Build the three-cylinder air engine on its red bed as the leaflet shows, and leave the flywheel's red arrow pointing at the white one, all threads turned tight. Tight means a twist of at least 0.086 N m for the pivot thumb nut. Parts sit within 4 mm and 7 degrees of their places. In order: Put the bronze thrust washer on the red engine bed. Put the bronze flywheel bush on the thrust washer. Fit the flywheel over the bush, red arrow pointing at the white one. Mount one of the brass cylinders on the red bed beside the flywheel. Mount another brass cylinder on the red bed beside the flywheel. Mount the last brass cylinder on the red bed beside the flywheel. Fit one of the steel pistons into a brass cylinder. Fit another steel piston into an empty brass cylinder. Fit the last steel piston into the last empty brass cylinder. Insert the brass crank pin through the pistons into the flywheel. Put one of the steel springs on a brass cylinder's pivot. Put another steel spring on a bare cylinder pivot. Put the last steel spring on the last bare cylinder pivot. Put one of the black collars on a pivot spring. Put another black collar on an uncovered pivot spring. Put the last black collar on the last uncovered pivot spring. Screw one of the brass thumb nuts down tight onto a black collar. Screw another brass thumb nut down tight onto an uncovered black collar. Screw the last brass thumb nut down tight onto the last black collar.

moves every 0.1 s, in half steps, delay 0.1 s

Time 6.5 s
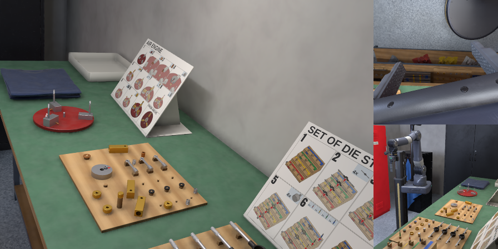C523 R360574378500600500423500564110e320500451

hold
R501500501 B501496500
B504487500
R503500500 B509475500
B513463500
B516454500
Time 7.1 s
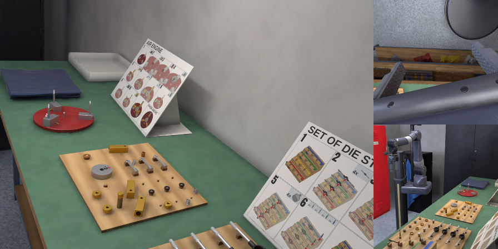C523 R367574375501600500423501564110e325500449

B517447501
B519442501
B520442500
B519444500
B517449500
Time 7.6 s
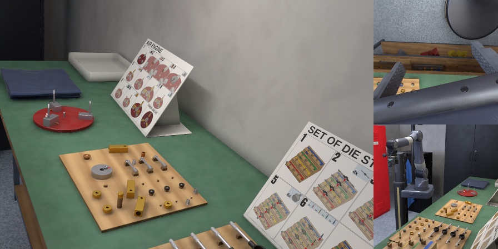C523 R398574363500600500423500564110e354500438

B515456500
B511467500
B507478501
B503490501
hold
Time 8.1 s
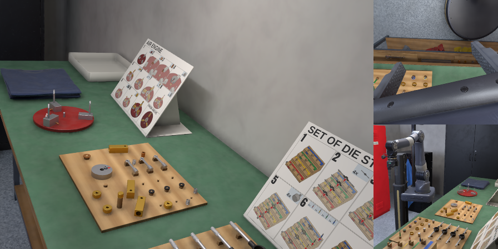C523 R416574356500600500423500564110e375500430

hold
hold
hold
R521504541500500500460
R542508580500500500460
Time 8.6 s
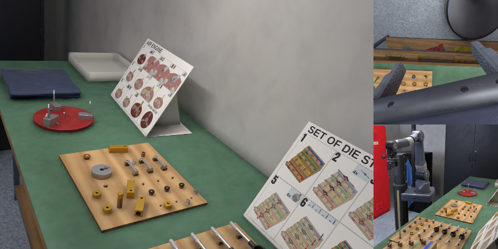C523 R416574357500600500423500564109e375500430

R548510595500500500460
R547510591500500500460
R549510592500500500460
R550510594500500500460
R549510592501500499467
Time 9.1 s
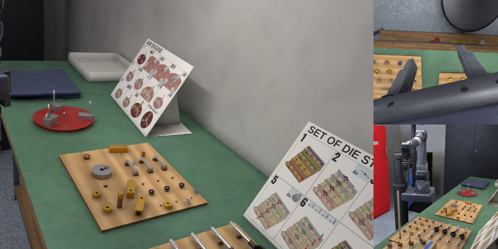C523 R430577382500600499423500564064e372499440

R549510592
R549510590
R550510591
R551510592500500500500
R549512592
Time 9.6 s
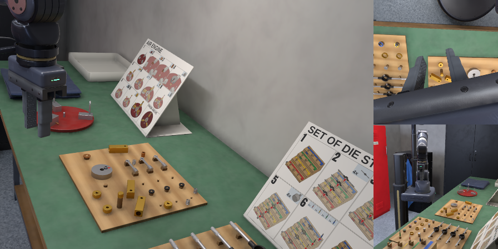C523 R443580408500600499423501564035e370498444

R549512592
R550510591
R551510592
R550510591
R550512591
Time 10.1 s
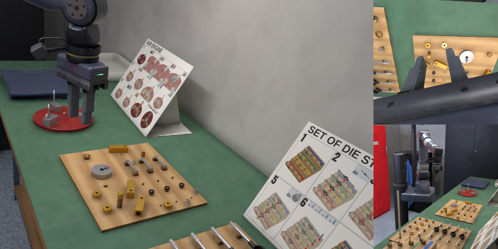C523 R456583433500600499423500564035e375499445

R547510585
R531506554
R511502517
hold
hold
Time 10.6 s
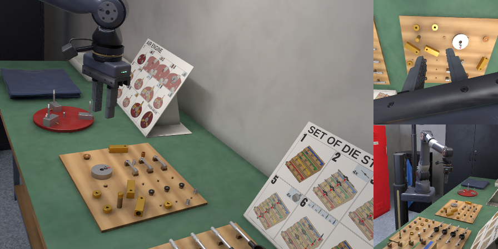C523 R464585447500600499423500564035e383500446

hold
hold
R484534538
R469570577
R465584593
R464584592
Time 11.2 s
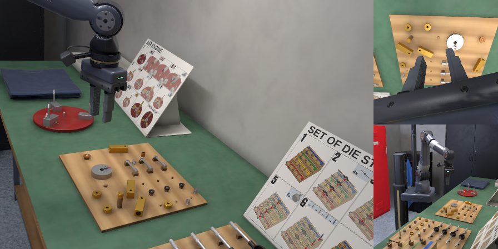C523 R461592455500600500423500564035e383500448

R464582589
R464582592
R465582590
R465584587
R472582569
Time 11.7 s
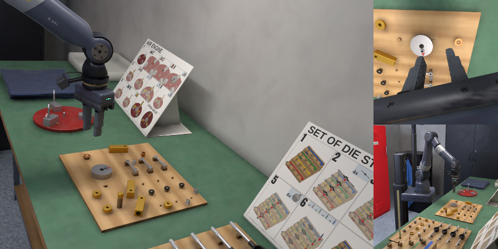C523 R451616481500600499423501564035e391502456

R483576548
R493554524
R497528506
R499512499
hold
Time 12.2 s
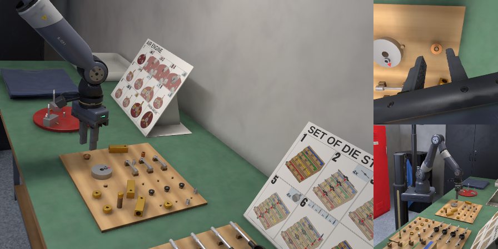C523 R446632492500600499423500564035e401507466

hold
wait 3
R500498497
hold
hold
hold
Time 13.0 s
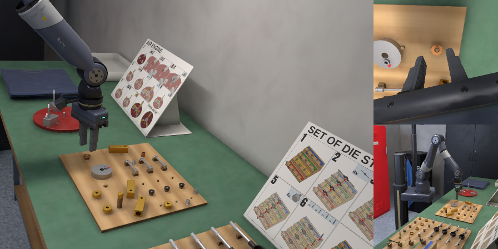C523 R447633491500600500423500564035e401507466

R499514501
R497530503
R496534501
R497530500501502499500
R500518500
hold
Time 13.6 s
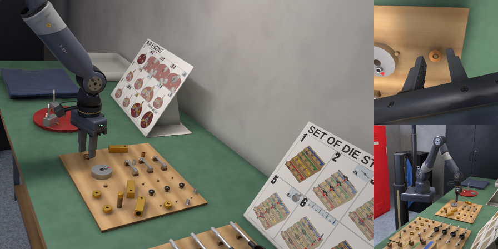C523 R446640492500600500423500564035e405510468

hold
hold
R499500499500500500476
hold
hold
hold
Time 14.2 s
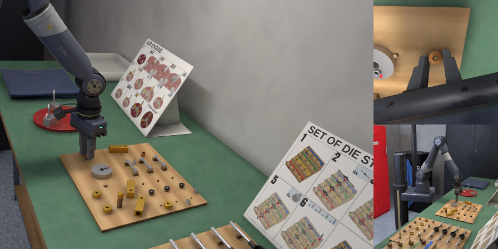C523 R446640492501600500424500564022e406510469

hold
hold
R500496500
R500488500
R499470499
R499446499
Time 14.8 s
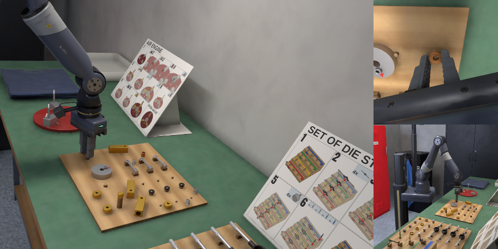C523 R446639492500600500424500564021e405510468

R493434513
R478432538
R464444566
R452458589
R445470601
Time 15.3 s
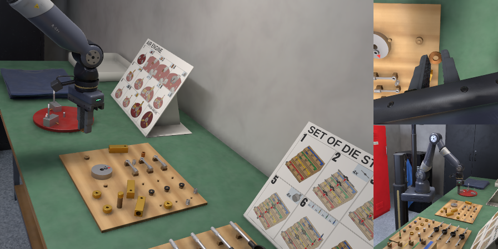C523 R440622503501600500424501565021e393504465

R444474603
R444480603
R442484604
R442490604
R444494605
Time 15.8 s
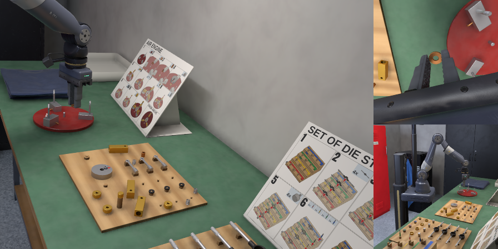C523 R424616531501600500424501564021e387505474

R444500603
R444506603
R455526580
R475552546
R491568517
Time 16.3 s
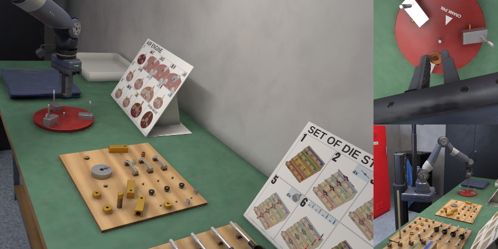C523 R410620557501600500424501564021e384512490

R500570503
R500556497
R501534496
R500516497
hold
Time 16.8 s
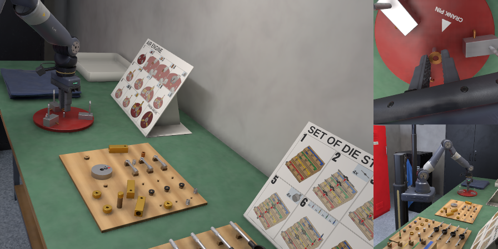C523 R410635558500600500424500564021e387518499

R500500497
hold
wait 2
R499504496
R497508494
R497510494
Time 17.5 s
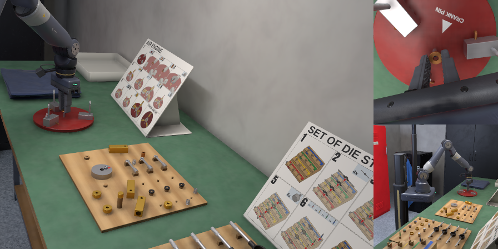C523 R410636558500600500424500564021e387519499

R499510496
hold
hold
hold
R500510497
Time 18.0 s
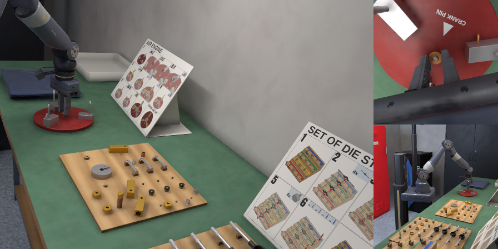C523 R409637557500600500424500564021e387519500

R500518497
R500516497
R500508500
hold
R500500497
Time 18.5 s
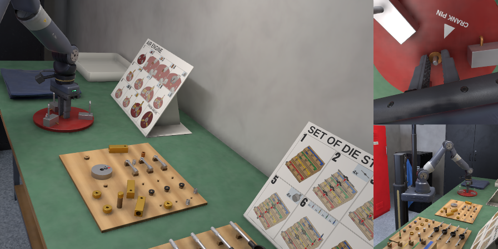C523 R409641557500600500424500564021e388521502

hold
hold
R500500497501500501510
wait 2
R500498500
hold
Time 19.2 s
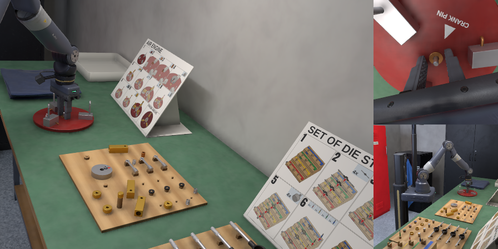C523 R409641557500600501424499564031e388521502

R500492497
R500482497
R500462497
R500444500
R500436497
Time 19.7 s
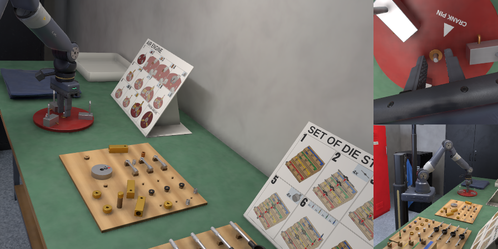C523 R409637557500600501424499564031e387519500

R501434496
R516428487
R534426478
R564450457
R591484439
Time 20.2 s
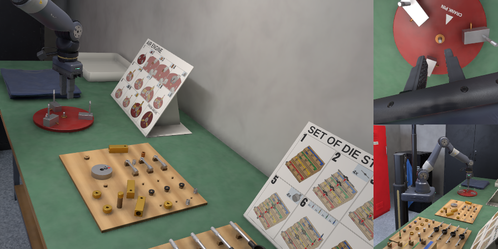C523 R413618555500600501424499564031e385512490

R603500430
R604502429
R604506429499500499500
R603510430
R601514432
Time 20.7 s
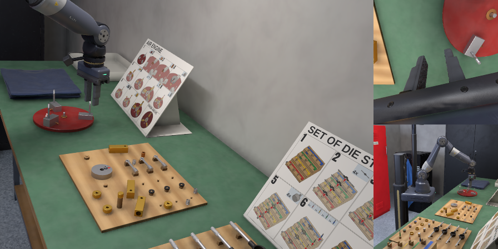C523 R440617537500600501424499564031e396511482

R604518432
R603520433
R603520430
R603520430
R598524435
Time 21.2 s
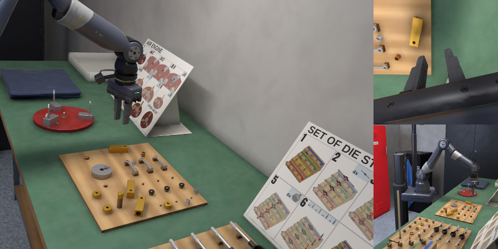C523 R469622519500600501423499564031e411516477

R578536449
R554546464
R527542482
R507532493
R499516499
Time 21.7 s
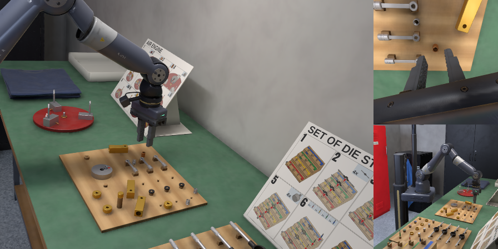C523 R487632506500600501423499564031e424525475

hold
hold
hold
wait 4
R497514500
R496528501
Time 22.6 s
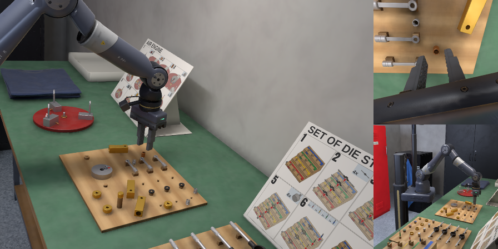C523 R487634506500600500424500564031e425526475

R496534501
R497530500
R499518499
hold
R499498499
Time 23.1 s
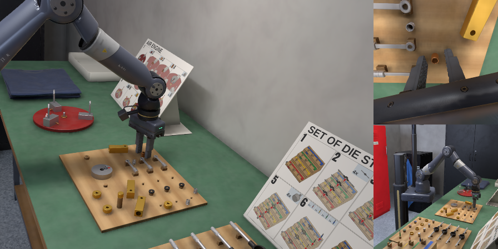C523 R487641507500600500424500564031e428529477

hold
R499498499500500500469
hold
hold
hold
hold
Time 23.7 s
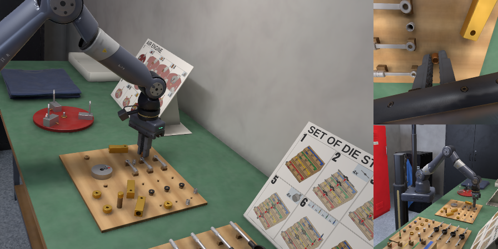C523 R487641507500600500424500564012e428529477

hold
R499498499
R499492499
R499480499
R499450499
R494422503
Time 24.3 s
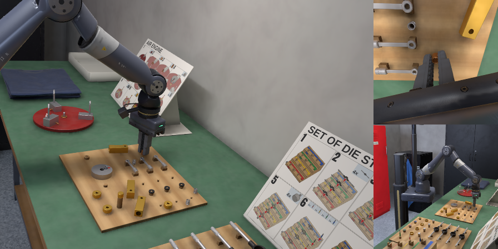C523 R487638507500600500424500564011e427528476

R472422517
R444436535
R419456551
R402470563
R395478567
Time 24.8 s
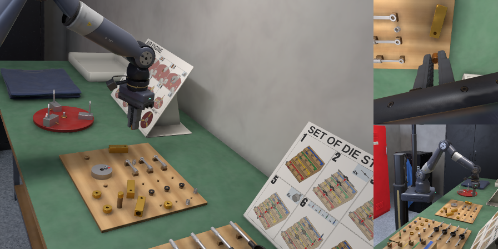C523 R473621516501600500424500564011e415518476

R395480567
R397480567
R397480567
R396484565
R395488567
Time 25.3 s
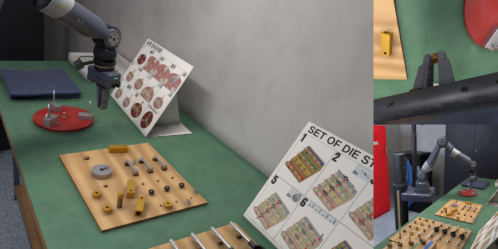C523 R444616535501600500424500564011e399511480

R397492567
R396496568
R400502567
R406510561
R436536540
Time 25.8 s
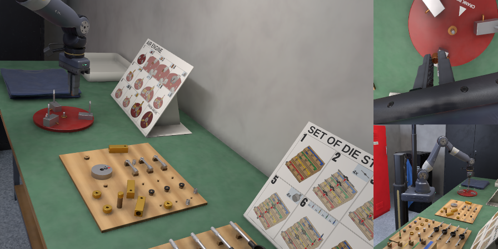C523 R416615553500600500424500564011e387511487

R469562519
R490572507
R497566500
R500546497
R503524497
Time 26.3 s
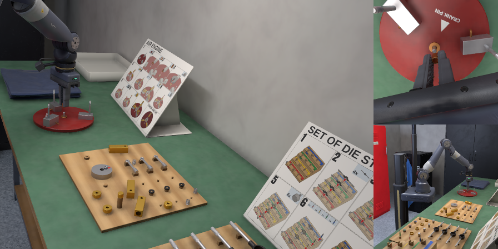C523 R409632558500600500424500564011e386516497

R503510497
R500502497
hold
hold
hold
hold
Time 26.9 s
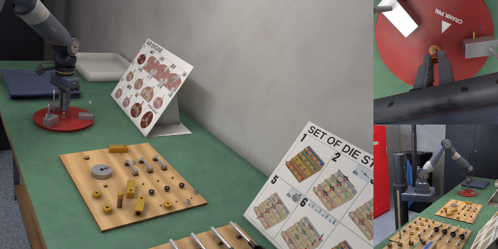C523 R409634557500600500424500564011e387518499

R503498497
hold
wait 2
R500504497
R500510497
R500512497
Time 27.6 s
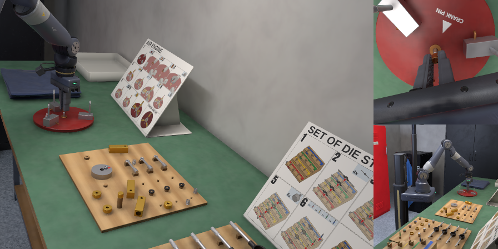C523 R410635557500600500424500564011e387518499

R500510497
hold
hold
hold
R500508497
R500514497
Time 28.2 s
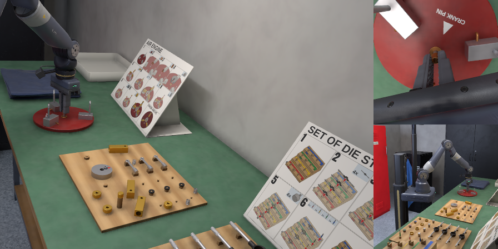C523 R410636557500600501424500564011e387519500

R500514497
R500508497
hold
hold
R499500499500500500540
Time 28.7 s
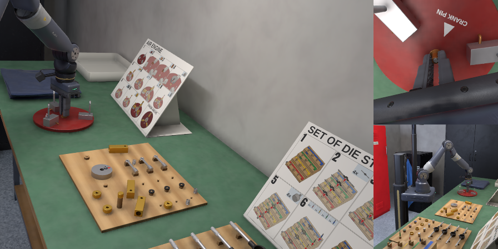C523 R410639557500600501424500564011e388520501

R499500499500500500540
R501500499500500500540
R501498499500500500540
R501498499500500500539
hold
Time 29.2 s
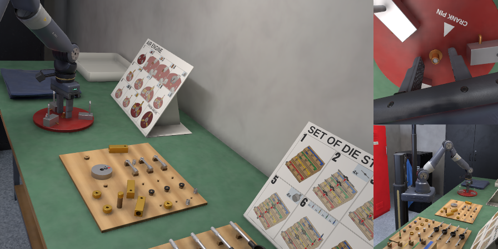C523 R410639557500600500424500564047e388520501

hold
hold
hold
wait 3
R500494497
R500488497
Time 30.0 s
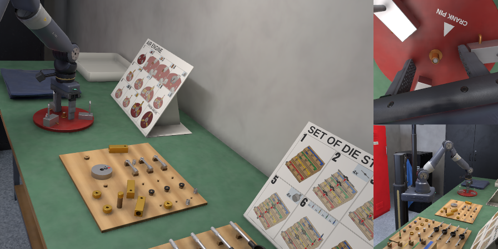C523 R410639557500600500424500564072e388520501

R500462497
R499422499
R506402489500504500500
R514406472500510500500
R533432445500518500500
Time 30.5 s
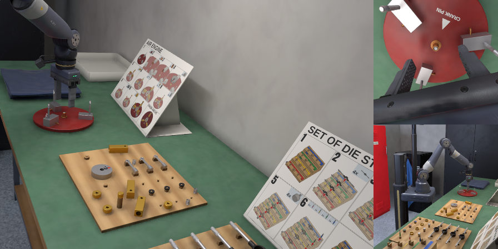C523 R410625556500600500424500565072e385514494

R553468411500528500500
R565494392500536500500
R568502386500538500500
R568506386500538500500
R568510386500538500500
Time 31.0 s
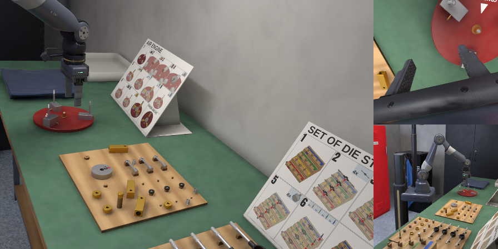C523 R424616533500600501445499583072e387506477

R568514389499536499500
R568516389497536500500
R568518389497538500500
R568520389499538499500
R569520388499536499500
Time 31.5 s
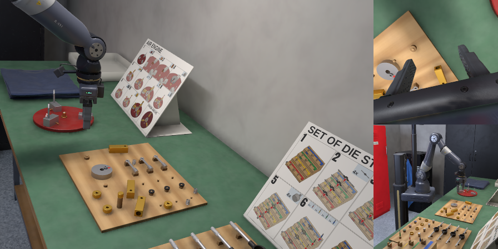C523 R443620503499600501477499597072e393504465

R568520386499536499500
R560528402499532499500
R548544423499526499500
R530548451499516499500
R513540479499508499500
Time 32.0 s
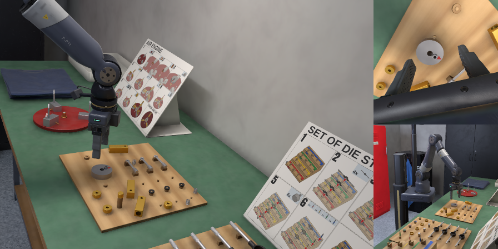C523 R459628476500600501508499600072e404507458

R503524497
R500510500
hold
R500500500
hold
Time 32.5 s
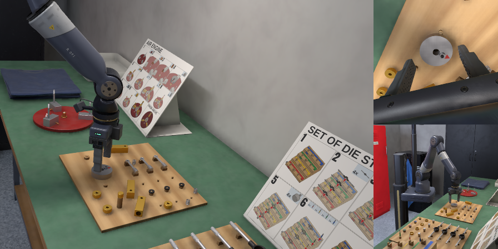C523 R461634473500600501512499599072e409510458

hold
hold
R499500501
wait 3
R500514500
R500530500
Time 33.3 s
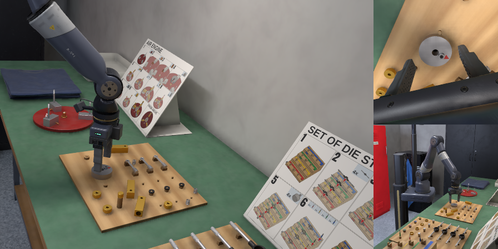C523 R461634473501600501512499599072e409510458

R500534500
R499530499
R499516499
R500504500
hold
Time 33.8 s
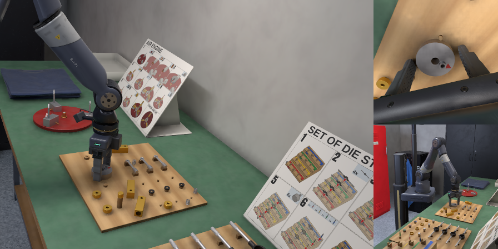C523 R461641473500600501512499599072e414513460

hold
R499500499500500500475
hold
hold
hold
hold
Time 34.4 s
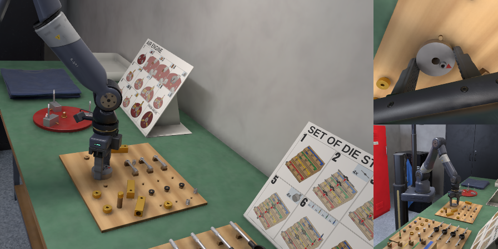C523 R461641473500600500512500599058e414513460

hold
R500498500
R500492500
R500480500
R500448500
R496420504500496500500
R483418525500476500500
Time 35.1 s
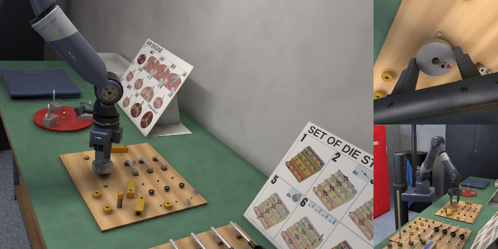C523 R461634473500600501512499599057e411511459

R468436551500454500500
R453458574500432500500
R442474590500416500500
R440480598500412500500
R440480598501412501500
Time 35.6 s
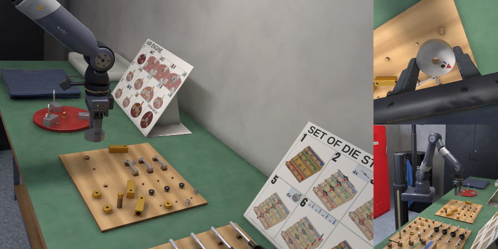C523 R450621492501600500456500590057e396504461

R440480598501410501500
R440482598501408501500
R438484600501408501500
R438486600500410500500
R438488600500410500500
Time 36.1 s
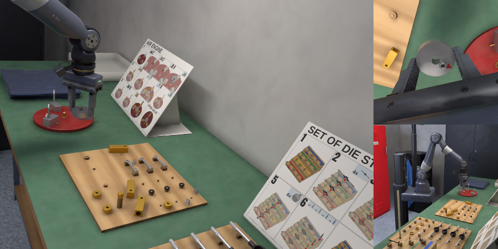C523 R433616519500600500403500525057e389504469

R441490600501410501500
R441494600501408501500
R440498598501410501500
R441502594501414501500
R447512589501420501500
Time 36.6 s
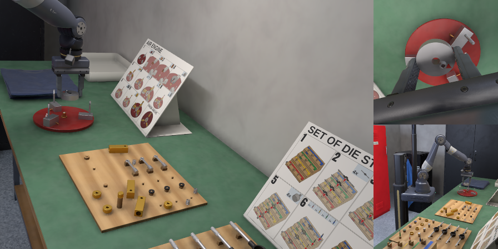C523 R416615546500600500418500443057e385508482

R465536559501446501500
R483558528503474500500
R496568507503492500500
R500564500
R501544496
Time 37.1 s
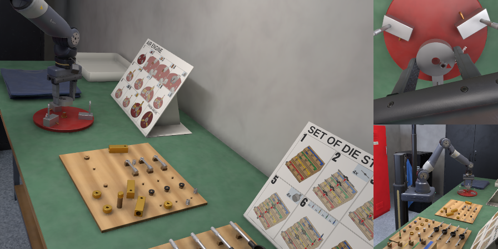C523 R409629557500600500442500418057e385515495

R501522496
hold
R500500497
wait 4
R501496496
hold
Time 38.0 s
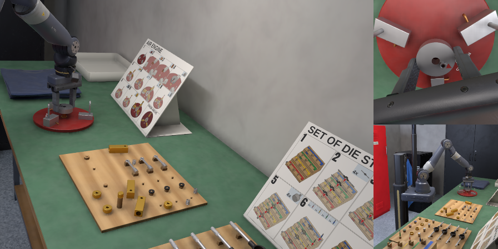C523 R409634557500600500442500419057e387518498

hold
hold
R500502497
R500508497
R500510497
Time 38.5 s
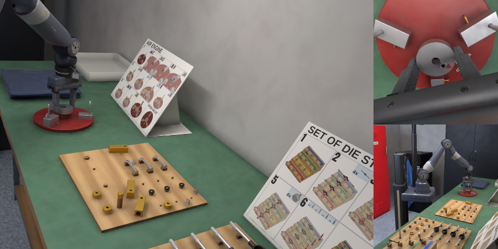C523 R409634557500600501442500419057e387518498

R500508497
R500504497
hold
hold
R500504497
R500512497
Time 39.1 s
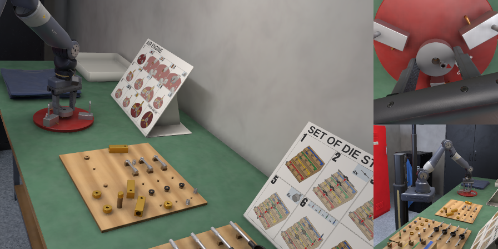C523 R409636557500600501442500419057e387519500

R500510497
R500504497
R500500497
hold
hold
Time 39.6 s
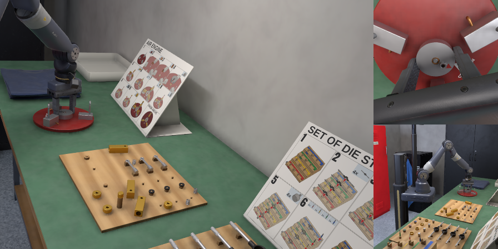C523 R409639557500600501442500419057e388520501

R500498497500500500510
R500498497500500500509
hold
hold
hold
R500490500
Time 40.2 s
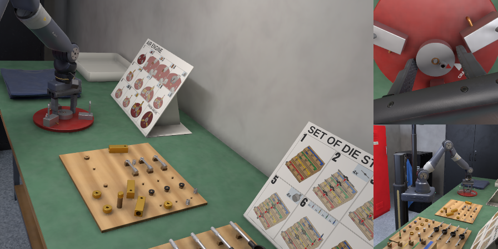C523 R409639557500600500442500419066e388520501

R500480500
R500472497
R500470497
R500480497
hold
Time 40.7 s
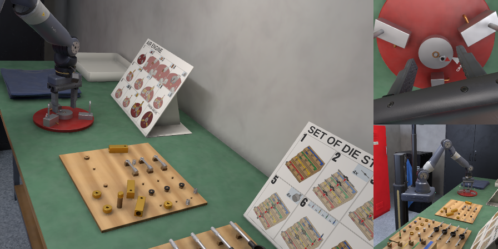C523 R409633557500600501442500419066e387518498

hold
hold
R500492497500500500468
R500482497
R501466499
R503450497500502500500
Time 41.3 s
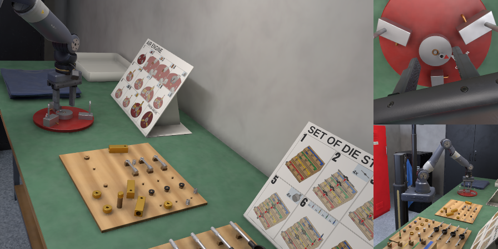C523 R409631557500600500442500419051e386517497

R514432486500516500500
R531426472500534500500
R560452453500562500500
R581484434500586500500
R590500426500596500500
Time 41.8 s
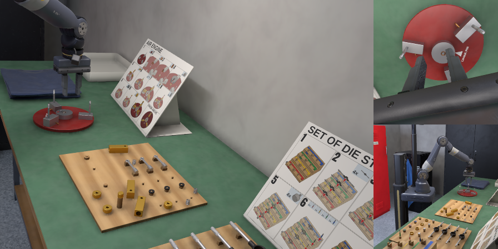C523 R419616549500600501417500444034e386510487

R591502425499598499500
R593508426497600500500
R591512427500598500500
R590518426500598500500
R590522426499598499500
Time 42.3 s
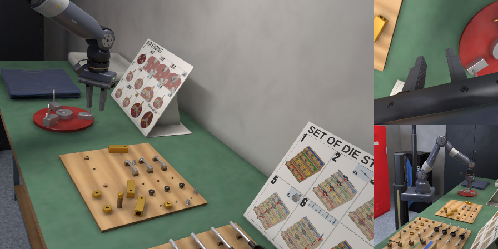C523 R445618529499600501406499534034e396510479

R593526426499598499500
R590528429499594499500
R573542440499580499500
R553552457500558497500
R527546476501530499500
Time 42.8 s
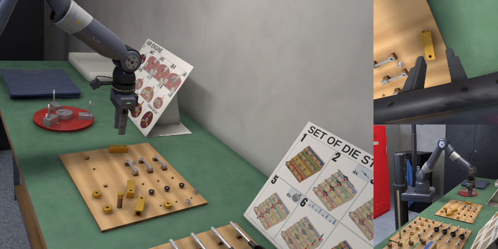C523 R467628512500600500463500593034e410515475

R507530493
R499514499
hold
hold
hold
hold
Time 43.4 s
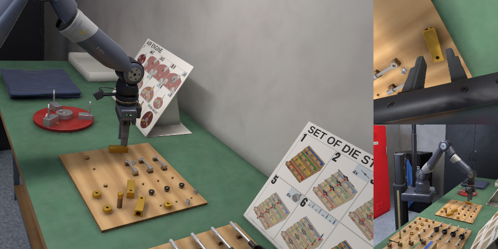C523 R470634510500600501470499595034e415519476

hold
R499500501
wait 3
R499514499
R497528500
R497534500500498500500
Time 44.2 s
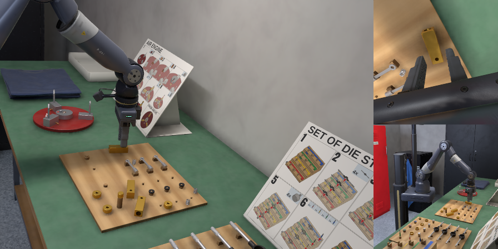C523 R469636510500600501470499595034e416519476

R499528499
R499516499
hold
hold
R501498499500500500475
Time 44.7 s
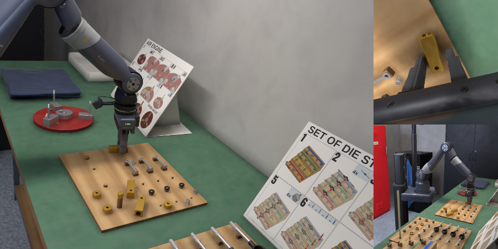C523 R469641510500600501469499595034e419522478

hold
hold
hold
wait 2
R499498499
R499492499
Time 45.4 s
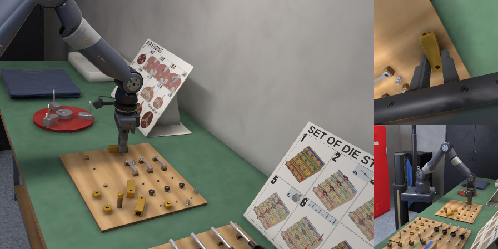C523 R469641510500600501469499595020e419522478

R499480499
R499450499
R494422503
R481420521500502500500
R464432543500504500500
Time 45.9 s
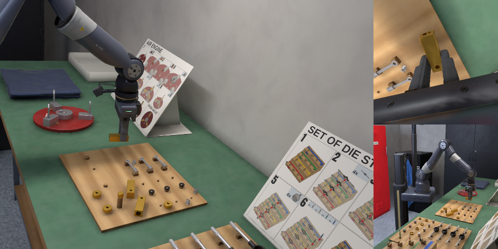C523 R469629511500600501469499595020e414517476

R447452566500504500500
R435466580500504500500
R428474587500506500500
R428474587500506500500
R428478587501506501500
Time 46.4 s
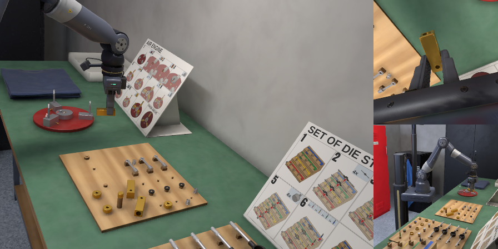C523 R452618531501600500474500597020e403513480

R431482587501504501500
R430488588501504501500
R430494588501506501500
R440510573
R454522556500504500500
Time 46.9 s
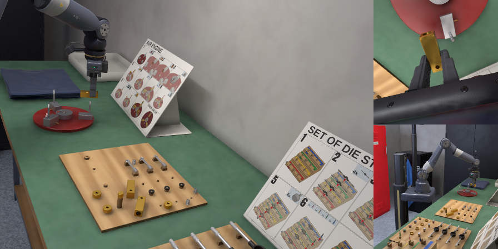C523 R433615556500600500479500598020e395515490

R474526528
R493522507
R501510496
R501502496
hold
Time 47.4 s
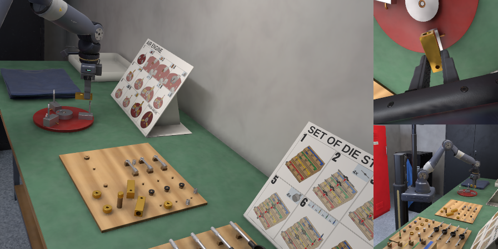C523 R428621561500600500480500598020e394519497

hold
hold
hold
R501498496
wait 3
R500502497
R500506497
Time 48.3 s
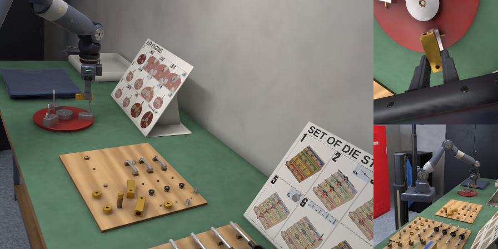C523 R429621561500600500480500598020e394519496

R500508497
R501506499
hold
R500500497
hold
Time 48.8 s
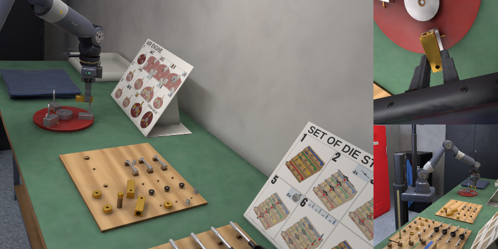C523 R429623561500600500480500598020e394519497

hold
R499512499
R499526499
R500530497
R500530497
R500530497
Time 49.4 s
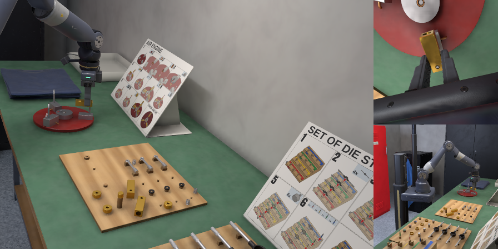C523 R429628561500600500480500598020e395521499

R499528499
R500520497
R500512497
hold
hold
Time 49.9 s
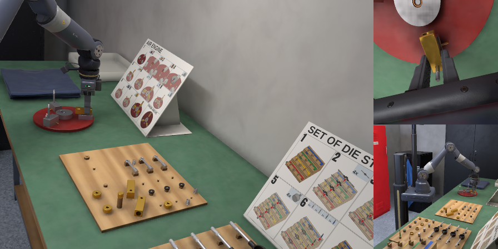C523 R429635561500600500480500598020e397524502

hold
R499498499500500500514
hold
hold
hold
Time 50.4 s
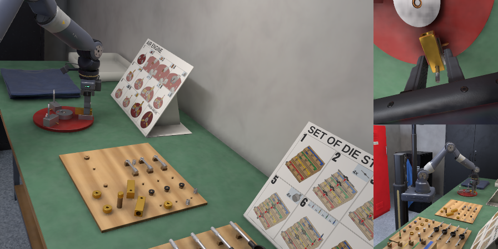C523 R429635561500600500480500598034e397524502

R500494497
R500488497
R500474497
R500454497
R500440497
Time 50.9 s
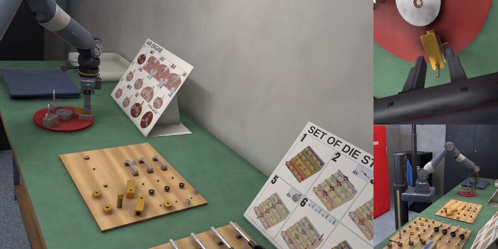C523 R429632561500600500480500598034e396523501

R500434497
R509442480500494500500
R526456449500484500500
R542474420501474501500
R552488399501468501500
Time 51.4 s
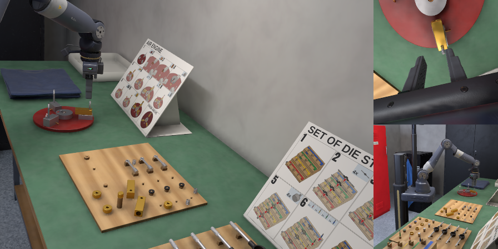C523 R431617556500600500475500597034e394516492

R553498392500466500500
R555504390499466499500
R555506393499466499500
R555508393497466500500
R555508393500466500500
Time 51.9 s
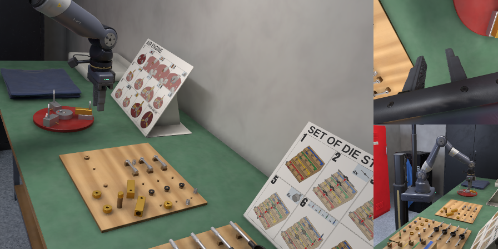C523 R446617528500600501446499584034e397510477

R556510392500466500500
R556510392499466499500
R556510395499466499500
R555510393499466499500
R555510393499464499500
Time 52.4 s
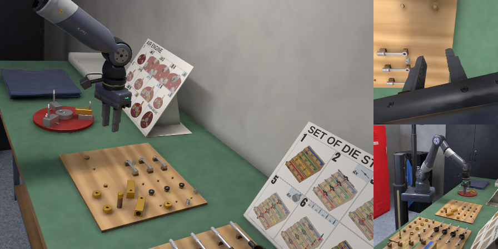C523 R462620499500600501422499562034e403509466

R556510392499464499500
R556508395499466499500
R556510395499466499500
R556510395499466499500
R556510395499466501500
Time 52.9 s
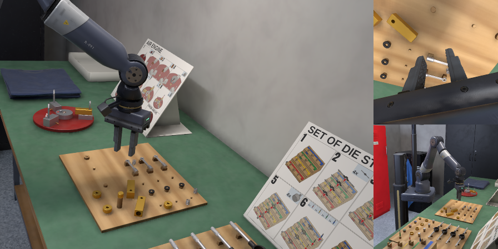C523 R477622469500600501406500534034e412511455

R556510395500466500500
R549520407499470499500
R538534430499478499500
R523540458499486499500
R509536483
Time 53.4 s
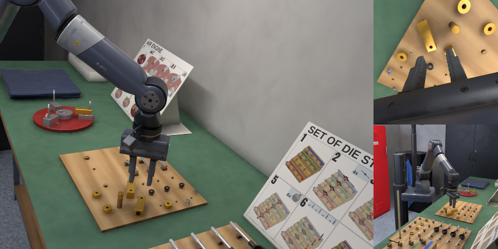C523 R491628443500600501400499506034e423518445

R501524499499498499500
hold
hold
hold
hold
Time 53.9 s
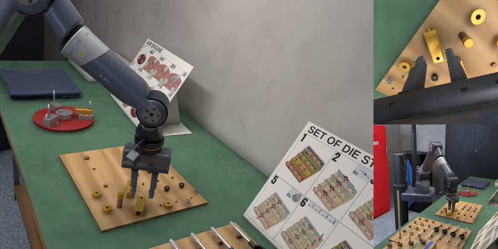C523 R492633441500600500400500503034e427521444

hold
R497500503
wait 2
R499498501
hold
R497502500
R497514500
R499528499
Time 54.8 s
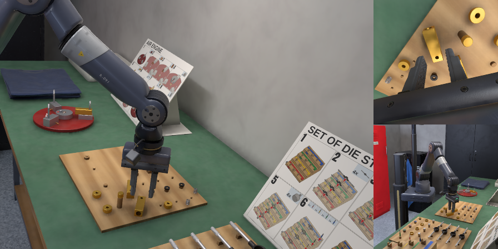C523 R492634442500600500400500503034e427521444

R500534500
R500530500
R497518500
hold
hold
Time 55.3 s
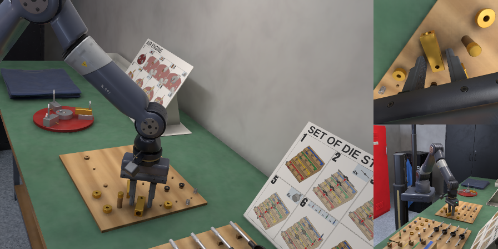C523 R492641442500600500400500503034e430524444

hold
R500498500500500500476
hold
hold
hold
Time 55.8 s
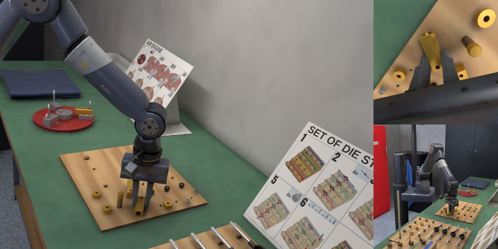C523 R492641442500600500400500503020e430524444

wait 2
R497496500
R497488500
R499466501
R500432500
R487420515500498500500
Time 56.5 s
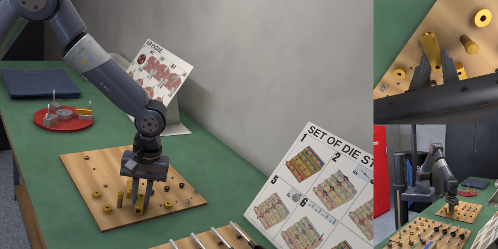C523 R492638442500600500400500503020e428523444

R468428542500494500500
R447452572500490500500
R431472593500488500500
R424484602500486500500
R423486601501486501500
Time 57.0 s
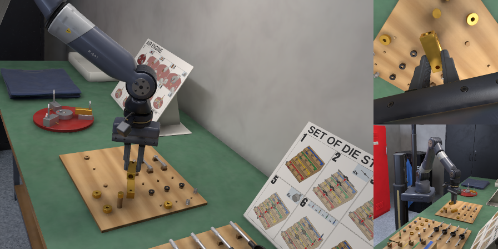C523 R482623456501600500400501496020e414512450

R421486602501486501500
R421488605501486501500
R421488605501486501500
R423488604500486500500
R425488601500486500500
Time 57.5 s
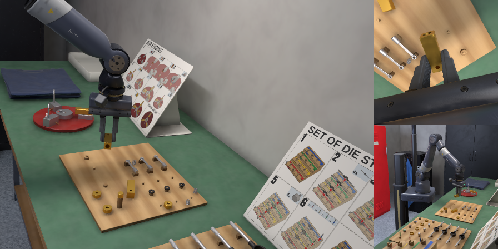C523 R460619485500600500401500483020e400506460

R425488604501486501500
R425486604501486501500
R423488604501484501500
R425490604501486501500
R425490604501486501500
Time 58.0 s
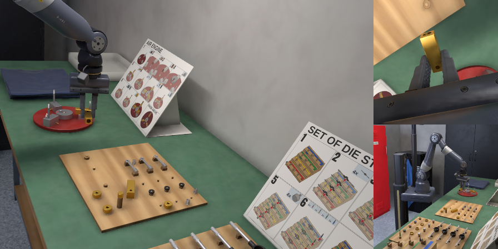C523 R439616513500600499405500469020e390504468

R424492605501486501500
R422494607501486501500
R424498608501486501500
R425500607501486501500
R424500605503486500500
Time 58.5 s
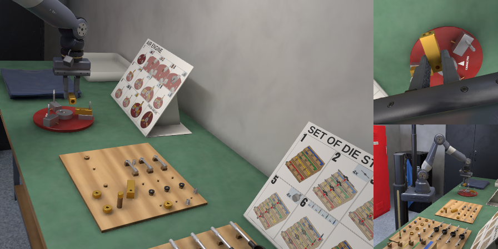C523 R418615542500600500410500457020e385507481

R424498605503484500500
R428504598500486500500
R441518583500490500500
R460524556501492501500
R483520525
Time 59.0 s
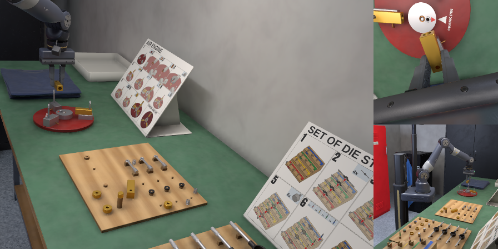C523 R398616569500600499416500446020e380515497

R499510504
hold
hold
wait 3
R503498494
hold
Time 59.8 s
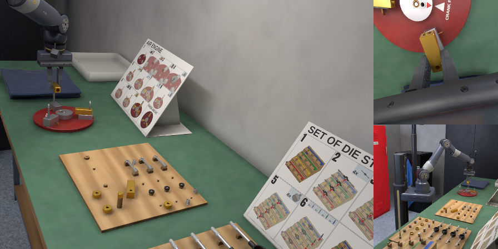C523 R396620572500600500417500445020e379517500

hold
hold
R501502499
R501508499
R500510497
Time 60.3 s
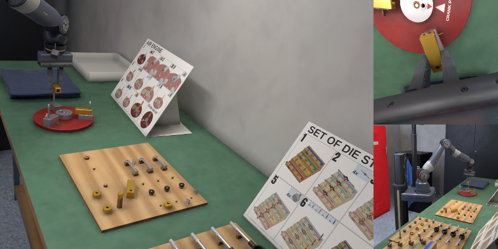C523 R396620572500600500417500445020e380517500

R500506497
R500502497
hold
hold
hold
R500512497
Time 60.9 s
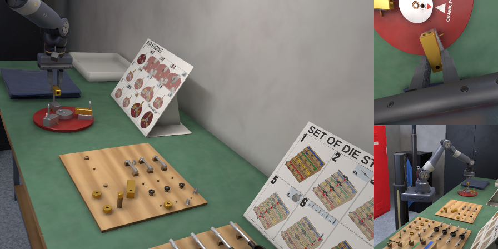C523 R396622572500600500417500445020e380518501

R501526499
R501530499
R500530497
R500530497
R500528497
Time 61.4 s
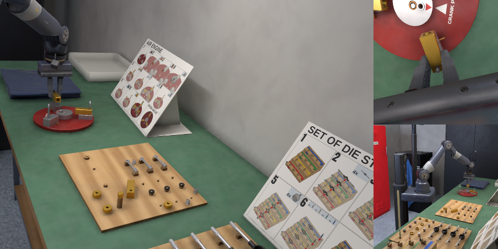C523 R396630572500600500417500445020e380521504

R500520497
R500510497
hold
hold
hold
R501498499500500500514
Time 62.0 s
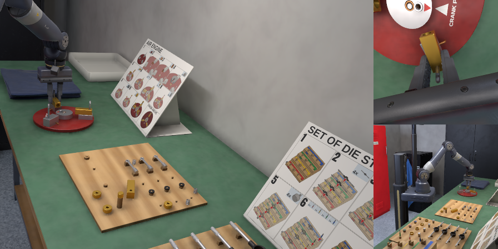C523 R396634572500600500417500445020e381523506

hold
hold
hold
R500496497
R500490497
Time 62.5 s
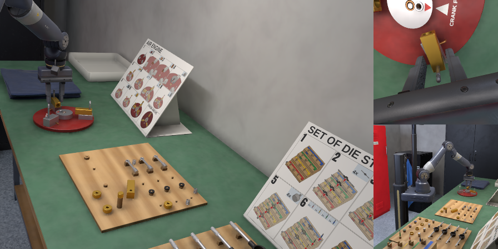C523 R396634572500600500417500445034e381523506

R500474497
R500454497
R500444497
R500442497
R514446480500502500500
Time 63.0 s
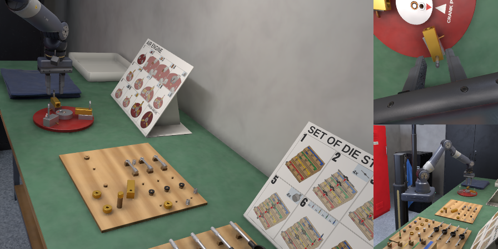C523 R396624571500600500417500445034e380519503

R539458448500506500500
R559474417500510500500
R570488400500510500500
R576496395500512500500
R576498395500512500500
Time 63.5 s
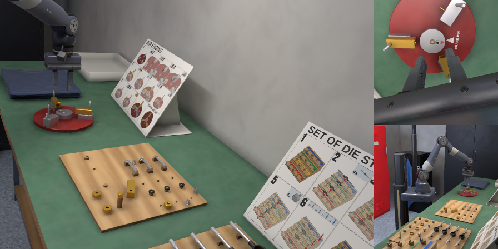C523 R410616553500600501413500451034e383511489

R578500393499512499500
R579502392499512499500
R576504395499512499500
R576506395499512499500
R578508393500512500500
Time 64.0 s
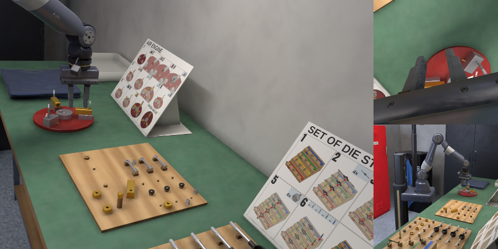C523 R431617524500600501408500461034e388505474

R579510395500512500500
R577512396499512499500
R577514396499512499500
R577514396499512499500
R579512395499512499500
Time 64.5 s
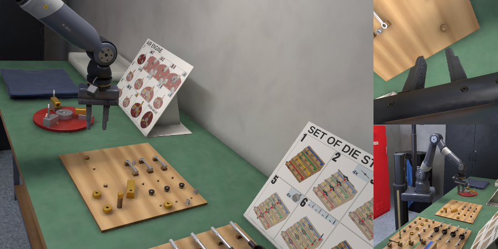C523 R453620496500600501404500472034e396505464

R577512396497512500500
R577512396497512500500
R579514395499512499500
R580514393499512499500
R570522409499510499500
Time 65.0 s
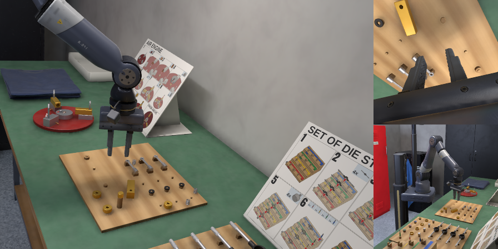C523 R474624467500600501401500484034e409509455

R555538427499508499500
R536544454
R516538482499502499500
R503522497
R499510501
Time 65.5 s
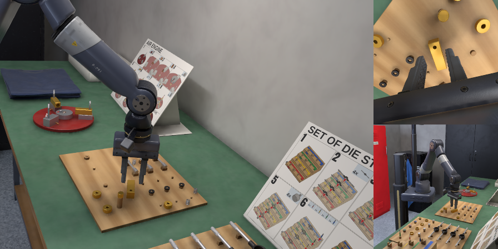C523 R484633453500600500401500489034e421517449

hold
hold
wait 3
R497498503
hold
hold
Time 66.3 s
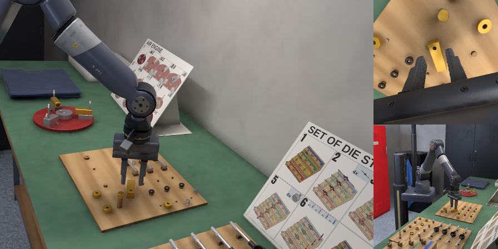C523 R484634453500600500401500489034e422517449

hold
R499516499
R499530499500498500500
R497534500
R497528500
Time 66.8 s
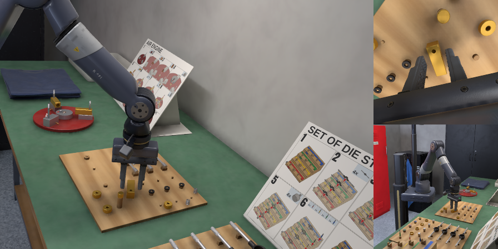C523 R484638453500600500401500488034e424519450

R499518499
hold
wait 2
R499498501500500500476
hold
hold
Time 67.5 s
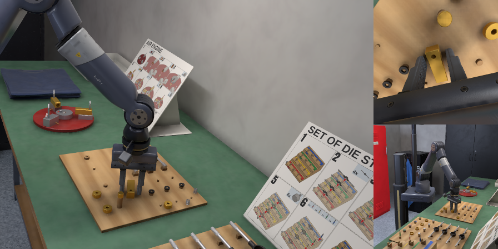C523 R484641453500600500401500488033e426521450

hold
hold
hold
R499496499
R499490499
R499466499
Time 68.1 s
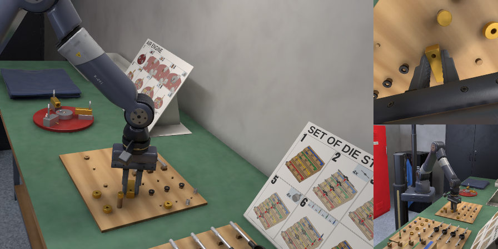C523 R484641453500600500401500488020e426520450

R500432500
R486418514500502500500
R463430539500504500500
R440452562500506500500
R423472578500508500500
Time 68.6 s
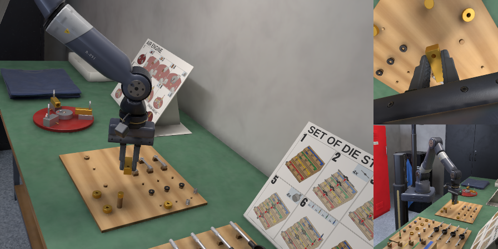C523 R479624459501600500401501490020e415513451

R414482590501510501500
R413486591501510501500
R413488591501510501500
R413488591501510501500
R413486591501510501500
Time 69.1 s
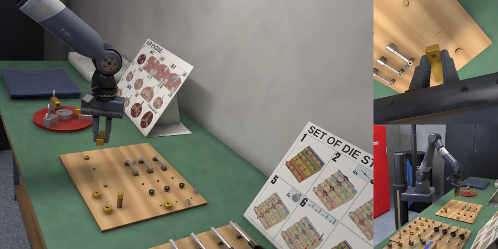C523 R455620484500600500400500499020e399505458

R413486591501510501500
R413486591501510501500
R411486592501512501500
R413488591501512501500
R414488592501510501500
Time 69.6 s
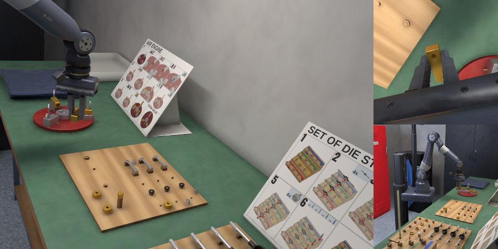C523 R431616509500600500400500509020e386502464

R413490594501510501500
R413494594501510501500
R418500588501510501500
R427510580501508501500
R447514557501506501500
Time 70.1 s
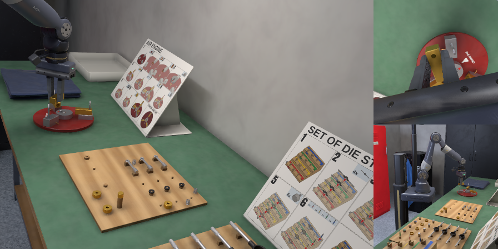C523 R408615533500600500402500519020e380503472

R477514525
R497510506
hold
hold
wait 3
R503498497
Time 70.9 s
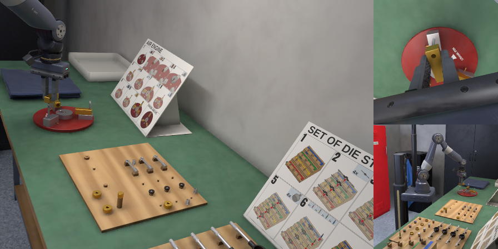C523 R403618539499600500402499520020e379505478

hold
hold
hold
R499504499
R499508499
R500510500
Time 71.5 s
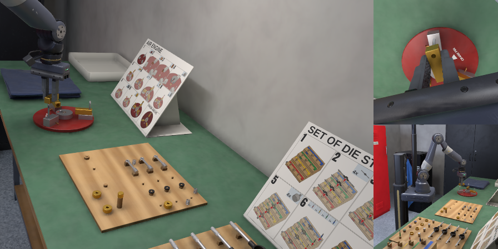C523 R403619539499600500402499520020e379505478

R501508499
R500504497
hold
hold
R499512499
R500526497
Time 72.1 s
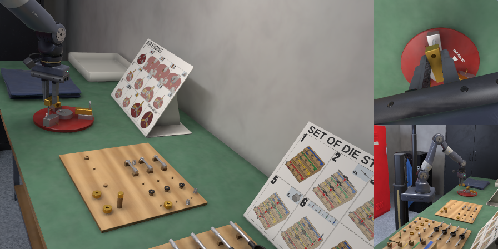C523 R403621539500600500402500520020e380506480

R500532497
R501532499
R500532500
R499530499
R500520497
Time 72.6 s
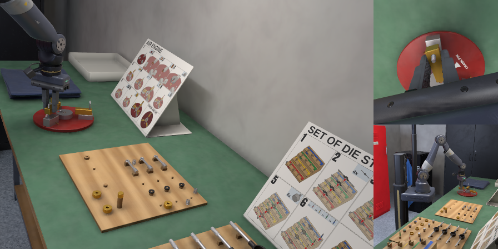C523 R403630539499600500402499520020e382509485

R500510497
hold
hold
R500500500500500500510
R500500500500500500508
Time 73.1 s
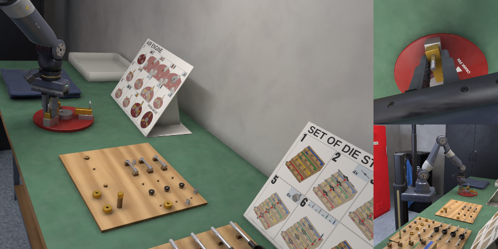C523 R403633539500600500402500520020e383510487

hold
R500498497
hold
R500492497
R501480499
R501446499
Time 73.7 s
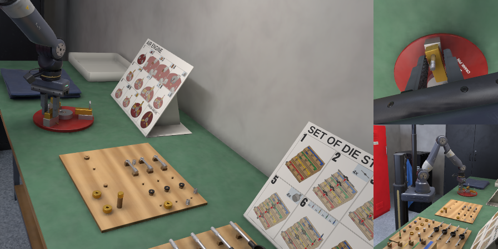C523 R403632539500600500402500520028e383510487

R506416494500504500500
R530426476501528499500
R558456457500554500500
R583482441499572501500
R594496433500582500500
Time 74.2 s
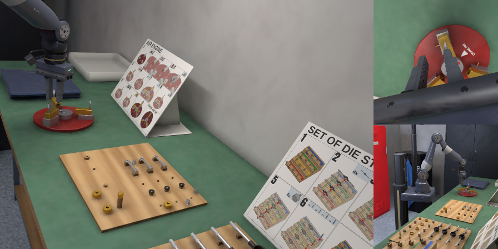C523 R409617534500600501408500540028e381504475

R596504429499588499500
R594510430499588499500
R595512432499586499500
R598514432500586500500
R597516433500586500500
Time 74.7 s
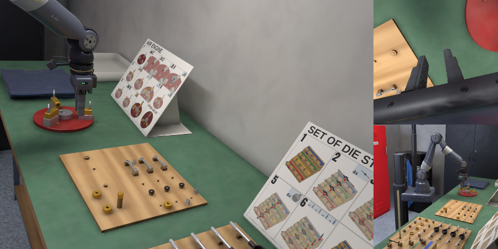C523 R436618516500600501466499594028e390505470

R597518433499586499500
R597518430499586499500
R597518430499586499500
R597518430499588499500
R593520435499584499500
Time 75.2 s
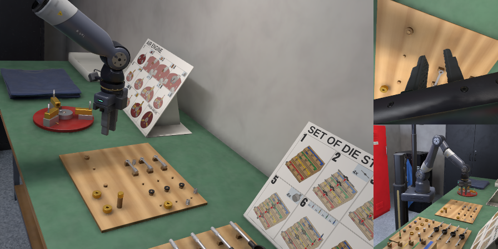C523 R462622498500600501545499589028e405509466

R577532447499568499500
R554544464499546499500
R527536482500524497500
R506520494
hold
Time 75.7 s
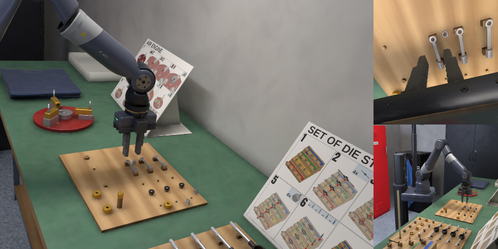C523 R480631486500600501585500553028e419517464

hold
R500500500
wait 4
R497498500
hold
hold
hold
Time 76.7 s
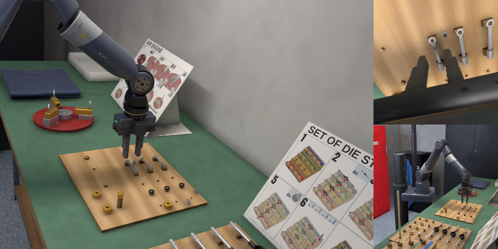C523 R480632486501600501585499553028e419517464

R499514499500500500492
R499530499
R500536500
R500530500
R499518499
hold
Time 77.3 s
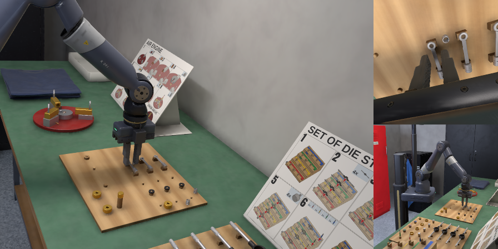C523 R480639486501600500585499553020e422520465

hold
hold
R500498500500500500480
hold
hold
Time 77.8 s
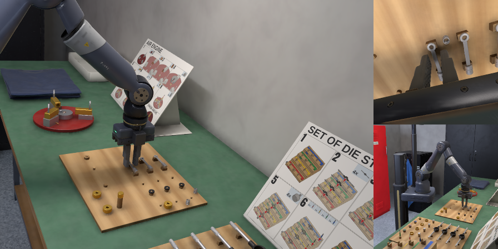C523 R480639486501600500585499553014e423520466

hold
hold
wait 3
R499492499
R499482499
R499458499
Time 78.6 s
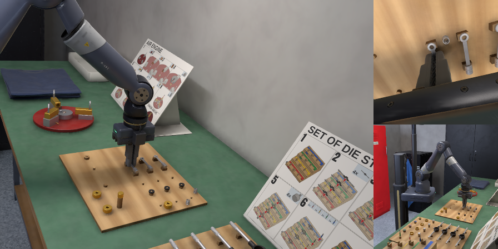C523 R480639486501600500585499553005e423520465

R494436503
R476432521500490500500
R456442543500478500500
R434458564500468500500
R420474576499462501500
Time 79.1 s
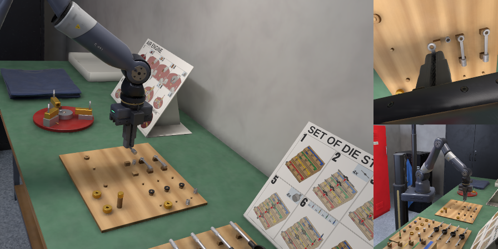C523 R475625490501600501580499559005e413513465

R414482581499460501500
R416482583501458501500
R414482584501458501500
R413482583501458501500
R414484581501460501500
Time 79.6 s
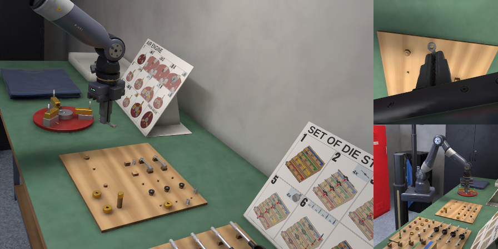C523 R452619513501600500552500585005e399508471

R416486583501460501500
R414488584501458501500
R414492584501458501500
R414496584501458501500
R416498583500458500500
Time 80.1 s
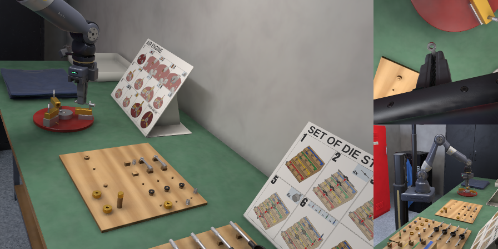C523 R428615536500600500516500599005e389507478

R418502583500460500500
R424512574501464501500
R450538549501474501500
R477560522501488501500
R494562506
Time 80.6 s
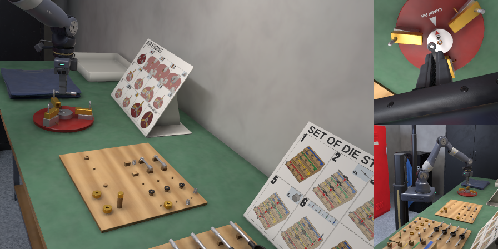C523 R408619555501600500482500598005e383511490

R500550500
R500528497
hold
hold
hold
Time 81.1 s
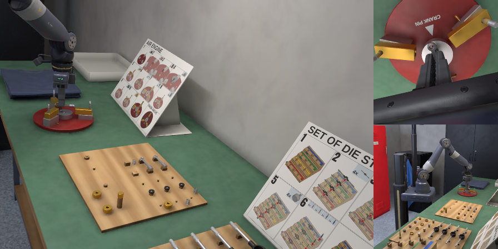C523 R407630556500600500481500598005e385515496

hold
hold
hold
R501498499
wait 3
R500512497
R501522496
R501522499
R501514499
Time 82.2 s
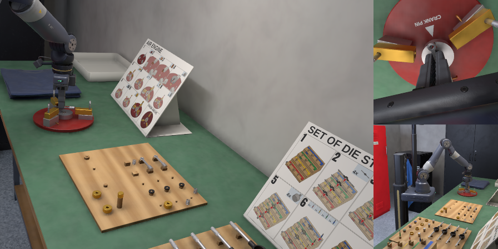C523 R407633556500600500481500598005e386516497

R504506499
R507500499
R508498500
R507498499
R504498499
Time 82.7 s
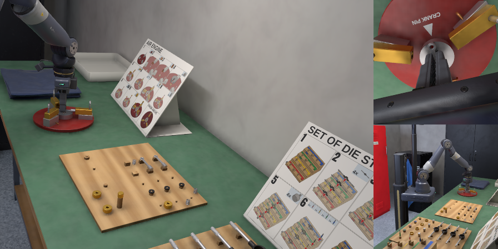C523 R408635557500600500481500598005e387518498

hold
hold
R508498500
R514498503
R513498502
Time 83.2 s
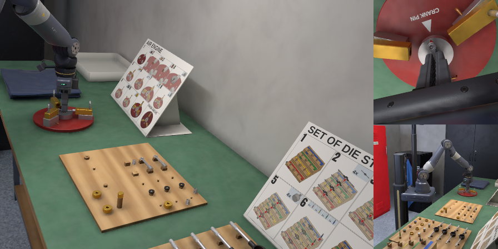C523 R410635557500600500481500598005e387518499

R508498500
hold
hold
hold
R500498497500500500515
hold
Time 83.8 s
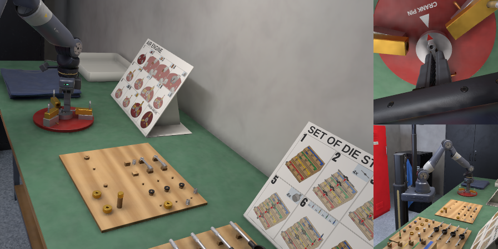C523 R412635557500600500481500598005e388518499

hold
hold
R501496499
R501488499
R500472497
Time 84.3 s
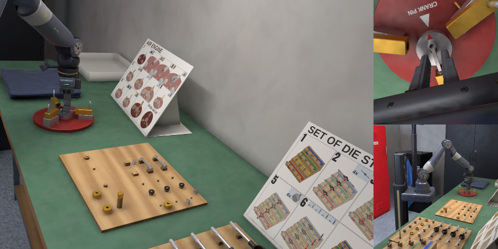C523 R412634557500600500481500598020e388518499

R499450499
R504432493500502500500
R517424483500508500500
R541438462500518500500
R569466439500530500500
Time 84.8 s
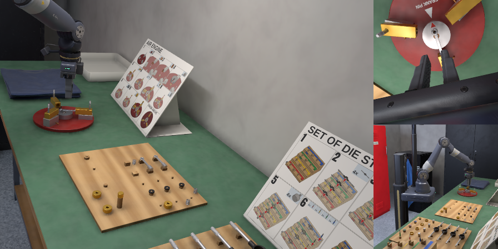C523 R415618555500600501485499599020e386513492

R586492425500538500500
R590502423500540500500
R593504420500542500500
R590506420500542500500
R590508423499540499500
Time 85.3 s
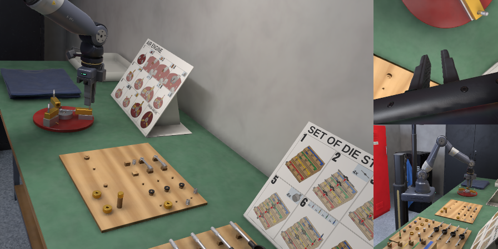C523 R438617535500600501521499598020e393510481

R591512422499540499500
R591514422499540499500
R591516422499540499500
R590518423500540500500
R590516423500542500500
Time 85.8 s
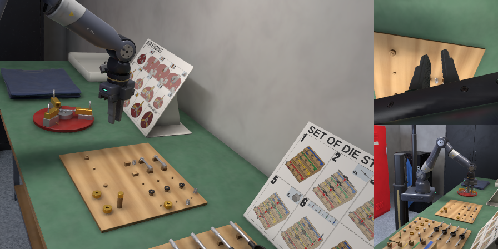C523 R464621514500600501557500582020e405512475

R589516422499542499500
R587516423499540499500
R577524433499534499500
R557538450499526499500
R536540471500516497500
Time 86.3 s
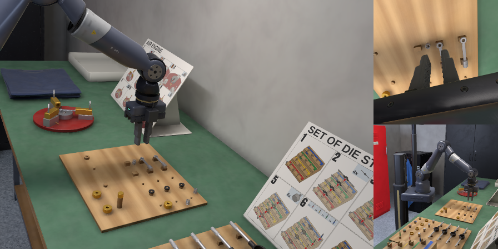C523 R487627494500600500582500557020e420519468

R514526489
R503512497
hold
R497500500500500500500
hold
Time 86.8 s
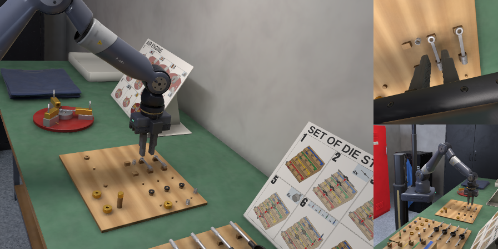C523 R490632492501600500585499553020e425523468

hold
R499498499
hold
R497498500
R497498500
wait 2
R499514499
R499530499
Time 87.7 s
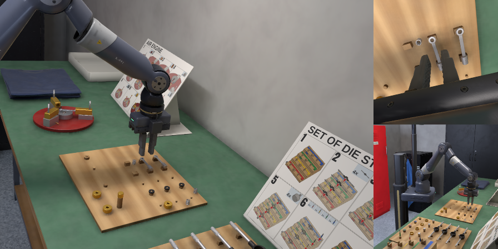C523 R490632492501600501585499553020e425523468

R499534499
R499530499
R499518499
hold
hold
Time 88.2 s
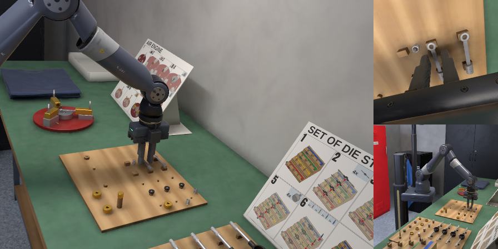C523 R490640492500600500585499553020e428526469

R499498501500500500480
hold
R499498499
hold
hold
hold
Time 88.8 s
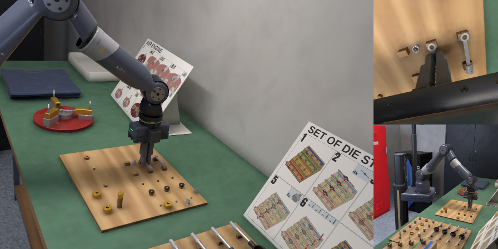C523 R490639492500600500585499553005e428526469

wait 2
R499492499
R499482499
R499458499
R494436503500496500500
R476432518500474500500
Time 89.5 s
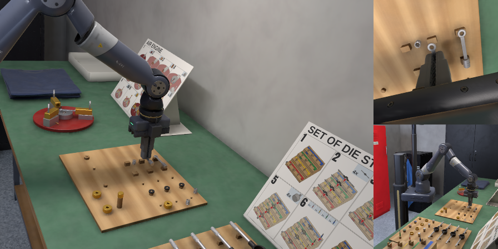C523 R490633492501600500585499553005e426524468

R452442536500448500500
R432460550500426500500
R420476559499412501500
R417484561499406501500
R416484563501404501500
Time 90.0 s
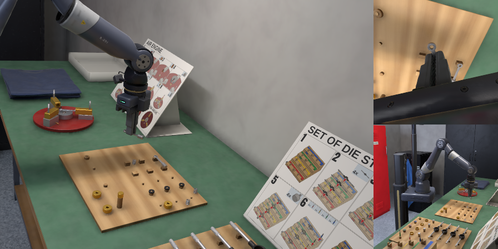C523 R474621504501600500538500593005e413515470

R416484560501408501500
R416484560501406501500
R417484561501408501500
R417486561499406501500
R417488561500406500500
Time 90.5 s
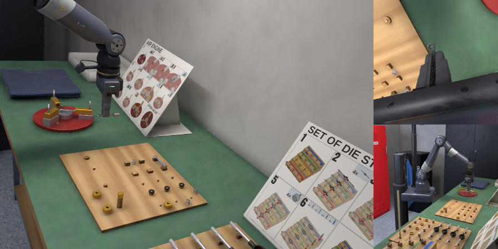C523 R450617521500600500451500587005e400510475

R417488561501406501500
R419490560501408501500
R417494561500406500500
R419496560500408500500
R419498560501408501500
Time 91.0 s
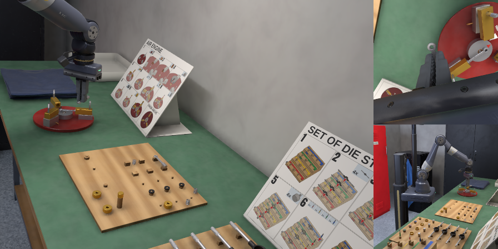C523 R427615539501600500401501515005e390508480

R419502560500408503500
R424510557501412501500
R449536539501440501500
R476558518501470501500
R491556506
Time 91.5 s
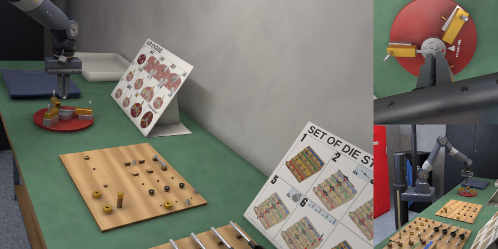C523 R409621553500600500415500447005e384511488

R499542499
R500522497
hold
hold
hold
hold
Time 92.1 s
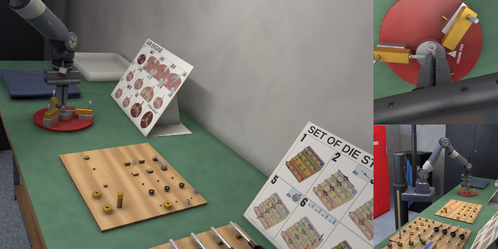C523 R408628553500600500417500445005e385514493

hold
R503498497
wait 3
R499512499
R499524499
R500522497
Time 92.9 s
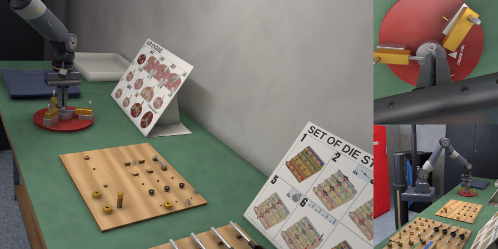C523 R408630553500600500417500445005e385514494

R501514499
R499506501
R496502504
R494498506
R496498504
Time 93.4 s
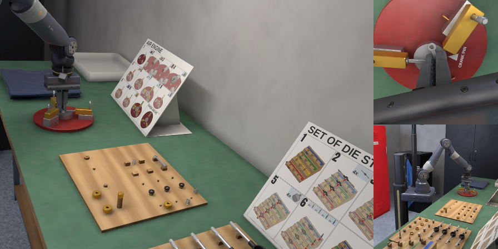C523 R408633554500600500417500445005e386516496

R499498501
hold
hold
R494498506
R490498513
R489498517
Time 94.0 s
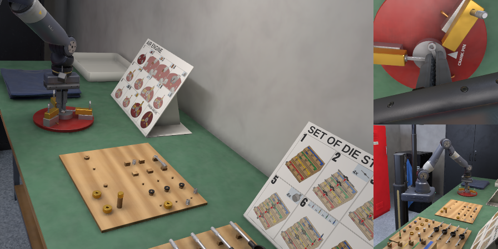C523 R407633555500600500417500445005e386516497

R490498515
R491498514
R491498511
R493498507
R496498504
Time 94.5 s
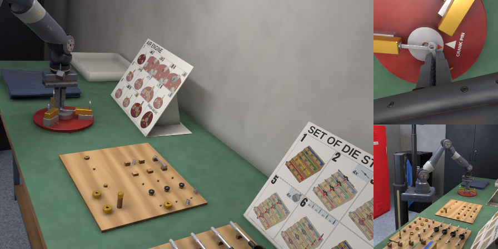C523 R404633560500600500417500445005e384518500

hold
R500498500
hold
hold
R500498497500500500515
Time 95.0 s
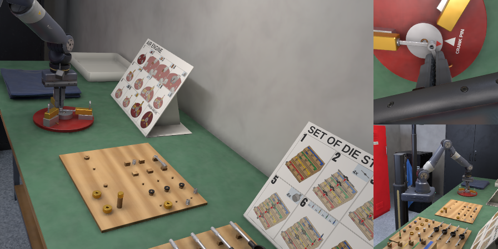C523 R404633561500600500417500445005e384518500

hold
hold
hold
hold
R500492497
R500478497
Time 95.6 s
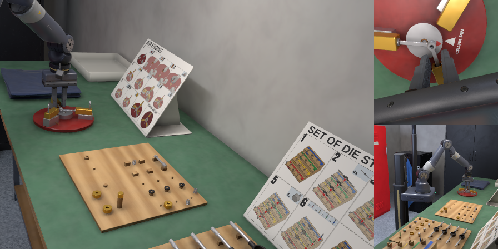C523 R404633561500600500417500445020e384518500

R499444499
R506416494
R534426475
R566454455
R590480440
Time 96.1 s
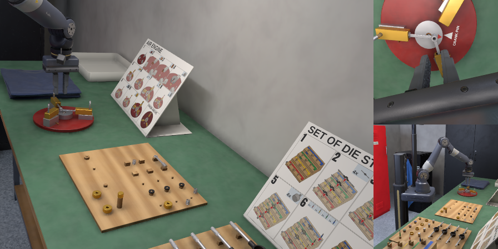C523 R406619559500600500417500445020e383512492

R603494433
R607502429
R604502429499502499500
R605504428
R605508430
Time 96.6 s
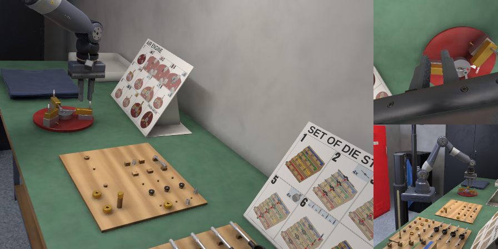C523 R434616541499600500416500445020e393511483

R605512430
R605514430501502499500
R605516430
R604516432
R604516432
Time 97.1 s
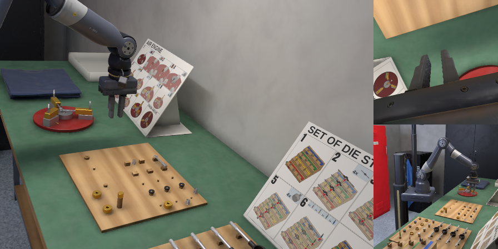C523 R463620522500600501416500446020e407514478

R605516430499502499500
R603516430
R600518433
R581530446
R557542461
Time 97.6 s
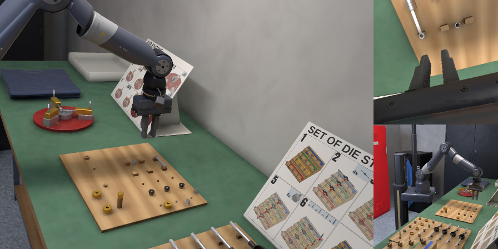C523 R492625503500600500415500447020e425524472

R530536479
R507518493
R499504501
hold
hold
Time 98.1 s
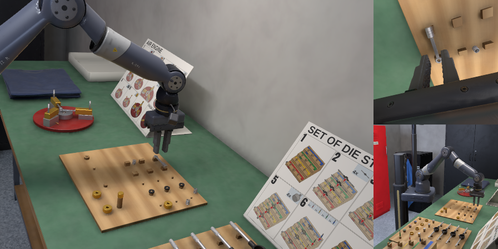C523 R500632498500600500415500447020e431531471

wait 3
R497498500
hold
R497500500
hold
hold
R499514499
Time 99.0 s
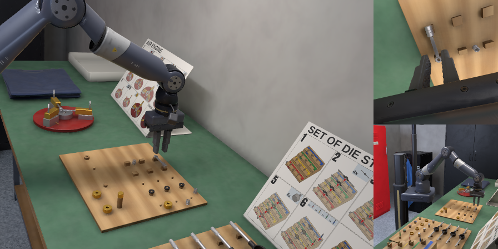C523 R500632499500600500415500447020e431531471

R497528497
R497532497
R499528499
R497518500
hold
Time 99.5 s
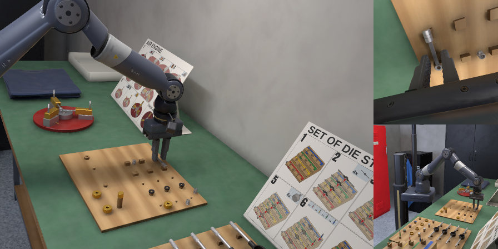C523 R500639498500600500415500447020e433533472

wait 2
R499498499500502500480
hold
R500498500500500500500
hold
R499498499
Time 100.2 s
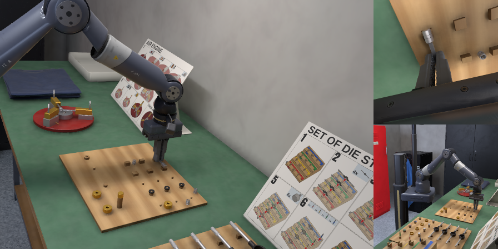C523 R499639498500600500415500448006e434534472

hold
hold
hold
R499492499
R499480499
R499456499
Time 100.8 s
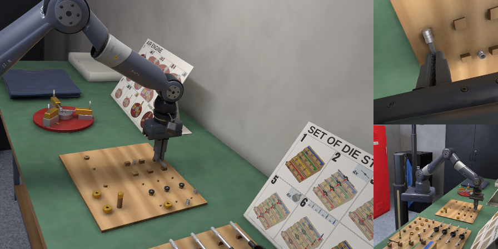C523 R499638498500600500415500447005e433533472

R494436503
R469432519500506500500
R440442539500514500500
R415458556500520500500
R399474565500524500500
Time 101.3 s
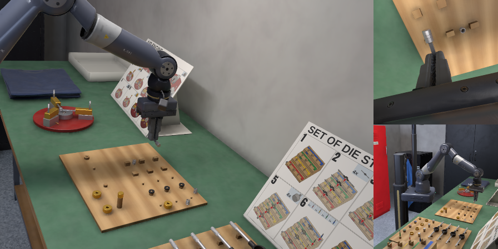C523 R491623504501600500411501454005e425525472

R390480571500526500500
R390480571500526503500
R393482571500526503500
R393482571501524501500
R390482571501524501500
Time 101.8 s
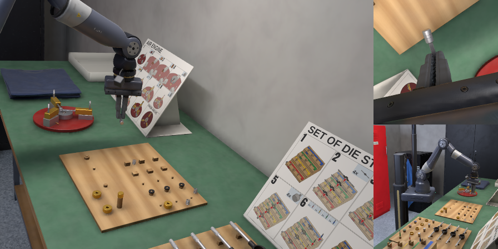C523 R462618524500600500403500476005e408515478

R390484571501526501500
R395490570500526500500
R395492570500526500500
R392494572501526501500
R392498572501526501500
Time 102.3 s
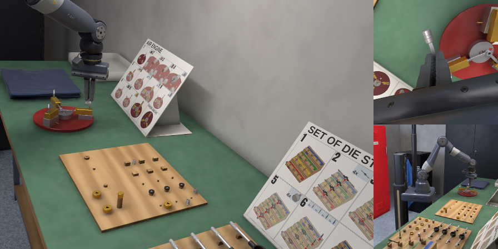C523 R431615544501600500400501501005e393511483

R397502570501524501500
R402510565501522501500
R433534543501516501500
R466558522501508501500
R490556507501504501500
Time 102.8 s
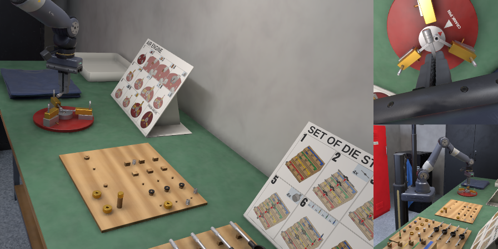C523 R408620560500600500402500520005e384513493

R499534501
R501514499500500500500
hold
hold
R500498497
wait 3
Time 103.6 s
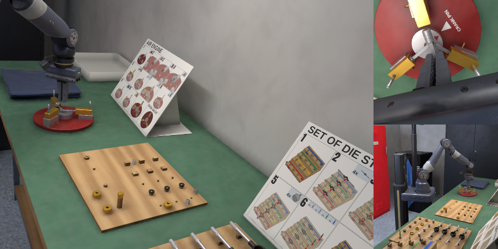C523 R407627560500600500402500521005e385516497

R503498497
hold
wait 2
R500512497
R500522497
R500520497
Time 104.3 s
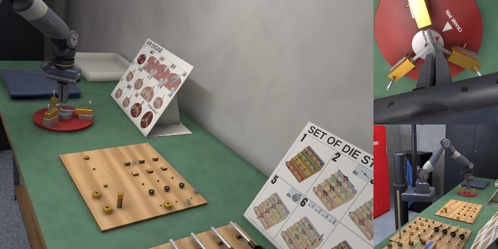C523 R407629560500600500402500521005e385517498

R500514497
R500508494
R499502490
R499498490
R499498490
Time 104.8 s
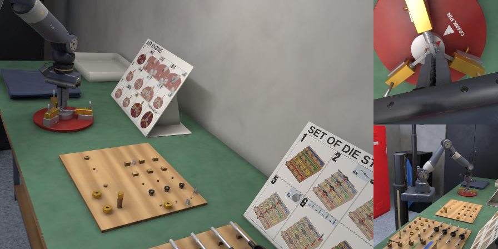C523 R407632559500600500402500521005e386518499

R499498493
hold
hold
R497498489
R497498480
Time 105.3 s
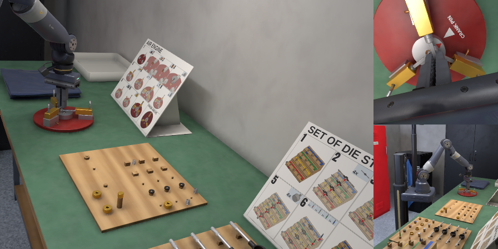C523 R407632558500600500402500521005e385517498

R497498477
R496498479
R496498479
R497498480
R497498486
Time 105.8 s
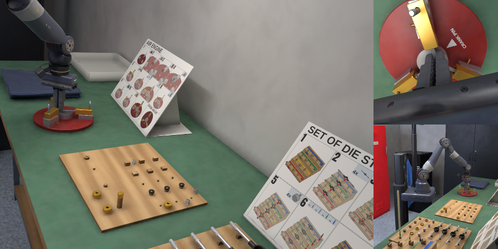C523 R406632553500600500402500521005e385515495

R500498492
R500498494
hold
hold
R500498497500500500523
hold
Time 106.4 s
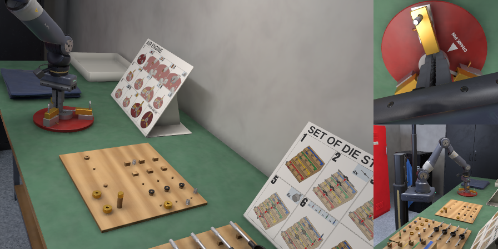C523 R406632552500600500402500521005e384514494

hold
hold
hold
hold
R500496497
R500488497
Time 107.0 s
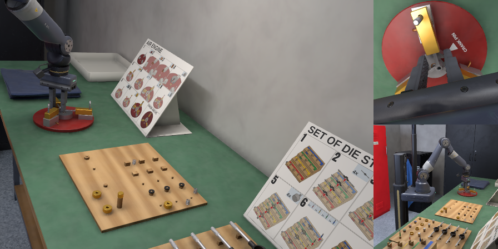C523 R406632551500600500402500521028e384514494

R499476499
R500464500
R506448492
R514432478
R529440452
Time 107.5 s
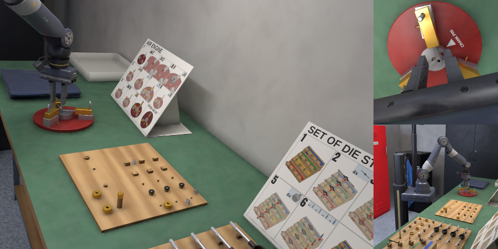C523 R406624551500600500402500521028e383511489

R549470421
R563492402
R566500396
R566502396
R565504397
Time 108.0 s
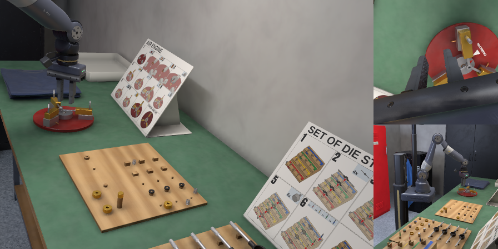C523 R419616530500600501402500521028e384504474

R565506397
R566506396
R565508397
R565510397
R566510399499502499500
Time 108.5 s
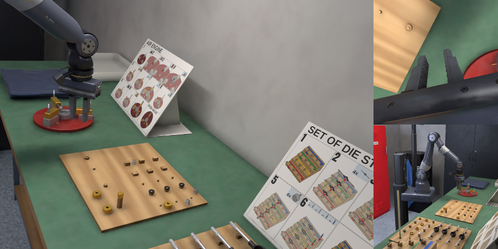C523 R438618502500600501402499521028e388502463

R568508397
R569508396
R566510399
R566510399
R568510397
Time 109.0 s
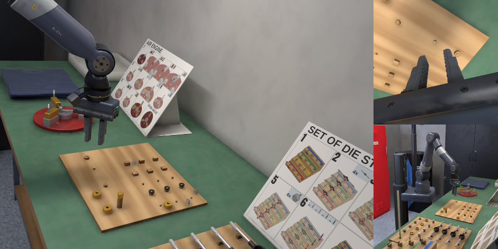C523 R456620475500600501402500522028e396504455

R566508399
R566508399
R565512400
R560518410
R543520435
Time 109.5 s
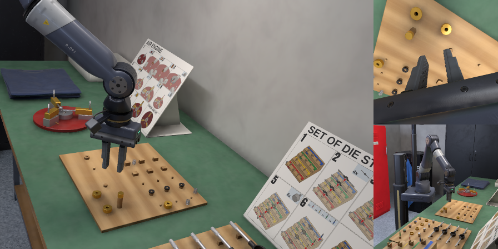C523 R474623447500600501402500522028e409509446

R520516472
R506510494
hold
hold
hold
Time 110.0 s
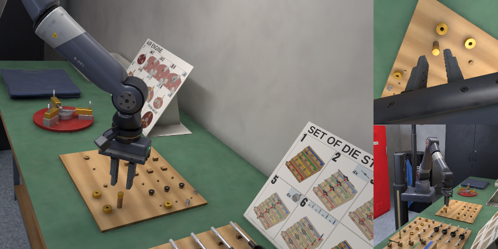C523 R479626438500600500402500521028e415512443

hold
hold
R497500503
hold
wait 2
R500514500
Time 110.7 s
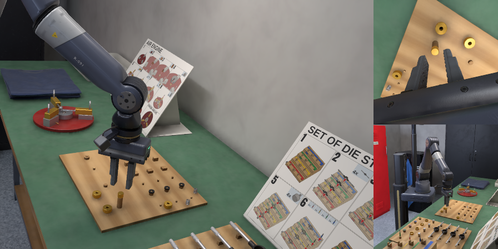C523 R479627439500600500402500521028e415512443

R500530500
R500536500
R500530500
R500516500
R497504500
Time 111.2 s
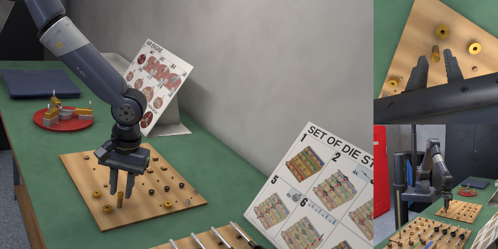C523 R479634439500600500402500521028e419515443

R497500500
hold
R500498500500500500479
hold
hold
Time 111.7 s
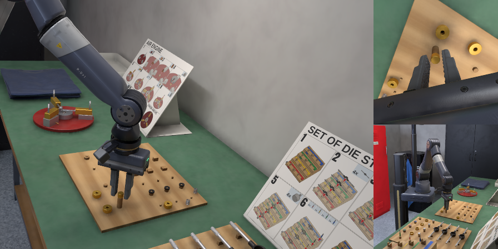C523 R479634439500600500402500521018e419515443

hold
hold
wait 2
R500494500
R500482500
R497450500
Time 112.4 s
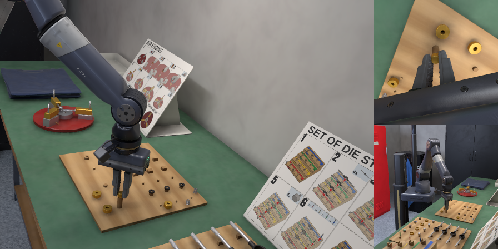C523 R480633439500600500402500521013e419515443

R496424504
R481424529
R463442559
R445464587
R435480603
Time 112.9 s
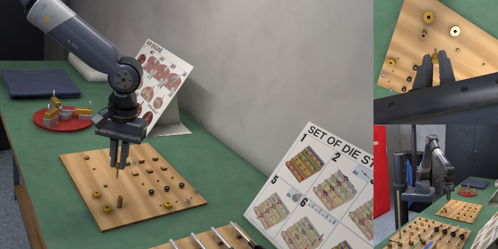C523 R474617448501600500402501522013e407508446

R432488608
R432488608
R432488608
R431488610
R431488610
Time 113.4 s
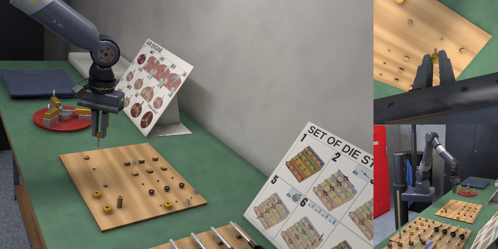C523 R456613477501600500402501521013e393503454

R432488611
R435490608
R434488610
R434488610
R432490611
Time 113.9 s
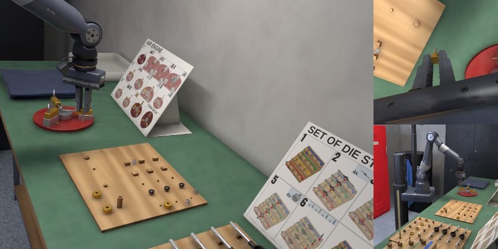C523 R437610508501600500402501521013e385502461

R434492610
R434494610
R434496610
R435500611
R435504611
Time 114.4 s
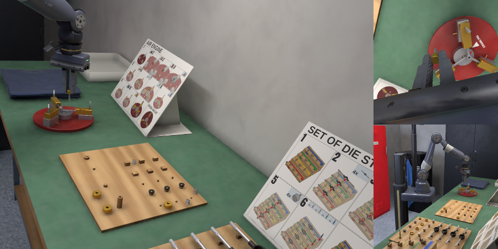C523 R418608537501600500402501521013e383504473

R438512603
R458536569
R480560534
R494560511
R499544501
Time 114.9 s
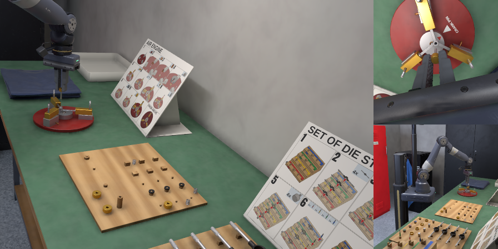C523 R406617557500600500402500521013e382511489

R501522499
hold
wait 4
R501498496
hold
hold
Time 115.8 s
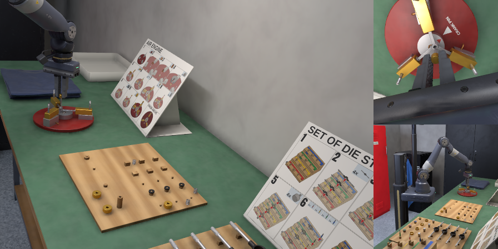C523 R407622557500600500402500521013e383513492

hold
R500504497
R500508497
R500510497
R500508497
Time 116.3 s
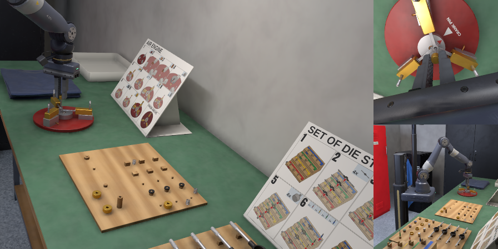C523 R407623557500600500402500521013e383513492

hold
hold
hold
R499512499
R499522499
R501526499
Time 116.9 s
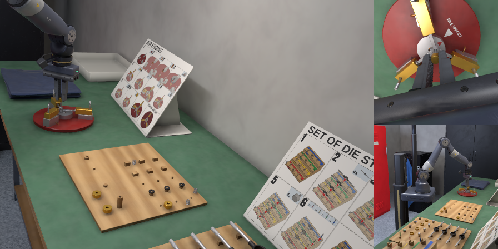C523 R406626556500600500402500521013e384514493

R501524499
R500516497
R500508497
hold
hold
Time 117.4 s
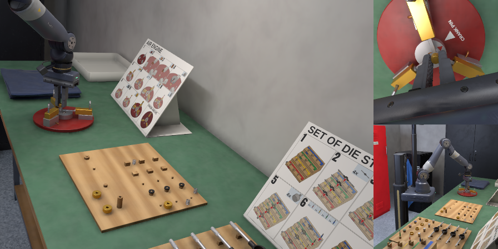C523 R407631556500600500402500521013e385516496

hold
R501500499500500500511
hold
hold
R499498499
R499494499
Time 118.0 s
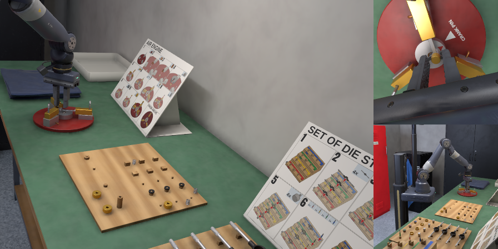C523 R407631556500600500402500521024e385516496

R500488497
R500480497
R500472497
R507456493
R521434482
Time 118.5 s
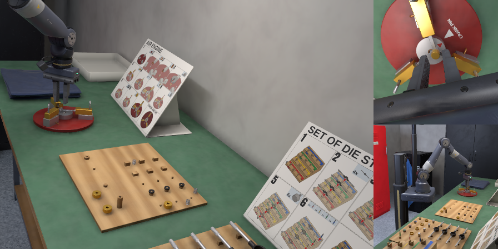C523 R407626556500600500402500521024e384514494

R549438461
R578468437
R597492425
R603500422
R601502420
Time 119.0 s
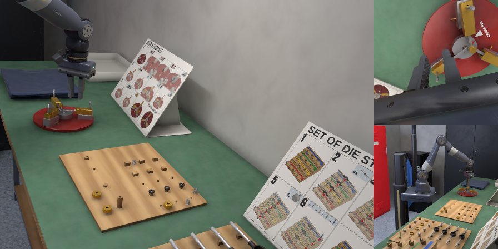C523 R425616542500600501402500521024e388509483

R601504420
R600506422
R601508423
R603510422
R601510420
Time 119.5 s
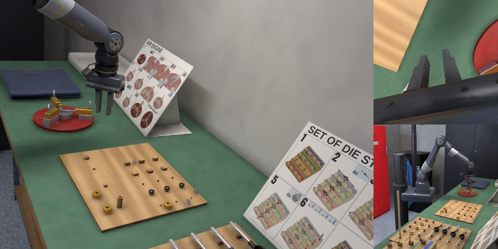C523 R453618521500600501402499521024e399510476

R600510422
R603510422
R601510423
R601510423
R600510422
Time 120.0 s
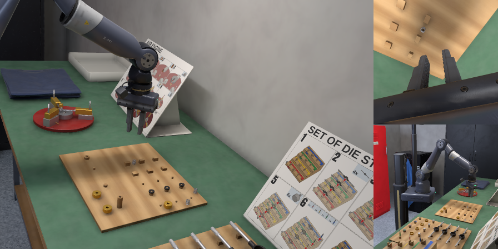C523 R481621500500600500402500521024e415516470

R601510420
R600510422
R600510425
R601510423
R600510425
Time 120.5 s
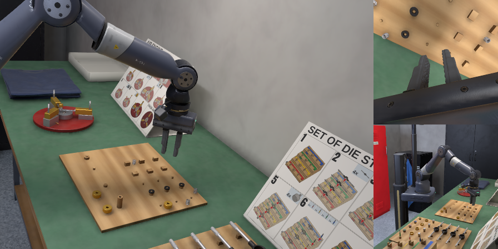C523 R509624479500600500402500521024e432528462

R588518430
R566534447
R541542468
R519540487
R501524499
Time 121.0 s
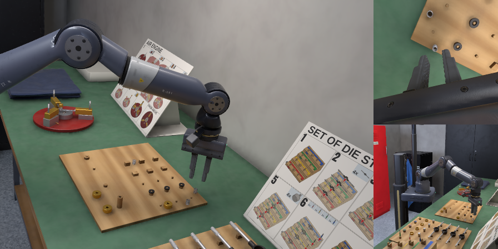C523 R528632464500600500402500521024e447548455

R496508501
hold
R497498500
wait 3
R496498501
hold
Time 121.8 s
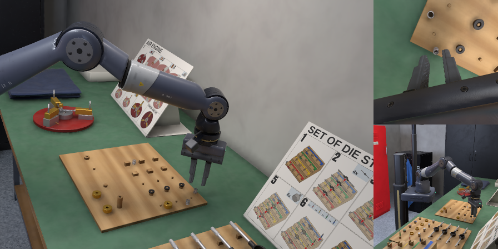C523 R528634465500600500402500521024e448549455

hold
hold
R499514501
R499530501
R499534501
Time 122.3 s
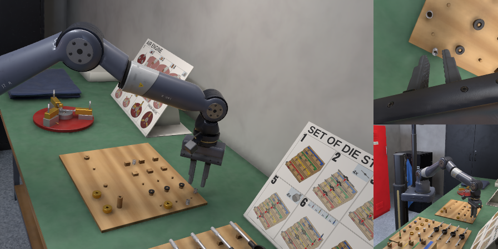C523 R528637465500600500402500521024e448549455

R499528499
R499516499
hold
hold
R497498500500502500476
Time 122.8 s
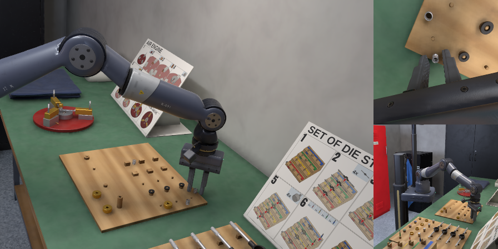C523 R528642465500600500402500521024e449552456

hold
R497498500500500500500
hold
hold
hold
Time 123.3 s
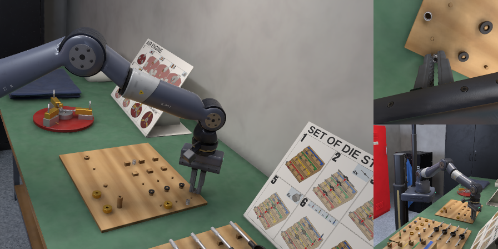C523 R528642465500600500402500522009e449552456

hold
R499492499
R499480499
R499448499
R496422504
R474424522
R451440545
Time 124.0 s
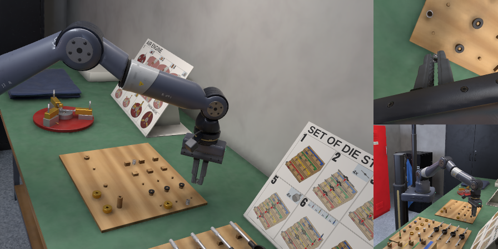C523 R528632465500600500402500522009e447548455

R431464567
R417480581
R413488585
R413488585
R413490583
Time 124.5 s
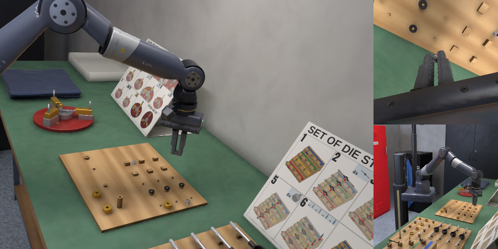C523 R509622484501600500402501522009e433530464

R413490583
R413488585
R414488584
R413488585
R414490584
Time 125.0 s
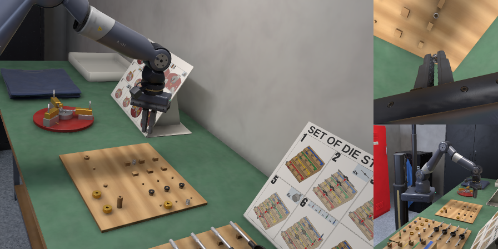C523 R486620507501600500402501522009e419520473

R416490583
R416488583
R414488584
R414488584
R414490584
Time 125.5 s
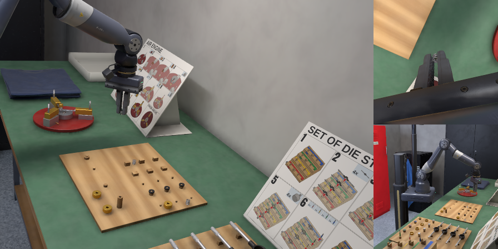C523 R462617531500600500402500522009e407516482

R416492583
R416494583
R417498581
R427510571
R444522555
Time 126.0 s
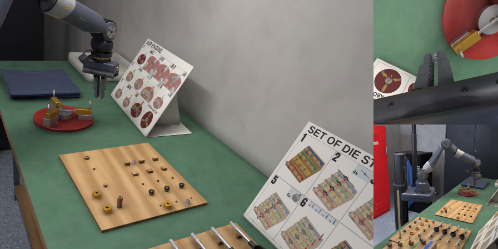C523 R438615554500600500402500522009e397517492

R470526529
R491522508
R500512497
hold
R500498497
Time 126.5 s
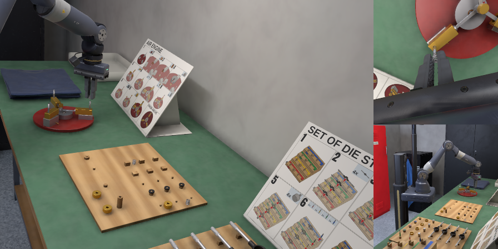C523 R431621562500600500402500522009e395520497

hold
hold
hold
R501498496
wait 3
R501506499
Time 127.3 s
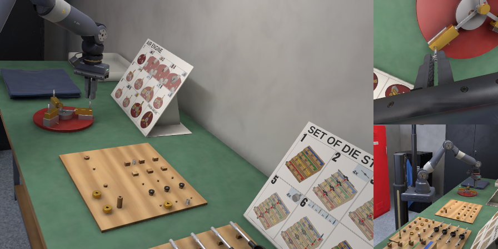C523 R431621562500600500402500522009e395520497

R501510499
R500510497
R500508497
R499506499
hold
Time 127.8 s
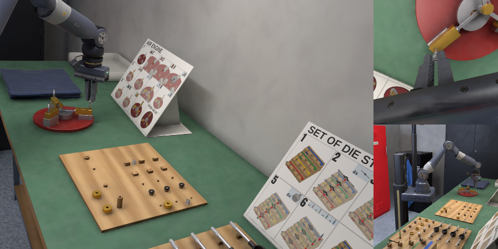C523 R431624562500600500402500522009e396521498

hold
R500498497
R500500497
R500510497
R500522497
R500526497
R500524497
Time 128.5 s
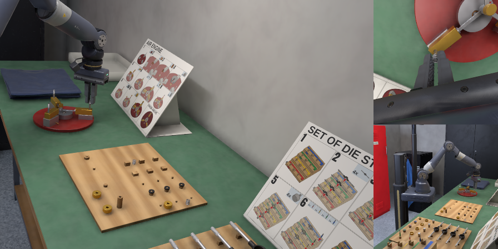C523 R431627562500600500402500522009e396522499

R501516499
R499510499
hold
hold
hold
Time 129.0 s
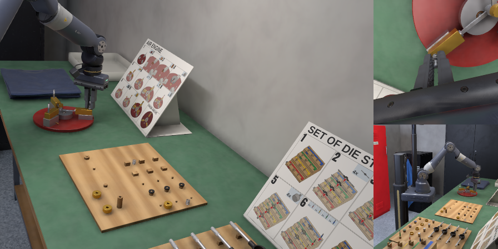C523 R431631562500600500402500522009e397523501

R500500497500500500515
hold
hold
hold
R501494499
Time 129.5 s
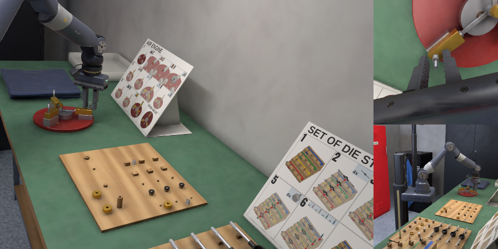C523 R431631561500600500402500522024e397523501

R501488499
R499466499
R499438499
R512430480500506500500
R534448449500516500500
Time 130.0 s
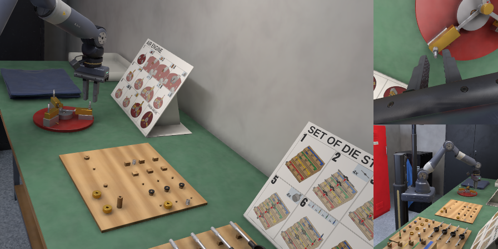C523 R431622561500600500403500522024e396521498

R556472423500524500500
R567490406500528500500
R572504399500532500500
R572510399500532500500
R573514398500532500500
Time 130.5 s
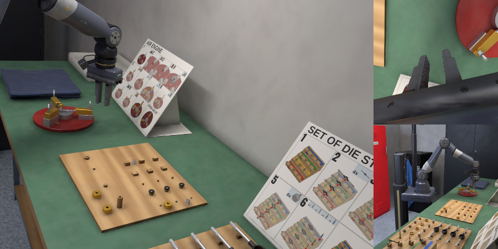C523 R448617539500600501411500546024e400514485

R570516400500532500500
R570518400499532499500
R572518399499532499500
R572518399499532499500
R573518400499534499500
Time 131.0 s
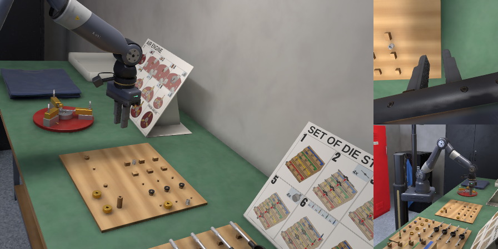C523 R468622511500600501429499571024e409514475

R563526413500528500500
R547540434500520500500
R527544459499514499500
R511540483
R501526496
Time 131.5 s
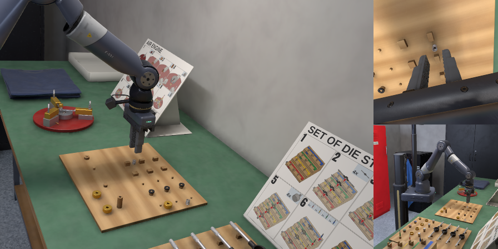C523 R482632493500600501446500584024e420519468

R499510499
hold
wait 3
R499500501
hold
R499498501
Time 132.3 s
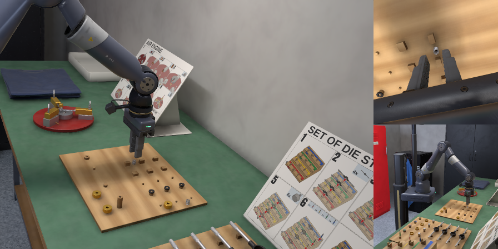C523 R482634493500600500446500584024e422520469

hold
hold
R499514499
R499530499
R499534499
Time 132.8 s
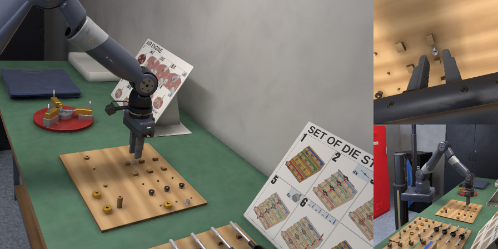C523 R482636494500600500446500584024e422521469

R499528499
R499516499
hold
hold
R499498499500500500476
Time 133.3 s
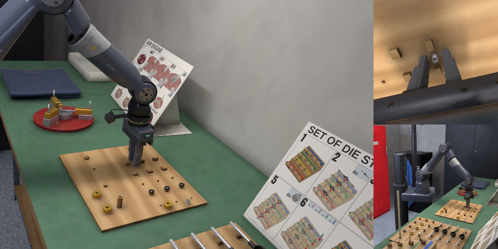C523 R482642493500600500446500584024e425524470

hold
hold
hold
hold
R499500501
R499498501
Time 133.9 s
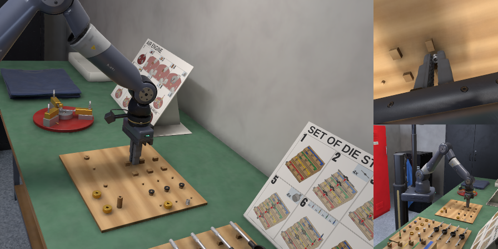C523 R481641493500600500446500584009e425524470

R499492499
R499480499
R499450499
R494424503
R474422522
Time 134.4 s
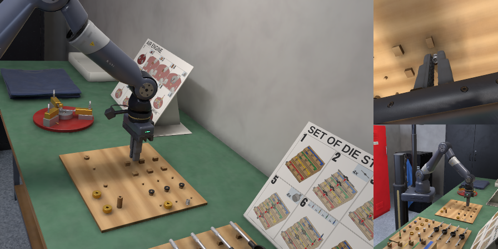C523 R481636494500600500446500584009e422521469

R447438546
R424456568
R411472581
R407480585
R406480587
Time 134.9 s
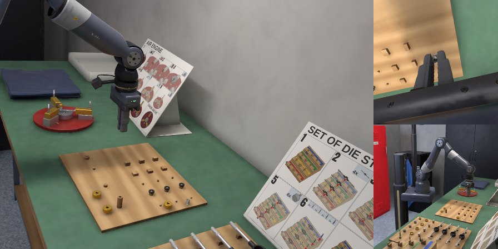C523 R466621508501600500446500584009e408512472

R404480585
R404482585
R407484585
R404488588
R404492588
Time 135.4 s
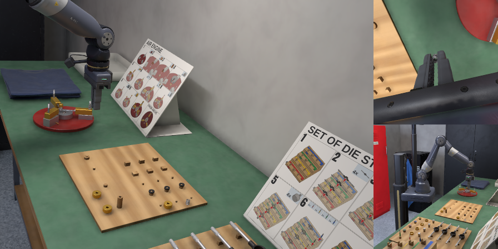C523 R440616532501600500446500584009e395509479

R406496587
R407498588
R407500588
R406500587
R407502585
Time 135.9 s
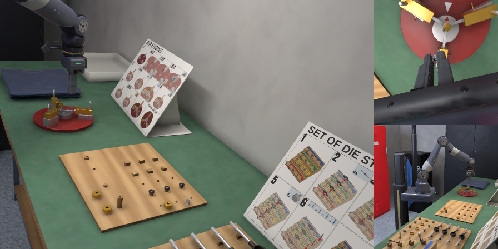C523 R414615556500600500446500584009e385512490

R419512574
R436522560
R466522531
R491516508
R501506499
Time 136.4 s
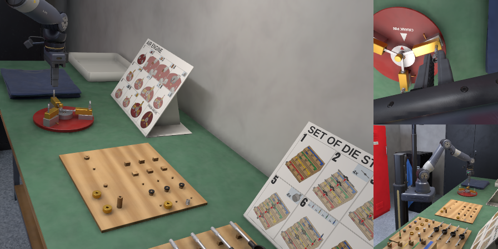C523 R395619574500600500446500584009e379518501

hold
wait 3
R501498496
hold
hold
hold
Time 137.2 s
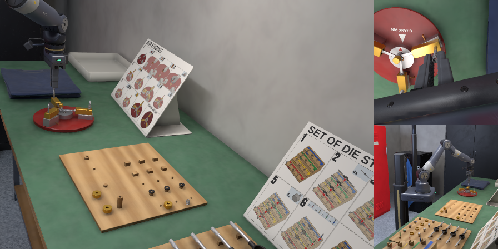C523 R395620574500600500446500584009e379518502

R501504496
R501510496
R500512497
R500508500
R501504499
hold
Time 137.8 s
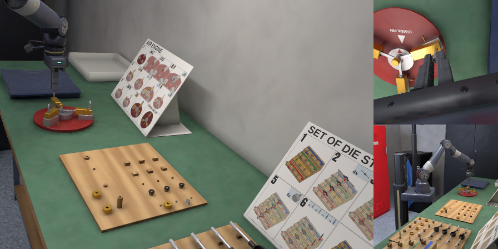C523 R395622574500600500446500584009e379519503

hold
hold
R500510497
R500522497
R500528497
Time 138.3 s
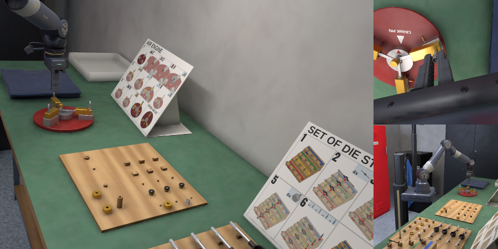C523 R395624574500600500446500584009e379520503

R499524499
R500516497
R500508497
R501502499
hold
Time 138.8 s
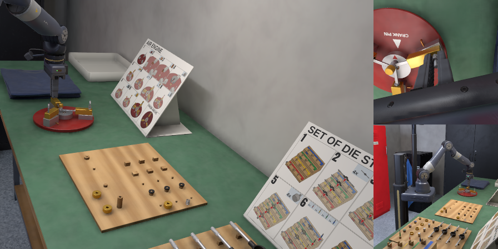C523 R395629574500600500446500584009e380522505

hold
R500500497500500500515
hold
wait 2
R501494499
R501488499
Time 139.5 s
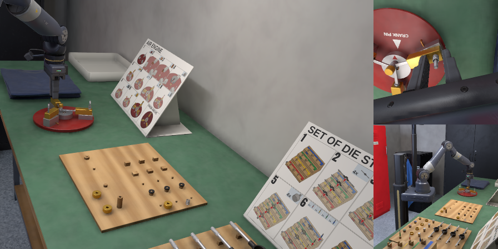C523 R395630573500600500446500584024e380522506

R500470497
R500446497
R516438482
R546452452
R571472427
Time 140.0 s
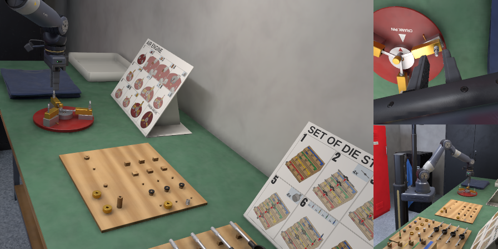C523 R396620572500600500446500584024e379518501

R589486413
R591496410
R593498406
R594500405
R593500406
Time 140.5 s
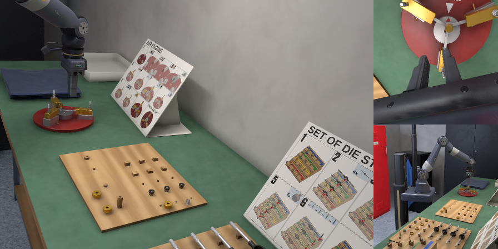C523 R419616550500600500446499584024e387510487

R593502406
R594504408
R594506408
R594508408
R594510408
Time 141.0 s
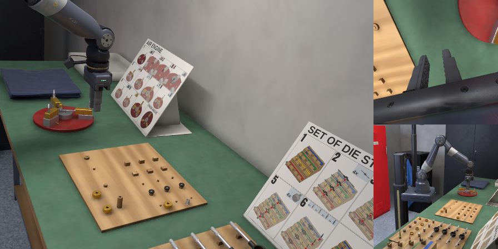C523 R445617525500600501446499584024e397509476

R593510409
R594510408
R594510408
R596510409
R594508411
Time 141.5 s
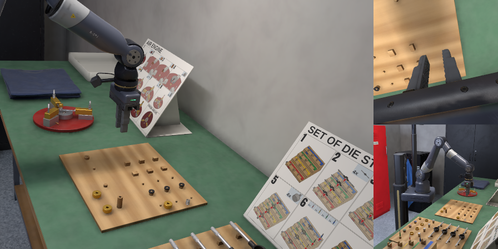C523 R471620500500600500446499584024e410512468

R596510409
R596510406
R594510408
R594510411
R594510411
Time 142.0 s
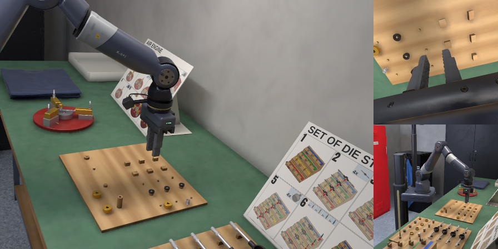C523 R497623475500600500445500584024e426521459

R593510409
R583518419
R563534438
R539542462
R516540485
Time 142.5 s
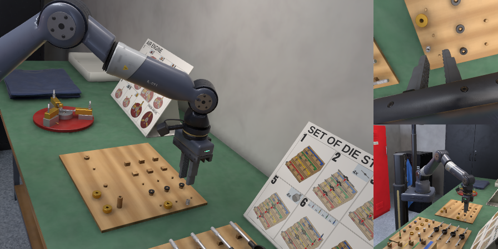C523 R520628452500600500445500584024e442538449

R501524499
R499510501
hold
hold
hold
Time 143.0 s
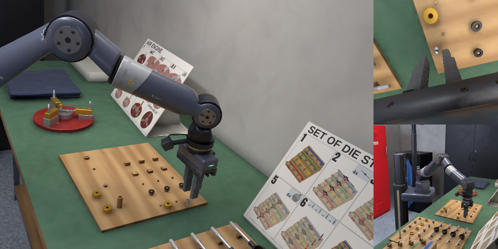C523 R523634450500600500446500584024e445542448

R497498500
R497500500
R497514500
R499528501
R499532501
R497528500
R497516500
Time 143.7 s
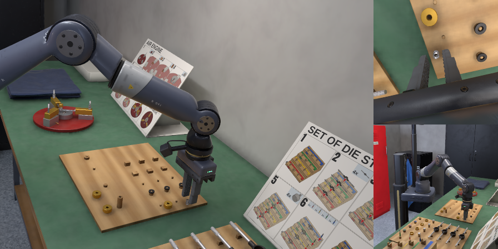C523 R523639451500600500446500584024e446545448

hold
hold
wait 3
R496498501
hold
hold
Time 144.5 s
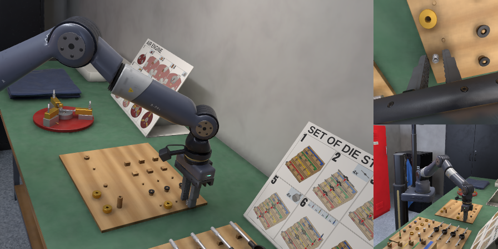C523 R522642451500600500446500584024e446545448

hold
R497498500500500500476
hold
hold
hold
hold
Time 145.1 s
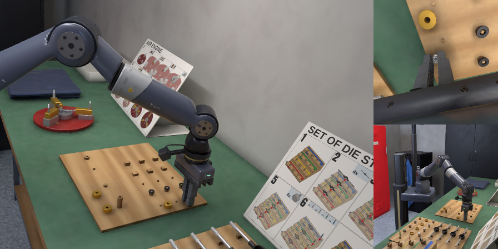C523 R522642451500600500446500584010e446545448

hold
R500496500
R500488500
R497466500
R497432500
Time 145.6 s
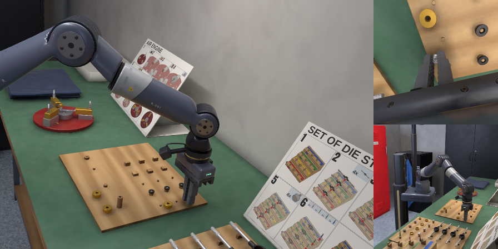C523 R522640451500600500446500584009e446545448

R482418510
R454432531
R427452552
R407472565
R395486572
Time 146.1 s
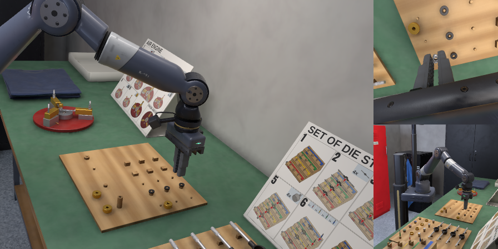C523 R511623459501600500446501584010e436531451

R393490574
R393488574
R395488572501500501500
R396488574
R395490575
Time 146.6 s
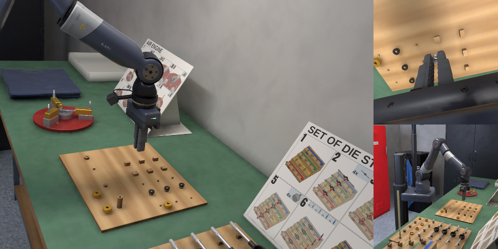C523 R482621479501600500446500584009e417514459

R396490574
R395488575
R396488574
R396490574
R396490574
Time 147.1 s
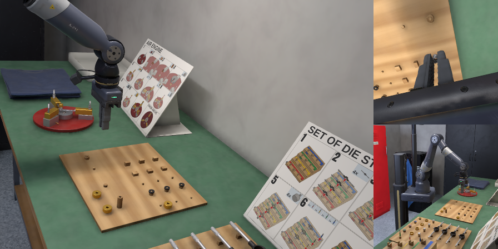C523 R453618500501600500446501584009e399506465

R396490574
R396490574
R397490575
R397492575
R397496575
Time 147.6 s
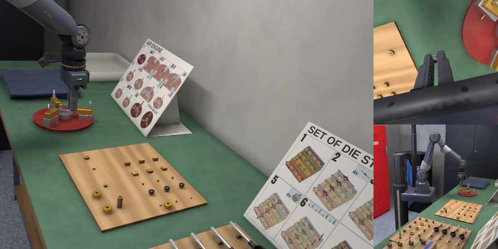C523 R424615521501600500446500584009e385503468

R403502570
R413510563
R437514547
R474514522
R496510507
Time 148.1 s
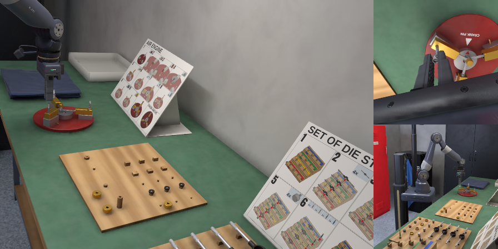C523 R402618536500600500446500584009e378504475

hold
R501500499
R501500499
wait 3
R503500497
hold
hold
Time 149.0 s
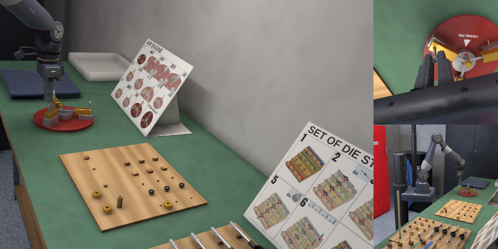C523 R402619537500600500446500584009e379504477

hold
R500504497
R500510497
R501512499
R501510499
hold
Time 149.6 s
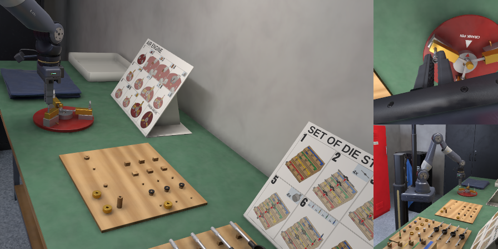C523 R402621536500600500446500584009e379505478

hold
hold
R499512499
R499524499
R501528499
R501524499
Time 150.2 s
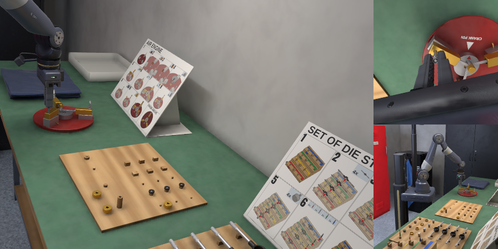C523 R402624536500600500446500584009e380506480

R500516497
R499510499
hold
hold
R501500499500500500521
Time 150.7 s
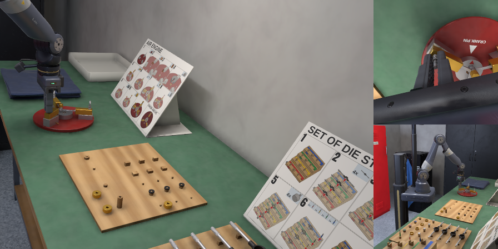C523 R402628536500600500446500584009e381507483

hold
hold
hold
hold
R500492497
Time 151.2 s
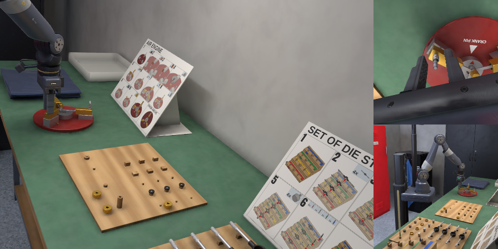C523 R402628536500600500446500584030e381507483

R500482497
R500462500
R504448496
R529452472
R559464448
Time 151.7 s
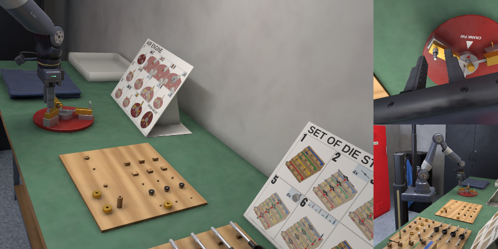C523 R403621536500600500446500584030e379505478

R580482430
R590498423
R594506422
R594508419
R594510419
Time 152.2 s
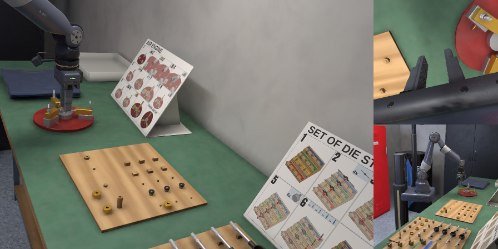C523 R424617519499600501446499584030e384503468

R593512420
R594512419
R593512420
R596512420499502499500
R596512420
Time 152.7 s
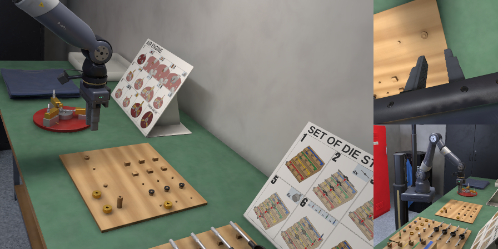C523 R450620497499600501446499584030e395505463

R594510419
R594510419
R594512422
R594512422
R596512420
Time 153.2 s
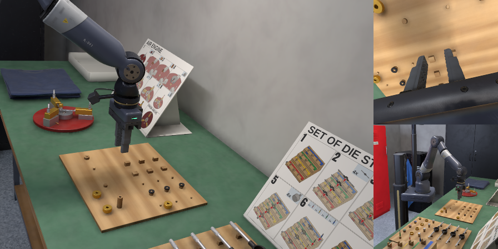C523 R475623475499600500446499584030e411511458

R590514423
R573528437
R551542458
R527540479
R507528493
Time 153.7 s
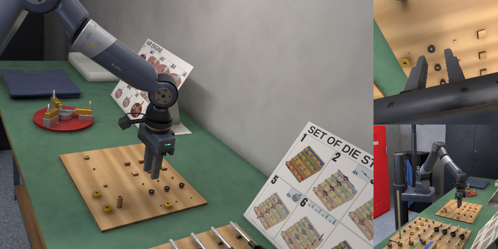C523 R497629457499600500446500584030e428522451

R497514500
hold
hold
hold
hold
hold
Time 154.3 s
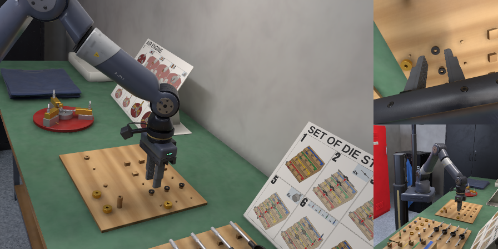C523 R498633456500600500446500584030e430524451

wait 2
R497514500
R497530500
R500536500
R500530500
R499516499501500499500
R497504500
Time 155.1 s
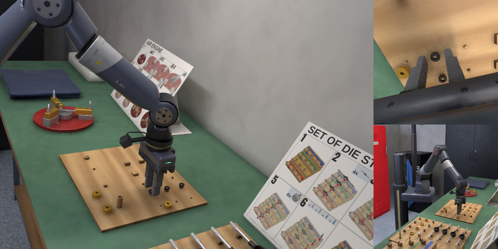C523 R498640456500600500446500584030e433527451

hold
hold
R499498499500500500477
hold
hold
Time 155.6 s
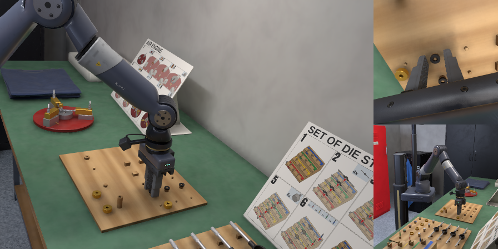C523 R498641456500600500446500584023e433527451

hold
hold
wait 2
R500492500
R500482500
R497456500
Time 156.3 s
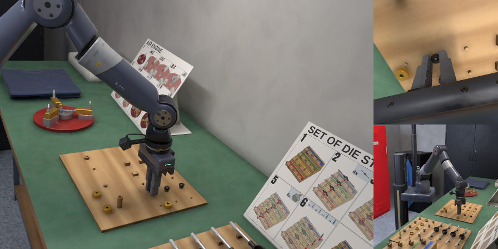C523 R498640456500600500446500584015e433527451

R494434506
R481430527
R464444555
R448464581
R440482596
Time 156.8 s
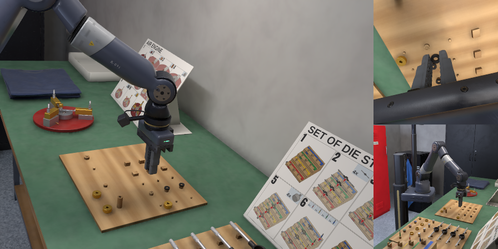C523 R494626463501600500446500584015e424519453

R435488600
R434488601
R432488603
R432488603
R434488601
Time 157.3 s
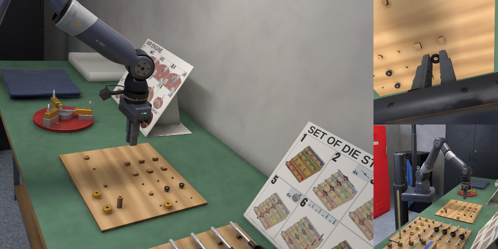C523 R476622490501600500446500584015e413513464

R437488601
R435488603
R435488600
R434488601
R435488603
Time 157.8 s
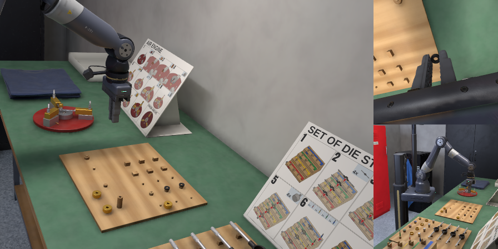C523 R458619518500600500446500584015e403511475

R435490603
R435492603
R435494603
R438496597
R445510584
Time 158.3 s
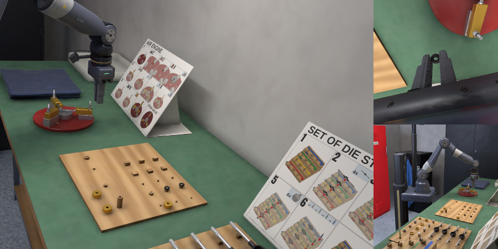C523 R440616547500600500446500584015e397514488

R457524567
R477528537
R494524508
R500514497
hold
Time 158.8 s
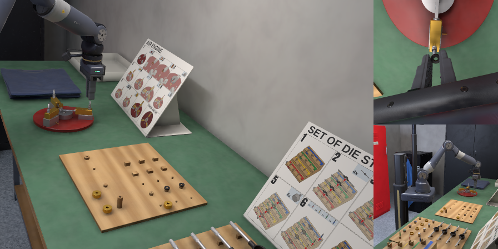C523 R431622562500600500446500584015e395520498

hold
hold
hold
R501498496
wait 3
R501504499
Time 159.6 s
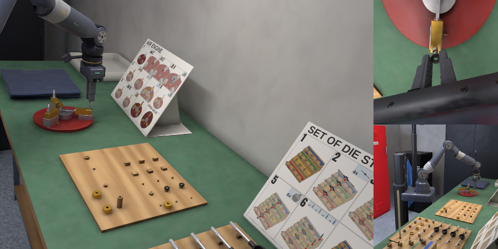C523 R431623562500600501446499584015e395520498

R501508499
R500510497
R500510497
hold
hold
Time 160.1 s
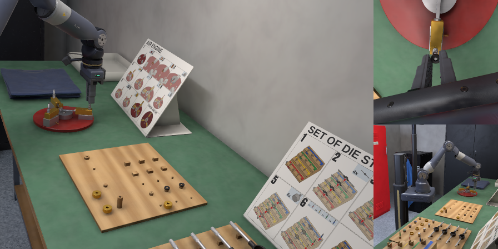C523 R431625562500600501446499584015e396521498

R500498497
hold
R500500497
R500508497
R500516497
R500516497
R499510499
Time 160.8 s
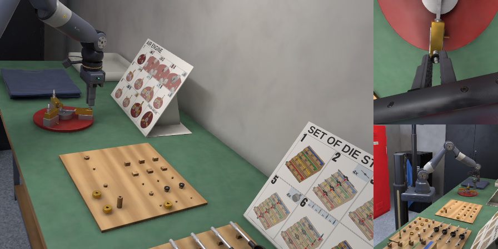C523 R431628561500600501446500584015e396522499

hold
hold
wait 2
R500500497500500500515
hold
hold
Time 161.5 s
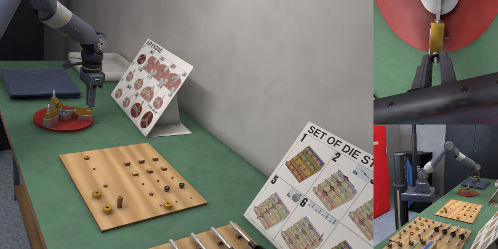C523 R431629561500600501446500584020e397522500

hold
hold
hold
R501494499
R501488499
R499472499
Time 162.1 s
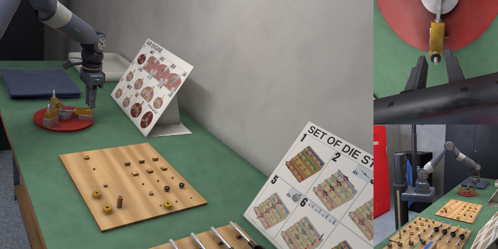C523 R431628561500600501446500584030e397522500

R499450499
R513444482
R536454451
R556474423
R567490409
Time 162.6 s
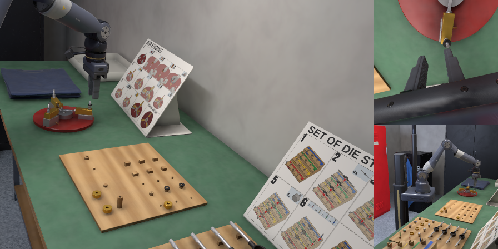C523 R436617555500600501446499584030e396517493

R573500403
R575506402
R576508400
R575510399
R575510402
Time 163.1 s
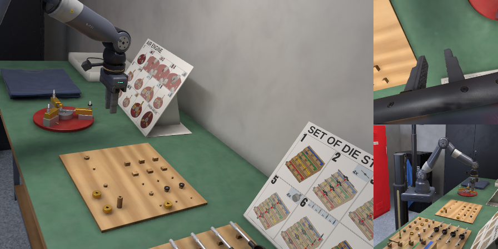C523 R457618528500600501446499584030e403514481

R573510403
R575510402
R575510402
R575510402
R573510403
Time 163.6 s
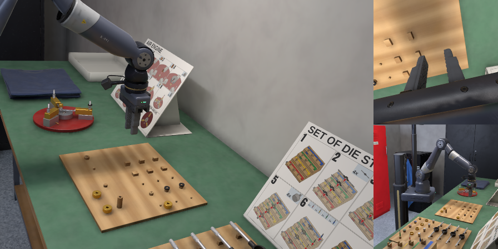C523 R478621502500600501446499584030e413515471

R573510403
R575510402
R575510402
R573510403
R563520416
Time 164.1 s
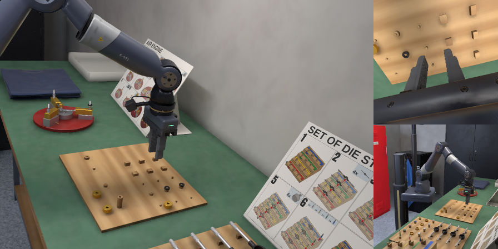C523 R499624475500600501446499584030e426522460

R549536435
R529540461
R510532485
R500520497
R499508501
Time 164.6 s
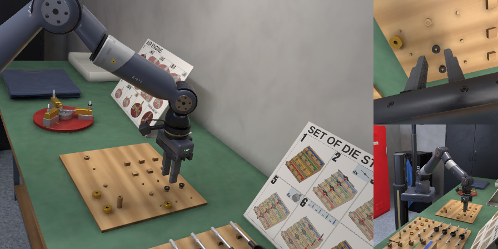C523 R508633462500600501446500584030e435530454

hold
hold
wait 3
R496498501
hold
hold
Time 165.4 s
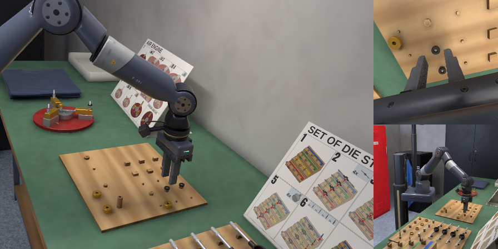C523 R508633463500600500446500584030e436531454

hold
R500516500
R500530500
R497534500
R497530500
R499518499
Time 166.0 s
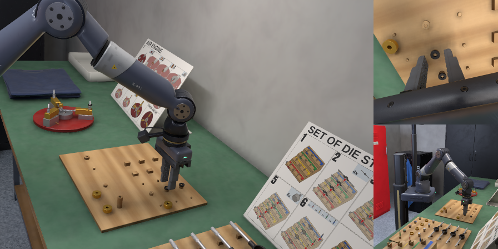C523 R508639463500600500446500584030e437533454

hold
hold
hold
R499498501500502500478
hold
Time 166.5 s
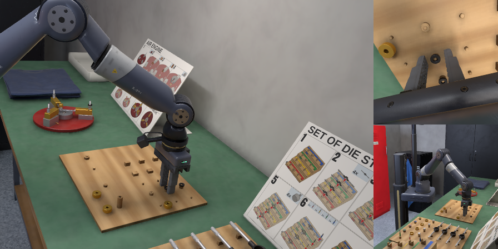C523 R508641463500600500447500585030e438534454

R500498500500500500500
R499498499
hold
hold
R497496500
R497488500
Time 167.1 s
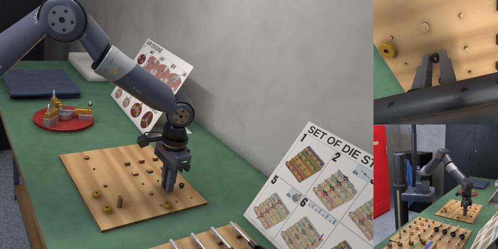C523 R508641463500600500447500585015e438534454

R500470500
R500442500
R484430513
R460436536
R437454562
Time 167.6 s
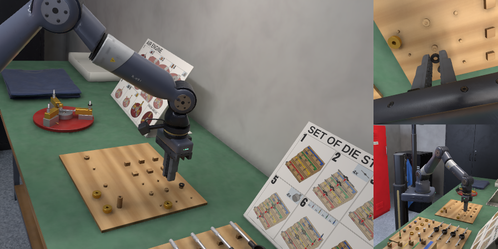C523 R507630464500600500447500585015e434529454

R420472576
R410484585
R409486587
R407486591
R407488588
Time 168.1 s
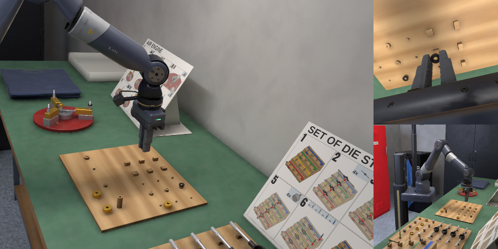C523 R486623485501600500447500585015e418516463

R409488587
R410486588
R410486588
R410488588
R410488588
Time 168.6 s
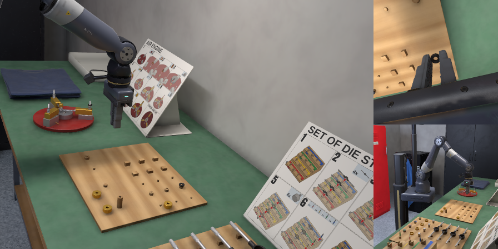C523 R461619509501600500447500585015e404510471

R410488588
R409490590
R410492588
R410494588
R411496590
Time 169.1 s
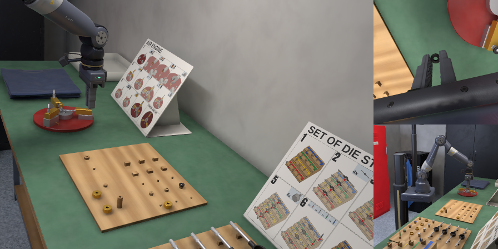C523 R435617534501600500447500585015e392509479

R411498590
R409500590
R411498587
R411498590
R418506583
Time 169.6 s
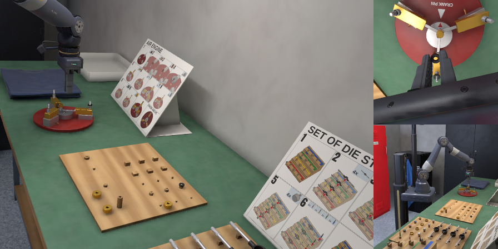C523 R410616558500600500447500585015e384512491

R431520567
R454526545
R480522520
R497514503
hold
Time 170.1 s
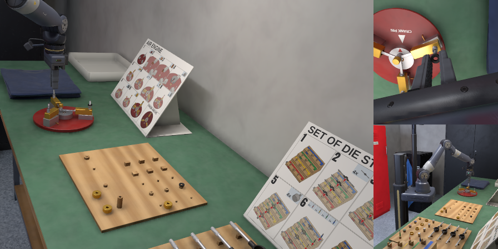C523 R394621574500600500447500585015e379519502

hold
hold
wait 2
R503498494
hold
hold
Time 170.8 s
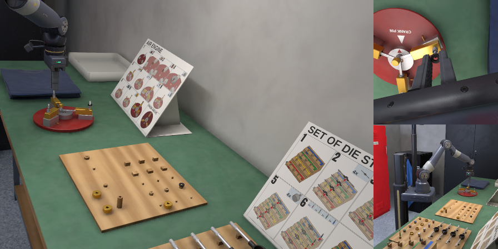C523 R395622574500600501447499585015e379519502

hold
R501504499
R501510499
R500510497
R500508497
hold
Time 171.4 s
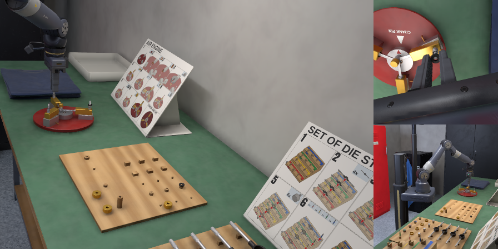C523 R395623574500600501447499585015e379519503

hold
hold
R500508497
R500518497
R501516499
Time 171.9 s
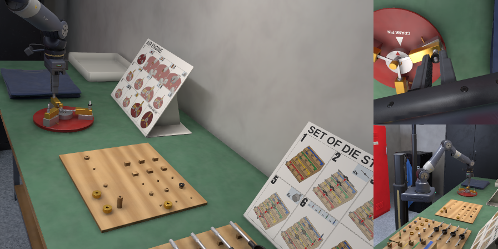C523 R395626574500600500447500585015e380520504

R501508499
R500504497
hold
hold
R500502497500500500515
hold
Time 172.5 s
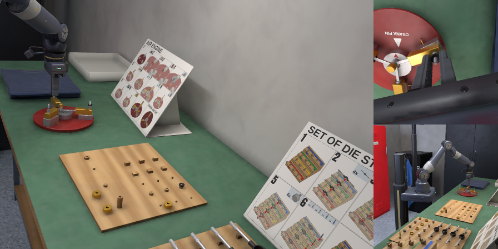C523 R395627574500600501447499585015e380521505

hold
hold
R501494499
R501488499
R500474497
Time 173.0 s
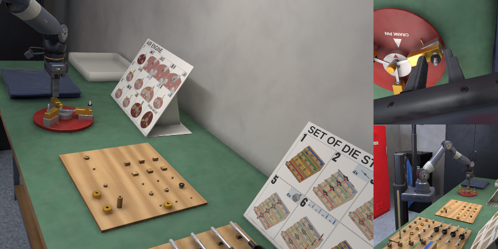C523 R395628574500600501447499585030e380521505

R500456497
R517448483
R547456457
R576472432
R591488419
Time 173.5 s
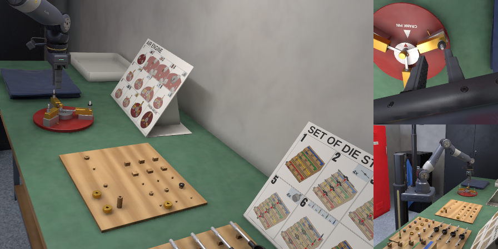C523 R400618570500600501447499585030e381516498

R599496415
R599498415
R599500412
R599502412
R597502413
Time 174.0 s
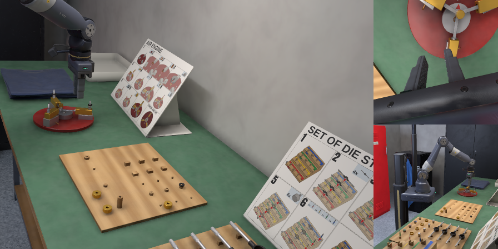C523 R426616547500600501447499585030e390511486

R600504413
R599506415
R597510416
R599510415
R599510415
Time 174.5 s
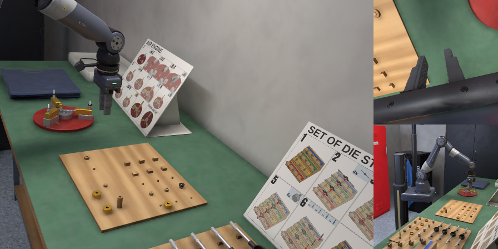C523 R453618524500600501447499585030e401511477

R597510416
R599512415
R599512415
R597510416
R599510415
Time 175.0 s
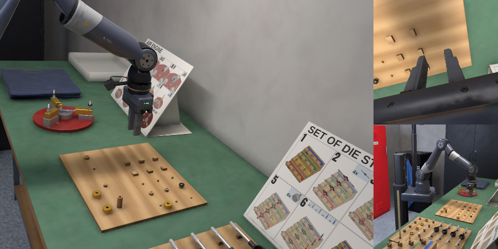C523 R481621501500600501447499585030e416517469

R600512416
R597512416
R597510416
R589520425
R566536444
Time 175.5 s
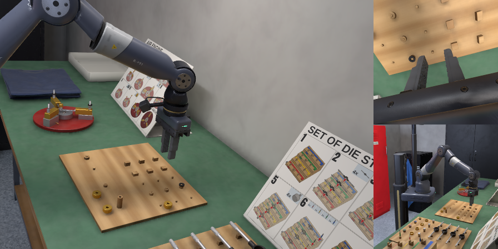C523 R508624477500600501447499585030e433529460

R540542464
R516534485
R501520499
hold
hold
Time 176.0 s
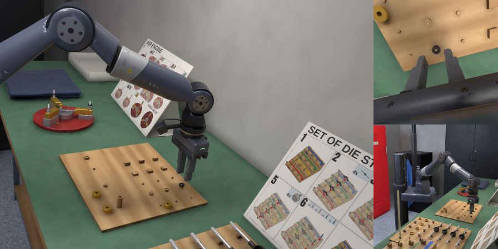C523 R518633469500600501447499585030e442539457

hold
hold
hold
R496498501
hold
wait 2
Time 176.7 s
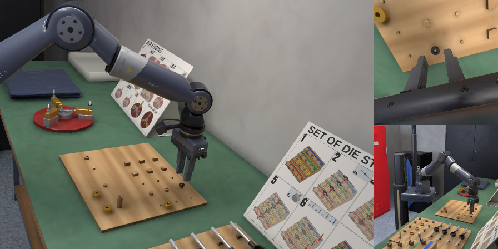C523 R518633469500600500447500585030e442539457

R499514501
R500530500
R499536499
R499530499
R497516500
hold
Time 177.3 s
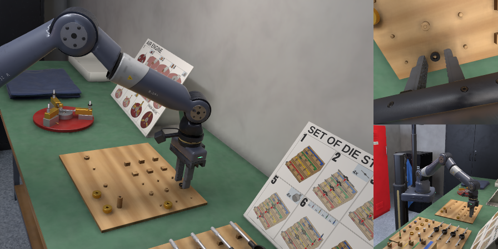C523 R518640469500600500447500585030e444542458

hold
hold
R499498499500500500478
hold
hold
hold
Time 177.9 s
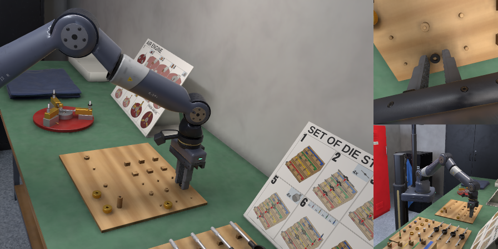C523 R518641469500600500447500585019e444542458

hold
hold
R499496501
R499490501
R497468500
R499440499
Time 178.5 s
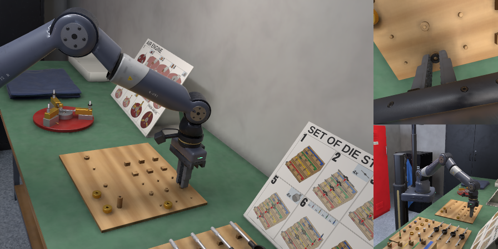C523 R518639469500600500447500585015e444542458

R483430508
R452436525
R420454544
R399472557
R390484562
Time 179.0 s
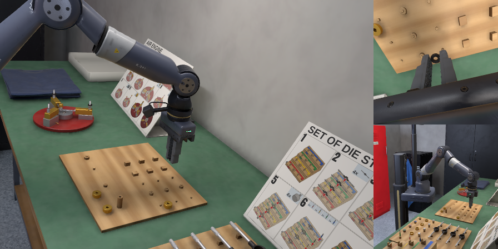C523 R506624476501600500447500585016e433529459

R388486565
R388488565
R386488564
R388488562
R389488564
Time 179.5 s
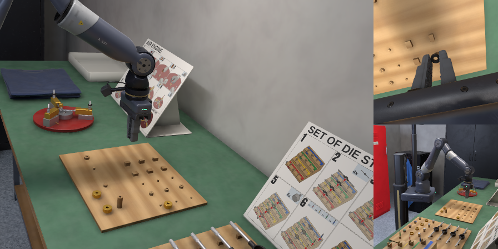C523 R475621494501600500447500585015e414514466

R389488564
R389488564
R388488565
R389488564
R390488562
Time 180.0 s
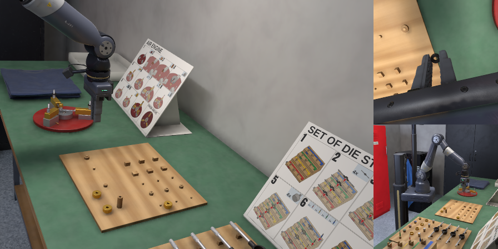C523 R444618512501600500447500585015e395506469

R390490565
R389492567
R389494567
R398502561
R407512554
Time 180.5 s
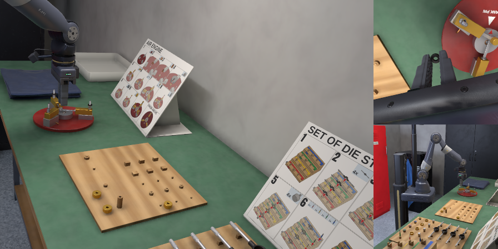C523 R414616530501600500447500585015e382503472

R435518539
R472516519
R496510504
R501504499
hold
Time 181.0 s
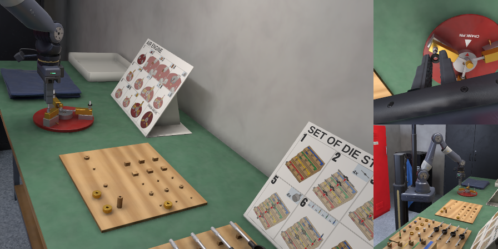C523 R402620536500600501447499585015e379505477

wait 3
R504500499
hold
R501500499
hold
hold
R500504497
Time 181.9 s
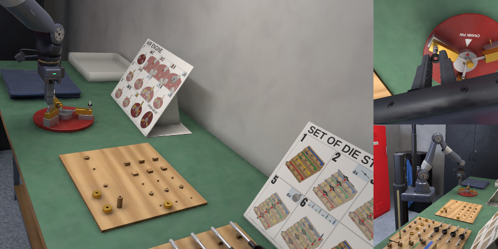C523 R403620537500600501447499585015e379505477

R500508497
R499510499
R499510499
hold
hold
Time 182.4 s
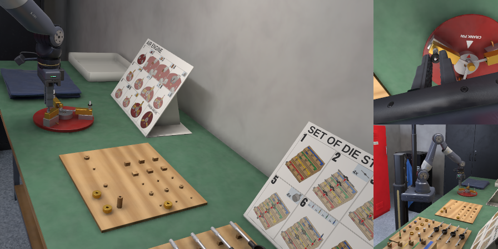C523 R402623536500600501447499585015e380505479

hold
R501510499
R501518499
R501516499
R500508497
hold
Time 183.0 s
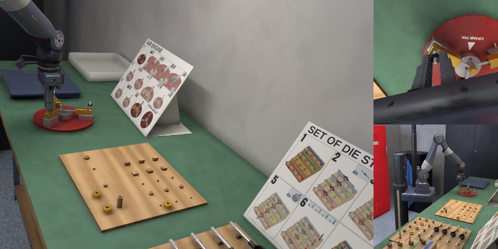C523 R403626536500600501447499585015e381506481

R500500500
hold
hold
R500500497500500500521
hold
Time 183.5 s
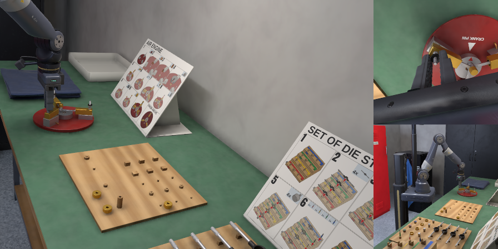C523 R403626537500600501447499585015e381506481

hold
hold
R500498500
R500492500
R501484499
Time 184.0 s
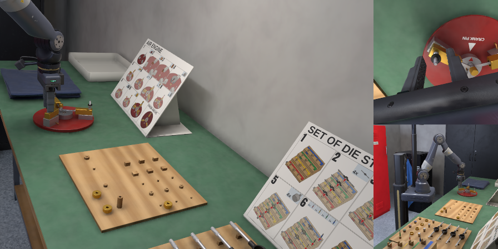C523 R402626536500600500447500585036e381506481

R501472499
R504462493
R520462466500498500500
R540468435500496500500
R556484414500496500500
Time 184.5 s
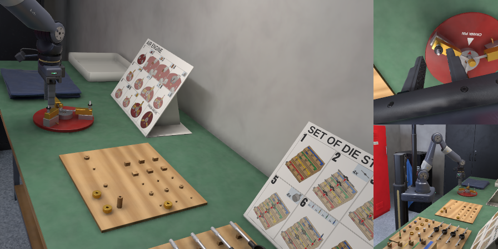C523 R405618534500600501446499584036e379504475

R565498403500494500500
R566506399499494499500
R568510397499494499500
R566512399499492499500
R566512399499492499500
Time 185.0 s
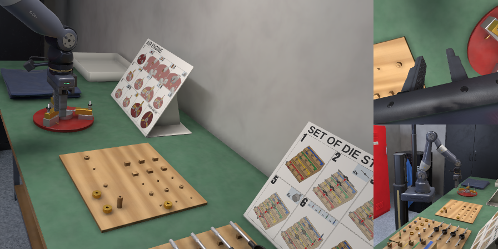C523 R422618508500600501442499582036e381501462

R568512400499494499500
R569514399497494500500
R569514399499494499500
R568512400499494499500
R568512397499492499500
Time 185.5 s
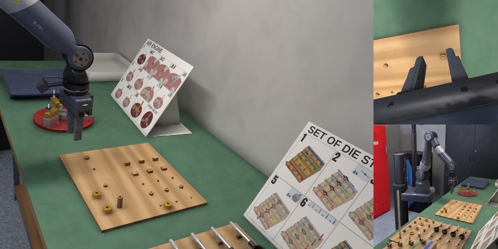C523 R440621481500600501437499578036e387501456

R568514400499492499500
R568514400499494499500
R566516405497494500500
R555528421497494500500
R539542445499496499500
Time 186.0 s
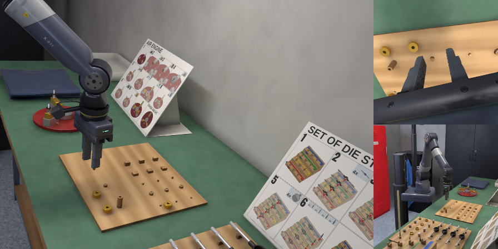C523 R458625454500600501432499574036e400505449

R522544471
R506536492
R500520500
hold
hold
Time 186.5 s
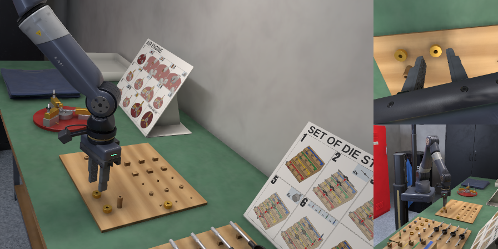C523 R464634446500600500431500572036e410510446

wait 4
R497500500
hold
hold
hold
R500514500
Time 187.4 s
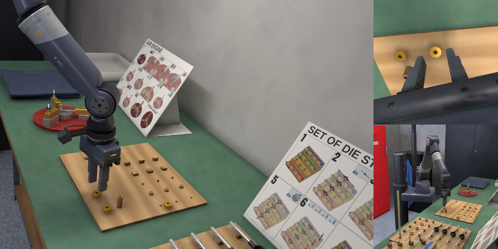C523 R464634446500600500431500572036e410509446

R500530500
R499534501
R499528501
R500516500
hold
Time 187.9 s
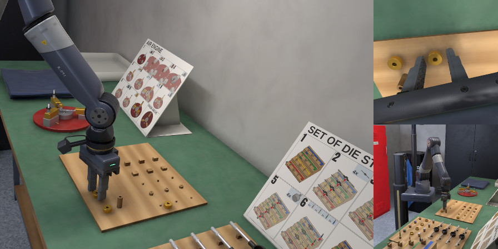C523 R464641446500600500431500572036e415512446

R500500500
hold
R500500500500500500475
hold
hold
R497498500
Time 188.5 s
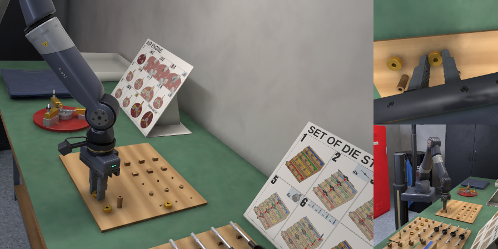C523 R464642446500600500431500572022e416513446

hold
hold
R500498500
R500492500
R500480500
R500452500
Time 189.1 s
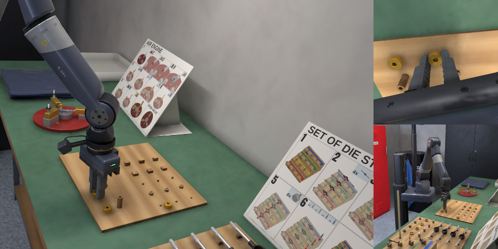C523 R464640446500600500431500572021e415512446

R497424506500498500500
R488424534500492500500
R479440568500484500500
R473464599500476500500
R466480617500472500500
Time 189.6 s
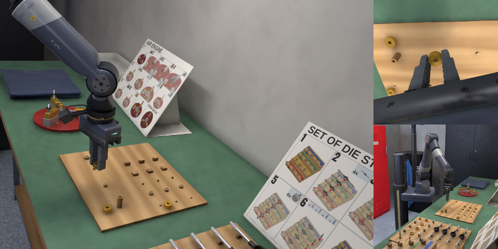C523 R461624457501600500425501566021e402506449

R463486625501470501500
R465486624501470501500
R466486628501470501500
R465486627501470501500
R465486624503470500500
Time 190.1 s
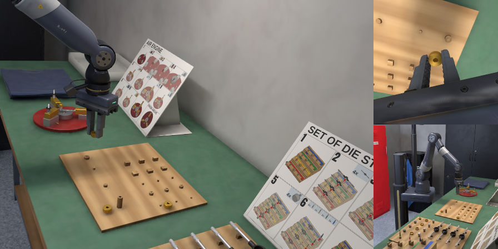C523 R451620491500600499410500543021e396504460

R465488624503470500500
R466488628501470501500
R466488628501470501500
R466490626503470500500
R465492624503470500500
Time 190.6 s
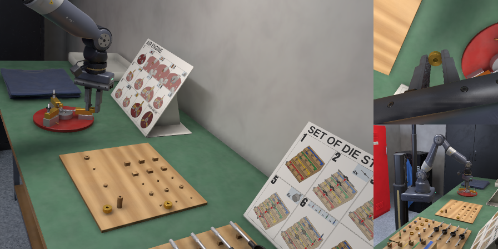C523 R441616526500600500401500516021e394507474

R466496626501470501500
R468500624500470500500
R471512607500474500500
R476524585503480500500
R490528547503490500500
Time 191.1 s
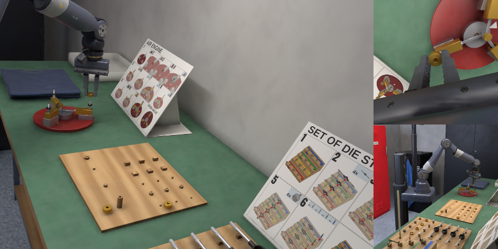C523 R432617558500600499401500489021e394516492

R498522513
R500512497
R500504497
hold
hold
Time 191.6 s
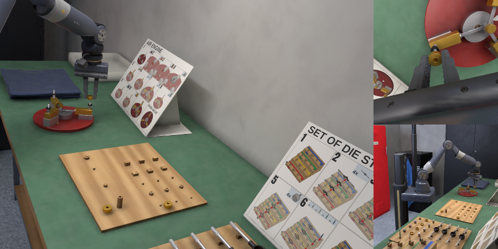C523 R431621562500600500401500487021e395520497

hold
hold
R501498496
R500496494
hold
R500498497
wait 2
R500504497
R499510499
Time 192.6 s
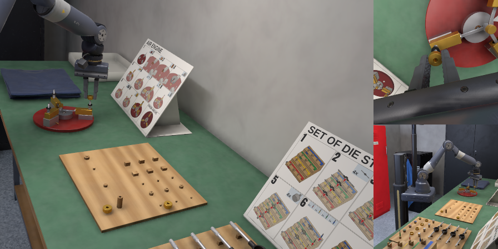C523 R431621562500600500401500487021e395520497

R499510499
R500508497
R500504497
hold
hold
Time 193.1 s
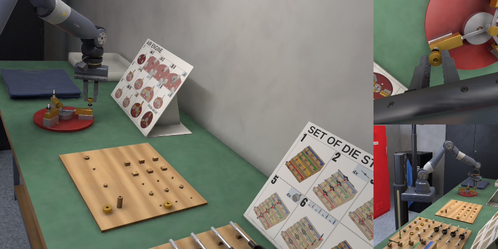C523 R431624562500600500401500487021e396520498

R500502497
R500506497
R500508497
R500506497
hold
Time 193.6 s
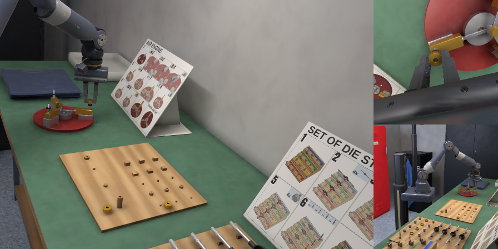C523 R431625562500600500401500487021e396521499

R500500497
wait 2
R500500497500548500500
R500500497500598500500
R500500497500616500500
R500500497500616500500
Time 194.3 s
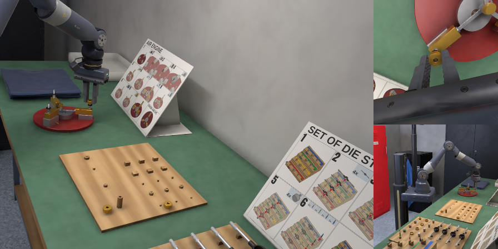C523 R431625562500600500406500533021e396521499

R500500497500616500500
R500500497500616500500
R500500497500618500500
R500500497500618500500
R500500497500618500500
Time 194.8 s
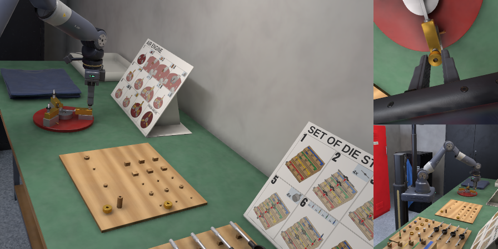C523 R431625561500600500488500599021e396521499

R500500497500616500500
R500500497500618500500
R500500497500618500500
R499500499500618500500
R499500499500618500500
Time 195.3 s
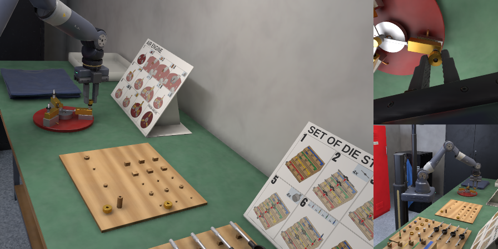C523 R431625561500600500584500555021e396521499

R499500499500618500500
R499500499500610500500
R499500499500566500500
R499500499500522500500
hold
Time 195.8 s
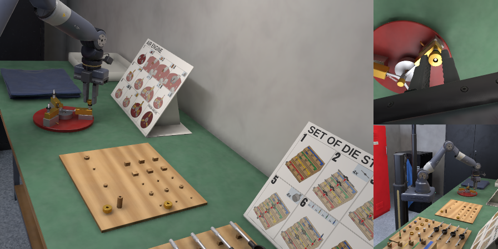C523 R431626561500600500596500473021e396521498

hold
R500500497500500500510
R500500497500500500508
hold
hold
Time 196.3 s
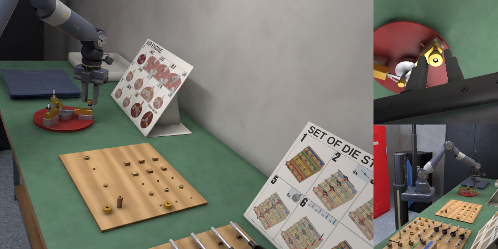C523 R431626561500600500596500472029e396521499

R500498500500492500500
R500498500500450500500
R500498497500406500500
R500498497500386500500
R500498497501382501500
R500498500501382501500
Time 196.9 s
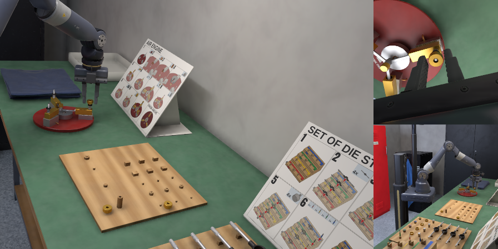C523 R431626561500600500595500531029e396521499

R501498499500382500500
R500498497500384500500
R499498499500384500500
R499498499500382500500
R500500497500382500500
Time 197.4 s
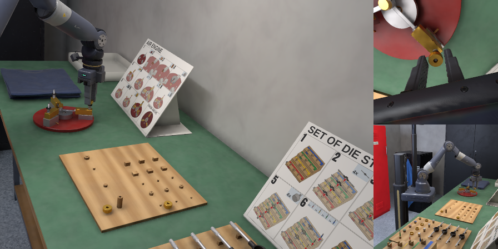C523 R431626561500600500514500599029e396521499

R500500497500382500500
R500498497500382500500
R499498499500380500500
R500498497500382500500
R500498497500382500500
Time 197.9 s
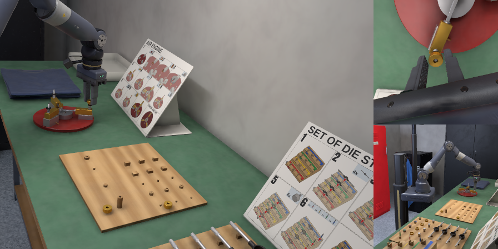C523 R431626561500600500417500556029e396521499

R500498497500382500500
R499498499500382500500
R499498499500380500500
R501498499500382500500
R501500499500382500500
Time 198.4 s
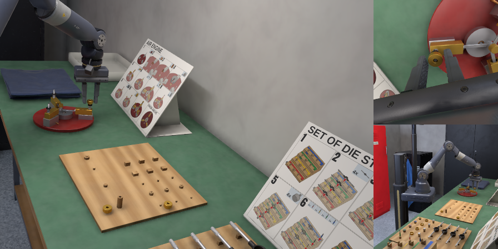C523 R431626561500600500414500449029e396521499

R500500497500382500500
R500498497500382500500
R500498497500380500500
R500498497500382500500
R499498499500382500500
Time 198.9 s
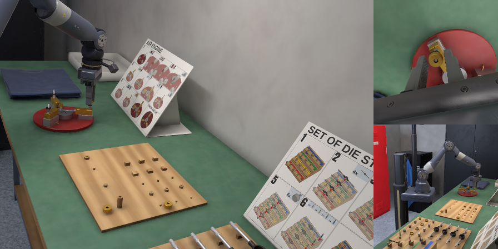C523 R431626561500600500508500400029e396521499

R499498499500388500500
R500498497500432500500
hold
hold
R499500499501500501500
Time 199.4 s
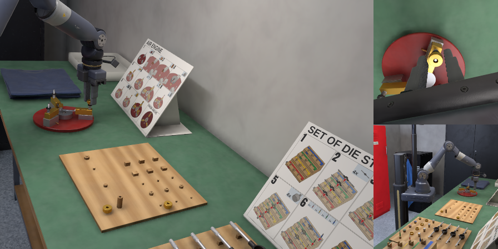C523 R431626561500600500574500433029e396521499

hold
R500498497
R500498497500500500488
hold
hold
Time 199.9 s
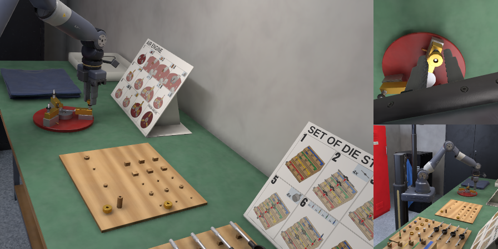C523 R431626561500600500574500433024e396521499

hold
R501498499500510500500
R501498499500550500500
R501498499500594500500
R501498499499614499500
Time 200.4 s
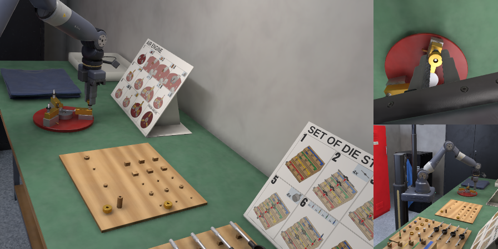C523 R431626561500600500563500422021e396521499

R501498499499618499500
R501498499500618500500
R500498497501618499500
R500498497499616499500
R500498497500620500500
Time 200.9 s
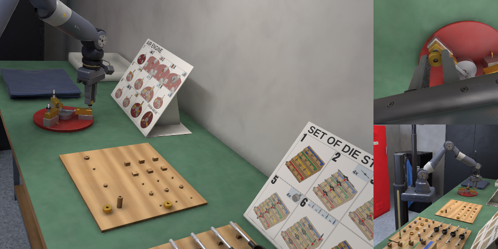C523 R431626562500600501459500409021e396521499

R500498497500618500500
R500498497500616500500
R500498497500618500500
R500498497500620500500
R500498497500618500500
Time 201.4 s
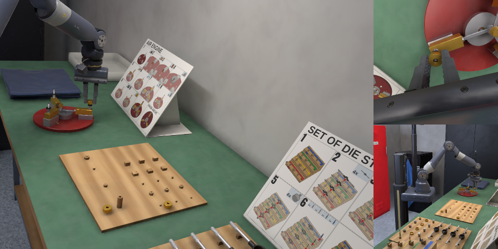C523 R431626562500600500400500498021e396521499

R500498497500618500500
R500498497500618500500
R500498497500618500500
R500498497500616500500
R500498497500618500500
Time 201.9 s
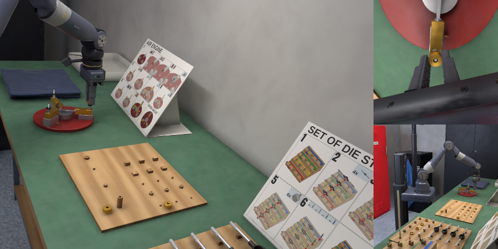C523 R431626562500600500455500589021e396521499

R499498499500618500500
R499498499500618500500
R499498499500618500500
R499498499500618500500
R499498499500618500500
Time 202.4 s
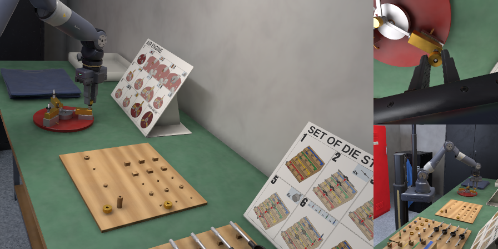C523 R431626561500600500561500579021e396521499

R499498499500618500500
R499498499500618500500
R499498499500610500500
R499498499500568500500
R500498500500524500500
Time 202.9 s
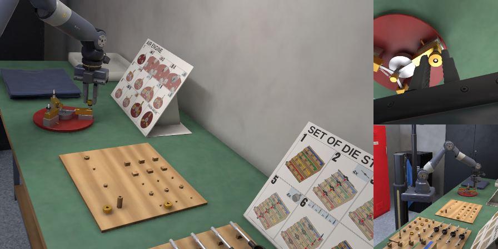C523 R431626561500600500598500482021e396521499

hold
hold
R500498500501498499510
R500498500501498499508
R500498497500500500500
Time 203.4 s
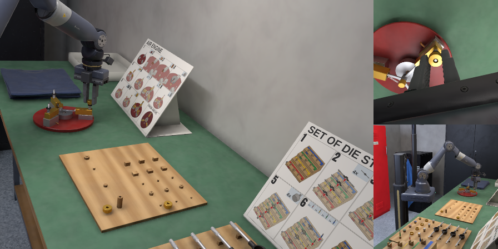C523 R431626562500600500596500472025e396521499

hold
R500500497500492500500
R500500497500450500500
R500498497500406500500
R500498497501384501500
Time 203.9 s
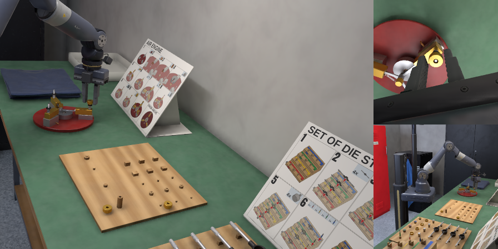C523 R431626562500600500599500487029e396521499

R500498497501382501500
R500498497500382500500
R499498499500382500500
R499498499500382500500
R500498497500380500500
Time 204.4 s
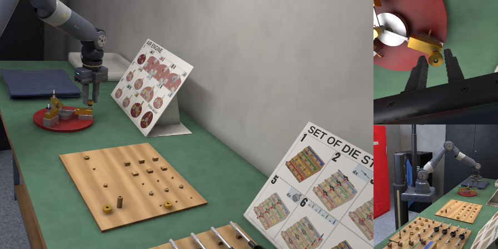C523 R431626561500600500556500583029e396521499

R500498497500382500500
R500500497500382500500
R500500497501382501500
R499498499501382501500
R501498499500382500500
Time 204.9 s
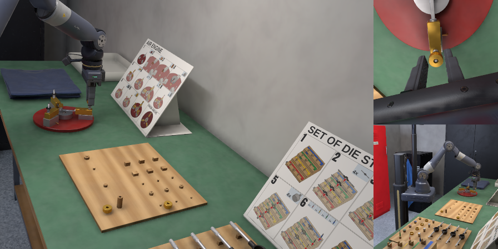C523 R431626561500600500449500586029e396521499

R501498499500382500500
R500498497500382500500
R499498499500382500500
R499498499500384500500
R500500497500382500500
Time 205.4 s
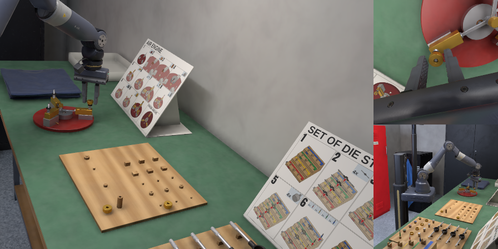C523 R431626561500600500400500492029e396521499

R500498497500380500500
R500498497500382500500
R499498499501382501500
R500498497501382501500
R500498497501382499500
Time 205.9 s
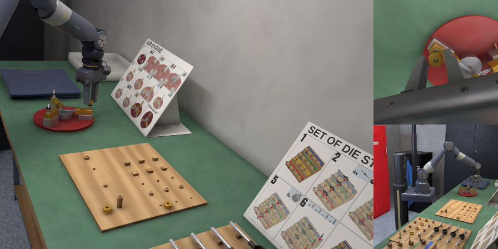C523 R431626562500600500464500407029e396521499

R500498497501382499500
R499498499500382500500
R501500499500390500500
R500500497500432500500
R500498497500476500500
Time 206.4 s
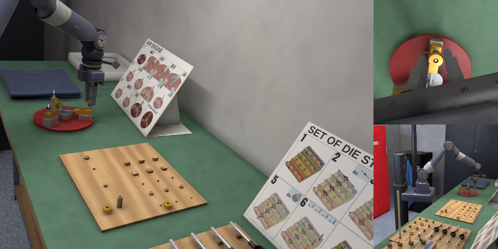C523 R431626562500600500567500426029e396521499

hold
hold
R499498499501502501488
hold
R500498497500500500500
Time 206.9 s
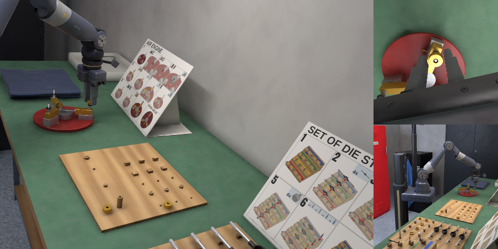C523 R431626562500600500574500433029e396521499

hold
R500500497500508500500
R500500497500550500500
R500500497500594500500
R500500497500614500500
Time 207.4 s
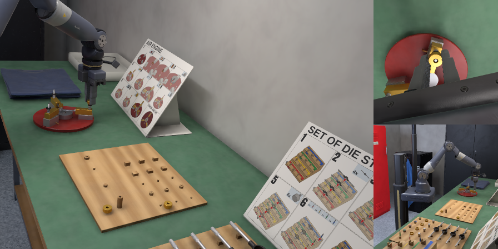C523 R431626561500600500563500422021e396521499

R500500497499616499500
R500500497499618499500
R500500497500618500500
R500500497500618500500
R500500497500618500500
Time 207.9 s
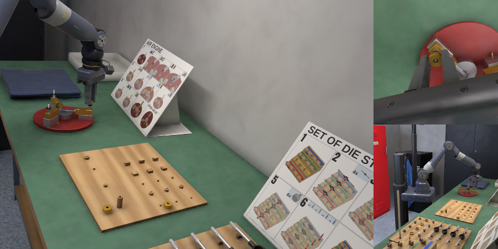C523 R431626561500600500459500409021e396521499

R500500497500618500500
R500500497500618500500
R500500497500618500500
R500500497500618500500
R500500497500618500500
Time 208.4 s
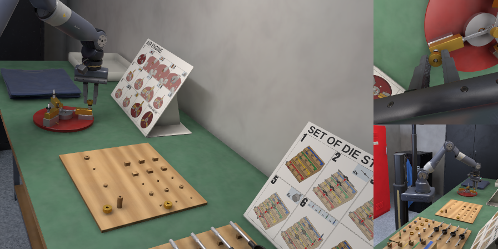C523 R431626561500600500400500498021e396521499

R500500497500618500500
R500500497500616500500
R500500497500618500500
R500500497500618500500
R500500497500618500500
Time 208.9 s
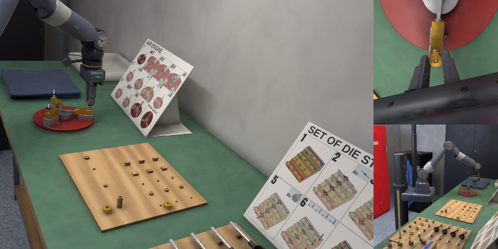C523 R431626561500600500455500589021e396521499

R500500497500618500500
R500500497500618500500
R500500497500618500500
R500500497500618500500
R500500497500618500500
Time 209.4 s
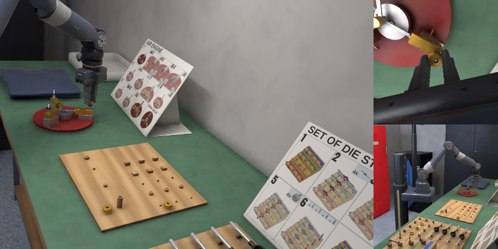C523 R431626561500600500560500580021e396521499

R500500497500618500500
R500500497500618500500
R500500497500608500500
R500500497500568500500
R500500497500524500500
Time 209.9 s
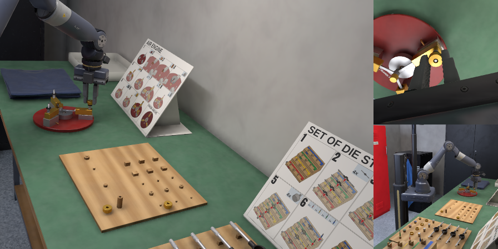C523 R431626561500600501599500483021e396521499

hold
hold
R500498497500500500510
R500498497500500500508
hold
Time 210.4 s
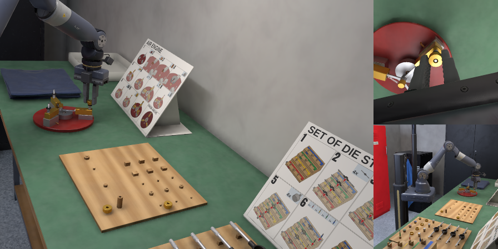C523 R431626561500600501596500472021e396521499

hold
R499498499500492500500
R499498499500450500500
R500500500500406500500
R501500499500386500500
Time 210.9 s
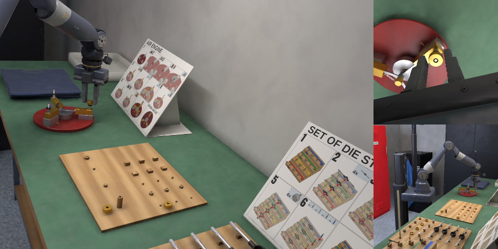C523 R431626561500600500599500488029e396521499

R500498497500384500500
R500498497500384500500
R499498499501382501500
R499498499501382501500
R500498497500382500500
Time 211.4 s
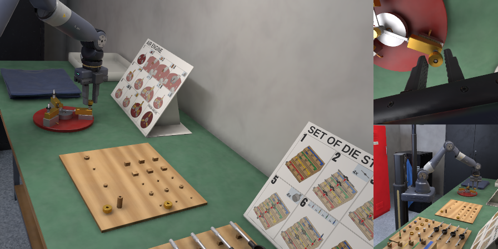C523 R431626562500600500556500583029e396521499

R500498497500382500500
R500498497500382500500
R500498497500382500500
R500498497500384500500
R499500499500382500500
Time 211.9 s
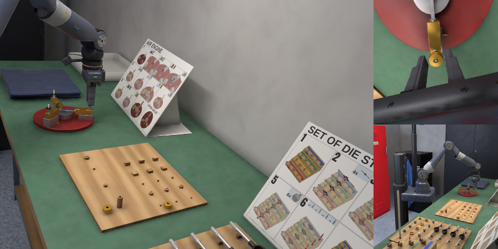C523 R431626561500600500450500586029e396521499

R500500497500380500500
R500498497500382500500
R501498499500382500500
R500498500500382500500
R499498499500382500500
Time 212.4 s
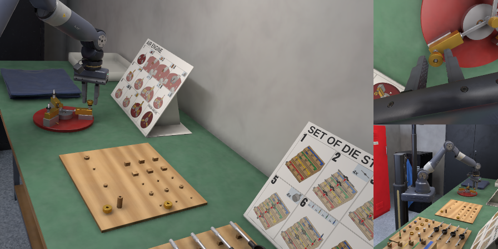C523 R431626561500600500400500492029e396521499

R500498497500382500500
R500498497500384500500
R500500497500382500500
R500498497500382500500
R500498497500382500500
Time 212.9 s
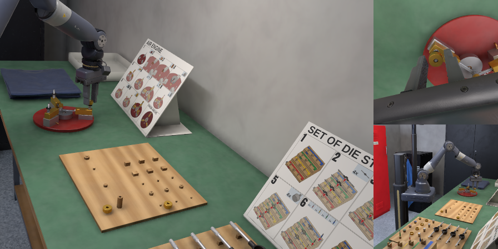C523 R431626561500600500464500407029e396521499

R499498499501382501500
R499498499501382501500
R500498497500390500500
R500498497500432500500
R500500497500476500500
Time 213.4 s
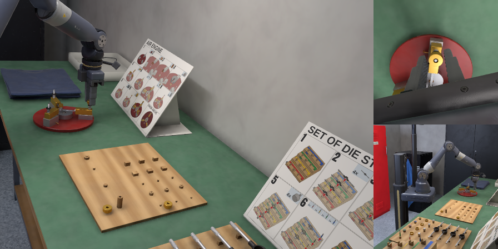C523 R431626561500600500566500425029e396521499

hold
hold
R499498499500500500488
hold
hold
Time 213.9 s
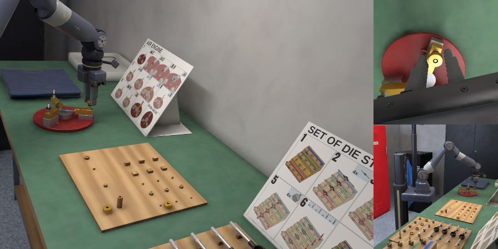C523 R431626561500600500574500432026e396521499

hold
R501498499501508499500
R501498499501550499500
R501498499500594500500
R500498497500614500500
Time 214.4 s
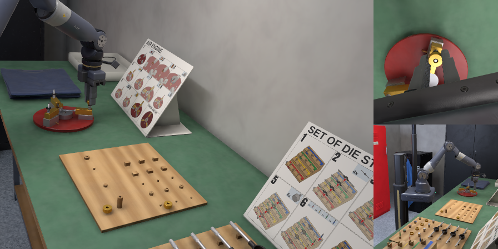C523 R431626561500600500562500421021e396521499

R500498497500618500500
R500498497500618500500
R500498497500620500500
R500498497500620500500
R500498497500618500500
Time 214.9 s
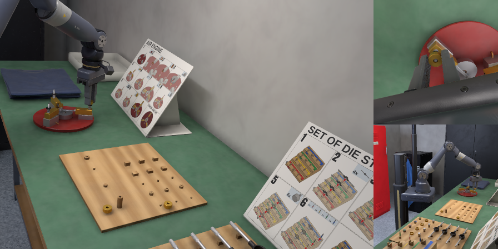C523 R431626561500600500458500409021e396521499

R500498497500618500500
R500498497500620500500
R500498497500618500500
R500498497499618499500
R500498497499618499500
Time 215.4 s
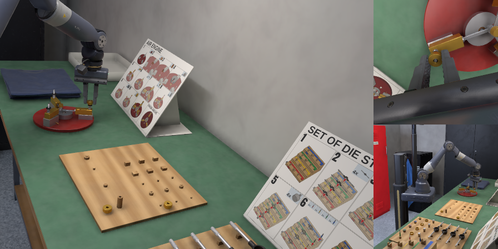C523 R431626562500600501400500499021e396521499

R500498497500618500500
R500498497500618500500
R500498497500618500500
R500498497500618500500
R500498497500618500500
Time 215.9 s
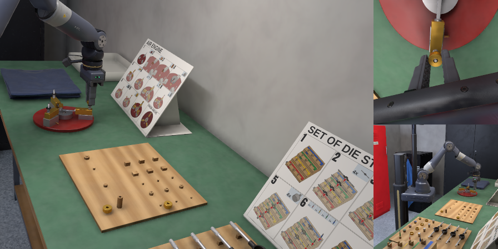C523 R431626561500600500455500589021e396521499

R499498499500620500500
R499498499500618500500
R499498499500618500500
R499498499500618500500
R499498499500618500500
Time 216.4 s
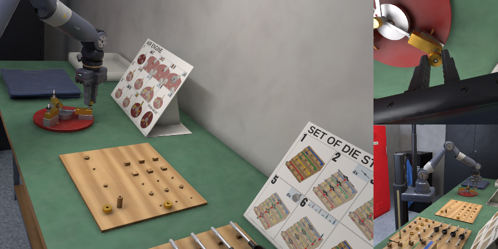C523 R431626561500600500561500579021e396521499

R499498499500618500500
R499498499500618500500
R499498499500610500500
R500498497500568500500
R500498497500524500500
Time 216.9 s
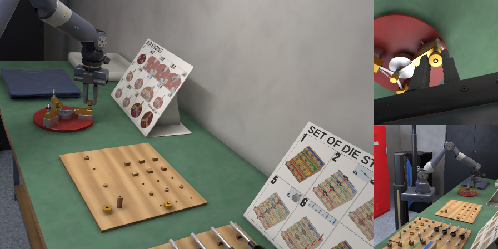C523 R431626561500600500598500482021e396521499

hold
hold
R499498499500500500510
R499498499500500500507
hold
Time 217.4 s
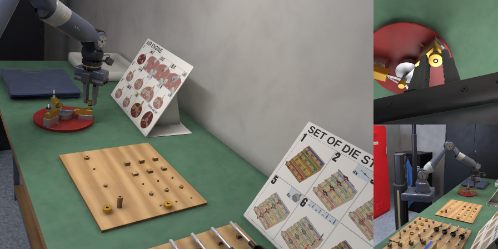C523 R431626561500600501596500471022e396521499

hold
R501498499500490500500
R501498499500450500500
R500498497500406500500
R500498497500386500500
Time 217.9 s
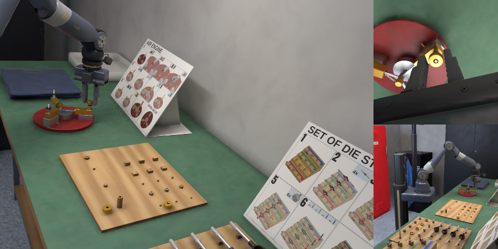C523 R431626562500600500599500487028e396521499

R500498497500382500500
R500500497500382500500
R499500499501382501500
R499498499501382501500
R500498497500384500500
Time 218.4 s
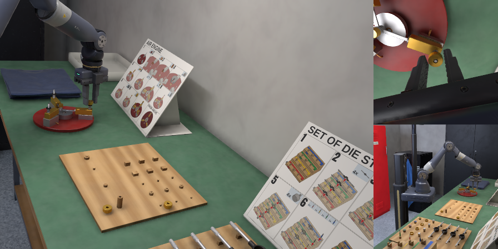C523 R431626562500600500556500583028e396522499

R500498497500382500500
R500498497500382500500
R500498497500382500500
R499498499501382501500
R499498499501382501500
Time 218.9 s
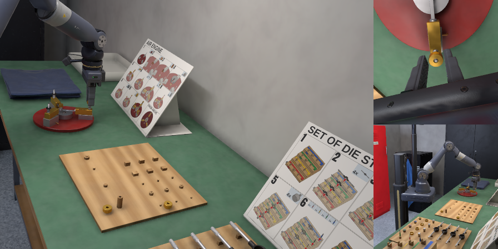C523 R431626561500600500450500587028e396521499

R500498497500384500500
R500498497500382500500
R501500499500380500500
R501500499500380500500
R500498497500382500500
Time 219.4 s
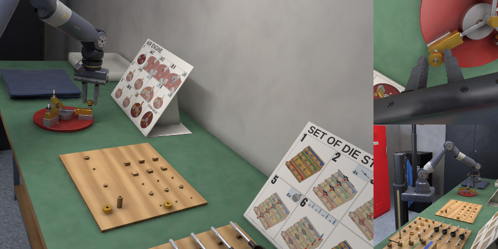C523 R431626561500600500400500493028e396522499

R499498499500382500500
R499498499501382501500
R500498497501382501500
R500498497501382499500
R500498497501384499500
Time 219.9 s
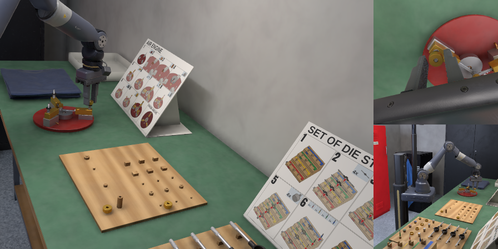C523 R431626562499600500464500407028e396522499

R500498497500384500500
R500498497500382500500
R499500499500390500500
R499498499500432500500
R500498497500476500500
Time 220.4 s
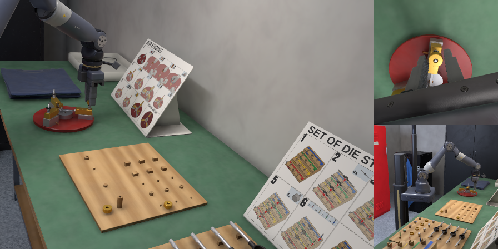C523 R431626561500600500566500425028e396521499

hold
hold
R501498499501502501486
hold
hold
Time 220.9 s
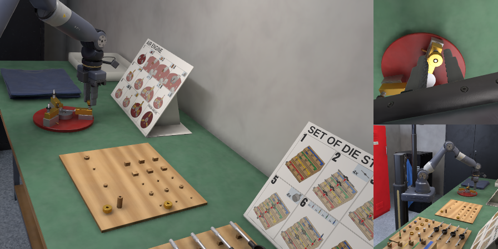C523 R431626561500600500574500433026e396521499

hold
R500500497500508500500
R500500497500550500500
R500500497499594499500
R500500497499612499500
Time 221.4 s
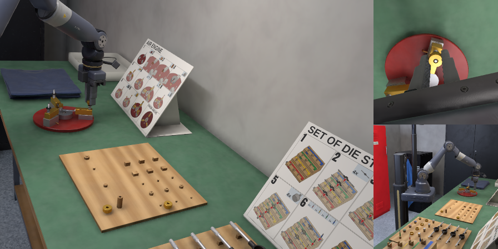C523 R431626562500600500562501421021e396521499

R499500499500616500500
R499500499500620500500
R499500499500620500500
R499498499500618500500
R499498499500616500500
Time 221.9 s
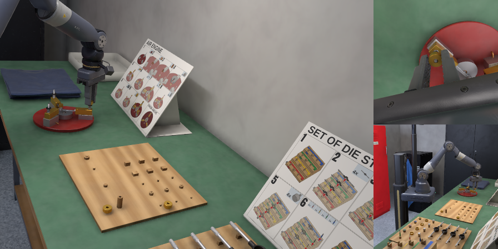C523 R431626561500600500457500410021e396521499

R499498499500618500500
R499498499500620500500
R499498499500620500500
R499498499500618500500
R499498499500618500500
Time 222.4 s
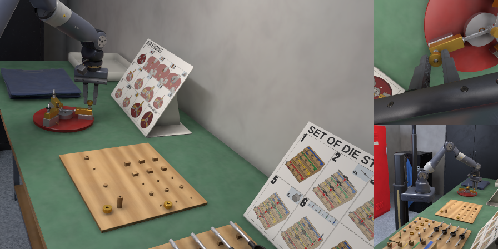C523 R431626561500600500400500499021e396521499

R500498500500618500500
R501498499500618500500
R501498499500618500500
R501498499500618500500
R501498499500618500500
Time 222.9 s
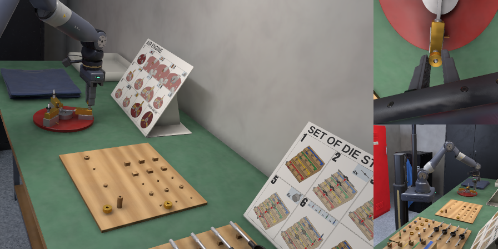C523 R431626561500600500455500589021e396521499

R500498497500618500500
R500498497500618500500
R500498497499618499500
R500498497499620499504
R499498499500620500500
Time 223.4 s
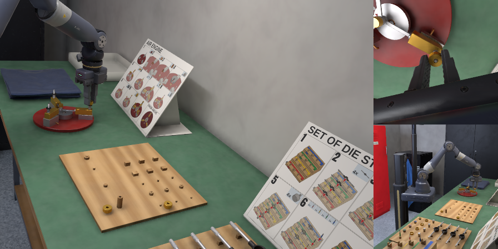C523 R431626561500600500560500580021e396521499

R499498499500618500500
R500498497500620500500
R500498497500612500500
R500498497500570500500
hold
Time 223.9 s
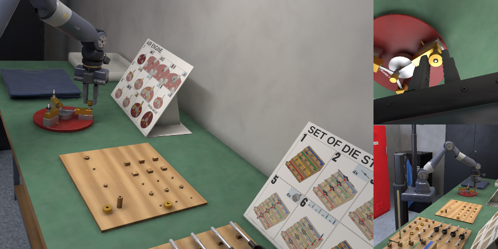C523 R431626561500600500598500482022e396521499

hold
hold
R500500497501500499510
R500500497501500499508
R499498499500500500500
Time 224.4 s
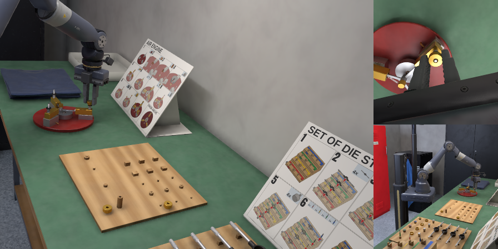C523 R431626561500600500596500472026e396521499

hold
R500498497500474500500
R500498497500426500500
R501498499500394500500
R500500500500384500500
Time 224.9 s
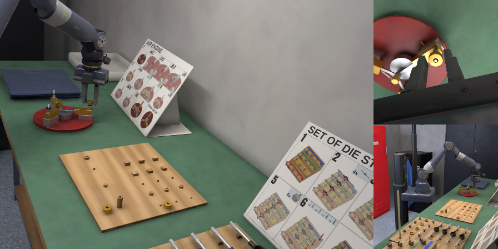C523 R431626561500600500600500497029e396521499

R499500499500382500500
R500498497501382501500
R500498497501382501500
R500498497500384500500
R500498497500382500500
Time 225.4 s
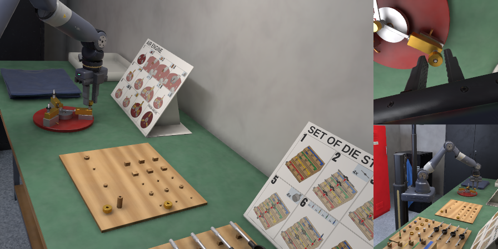C523 R431626561500600500547500588029e396521499

R500498497500384500500
R500498497500382500500
R499498499500382500500
R499498499501384501500
R500498497501384501500
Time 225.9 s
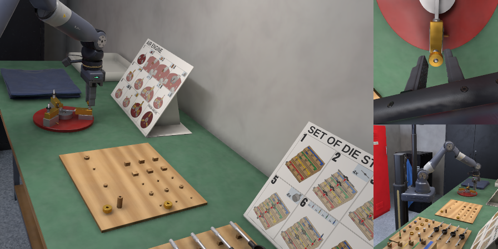C523 R431626561500600500441500581029e396521499

R500498497500410500500
R500500497500456500500
hold
hold
hold
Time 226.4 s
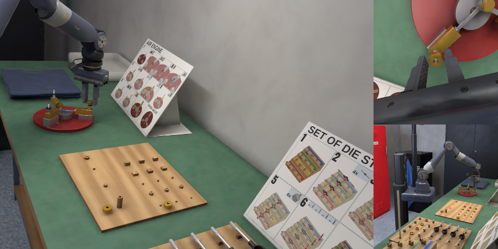C523 R431627561500600500405500530029e396521499

R500498500500500500485
hold
R500498497
hold
R500498497500526500500
R500498497500574500500
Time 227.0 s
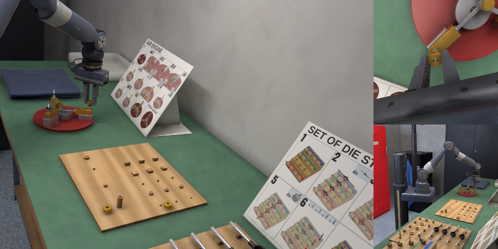C523 R431626562500600500405500530021e396522499

R500498497500608500504
R500498497500618500500
R500498497500618500500
R500498497500618500500
R500498497500618500500
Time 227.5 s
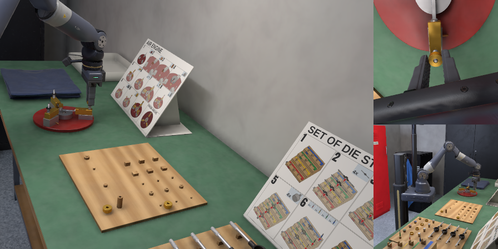C523 R431626561500600500466500594022e396522499

R500498497499618499500
R500498497499618499500
R499498499500618500500
R499498499500620500500
R500498497500618500500
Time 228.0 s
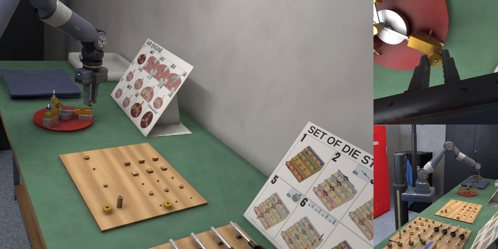C523 R431626561500600500569500572021e396522499

R500498497500618500500
R500498497500618500500
R499498499500592500500
R499498499500546500500
hold
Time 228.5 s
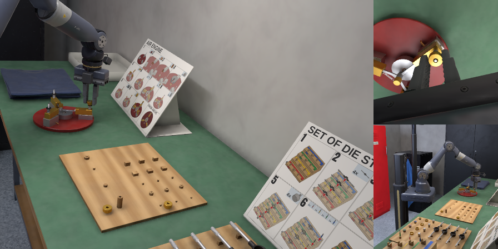C523 R431626561500600500597501477022e396521499

R500500497
hold
R500500497500500500515
hold
hold
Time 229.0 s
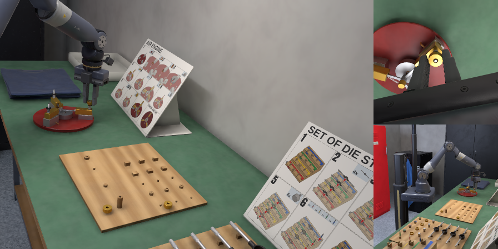C523 R431626561500600500596500472028e396521499

hold
R499494499
R499488499
R501476499
R500462497
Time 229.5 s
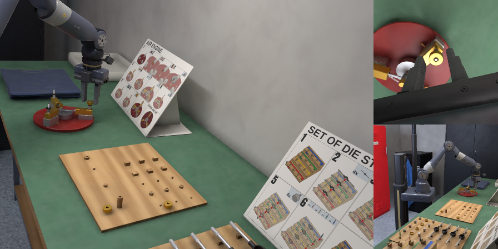C523 R431625561500600500596500472036e396521499

R506458477500490500500
R518462444500476500500
R528474414500462500500
R532488393500454500500
R534498383500450500500
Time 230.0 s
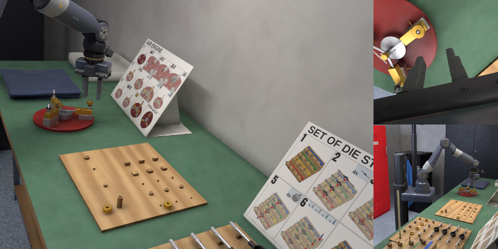C523 R436616548500600500600500493036e395514489

R535504384500448500500
R535506384500448500500
R537508386499448499500
R537508383499448499500
R535508384499448501500
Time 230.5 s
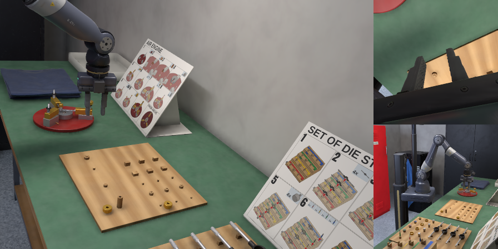C523 R446618516500600501591500541036e395507473

R535510384499448501500
R537510386499448499500
R538510384499448499500
R538510384499448499500
R537510386500448500500
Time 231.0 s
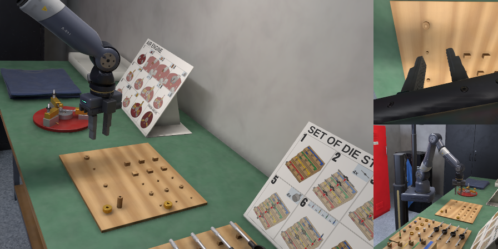C523 R456621485500600500561500579036e398505461

R537508386500448500500
R537510386499448499500
R538510384499446499500
R538510387499448499500
R538510387499448499500
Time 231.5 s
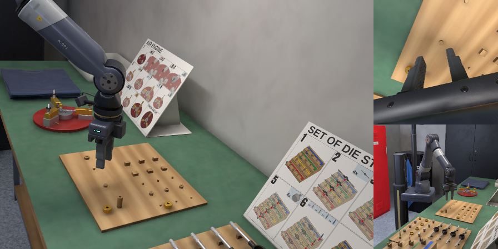C523 R466623453500600501516499599036e404506450

R532520399497454500500
R525536422497466500500
R517542455499478499500
R509538480
R501526496
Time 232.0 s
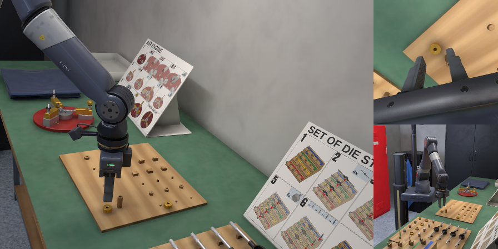C523 R473632433500600501484499599036e413511440

hold
hold
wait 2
R500500503
hold
R500500503
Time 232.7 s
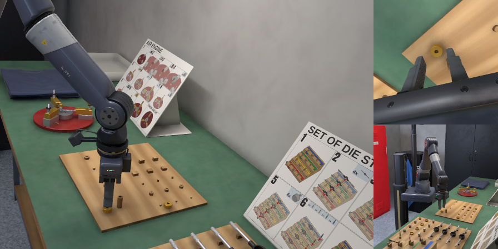C523 R473634433501600500484500599036e415513440

hold
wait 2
R497514500
R499530501
R500534500
R500530500
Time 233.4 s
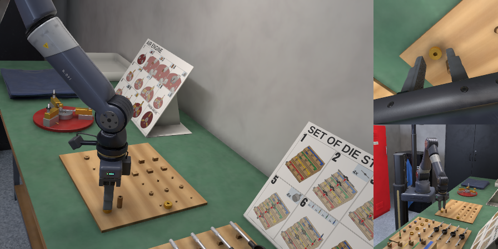C523 R473637433501600500484500599036e418514440

R497518500
hold
hold
hold
R500498500500500500475
hold
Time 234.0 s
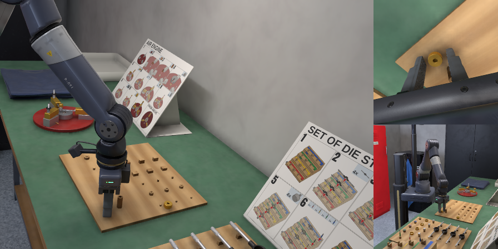C523 R473642433501600500484500599036e420516439

hold
hold
hold
hold
R497496500
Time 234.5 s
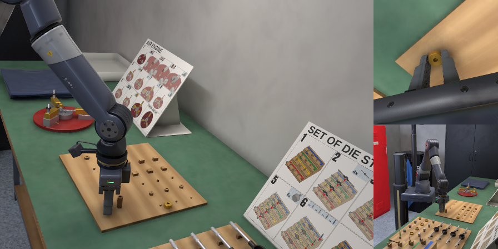C523 R473642433501600500484500599020e420516439

R497490500
R500468500
R500434500
R489422517500490500500
R473432546499474501500
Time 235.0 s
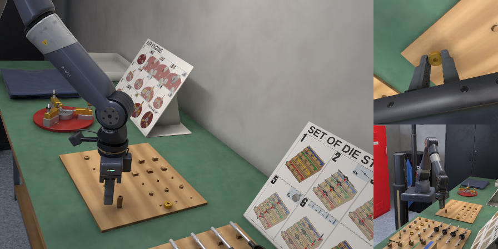C523 R473632433501600500483500599020e415513440

R460454576499458501500
R445474598501444501500
R438486608501438501500
R438488611501436501500
R438488611501436501500
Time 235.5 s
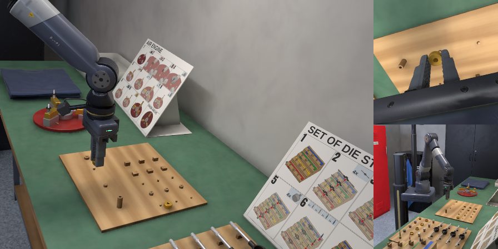C523 R459622457500600499440501580020e400505449

R435488614501434501500
R437488615503434500500
R438488614503436500500
R439488610501436501500
R438490611501436501500
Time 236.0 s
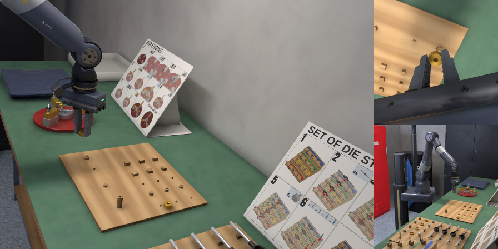C523 R442619488501600500405501531020e389502458

R438490614501434501500
R438490614501436501500
R438490614501436501500
R441492614501436501500
R439494615501434501500
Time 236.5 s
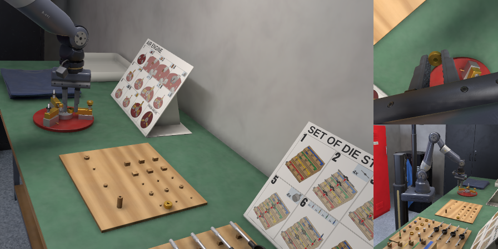C523 R425616519501600499404500470020e384503467

R439496615501434501500
R438498614501436501500
R438500614501436501500
R438500614501436501500
R439500615501436501500
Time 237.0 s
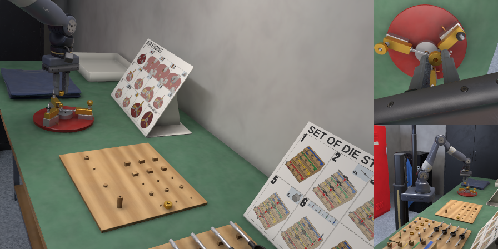C523 R407615550500600499439500421020e382508484

R444508608503440500500
R452520591503448500500
R467524560501464501500
R487518527501484501500
R499510504
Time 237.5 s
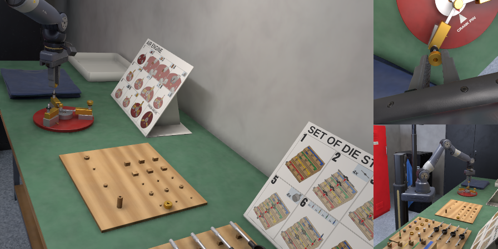C523 R394619574500600499480499402020e379518501

hold
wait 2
R500500497
hold
R500504497
R500508497
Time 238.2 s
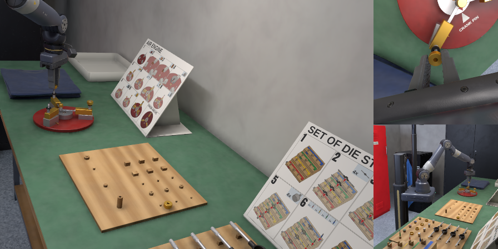C523 R394620574500600500481500402020e379519502

R500510497
R500508497
R500506497
hold
hold
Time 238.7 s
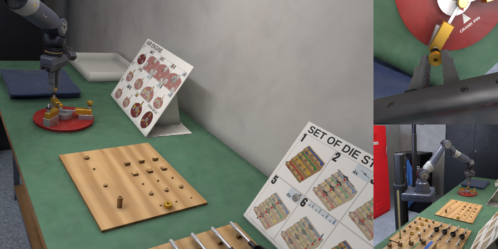C523 R394623574500600500481500402020e379519503

hold
hold
hold
R501496496
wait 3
R500502497
R500506497
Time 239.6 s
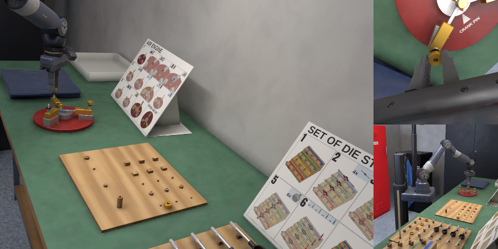C523 R395623573500600500480500402020e379519503

R500508497
R500504497
hold
hold
R500502497500546500500
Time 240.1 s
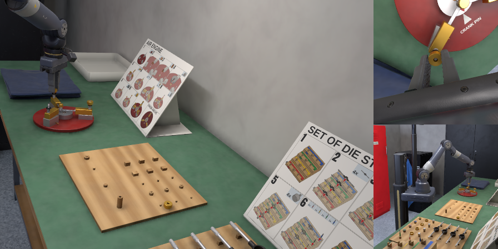C523 R395624574500600500480500402020e379520503

R500502497500590500500
R500502497500606500500
R500502497500610500500
R501502496500608500500
R501502496500608500500
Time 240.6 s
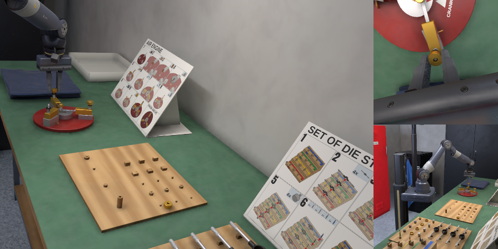C523 R395624574500600500414500449020e379520503

R501502496500610500500
R501502496500608500500
R501502496500608500500
R501502496500610500500
R501502496500610500500
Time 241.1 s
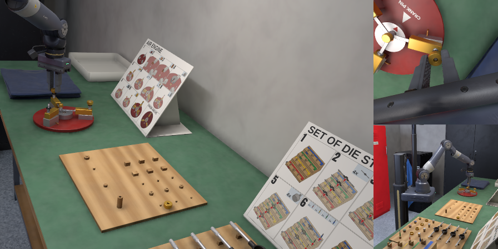C523 R395624574500600500412500547020e379520503

R501502496500608500500
R501502496500610500500
R501502496500610500500
R500502494500610500500
R500502494500610500500
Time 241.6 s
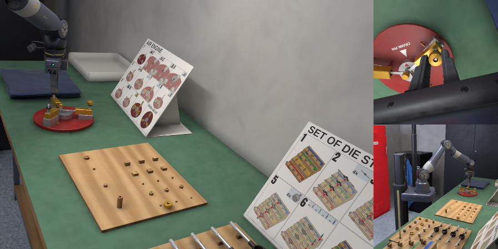C523 R395624574500600500495500600020e379520503

R500502494500608500500
R500502494500608500500
R500502494500610500500
R500502494500608500500
R499502496500608500500
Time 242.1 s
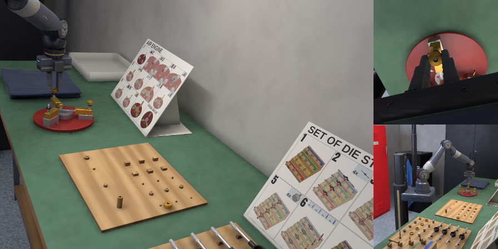C523 R395624573500600501582500557020e379519503

R499500496500602500500
R499500496500564500500
hold
hold
hold
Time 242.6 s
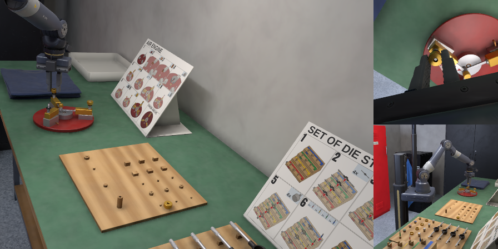C523 R395624573500600501600500501020e379519503

R501500496500500500510
R501500496499500501508
R500500497
hold
R500498497501474499500
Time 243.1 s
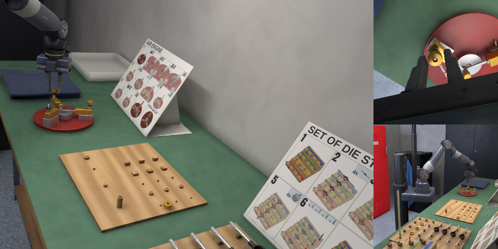C523 R395625573499600500600501501028e379520503

R500498497501426499500
R500498500500394500500
R500498500500384500500
R501498499500384500500
R500498497500382500500
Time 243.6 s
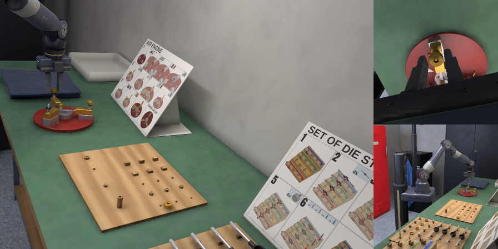C523 R395624573500600500568500573028e379520503

R500498497500382500500
R500498497500382500500
R501498499500382500500
R501500499499382501500
R500500497499382501500
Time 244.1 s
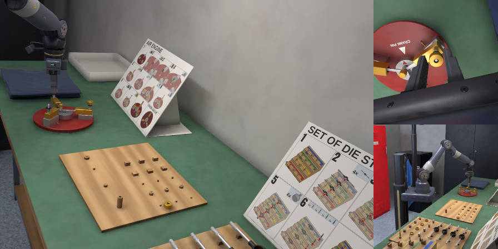C523 R395624573500600500463500593028e379520503

R500498497500384500500
R500498497500382500500
R500498497500382500500
R500498497500382500500
R500498497500382500500
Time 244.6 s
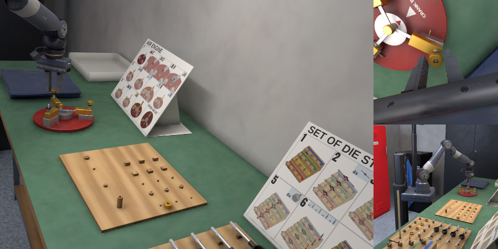C523 R395624573500600500400500508028e379520503

R501498499500382500500
R501498499500382500500
R500498497499382501500
R500498497499380501500
R501498499500382500500
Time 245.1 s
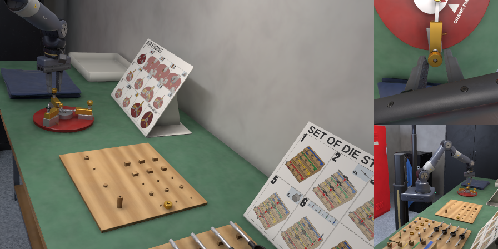C523 R395624573500600500449500414028e379520503

R500500497501382501500
R500500497501384501500
R500498497500382500500
R500498497500382500500
R500498497500382500500
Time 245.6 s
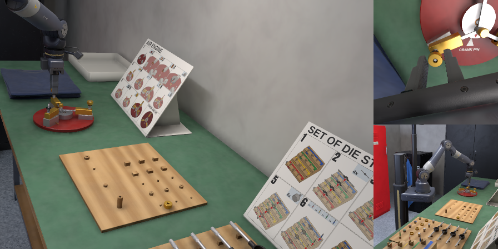C523 R395624573500600500555500417028e379520503

R501498499500408500500
R500498497501456501500
hold
R500498497500500500500
R501498499
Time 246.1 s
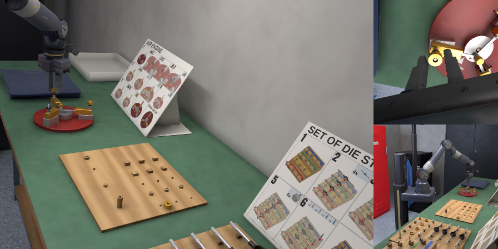C523 R395624573500600500590500456028e379520503

hold
R500498497500500500488
R500498497
hold
hold
R501498499501526499500
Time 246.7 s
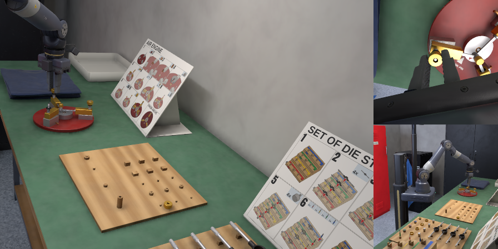C523 R395624573500600500590500456021e379520504

R501498499501574499500
R501498499500608500500
R501498499500618500500
R503498497501618499500
R503498497501618499500
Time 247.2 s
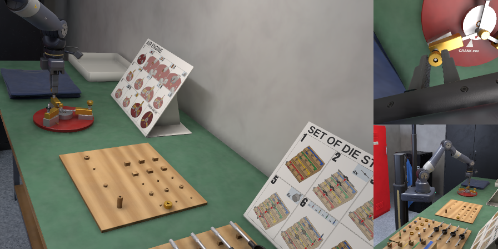C523 R395624573500600500540500408021e379520504

R501498496500618500500
R501498496500618500500
R501498496500618500500
R501498496500618500500
R501498496500620500500
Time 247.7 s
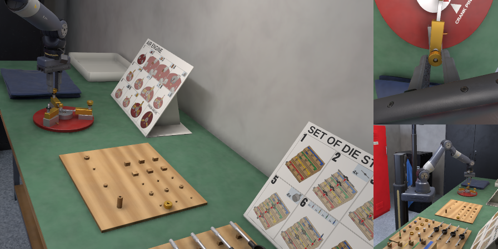C523 R395625574500600501435500424021e379520503

R501498496500620500500
R500498494500616500500
R500498494500616500500
R500498494499618501500
R500498494499620501500
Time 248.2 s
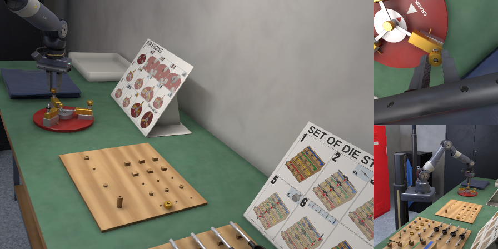C523 R395625574500600501403500525021e379520503

R500498494500620500500
R500498494500620500500
R499498496499618501500
R499498496499618501500
R499498496500618500500
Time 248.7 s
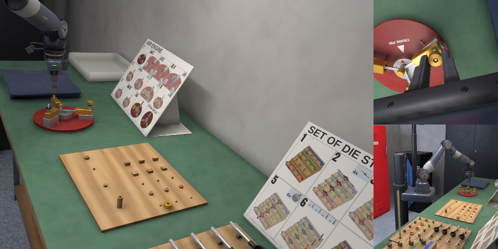C523 R395625574500600500481500598021e379520503

R499498496500618500500
R499498496500618500500
R499498496500618500500
R500498497500618500500
R500498497500618500500
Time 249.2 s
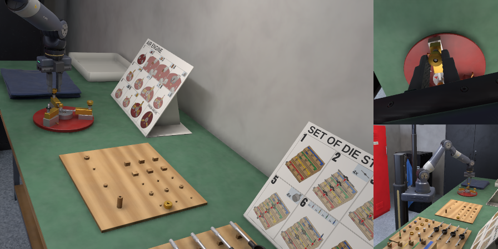C523 R395625573500600500580500560021e379520503

R500498497500592500500
R500498497500544500500
hold
hold
R500498497500500500510
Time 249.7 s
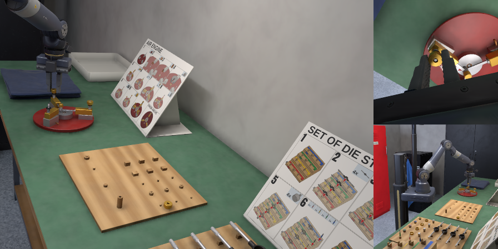C523 R395625573500600500600500500021e379520503

R500498497500500500508
hold
hold
R501498499500492500500
R501498499500450500500
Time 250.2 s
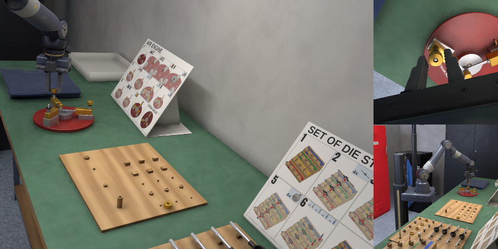C523 R395625573500600500600500500029e379520503

R500500497500406500500
R500500497500384500500
R500498497500382500500
R500498497500382500500
R500498497500382500500
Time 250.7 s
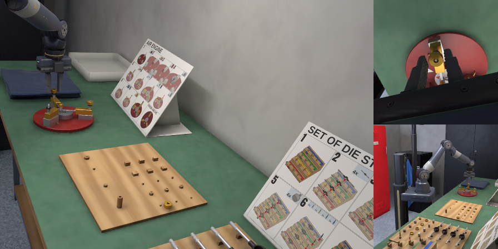C523 R395625573500600500568500573029e379520504

R501498499501380501500
R501498499501382501500
R500498497500382500500
R500498497500382500500
R500498497500382500500
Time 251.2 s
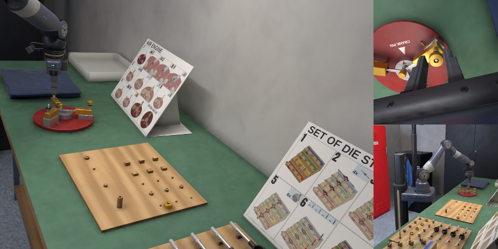C523 R395625573500600501464500593029e379520503

R501498499500382500500
R500498497500384500500
R500498497500384500500
R500498497500382500500
R501498499500382500500
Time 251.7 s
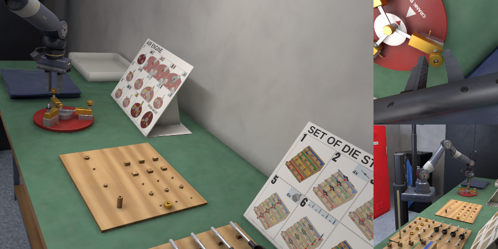C523 R395625573500600501400500508029e379520503

R501500499500380500500
R500500497500382500500
R500498497500382500500
R500498497500382500500
R500498497500380500500
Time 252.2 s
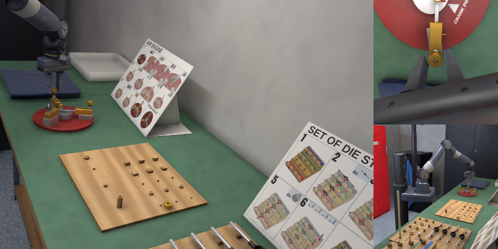C523 R395625573500600500449500414029e379520504

R500498497500380500500
R500498497500382500500
R500498497500384500500
R501498499501384501500
R501498499501390501500
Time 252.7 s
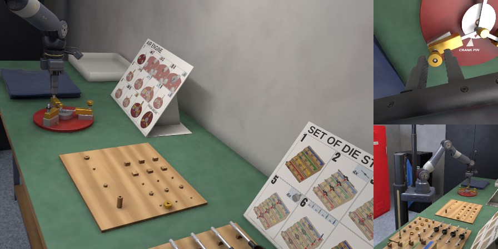C523 R395625573500600500556500417029e379520504

R500498497500432500500
R500498497500474500500
hold
hold
R500498497500502500488
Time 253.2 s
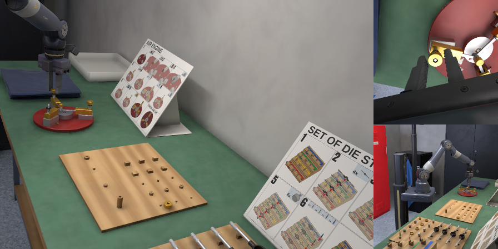C523 R395625573500600500590500457029e379520504

hold
hold
hold
R500498497500508500500
R500498497500550500500
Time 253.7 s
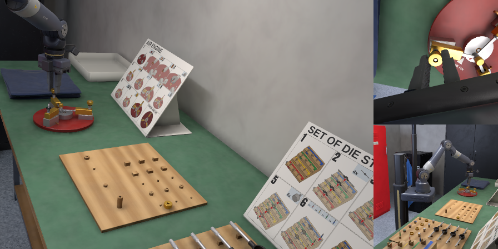C523 R395625573500600500590500456021e379520504

R500498497501594499500
R501498499501614499500
R503498497500616500500
R501498496500620500500
R501498496500618500500
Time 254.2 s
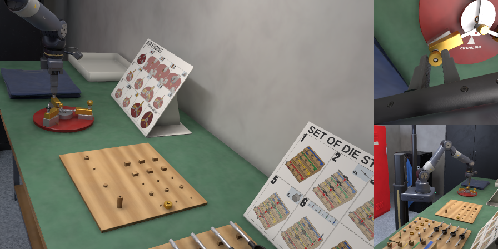C523 R395625574500600500530500405021e379520503

R501498496500618500500
R501500496500618500500
R501500496500618500500
R501500496500618500500
R501498496500618500500
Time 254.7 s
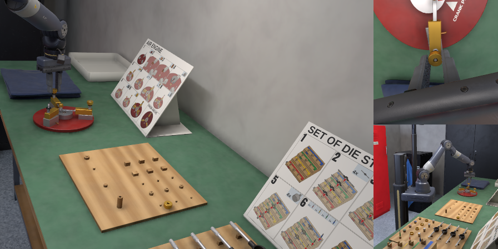C523 R395625574500600501427500431021e379520503

R500498494500620500500
R500498494500618500500
R500498494499618501500
R500500494499618501500
R500500494500618500500
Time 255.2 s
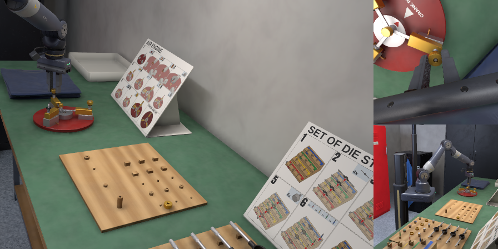C523 R395625574500600501407500536021e379520503

R500498494500618500500
R500498494499618501500
R499498496499618501500
R499498496500620500500
R499500496500616500500
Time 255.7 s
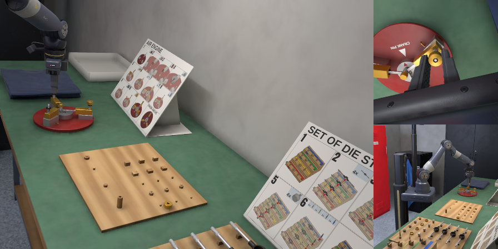C523 R395625574500600500492500600021e379520504

R499500496500618500500
R499500496500620500500
R500500497500618500500
R500500497500618500500
R500498497500610500500
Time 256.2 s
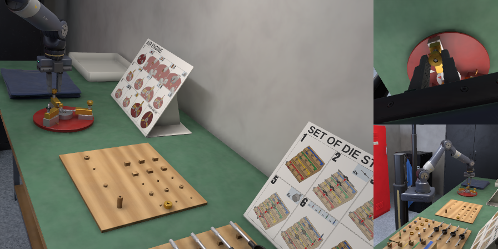C523 R395625573500600500586500551021e379520504

R500498497500568500500
R500498497500524500500
hold
hold
R500498497500500500510
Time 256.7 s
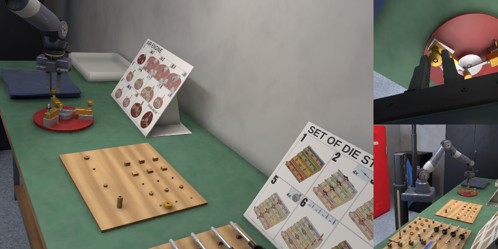C523 R395625573500600500600500500021e379520503

R500498497500500500507
hold
hold
R501498499500492500500
R501498499500450500500
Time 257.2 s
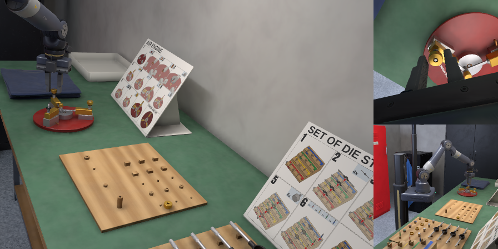C523 R395625573500600500600500500028e379520504

R500500497500406500500
R500500497500386500500
R500498497500382500500
R500498497501380501500
R500498497501382501500
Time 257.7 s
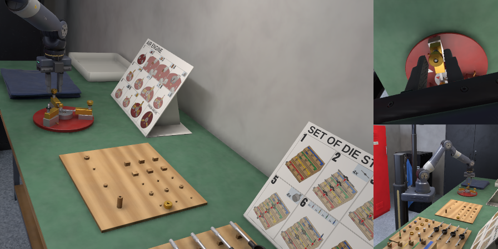C523 R395625573500600500568500573028e379520504

R501498499500382500500
R501498499500382500500
R500498497500382500500
R500498497500382500500
R500498497500382500500
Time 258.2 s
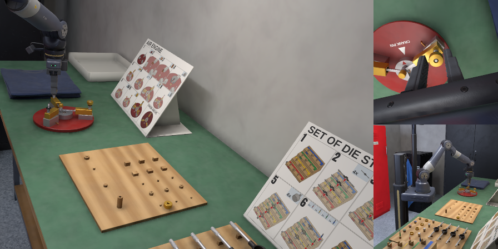C523 R395625573500600500463500593028e379520504

R500498497500382500500
R500498497500382500500
R501498499500384500500
R501500499500382500500
R500500497500382500500
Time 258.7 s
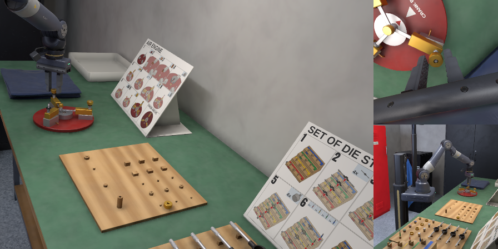C523 R395625573500600500400500508028e379520503

R500498497500384500500
R500498497500382500500
R501498499500380500500
R500498497500382500500
R500498497500382500500
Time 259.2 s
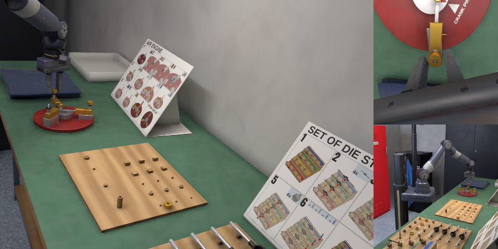C523 R395625573500600500449500414028e379520503

R500498497500382500500
R501498499500382500500
R501498499500382500500
R500498497500382500500
R500498497500388500500
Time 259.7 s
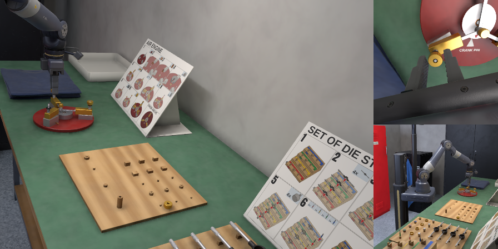C523 R395625573500600500555500417028e379520504

R500498497500432500500
R500498497500476500500
hold
hold
R501498499501502501489
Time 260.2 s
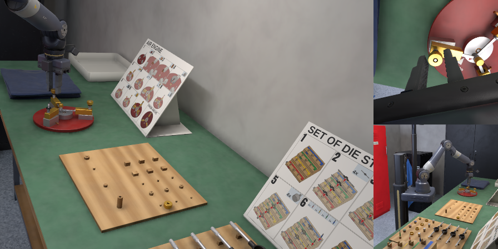C523 R395625573500600500590500457028e379520504

hold
R500500497500500500500
hold
R500500497500508500500
R500500497500550500500
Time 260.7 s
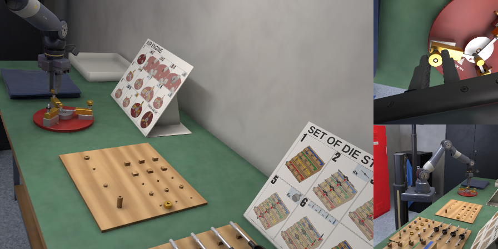C523 R395625573500600500590500456021e379520504

R500500497500594500500
R500500497500614500500
R501500496500616500500
R501500496500618500500
R501500496500618500500
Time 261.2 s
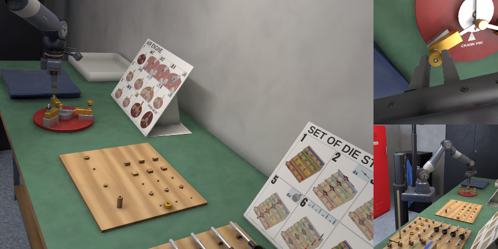C523 R395625574500600500520501402021e379520504

R501500496500620500500
R501500496500618500500
R501500496500618500500
R501500496500616500500
R501500496500618500500
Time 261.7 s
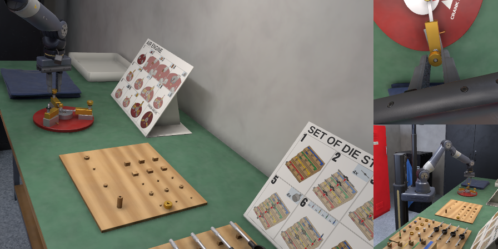C523 R395625574500600501420501440021e379520503

R501500496499618501500
R500500494499618501500
R500500494500618500500
R500500494500618500500
R500500494500618500500
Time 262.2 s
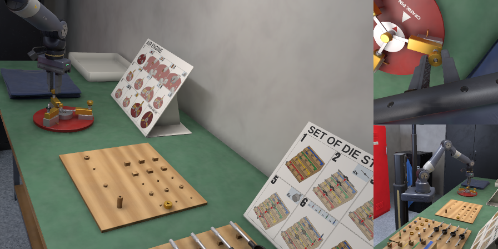C523 R395625574500600501411500546021e379520503

R500500494499618501500
R500500494499618501500
R499500496500618500500
R499500496500618500500
R499500496500618500500
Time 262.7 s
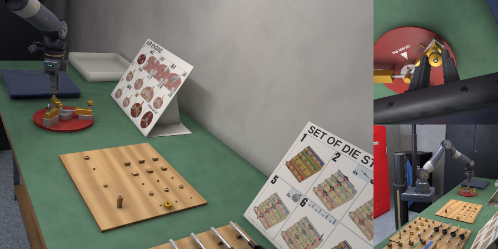C523 R395625574500600501503499600021e379520504

R499500496500616500500
R500500497500618500500
R500500497500618500500
R500500497500618500500
R500500497500610500500
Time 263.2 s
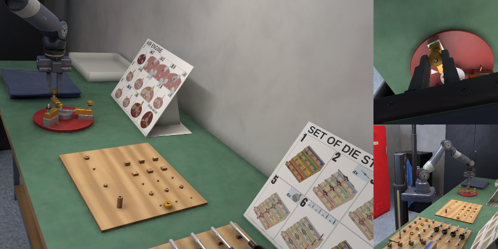C523 R395625573500600500591500541021e379520504

R500498497500568500500
R500498497500524500500
hold
hold
R500498497500498500510
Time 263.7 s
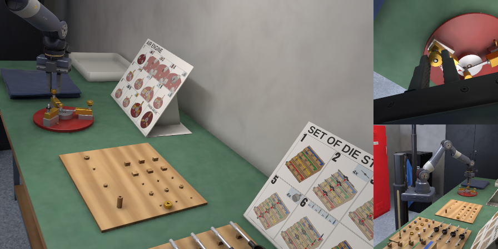C523 R395625573500600500600500500021e379520504

R500498497500500500508
R500498497500500500500
hold
R501498499500492500500
R501498499500450500500
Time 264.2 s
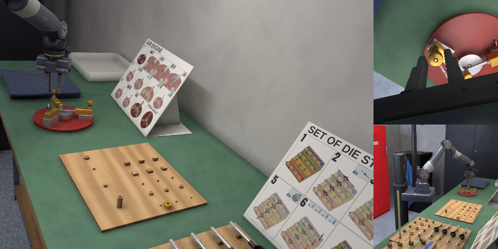C523 R395625573500600500600500501029e379520504

R500500497500406500500
R500500497501386501500
R500498497501382501500
R500498497500380500500
R500498497500382500500
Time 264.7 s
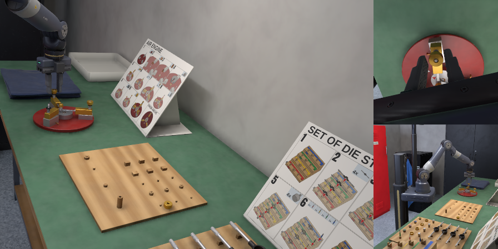C523 R395625573500600500559500580029e379520504

R501498499500382500500
R501498499500380500500
R500498497500382500500
R500498497500382500500
R500498497500382500500
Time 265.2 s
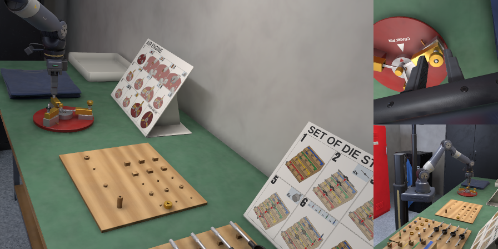C523 R395625573500600500454500589029e379520504

R501498499499382501500
R501498499499382501500
R500500497500382500500
R500500497500380500500
R500498497500382500500
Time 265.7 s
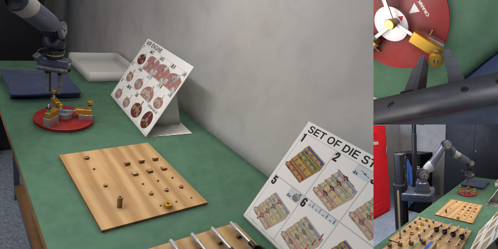C523 R395625573500600500400500496029e379520504

R500498497500382500500
R500498497500384500500
R501498499500382500500
R501498499500382500500
R500498497500380500500
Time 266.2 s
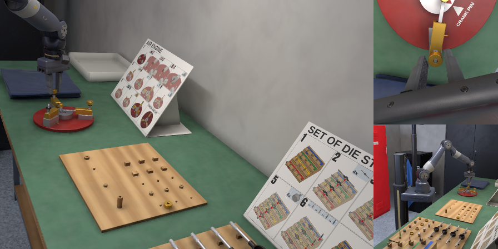C523 R395625573500600500460500409029e379520504

R500498497500380500500
R500498497500382500500
R500498497499382501500
R500498497499382501500
R501498499501390501500
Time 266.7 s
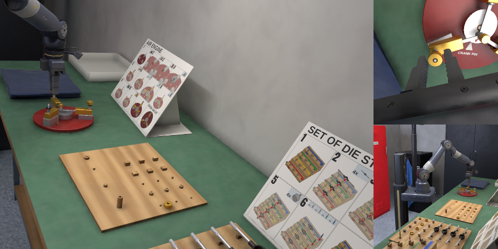C523 R395625573500600500565500424029e379520504

R500498497501432501500
R500498497500476500500
hold
hold
R500500497500500500485
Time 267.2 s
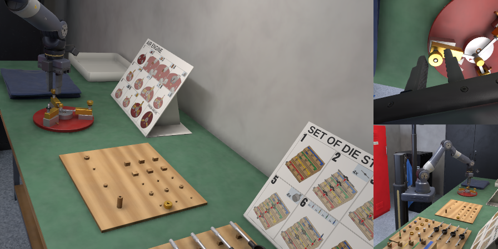C523 R395625573500600500590500457029e379520504

hold
hold
hold
R501498499500508500500
R501498499500550500500
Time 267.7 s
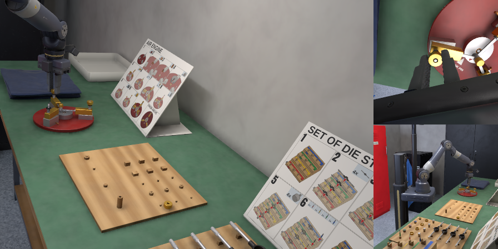C523 R395625573500600500590500457021e379520504

R501498499501594499504
R501498499501616499500
R501498499501618499500
R501498496500618500500
R501498496500618500500
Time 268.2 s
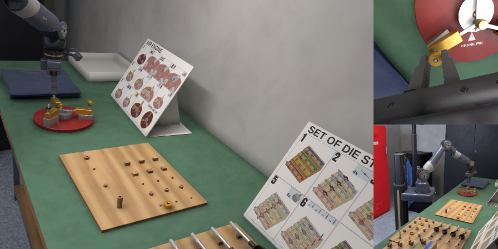C523 R395625574500600500520500402021e379520504

R501498496500618500500
R501498496500616500500
R501498496500616500500
R501498496500620500500
R501498496499620499500
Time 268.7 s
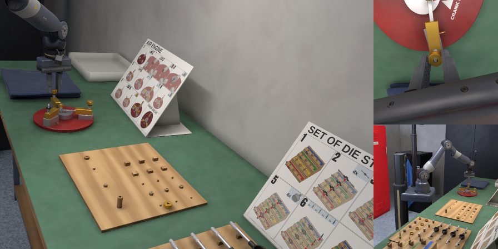C523 R395625574500600500421500439021e379520504

R500498494499618499500
R500498494500618500500
R500498494500618500500
R500498494500618500500
R500498494500620500500
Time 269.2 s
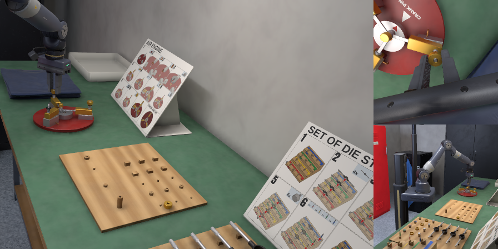C523 R395625574500600501411500545021e379520504

R500498494500618500500
R500498497500618500500
R503498497500618500500
R501498496500618500500
R501498496500618500500
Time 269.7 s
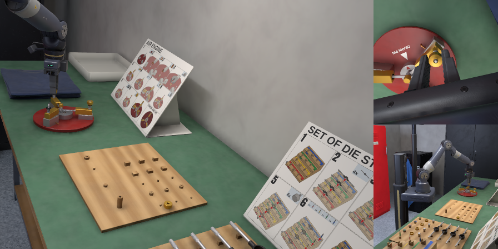C523 R395625574500600500501500600022e379520504

R500498497500620500500
R500498497500618500500
R500498497500620500500
R500498497500620500500
R500498497500610500500
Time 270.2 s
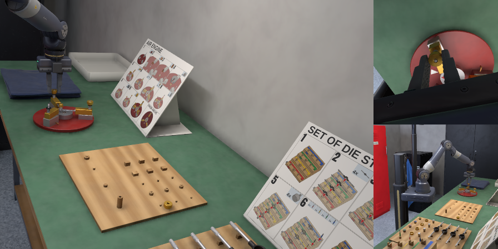C523 R395625573500600500591500542022e379520504

R500498497500570500500
R500498497500526500500
hold
hold
R500498497500500500515
hold
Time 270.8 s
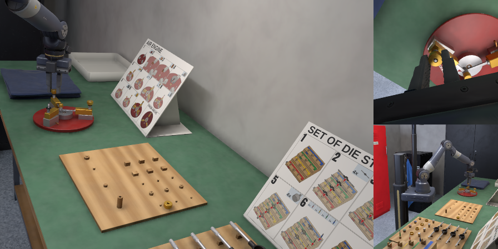C523 R395625573500600500600500501021e379520504

hold
hold
hold
hold
R501494499
R501488499
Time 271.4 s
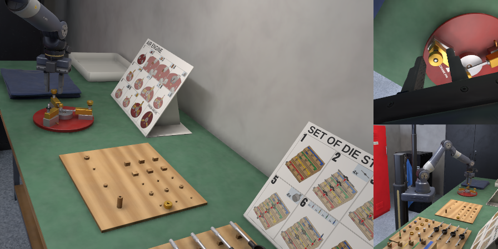C523 R395625573500600500600500501036e379520504

R500480497
R500470497
R514466480500494500500
R542466451500484500500
R563474424500474500500
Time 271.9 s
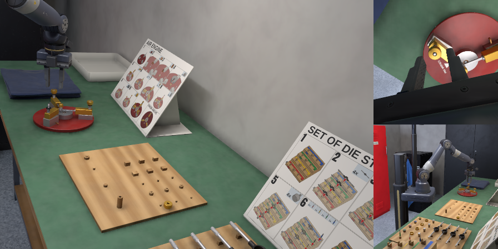C523 R396619572500600500600500503036e379517501

R577488410500468500500
R584496403500466500500
R585498400500464500500
R585498400500464500500
R582500403499464499500
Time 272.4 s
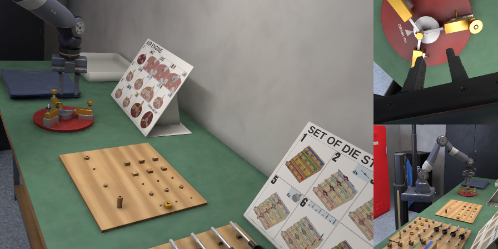C523 R417616549500600501595500533036e386509485

R584502403499464499500
R586504402500464500500
R586504402500464500500
R584506403499464499500
R583508405499464499500
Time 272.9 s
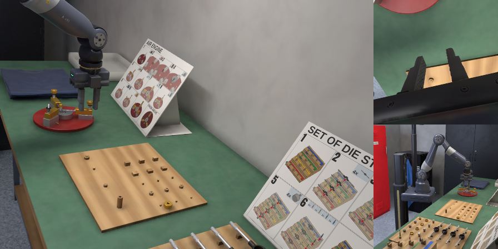C523 R440617522500600501578500562036e393507473

R584510403499464499500
R583510405499466499500
R586510405499464499500
R584510406499464499500
R584512403500464500500
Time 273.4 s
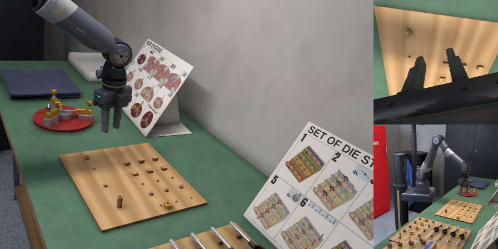C523 R463619496500600501553500585036e404509465

R584510403500464500500
R586510405499466499500
R586510405499466499500
R584510406499464499500
R586510405499464499500
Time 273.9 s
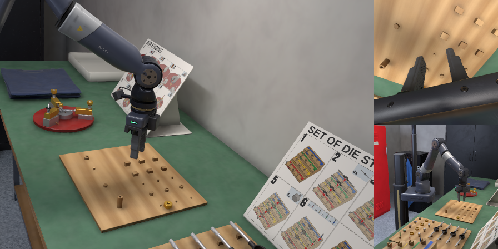C523 R487623470500600501522500597036e419515456

R584510403499464499500
R574520416500468500500
R557536436501476499500
R534544461500484497500
R513538485
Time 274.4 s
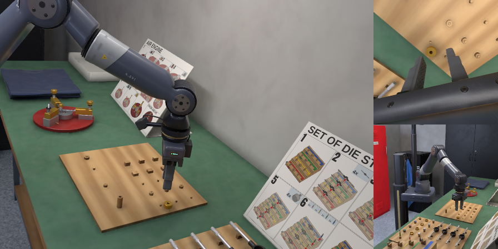C523 R508628446500600501492499600036e434528446

R501524499
R499510501
hold
hold
hold
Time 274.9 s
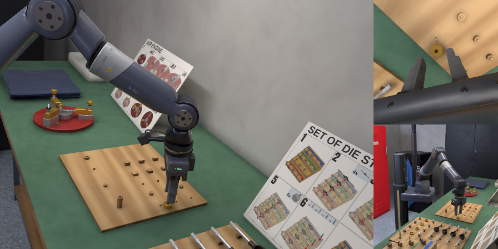C523 R510634444501600501489500599036e437531445

hold
hold
R497498503
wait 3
R497514500
R497530500
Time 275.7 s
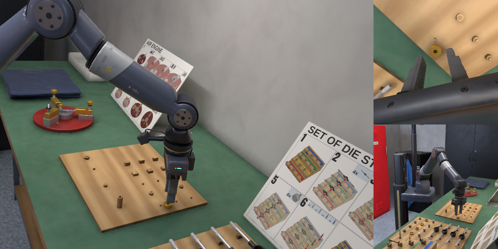C523 R510634445501600500489500599036e437531445

R499536501
R499528501
R497516500
R497504500
hold
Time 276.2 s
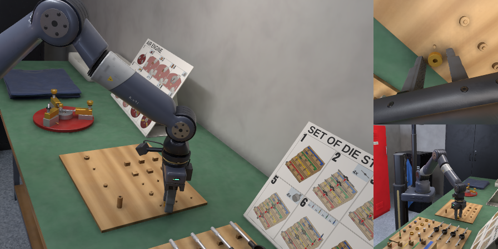C523 R509642445500600500489500599036e439535445

hold
R500498500500500500475
hold
hold
hold
hold
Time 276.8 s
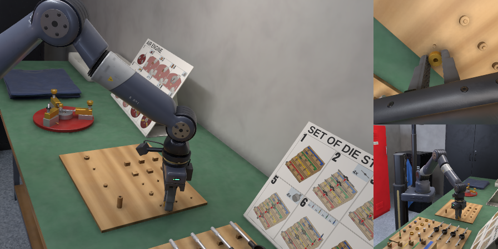C523 R510642445500600500489500599021e439535445

hold
R497496500
R497488500
R497466500
R500434500
R486422511500490500500
R460430531500474500500
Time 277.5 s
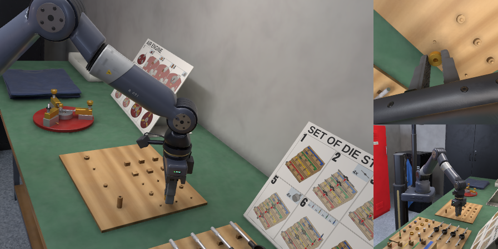C523 R510634445501600500489500599021e437531445

R434454553499456501500
R417474570499442501500
R407486580501434501500
R406488581501434501500
R403488581500432500500
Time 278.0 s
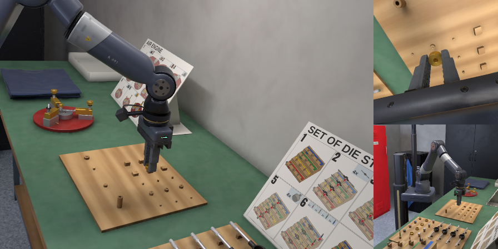C523 R492623460500600500448500585021e422517452

R406490578500432500500
R406490578501432501500
R407490580501434501500
R406490581501434501500
R407490580501434501500
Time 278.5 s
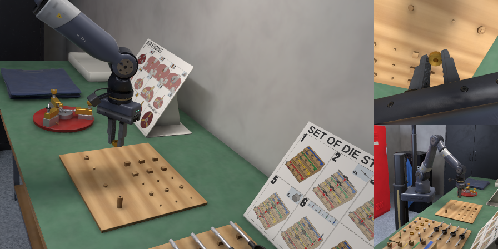C523 R466620482501600500407501537021e404507460

R407488580501434501500
R407488580500434500500
R407490580500432500500
R407490580500432503500
R407490580500434503500
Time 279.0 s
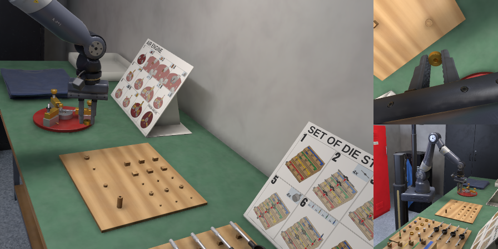C523 R440618504501600500404501474021e389503464

R407490580501434501500
R409492581501432501500
R409494581501432501500
R411500578501436501500
R421510568501444501500
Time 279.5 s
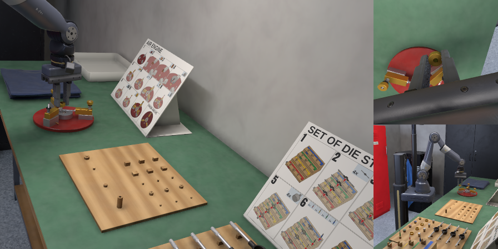C523 R414615526501600500439500421021e381503470

R447516549501462501500
R476516524501482501500
R497510506
hold
hold
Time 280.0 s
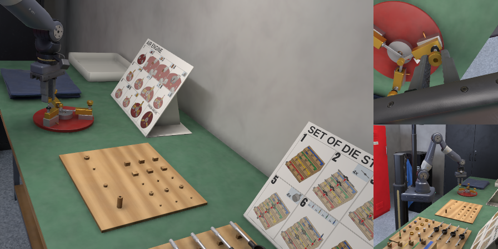C523 R402619536500600500465500406021e379504477

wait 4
R503500497
hold
hold
hold
R499504499
R499508499
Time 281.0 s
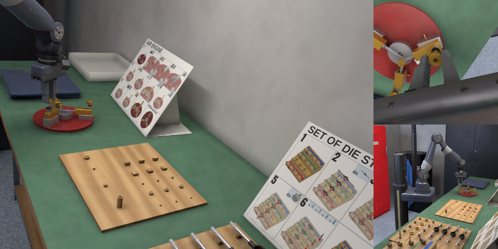C523 R403619536500600500464500407021e379504477

R499510499
R499508499
hold
R501500499
hold
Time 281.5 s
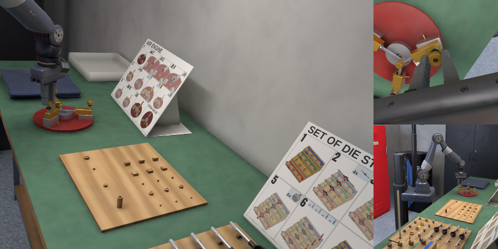C523 R402621536500600500464500407021e379505478

hold
R500504497
R500506497
R500506497
R500506500
hold
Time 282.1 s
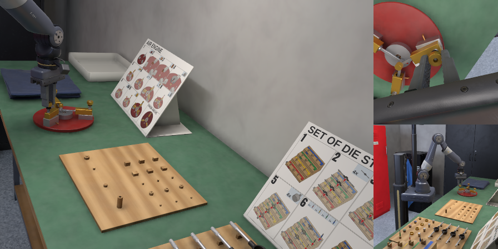C523 R402623536500600500464500407021e380505479

hold
R500502497500546500500
R500502497500590500500
R500502497500606500500
R500502497500610500500
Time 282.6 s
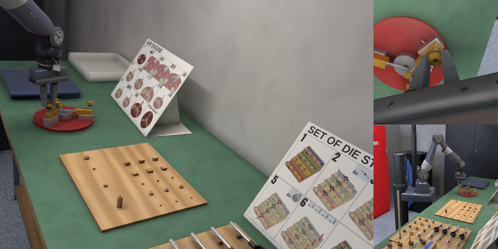C523 R402623536500600500429500429021e380505479

R500502497500610500500
R500502497500608500500
R500502497500610500500
R500502497500608500500
R500502497500610500500
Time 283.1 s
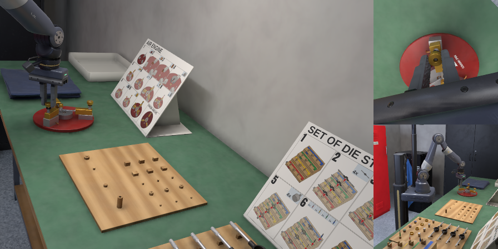C523 R403623536500600500403500524021e380506479

R500502497500610500500
R500502497500610500500
R500502497500608500500
R500502497500608500500
R500502497500610500500
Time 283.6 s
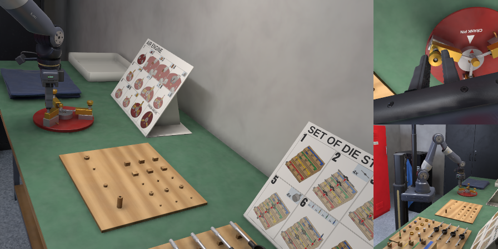C523 R403623536500600501471500596021e380506479

R500502497500608500500
R500502497500608500500
R500502497500610500500
R500502497500608500500
R500502497500608500500
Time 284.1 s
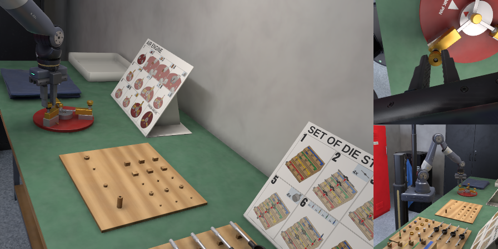C523 R403623536500600501566499575021e380505479

R500502497500610500500
R500502497500610500500
R499502499500600500500
R500502497500562500500
R500502497500522500500
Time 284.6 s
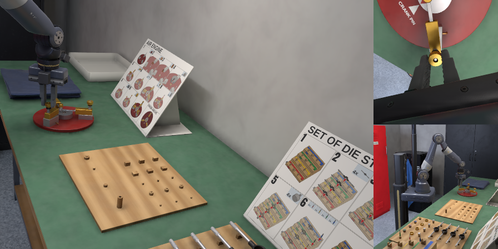C523 R402623536500600501599500490021e380505479

hold
hold
R500502497500500500510
R500502497500500500508
hold
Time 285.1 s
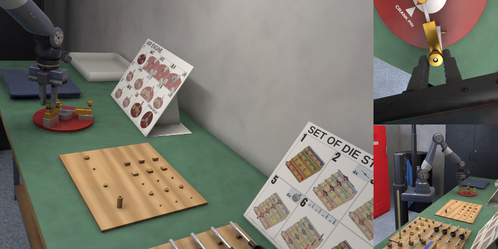C523 R402623536500600500599500485029e380505479

hold
R500498500500492500500
R500498500500452500500
R501498499500406500500
R501500499500386500500
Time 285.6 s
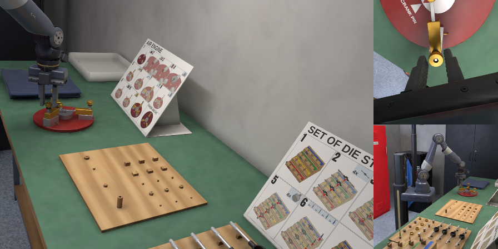C523 R402623536500600500599500510029e380506479

R500500500500382500500
R499500499500380500500
R500498497500382500500
R501498499499382501500
R501498499499382501500
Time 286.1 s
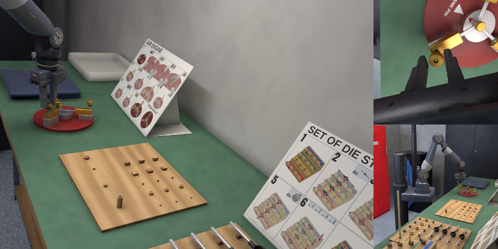C523 R402623536500600500534500594029e380505479

R501500499500382500500
R500500497500382500500
R499500499500382500500
R499500499500382500500
R501498499500382500500
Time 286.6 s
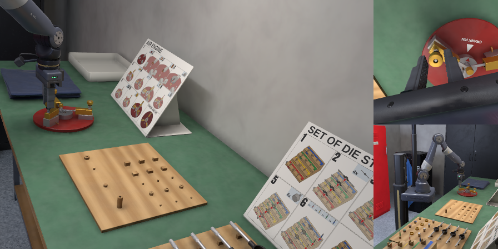C523 R402623536500600500430500572029e380506479

R501498499500382500500
R501500499499382501500
R500500497499382501500
R499498499500382500500
R499498499500382500500
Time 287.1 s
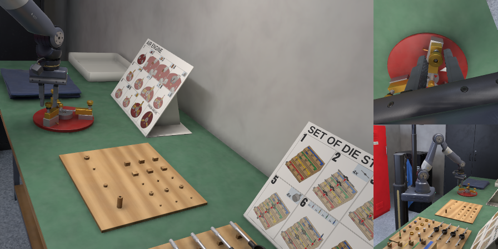C523 R402623536500600500405500468029e380506479

R501500499500384500500
R501500499500382500500
R500500497500382500500
R500498497500382500500
R501498499500382500500
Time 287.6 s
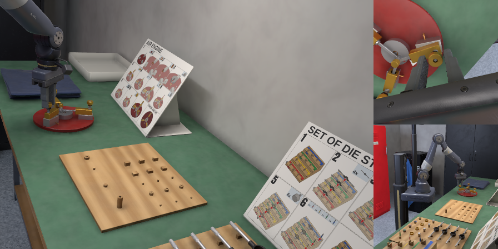C523 R402623536500600500487500401029e380506479

R501500499500382500500
R500500500500382500500
R499498499500390500500
R500498497500432500500
R501500499500476500500
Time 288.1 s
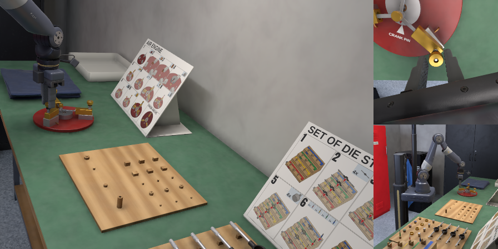C523 R402623536501600500579500439029e380506479

R501500499
hold
R500498497501500501488
hold
hold
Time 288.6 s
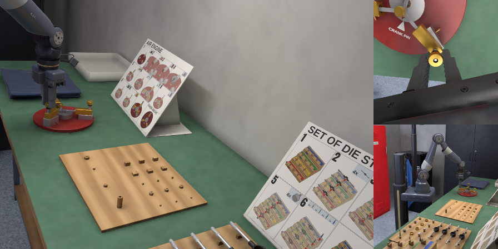C523 R402623536500600501582500443021e380506479

hold
R500500500500508500500
R500500500500550500500
R501500499500594500500
R501500499500614500500
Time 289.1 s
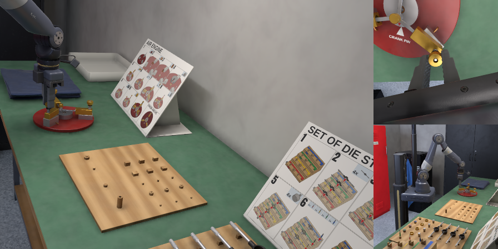C523 R402623536500600501565500424021e380506479

R501500499500618500500
R501500499500616500500
R501500499500620500500
R501500499500618500500
R500500497500620500500
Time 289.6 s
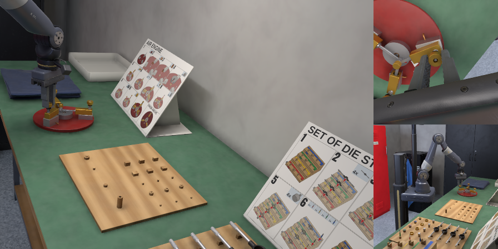C523 R402623536500600500459500409021e380506479

R500500497500618500500
R500500497500616500500
R500500497500618500500
R500500497500618500500
R500500497500616500500
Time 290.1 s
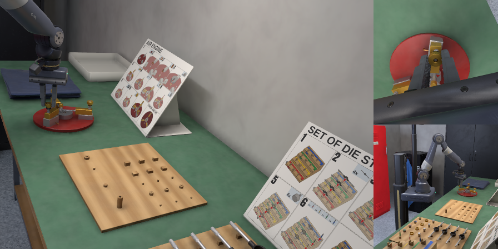C523 R402623536500600500400500497021e380506479

R500500497500618500500
R500500497500618500500
R500500497500620500500
R500500497500618500500
R500500497500616500500
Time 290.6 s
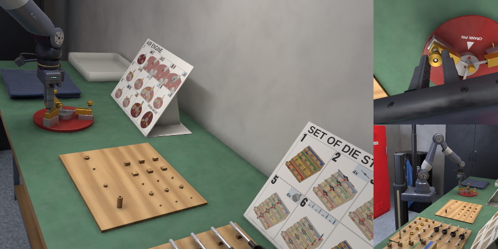C523 R403623536500600500453500589021e380506479

R499500499500620500500
R499500499500618500500
R499500499500618500500
R499500499500618500500
R499500499500618500500
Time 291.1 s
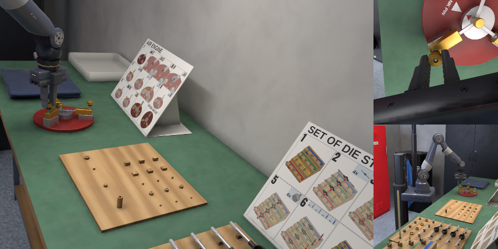C523 R403623536500600500559500580021e380506479

R499500499500618500500
R499500499500618500500
R499500499500610500500
R500500500500568500500
R500500500500524500500
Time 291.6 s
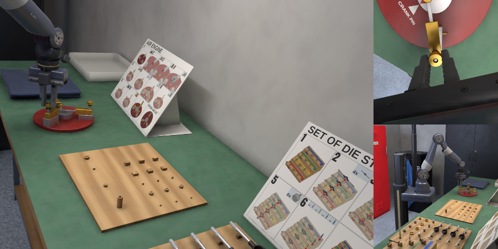C523 R402623536500600500599500489021e380506479

hold
hold
R500500500500500500510
R500500500500500500508
hold
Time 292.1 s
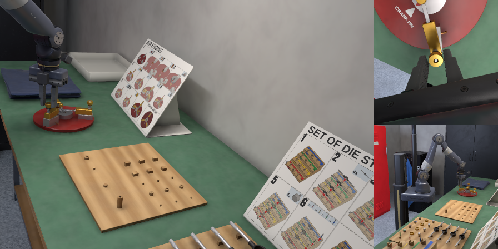C523 R402624536500600500599500484031e380506480

R500498497
R500498497500492500500
R500498497500454500500
R501500499500412500500
R501500499500394500500
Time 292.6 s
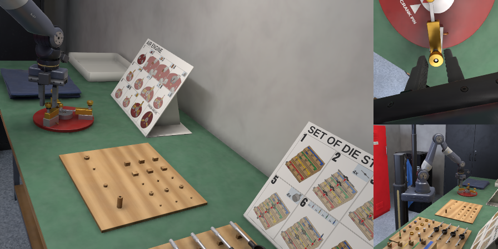C523 R402623536500600500600500508029e380506479

R501498499501392501500
R500498497501388501500
R500500497500390500500
R500500500500390500500
R500498500500390500500
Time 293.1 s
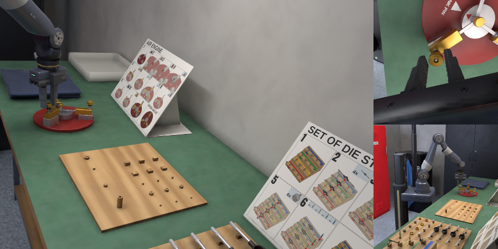C523 R402624536500600500543500590029e380506479

R500498497500392500500
R500500497500390500500
R501500499500390500500
R501500499500392500500
R501498499500390500500
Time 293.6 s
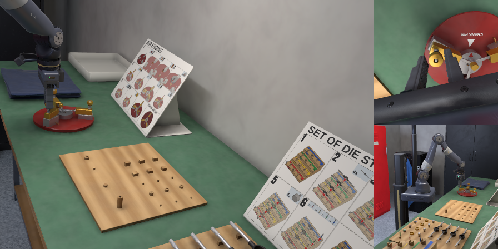C523 R403623536500600501444500583029e380506479

R499498499500390500500
R499498499500392500500
R500500497500390500500
R501500499500390500500
R501500499500392500500
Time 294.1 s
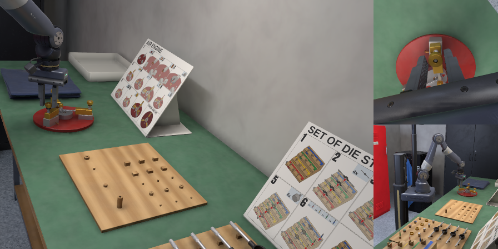C523 R402623536500600501400500494029e380506479

R501498499500390500500
R500498497500390500500
R499500499500390500500
R499500499500390500500
R501498499500390500500
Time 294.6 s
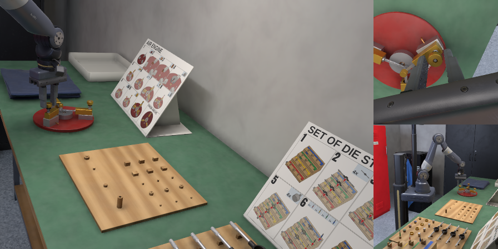C523 R402624536500600500455500410029e380506479

R501498499500392500500
R501500499500392500500
R499500499500390500500
R499498499500390500500
R501498499500396500500
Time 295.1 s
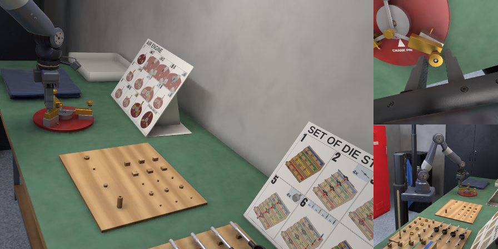C523 R402623536500600500555500416029e380506480

R501500499501438501500
R500500497501480501500
hold
R501498499500500500500
hold
R500500500500500500488
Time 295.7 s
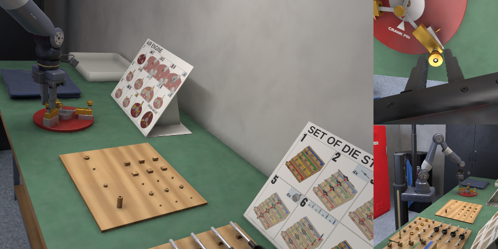C523 R402623536500600500582500443029e380506479

hold
hold
hold
R500498497501508499500
R500498497501550499500
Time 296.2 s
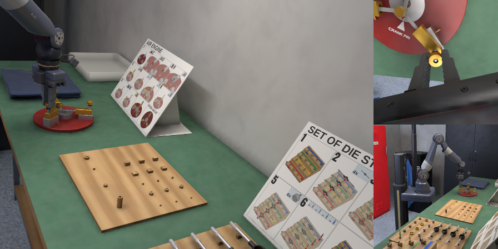C523 R403623536500600500582500443021e380506480

R500500497500594500500
R500500497500614500500
R500498497500618500500
R500498497500618500500
R499500499500616500500
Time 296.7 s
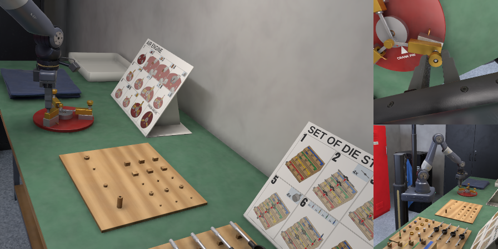C523 R403623536501600500515500401021e380506479

R499500499500616500500
R499500499500618500500
R500500497501618501500
R500500497501620501500
R500500497500618500500
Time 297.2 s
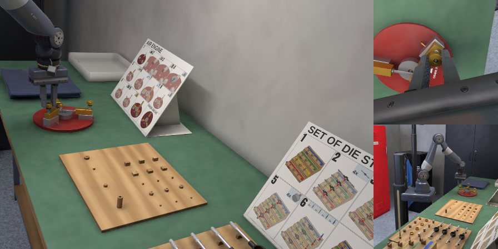C523 R403624536500600500418500443021e380506479

R500498497500618500500
R499498499500620500500
R499500499500620500500
R500500497500618500500
R500500497500618500500
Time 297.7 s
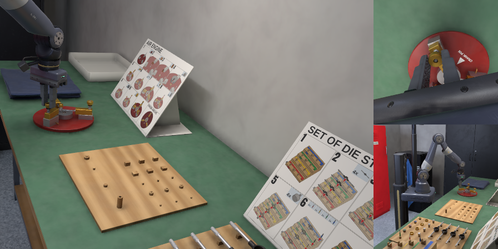C523 R402624536500600500413500550021e380506479

R500498497500618500500
R500498497500620500500
R500498497500618500500
R500498497500616500500
R500500497500618500500
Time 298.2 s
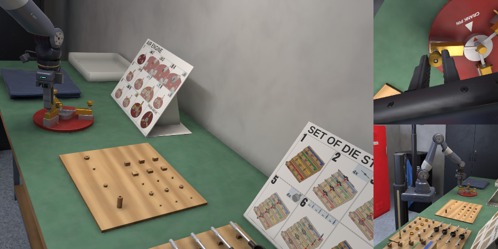C523 R402624536500600500507500600021e380506479

R500500497500618500500
R500500497500618500500
R500500497500618500500
R500500497500620500500
R500498497500610500500
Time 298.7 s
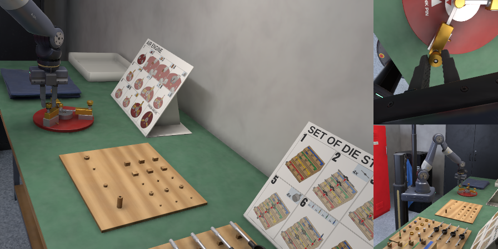C523 R402624536500600500593500537021e380506480

R500498497500570500500
hold
hold
hold
R500498497500500500510
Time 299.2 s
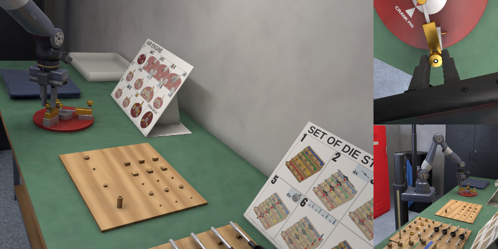C523 R403624536500600500599500485021e380506479

R500498497500500500507
hold
hold
R500500500500472500500
R500500500500424500500
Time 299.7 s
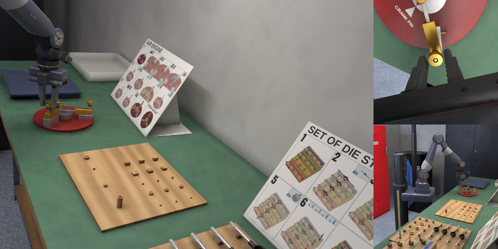C523 R402624536500600500599500487028e380506479

R501500499500394500500
R501498499500382500500
R500498497500382500500
R499498499500382500500
R500500500500380500500
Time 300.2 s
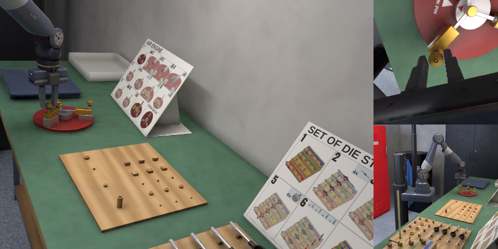C523 R402624536500600500563500577028e380506480

R501500499500382500500
R500500497499382501500
R500498497499382501500
R501498499501382501500
R501498499501382501500
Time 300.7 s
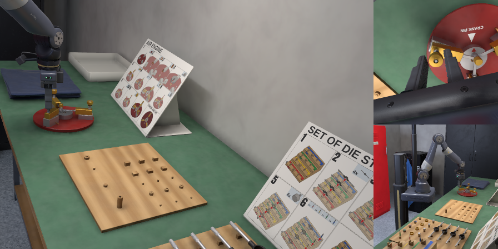C523 R402624536500600500458500591028e380506480

R500500500500382500500
R500500500500382500500
R500500497500380500500
R500498497500382500500
R500498497500384500500
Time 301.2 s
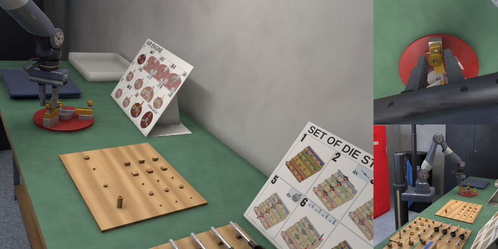C523 R402624536500600500400500501028e380506480

R501500499500382500500
R501500499500382500500
R500498500500384500500
R499498499500382500500
R500500497500380500500
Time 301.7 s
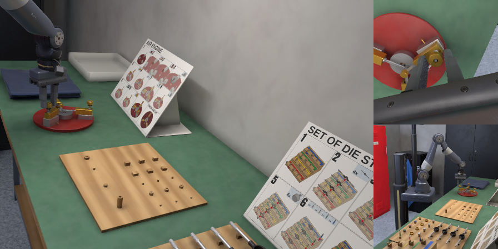C523 R402624536500600500455500411028e380506480

R500500497500382500500
R501498499500382500500
R501498499500382500500
R501500499500380500500
R499500499501410501500
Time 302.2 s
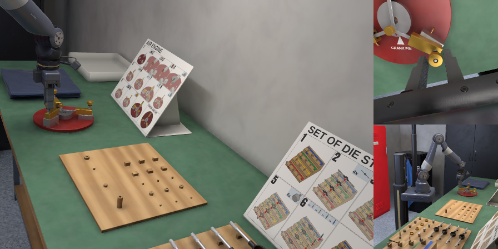C523 R403624536500600500561500421028e380506480

R499500499501456501500
hold
R501498499
hold
R501498499500500500489
hold
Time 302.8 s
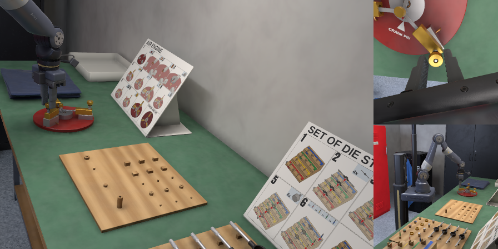C523 R402624536500600500582500443028e380506479

hold
hold
R500500497500528500500
R500500497500574500500
R500500497500606500500
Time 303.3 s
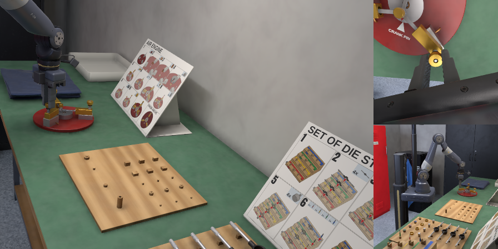C523 R403624536500600500577500436021e380506479

R500500497500618500500
R500500497500620500500
R500500497500618500500
R500500497500618500500
R500500497500616500500
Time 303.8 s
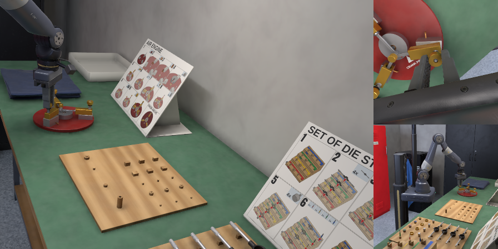C523 R403624536500600501480501402021e380506479

R500500497500618500500
R499500499500618500500
R499500499500618500500
R500500497500618500500
R500500497500618500500
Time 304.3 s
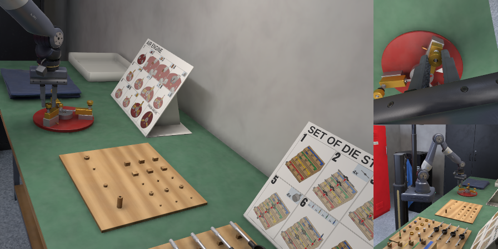C523 R403624536500600501403501475021e380506479

R500500497500618500500
R500500497500618500500
R500500497500620500500
R500500497500620500500
R500500497500618500500
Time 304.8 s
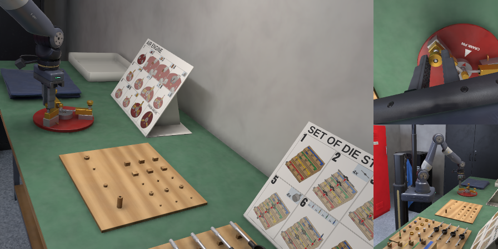C523 R402624536500600500435500576021e380506480

R500500497500618500500
R500500497500618500500
R500500497500618500500
R500500497500618500500
R500500497500618500500
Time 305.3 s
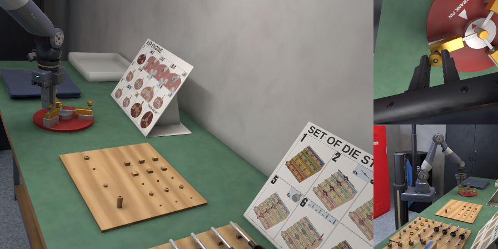C523 R402624536500600500540500592021e380506480

R500500497500618500500
R500500497500618500500
R500500497500618500500
R500500497500592500500
R500500497500542500500
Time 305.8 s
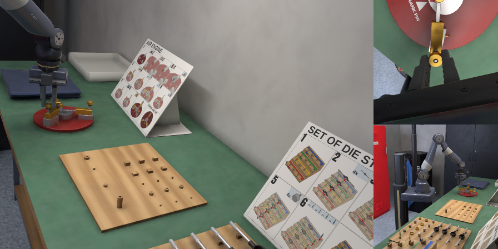C523 R403624536500600500600500503021e380506480

R500500497500512500500
hold
hold
R500500497500498500510
R500500497500498500508
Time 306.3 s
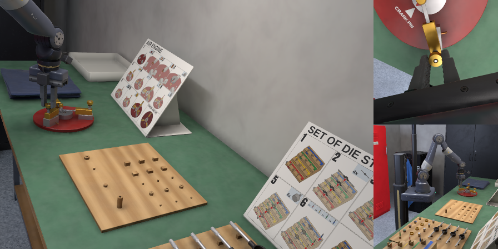C523 R403624536500600501599500484021e380506480

hold
hold
R500498500500474500500
R500498500500426500500
R500498500500394500500
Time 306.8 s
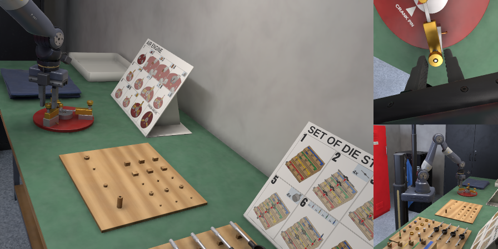C523 R402624536500600500600500493029e380506480

R501500499500382500500
R501500499500382500500
R500500497500382500500
R499498499501380501500
R501498499501382501500
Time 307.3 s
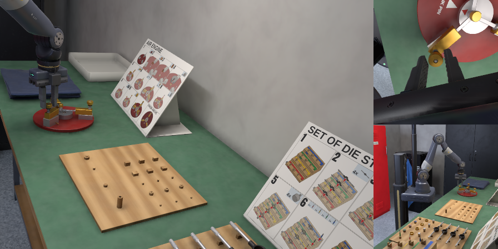C523 R402624536500600500554500584029e380506480

R501498499500382500500
R500500497500384500500
R499500499500382500500
R501498499500382500500
R501498499500382500500
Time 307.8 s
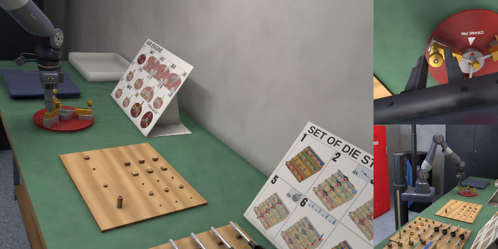C523 R402624536500600500448500585029e380506480

R501500499500382500500
R499500499500382500500
R499500499500382500500
R500498497500380500500
R501498499500380500500
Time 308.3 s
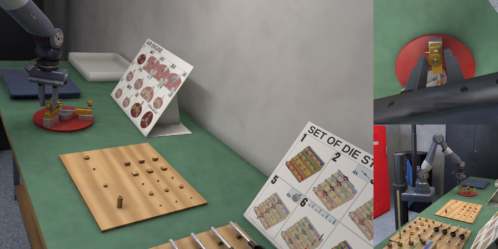C523 R402624536500600500400500491029e380506480

R501498499500382500500
R501500499500384500500
R500500497500382500500
R499500499500382500500
R499498499500382500500
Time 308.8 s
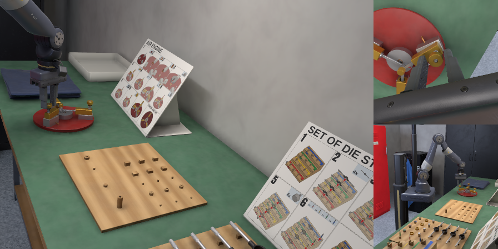C523 R403624536500600500465500406029e380506480

R501498499500382500500
R501500499500382500500
R501500499500380500500
R500498497500408500500
R500498497500456500500
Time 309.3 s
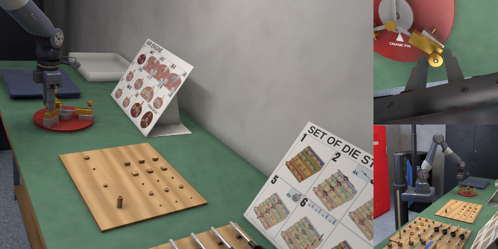C523 R402624536500600500569500428029e380506480

hold
R500500500
R500500500501500501500
hold
hold
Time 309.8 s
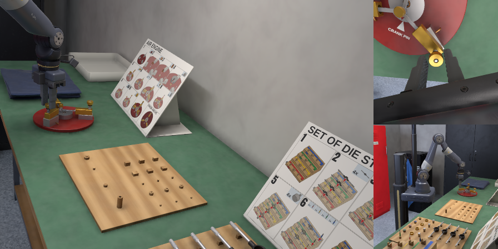C523 R402624536500600500582500443029e380506480

R500498497500500500485
hold
hold
hold
hold
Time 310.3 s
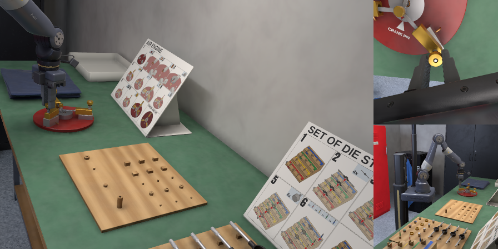C523 R402624536500600500582500443021e380506480

hold
R501500499500528500504
R501500499500574500500
R501500499500606500500
R501500499500616500500
R501500499500620500500
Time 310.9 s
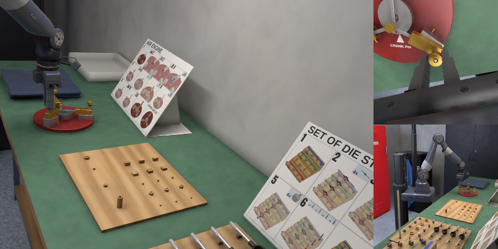C523 R402624536500600500547500412021e380506480

R501500499499620499500
R501500499499618499500
R501500499500616500500
R500500497500618500500
R500500497500620500500
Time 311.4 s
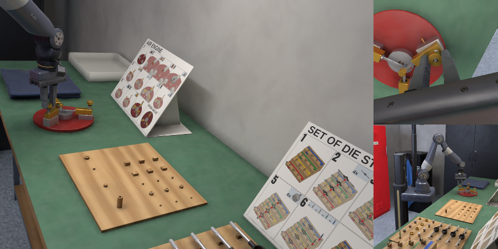C523 R402624536500600500441500419021e380506480

R500500497500616500500
R500498497500618500500
R500498497500618500500
R500498497500620500500
R500498497500618500500
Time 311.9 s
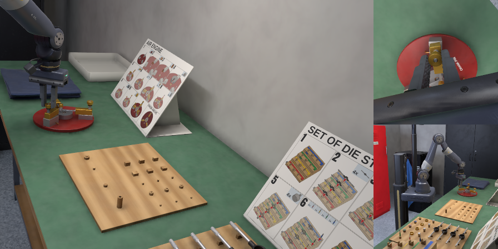C523 R403624536500600500402500519021e380506480

R500498497500618500500
R500498497500618500500
R500498497500618500500
R501500499500620500500
R501500499500620500500
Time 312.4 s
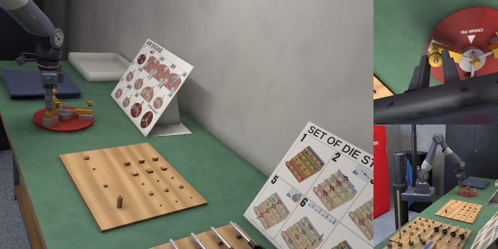C523 R402624536500600500474500597021e380506480

R500500497500620500500
R499498499500618500500
R500498497500618500500
R500500497500620500500
R500500497500618500500
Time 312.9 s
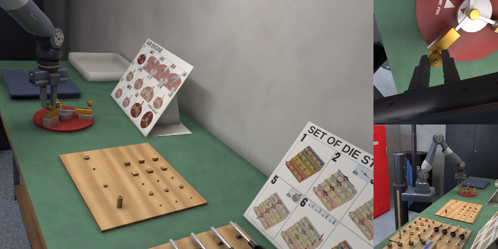C523 R402624536500600501576500565022e380506480

R500500497499620499500
R499498499500594500500
R500498500500546500500
hold
hold
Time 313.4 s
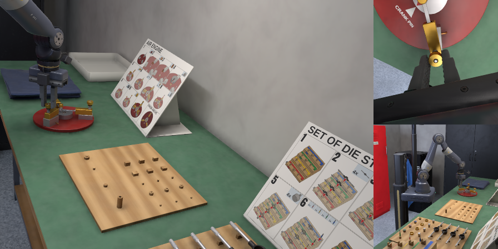C523 R402624536500600500599500485021e380506480

R500498497500500500529
hold
hold
R500500500
hold
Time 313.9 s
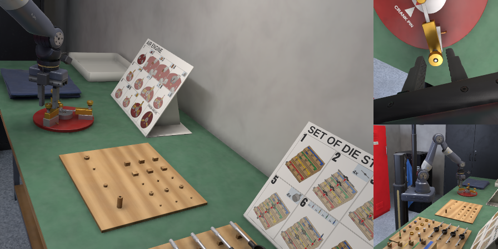C523 R402624536500600500599500484040e380506480

hold
R500498497
R500492497
R501482499
R501454501500496500500
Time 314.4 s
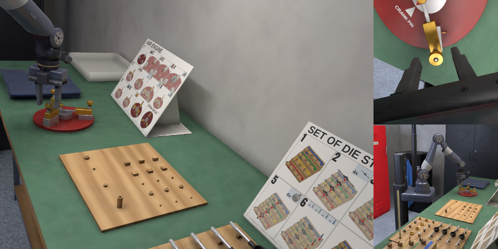C523 R402623536500600500599500484050e380506479

R499432504500486500500
R496434516501456501500
R493446527500428500500
R493460532500414500500
R491466534500410500500
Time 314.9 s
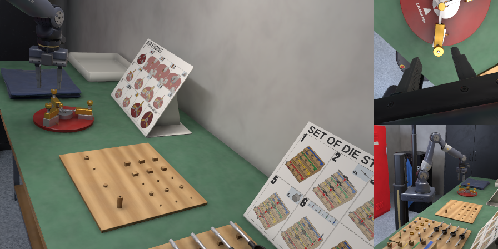C523 R401608541500600500597500524050e377503473

R491470534499410501500
R493472532499412501500
R493472532500410500500
R491470534501410501500
R491470534501412501500
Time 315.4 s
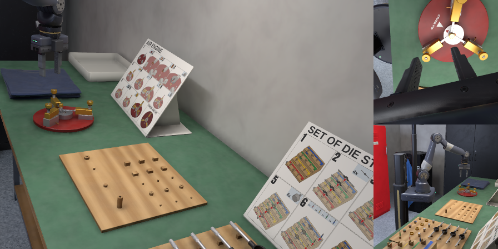C523 R399600551500600500545500589050e376504477

R493472530500416500500
R497482517500448500500
R499494504
hold
R500500497500500500500
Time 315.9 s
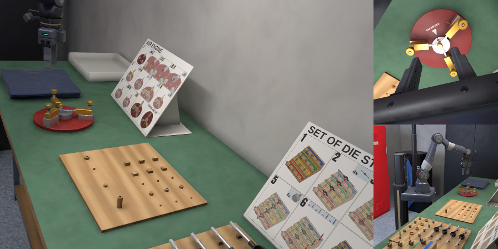C523 R397595556500600500498500600050e376505480

R501498499
hold
hold
hold
hold
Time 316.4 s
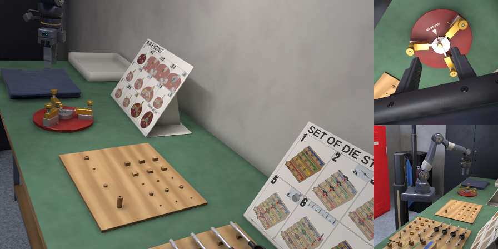C523 R397595556500600500498500600050e376505480

hold
hold
hold
hold
hold
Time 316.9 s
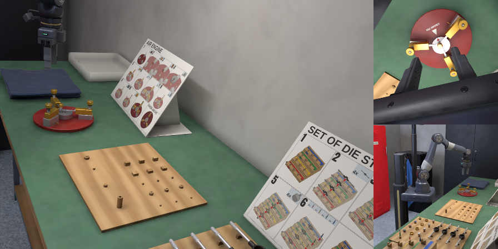C523 R397595556500600500498500600050e376505480

done
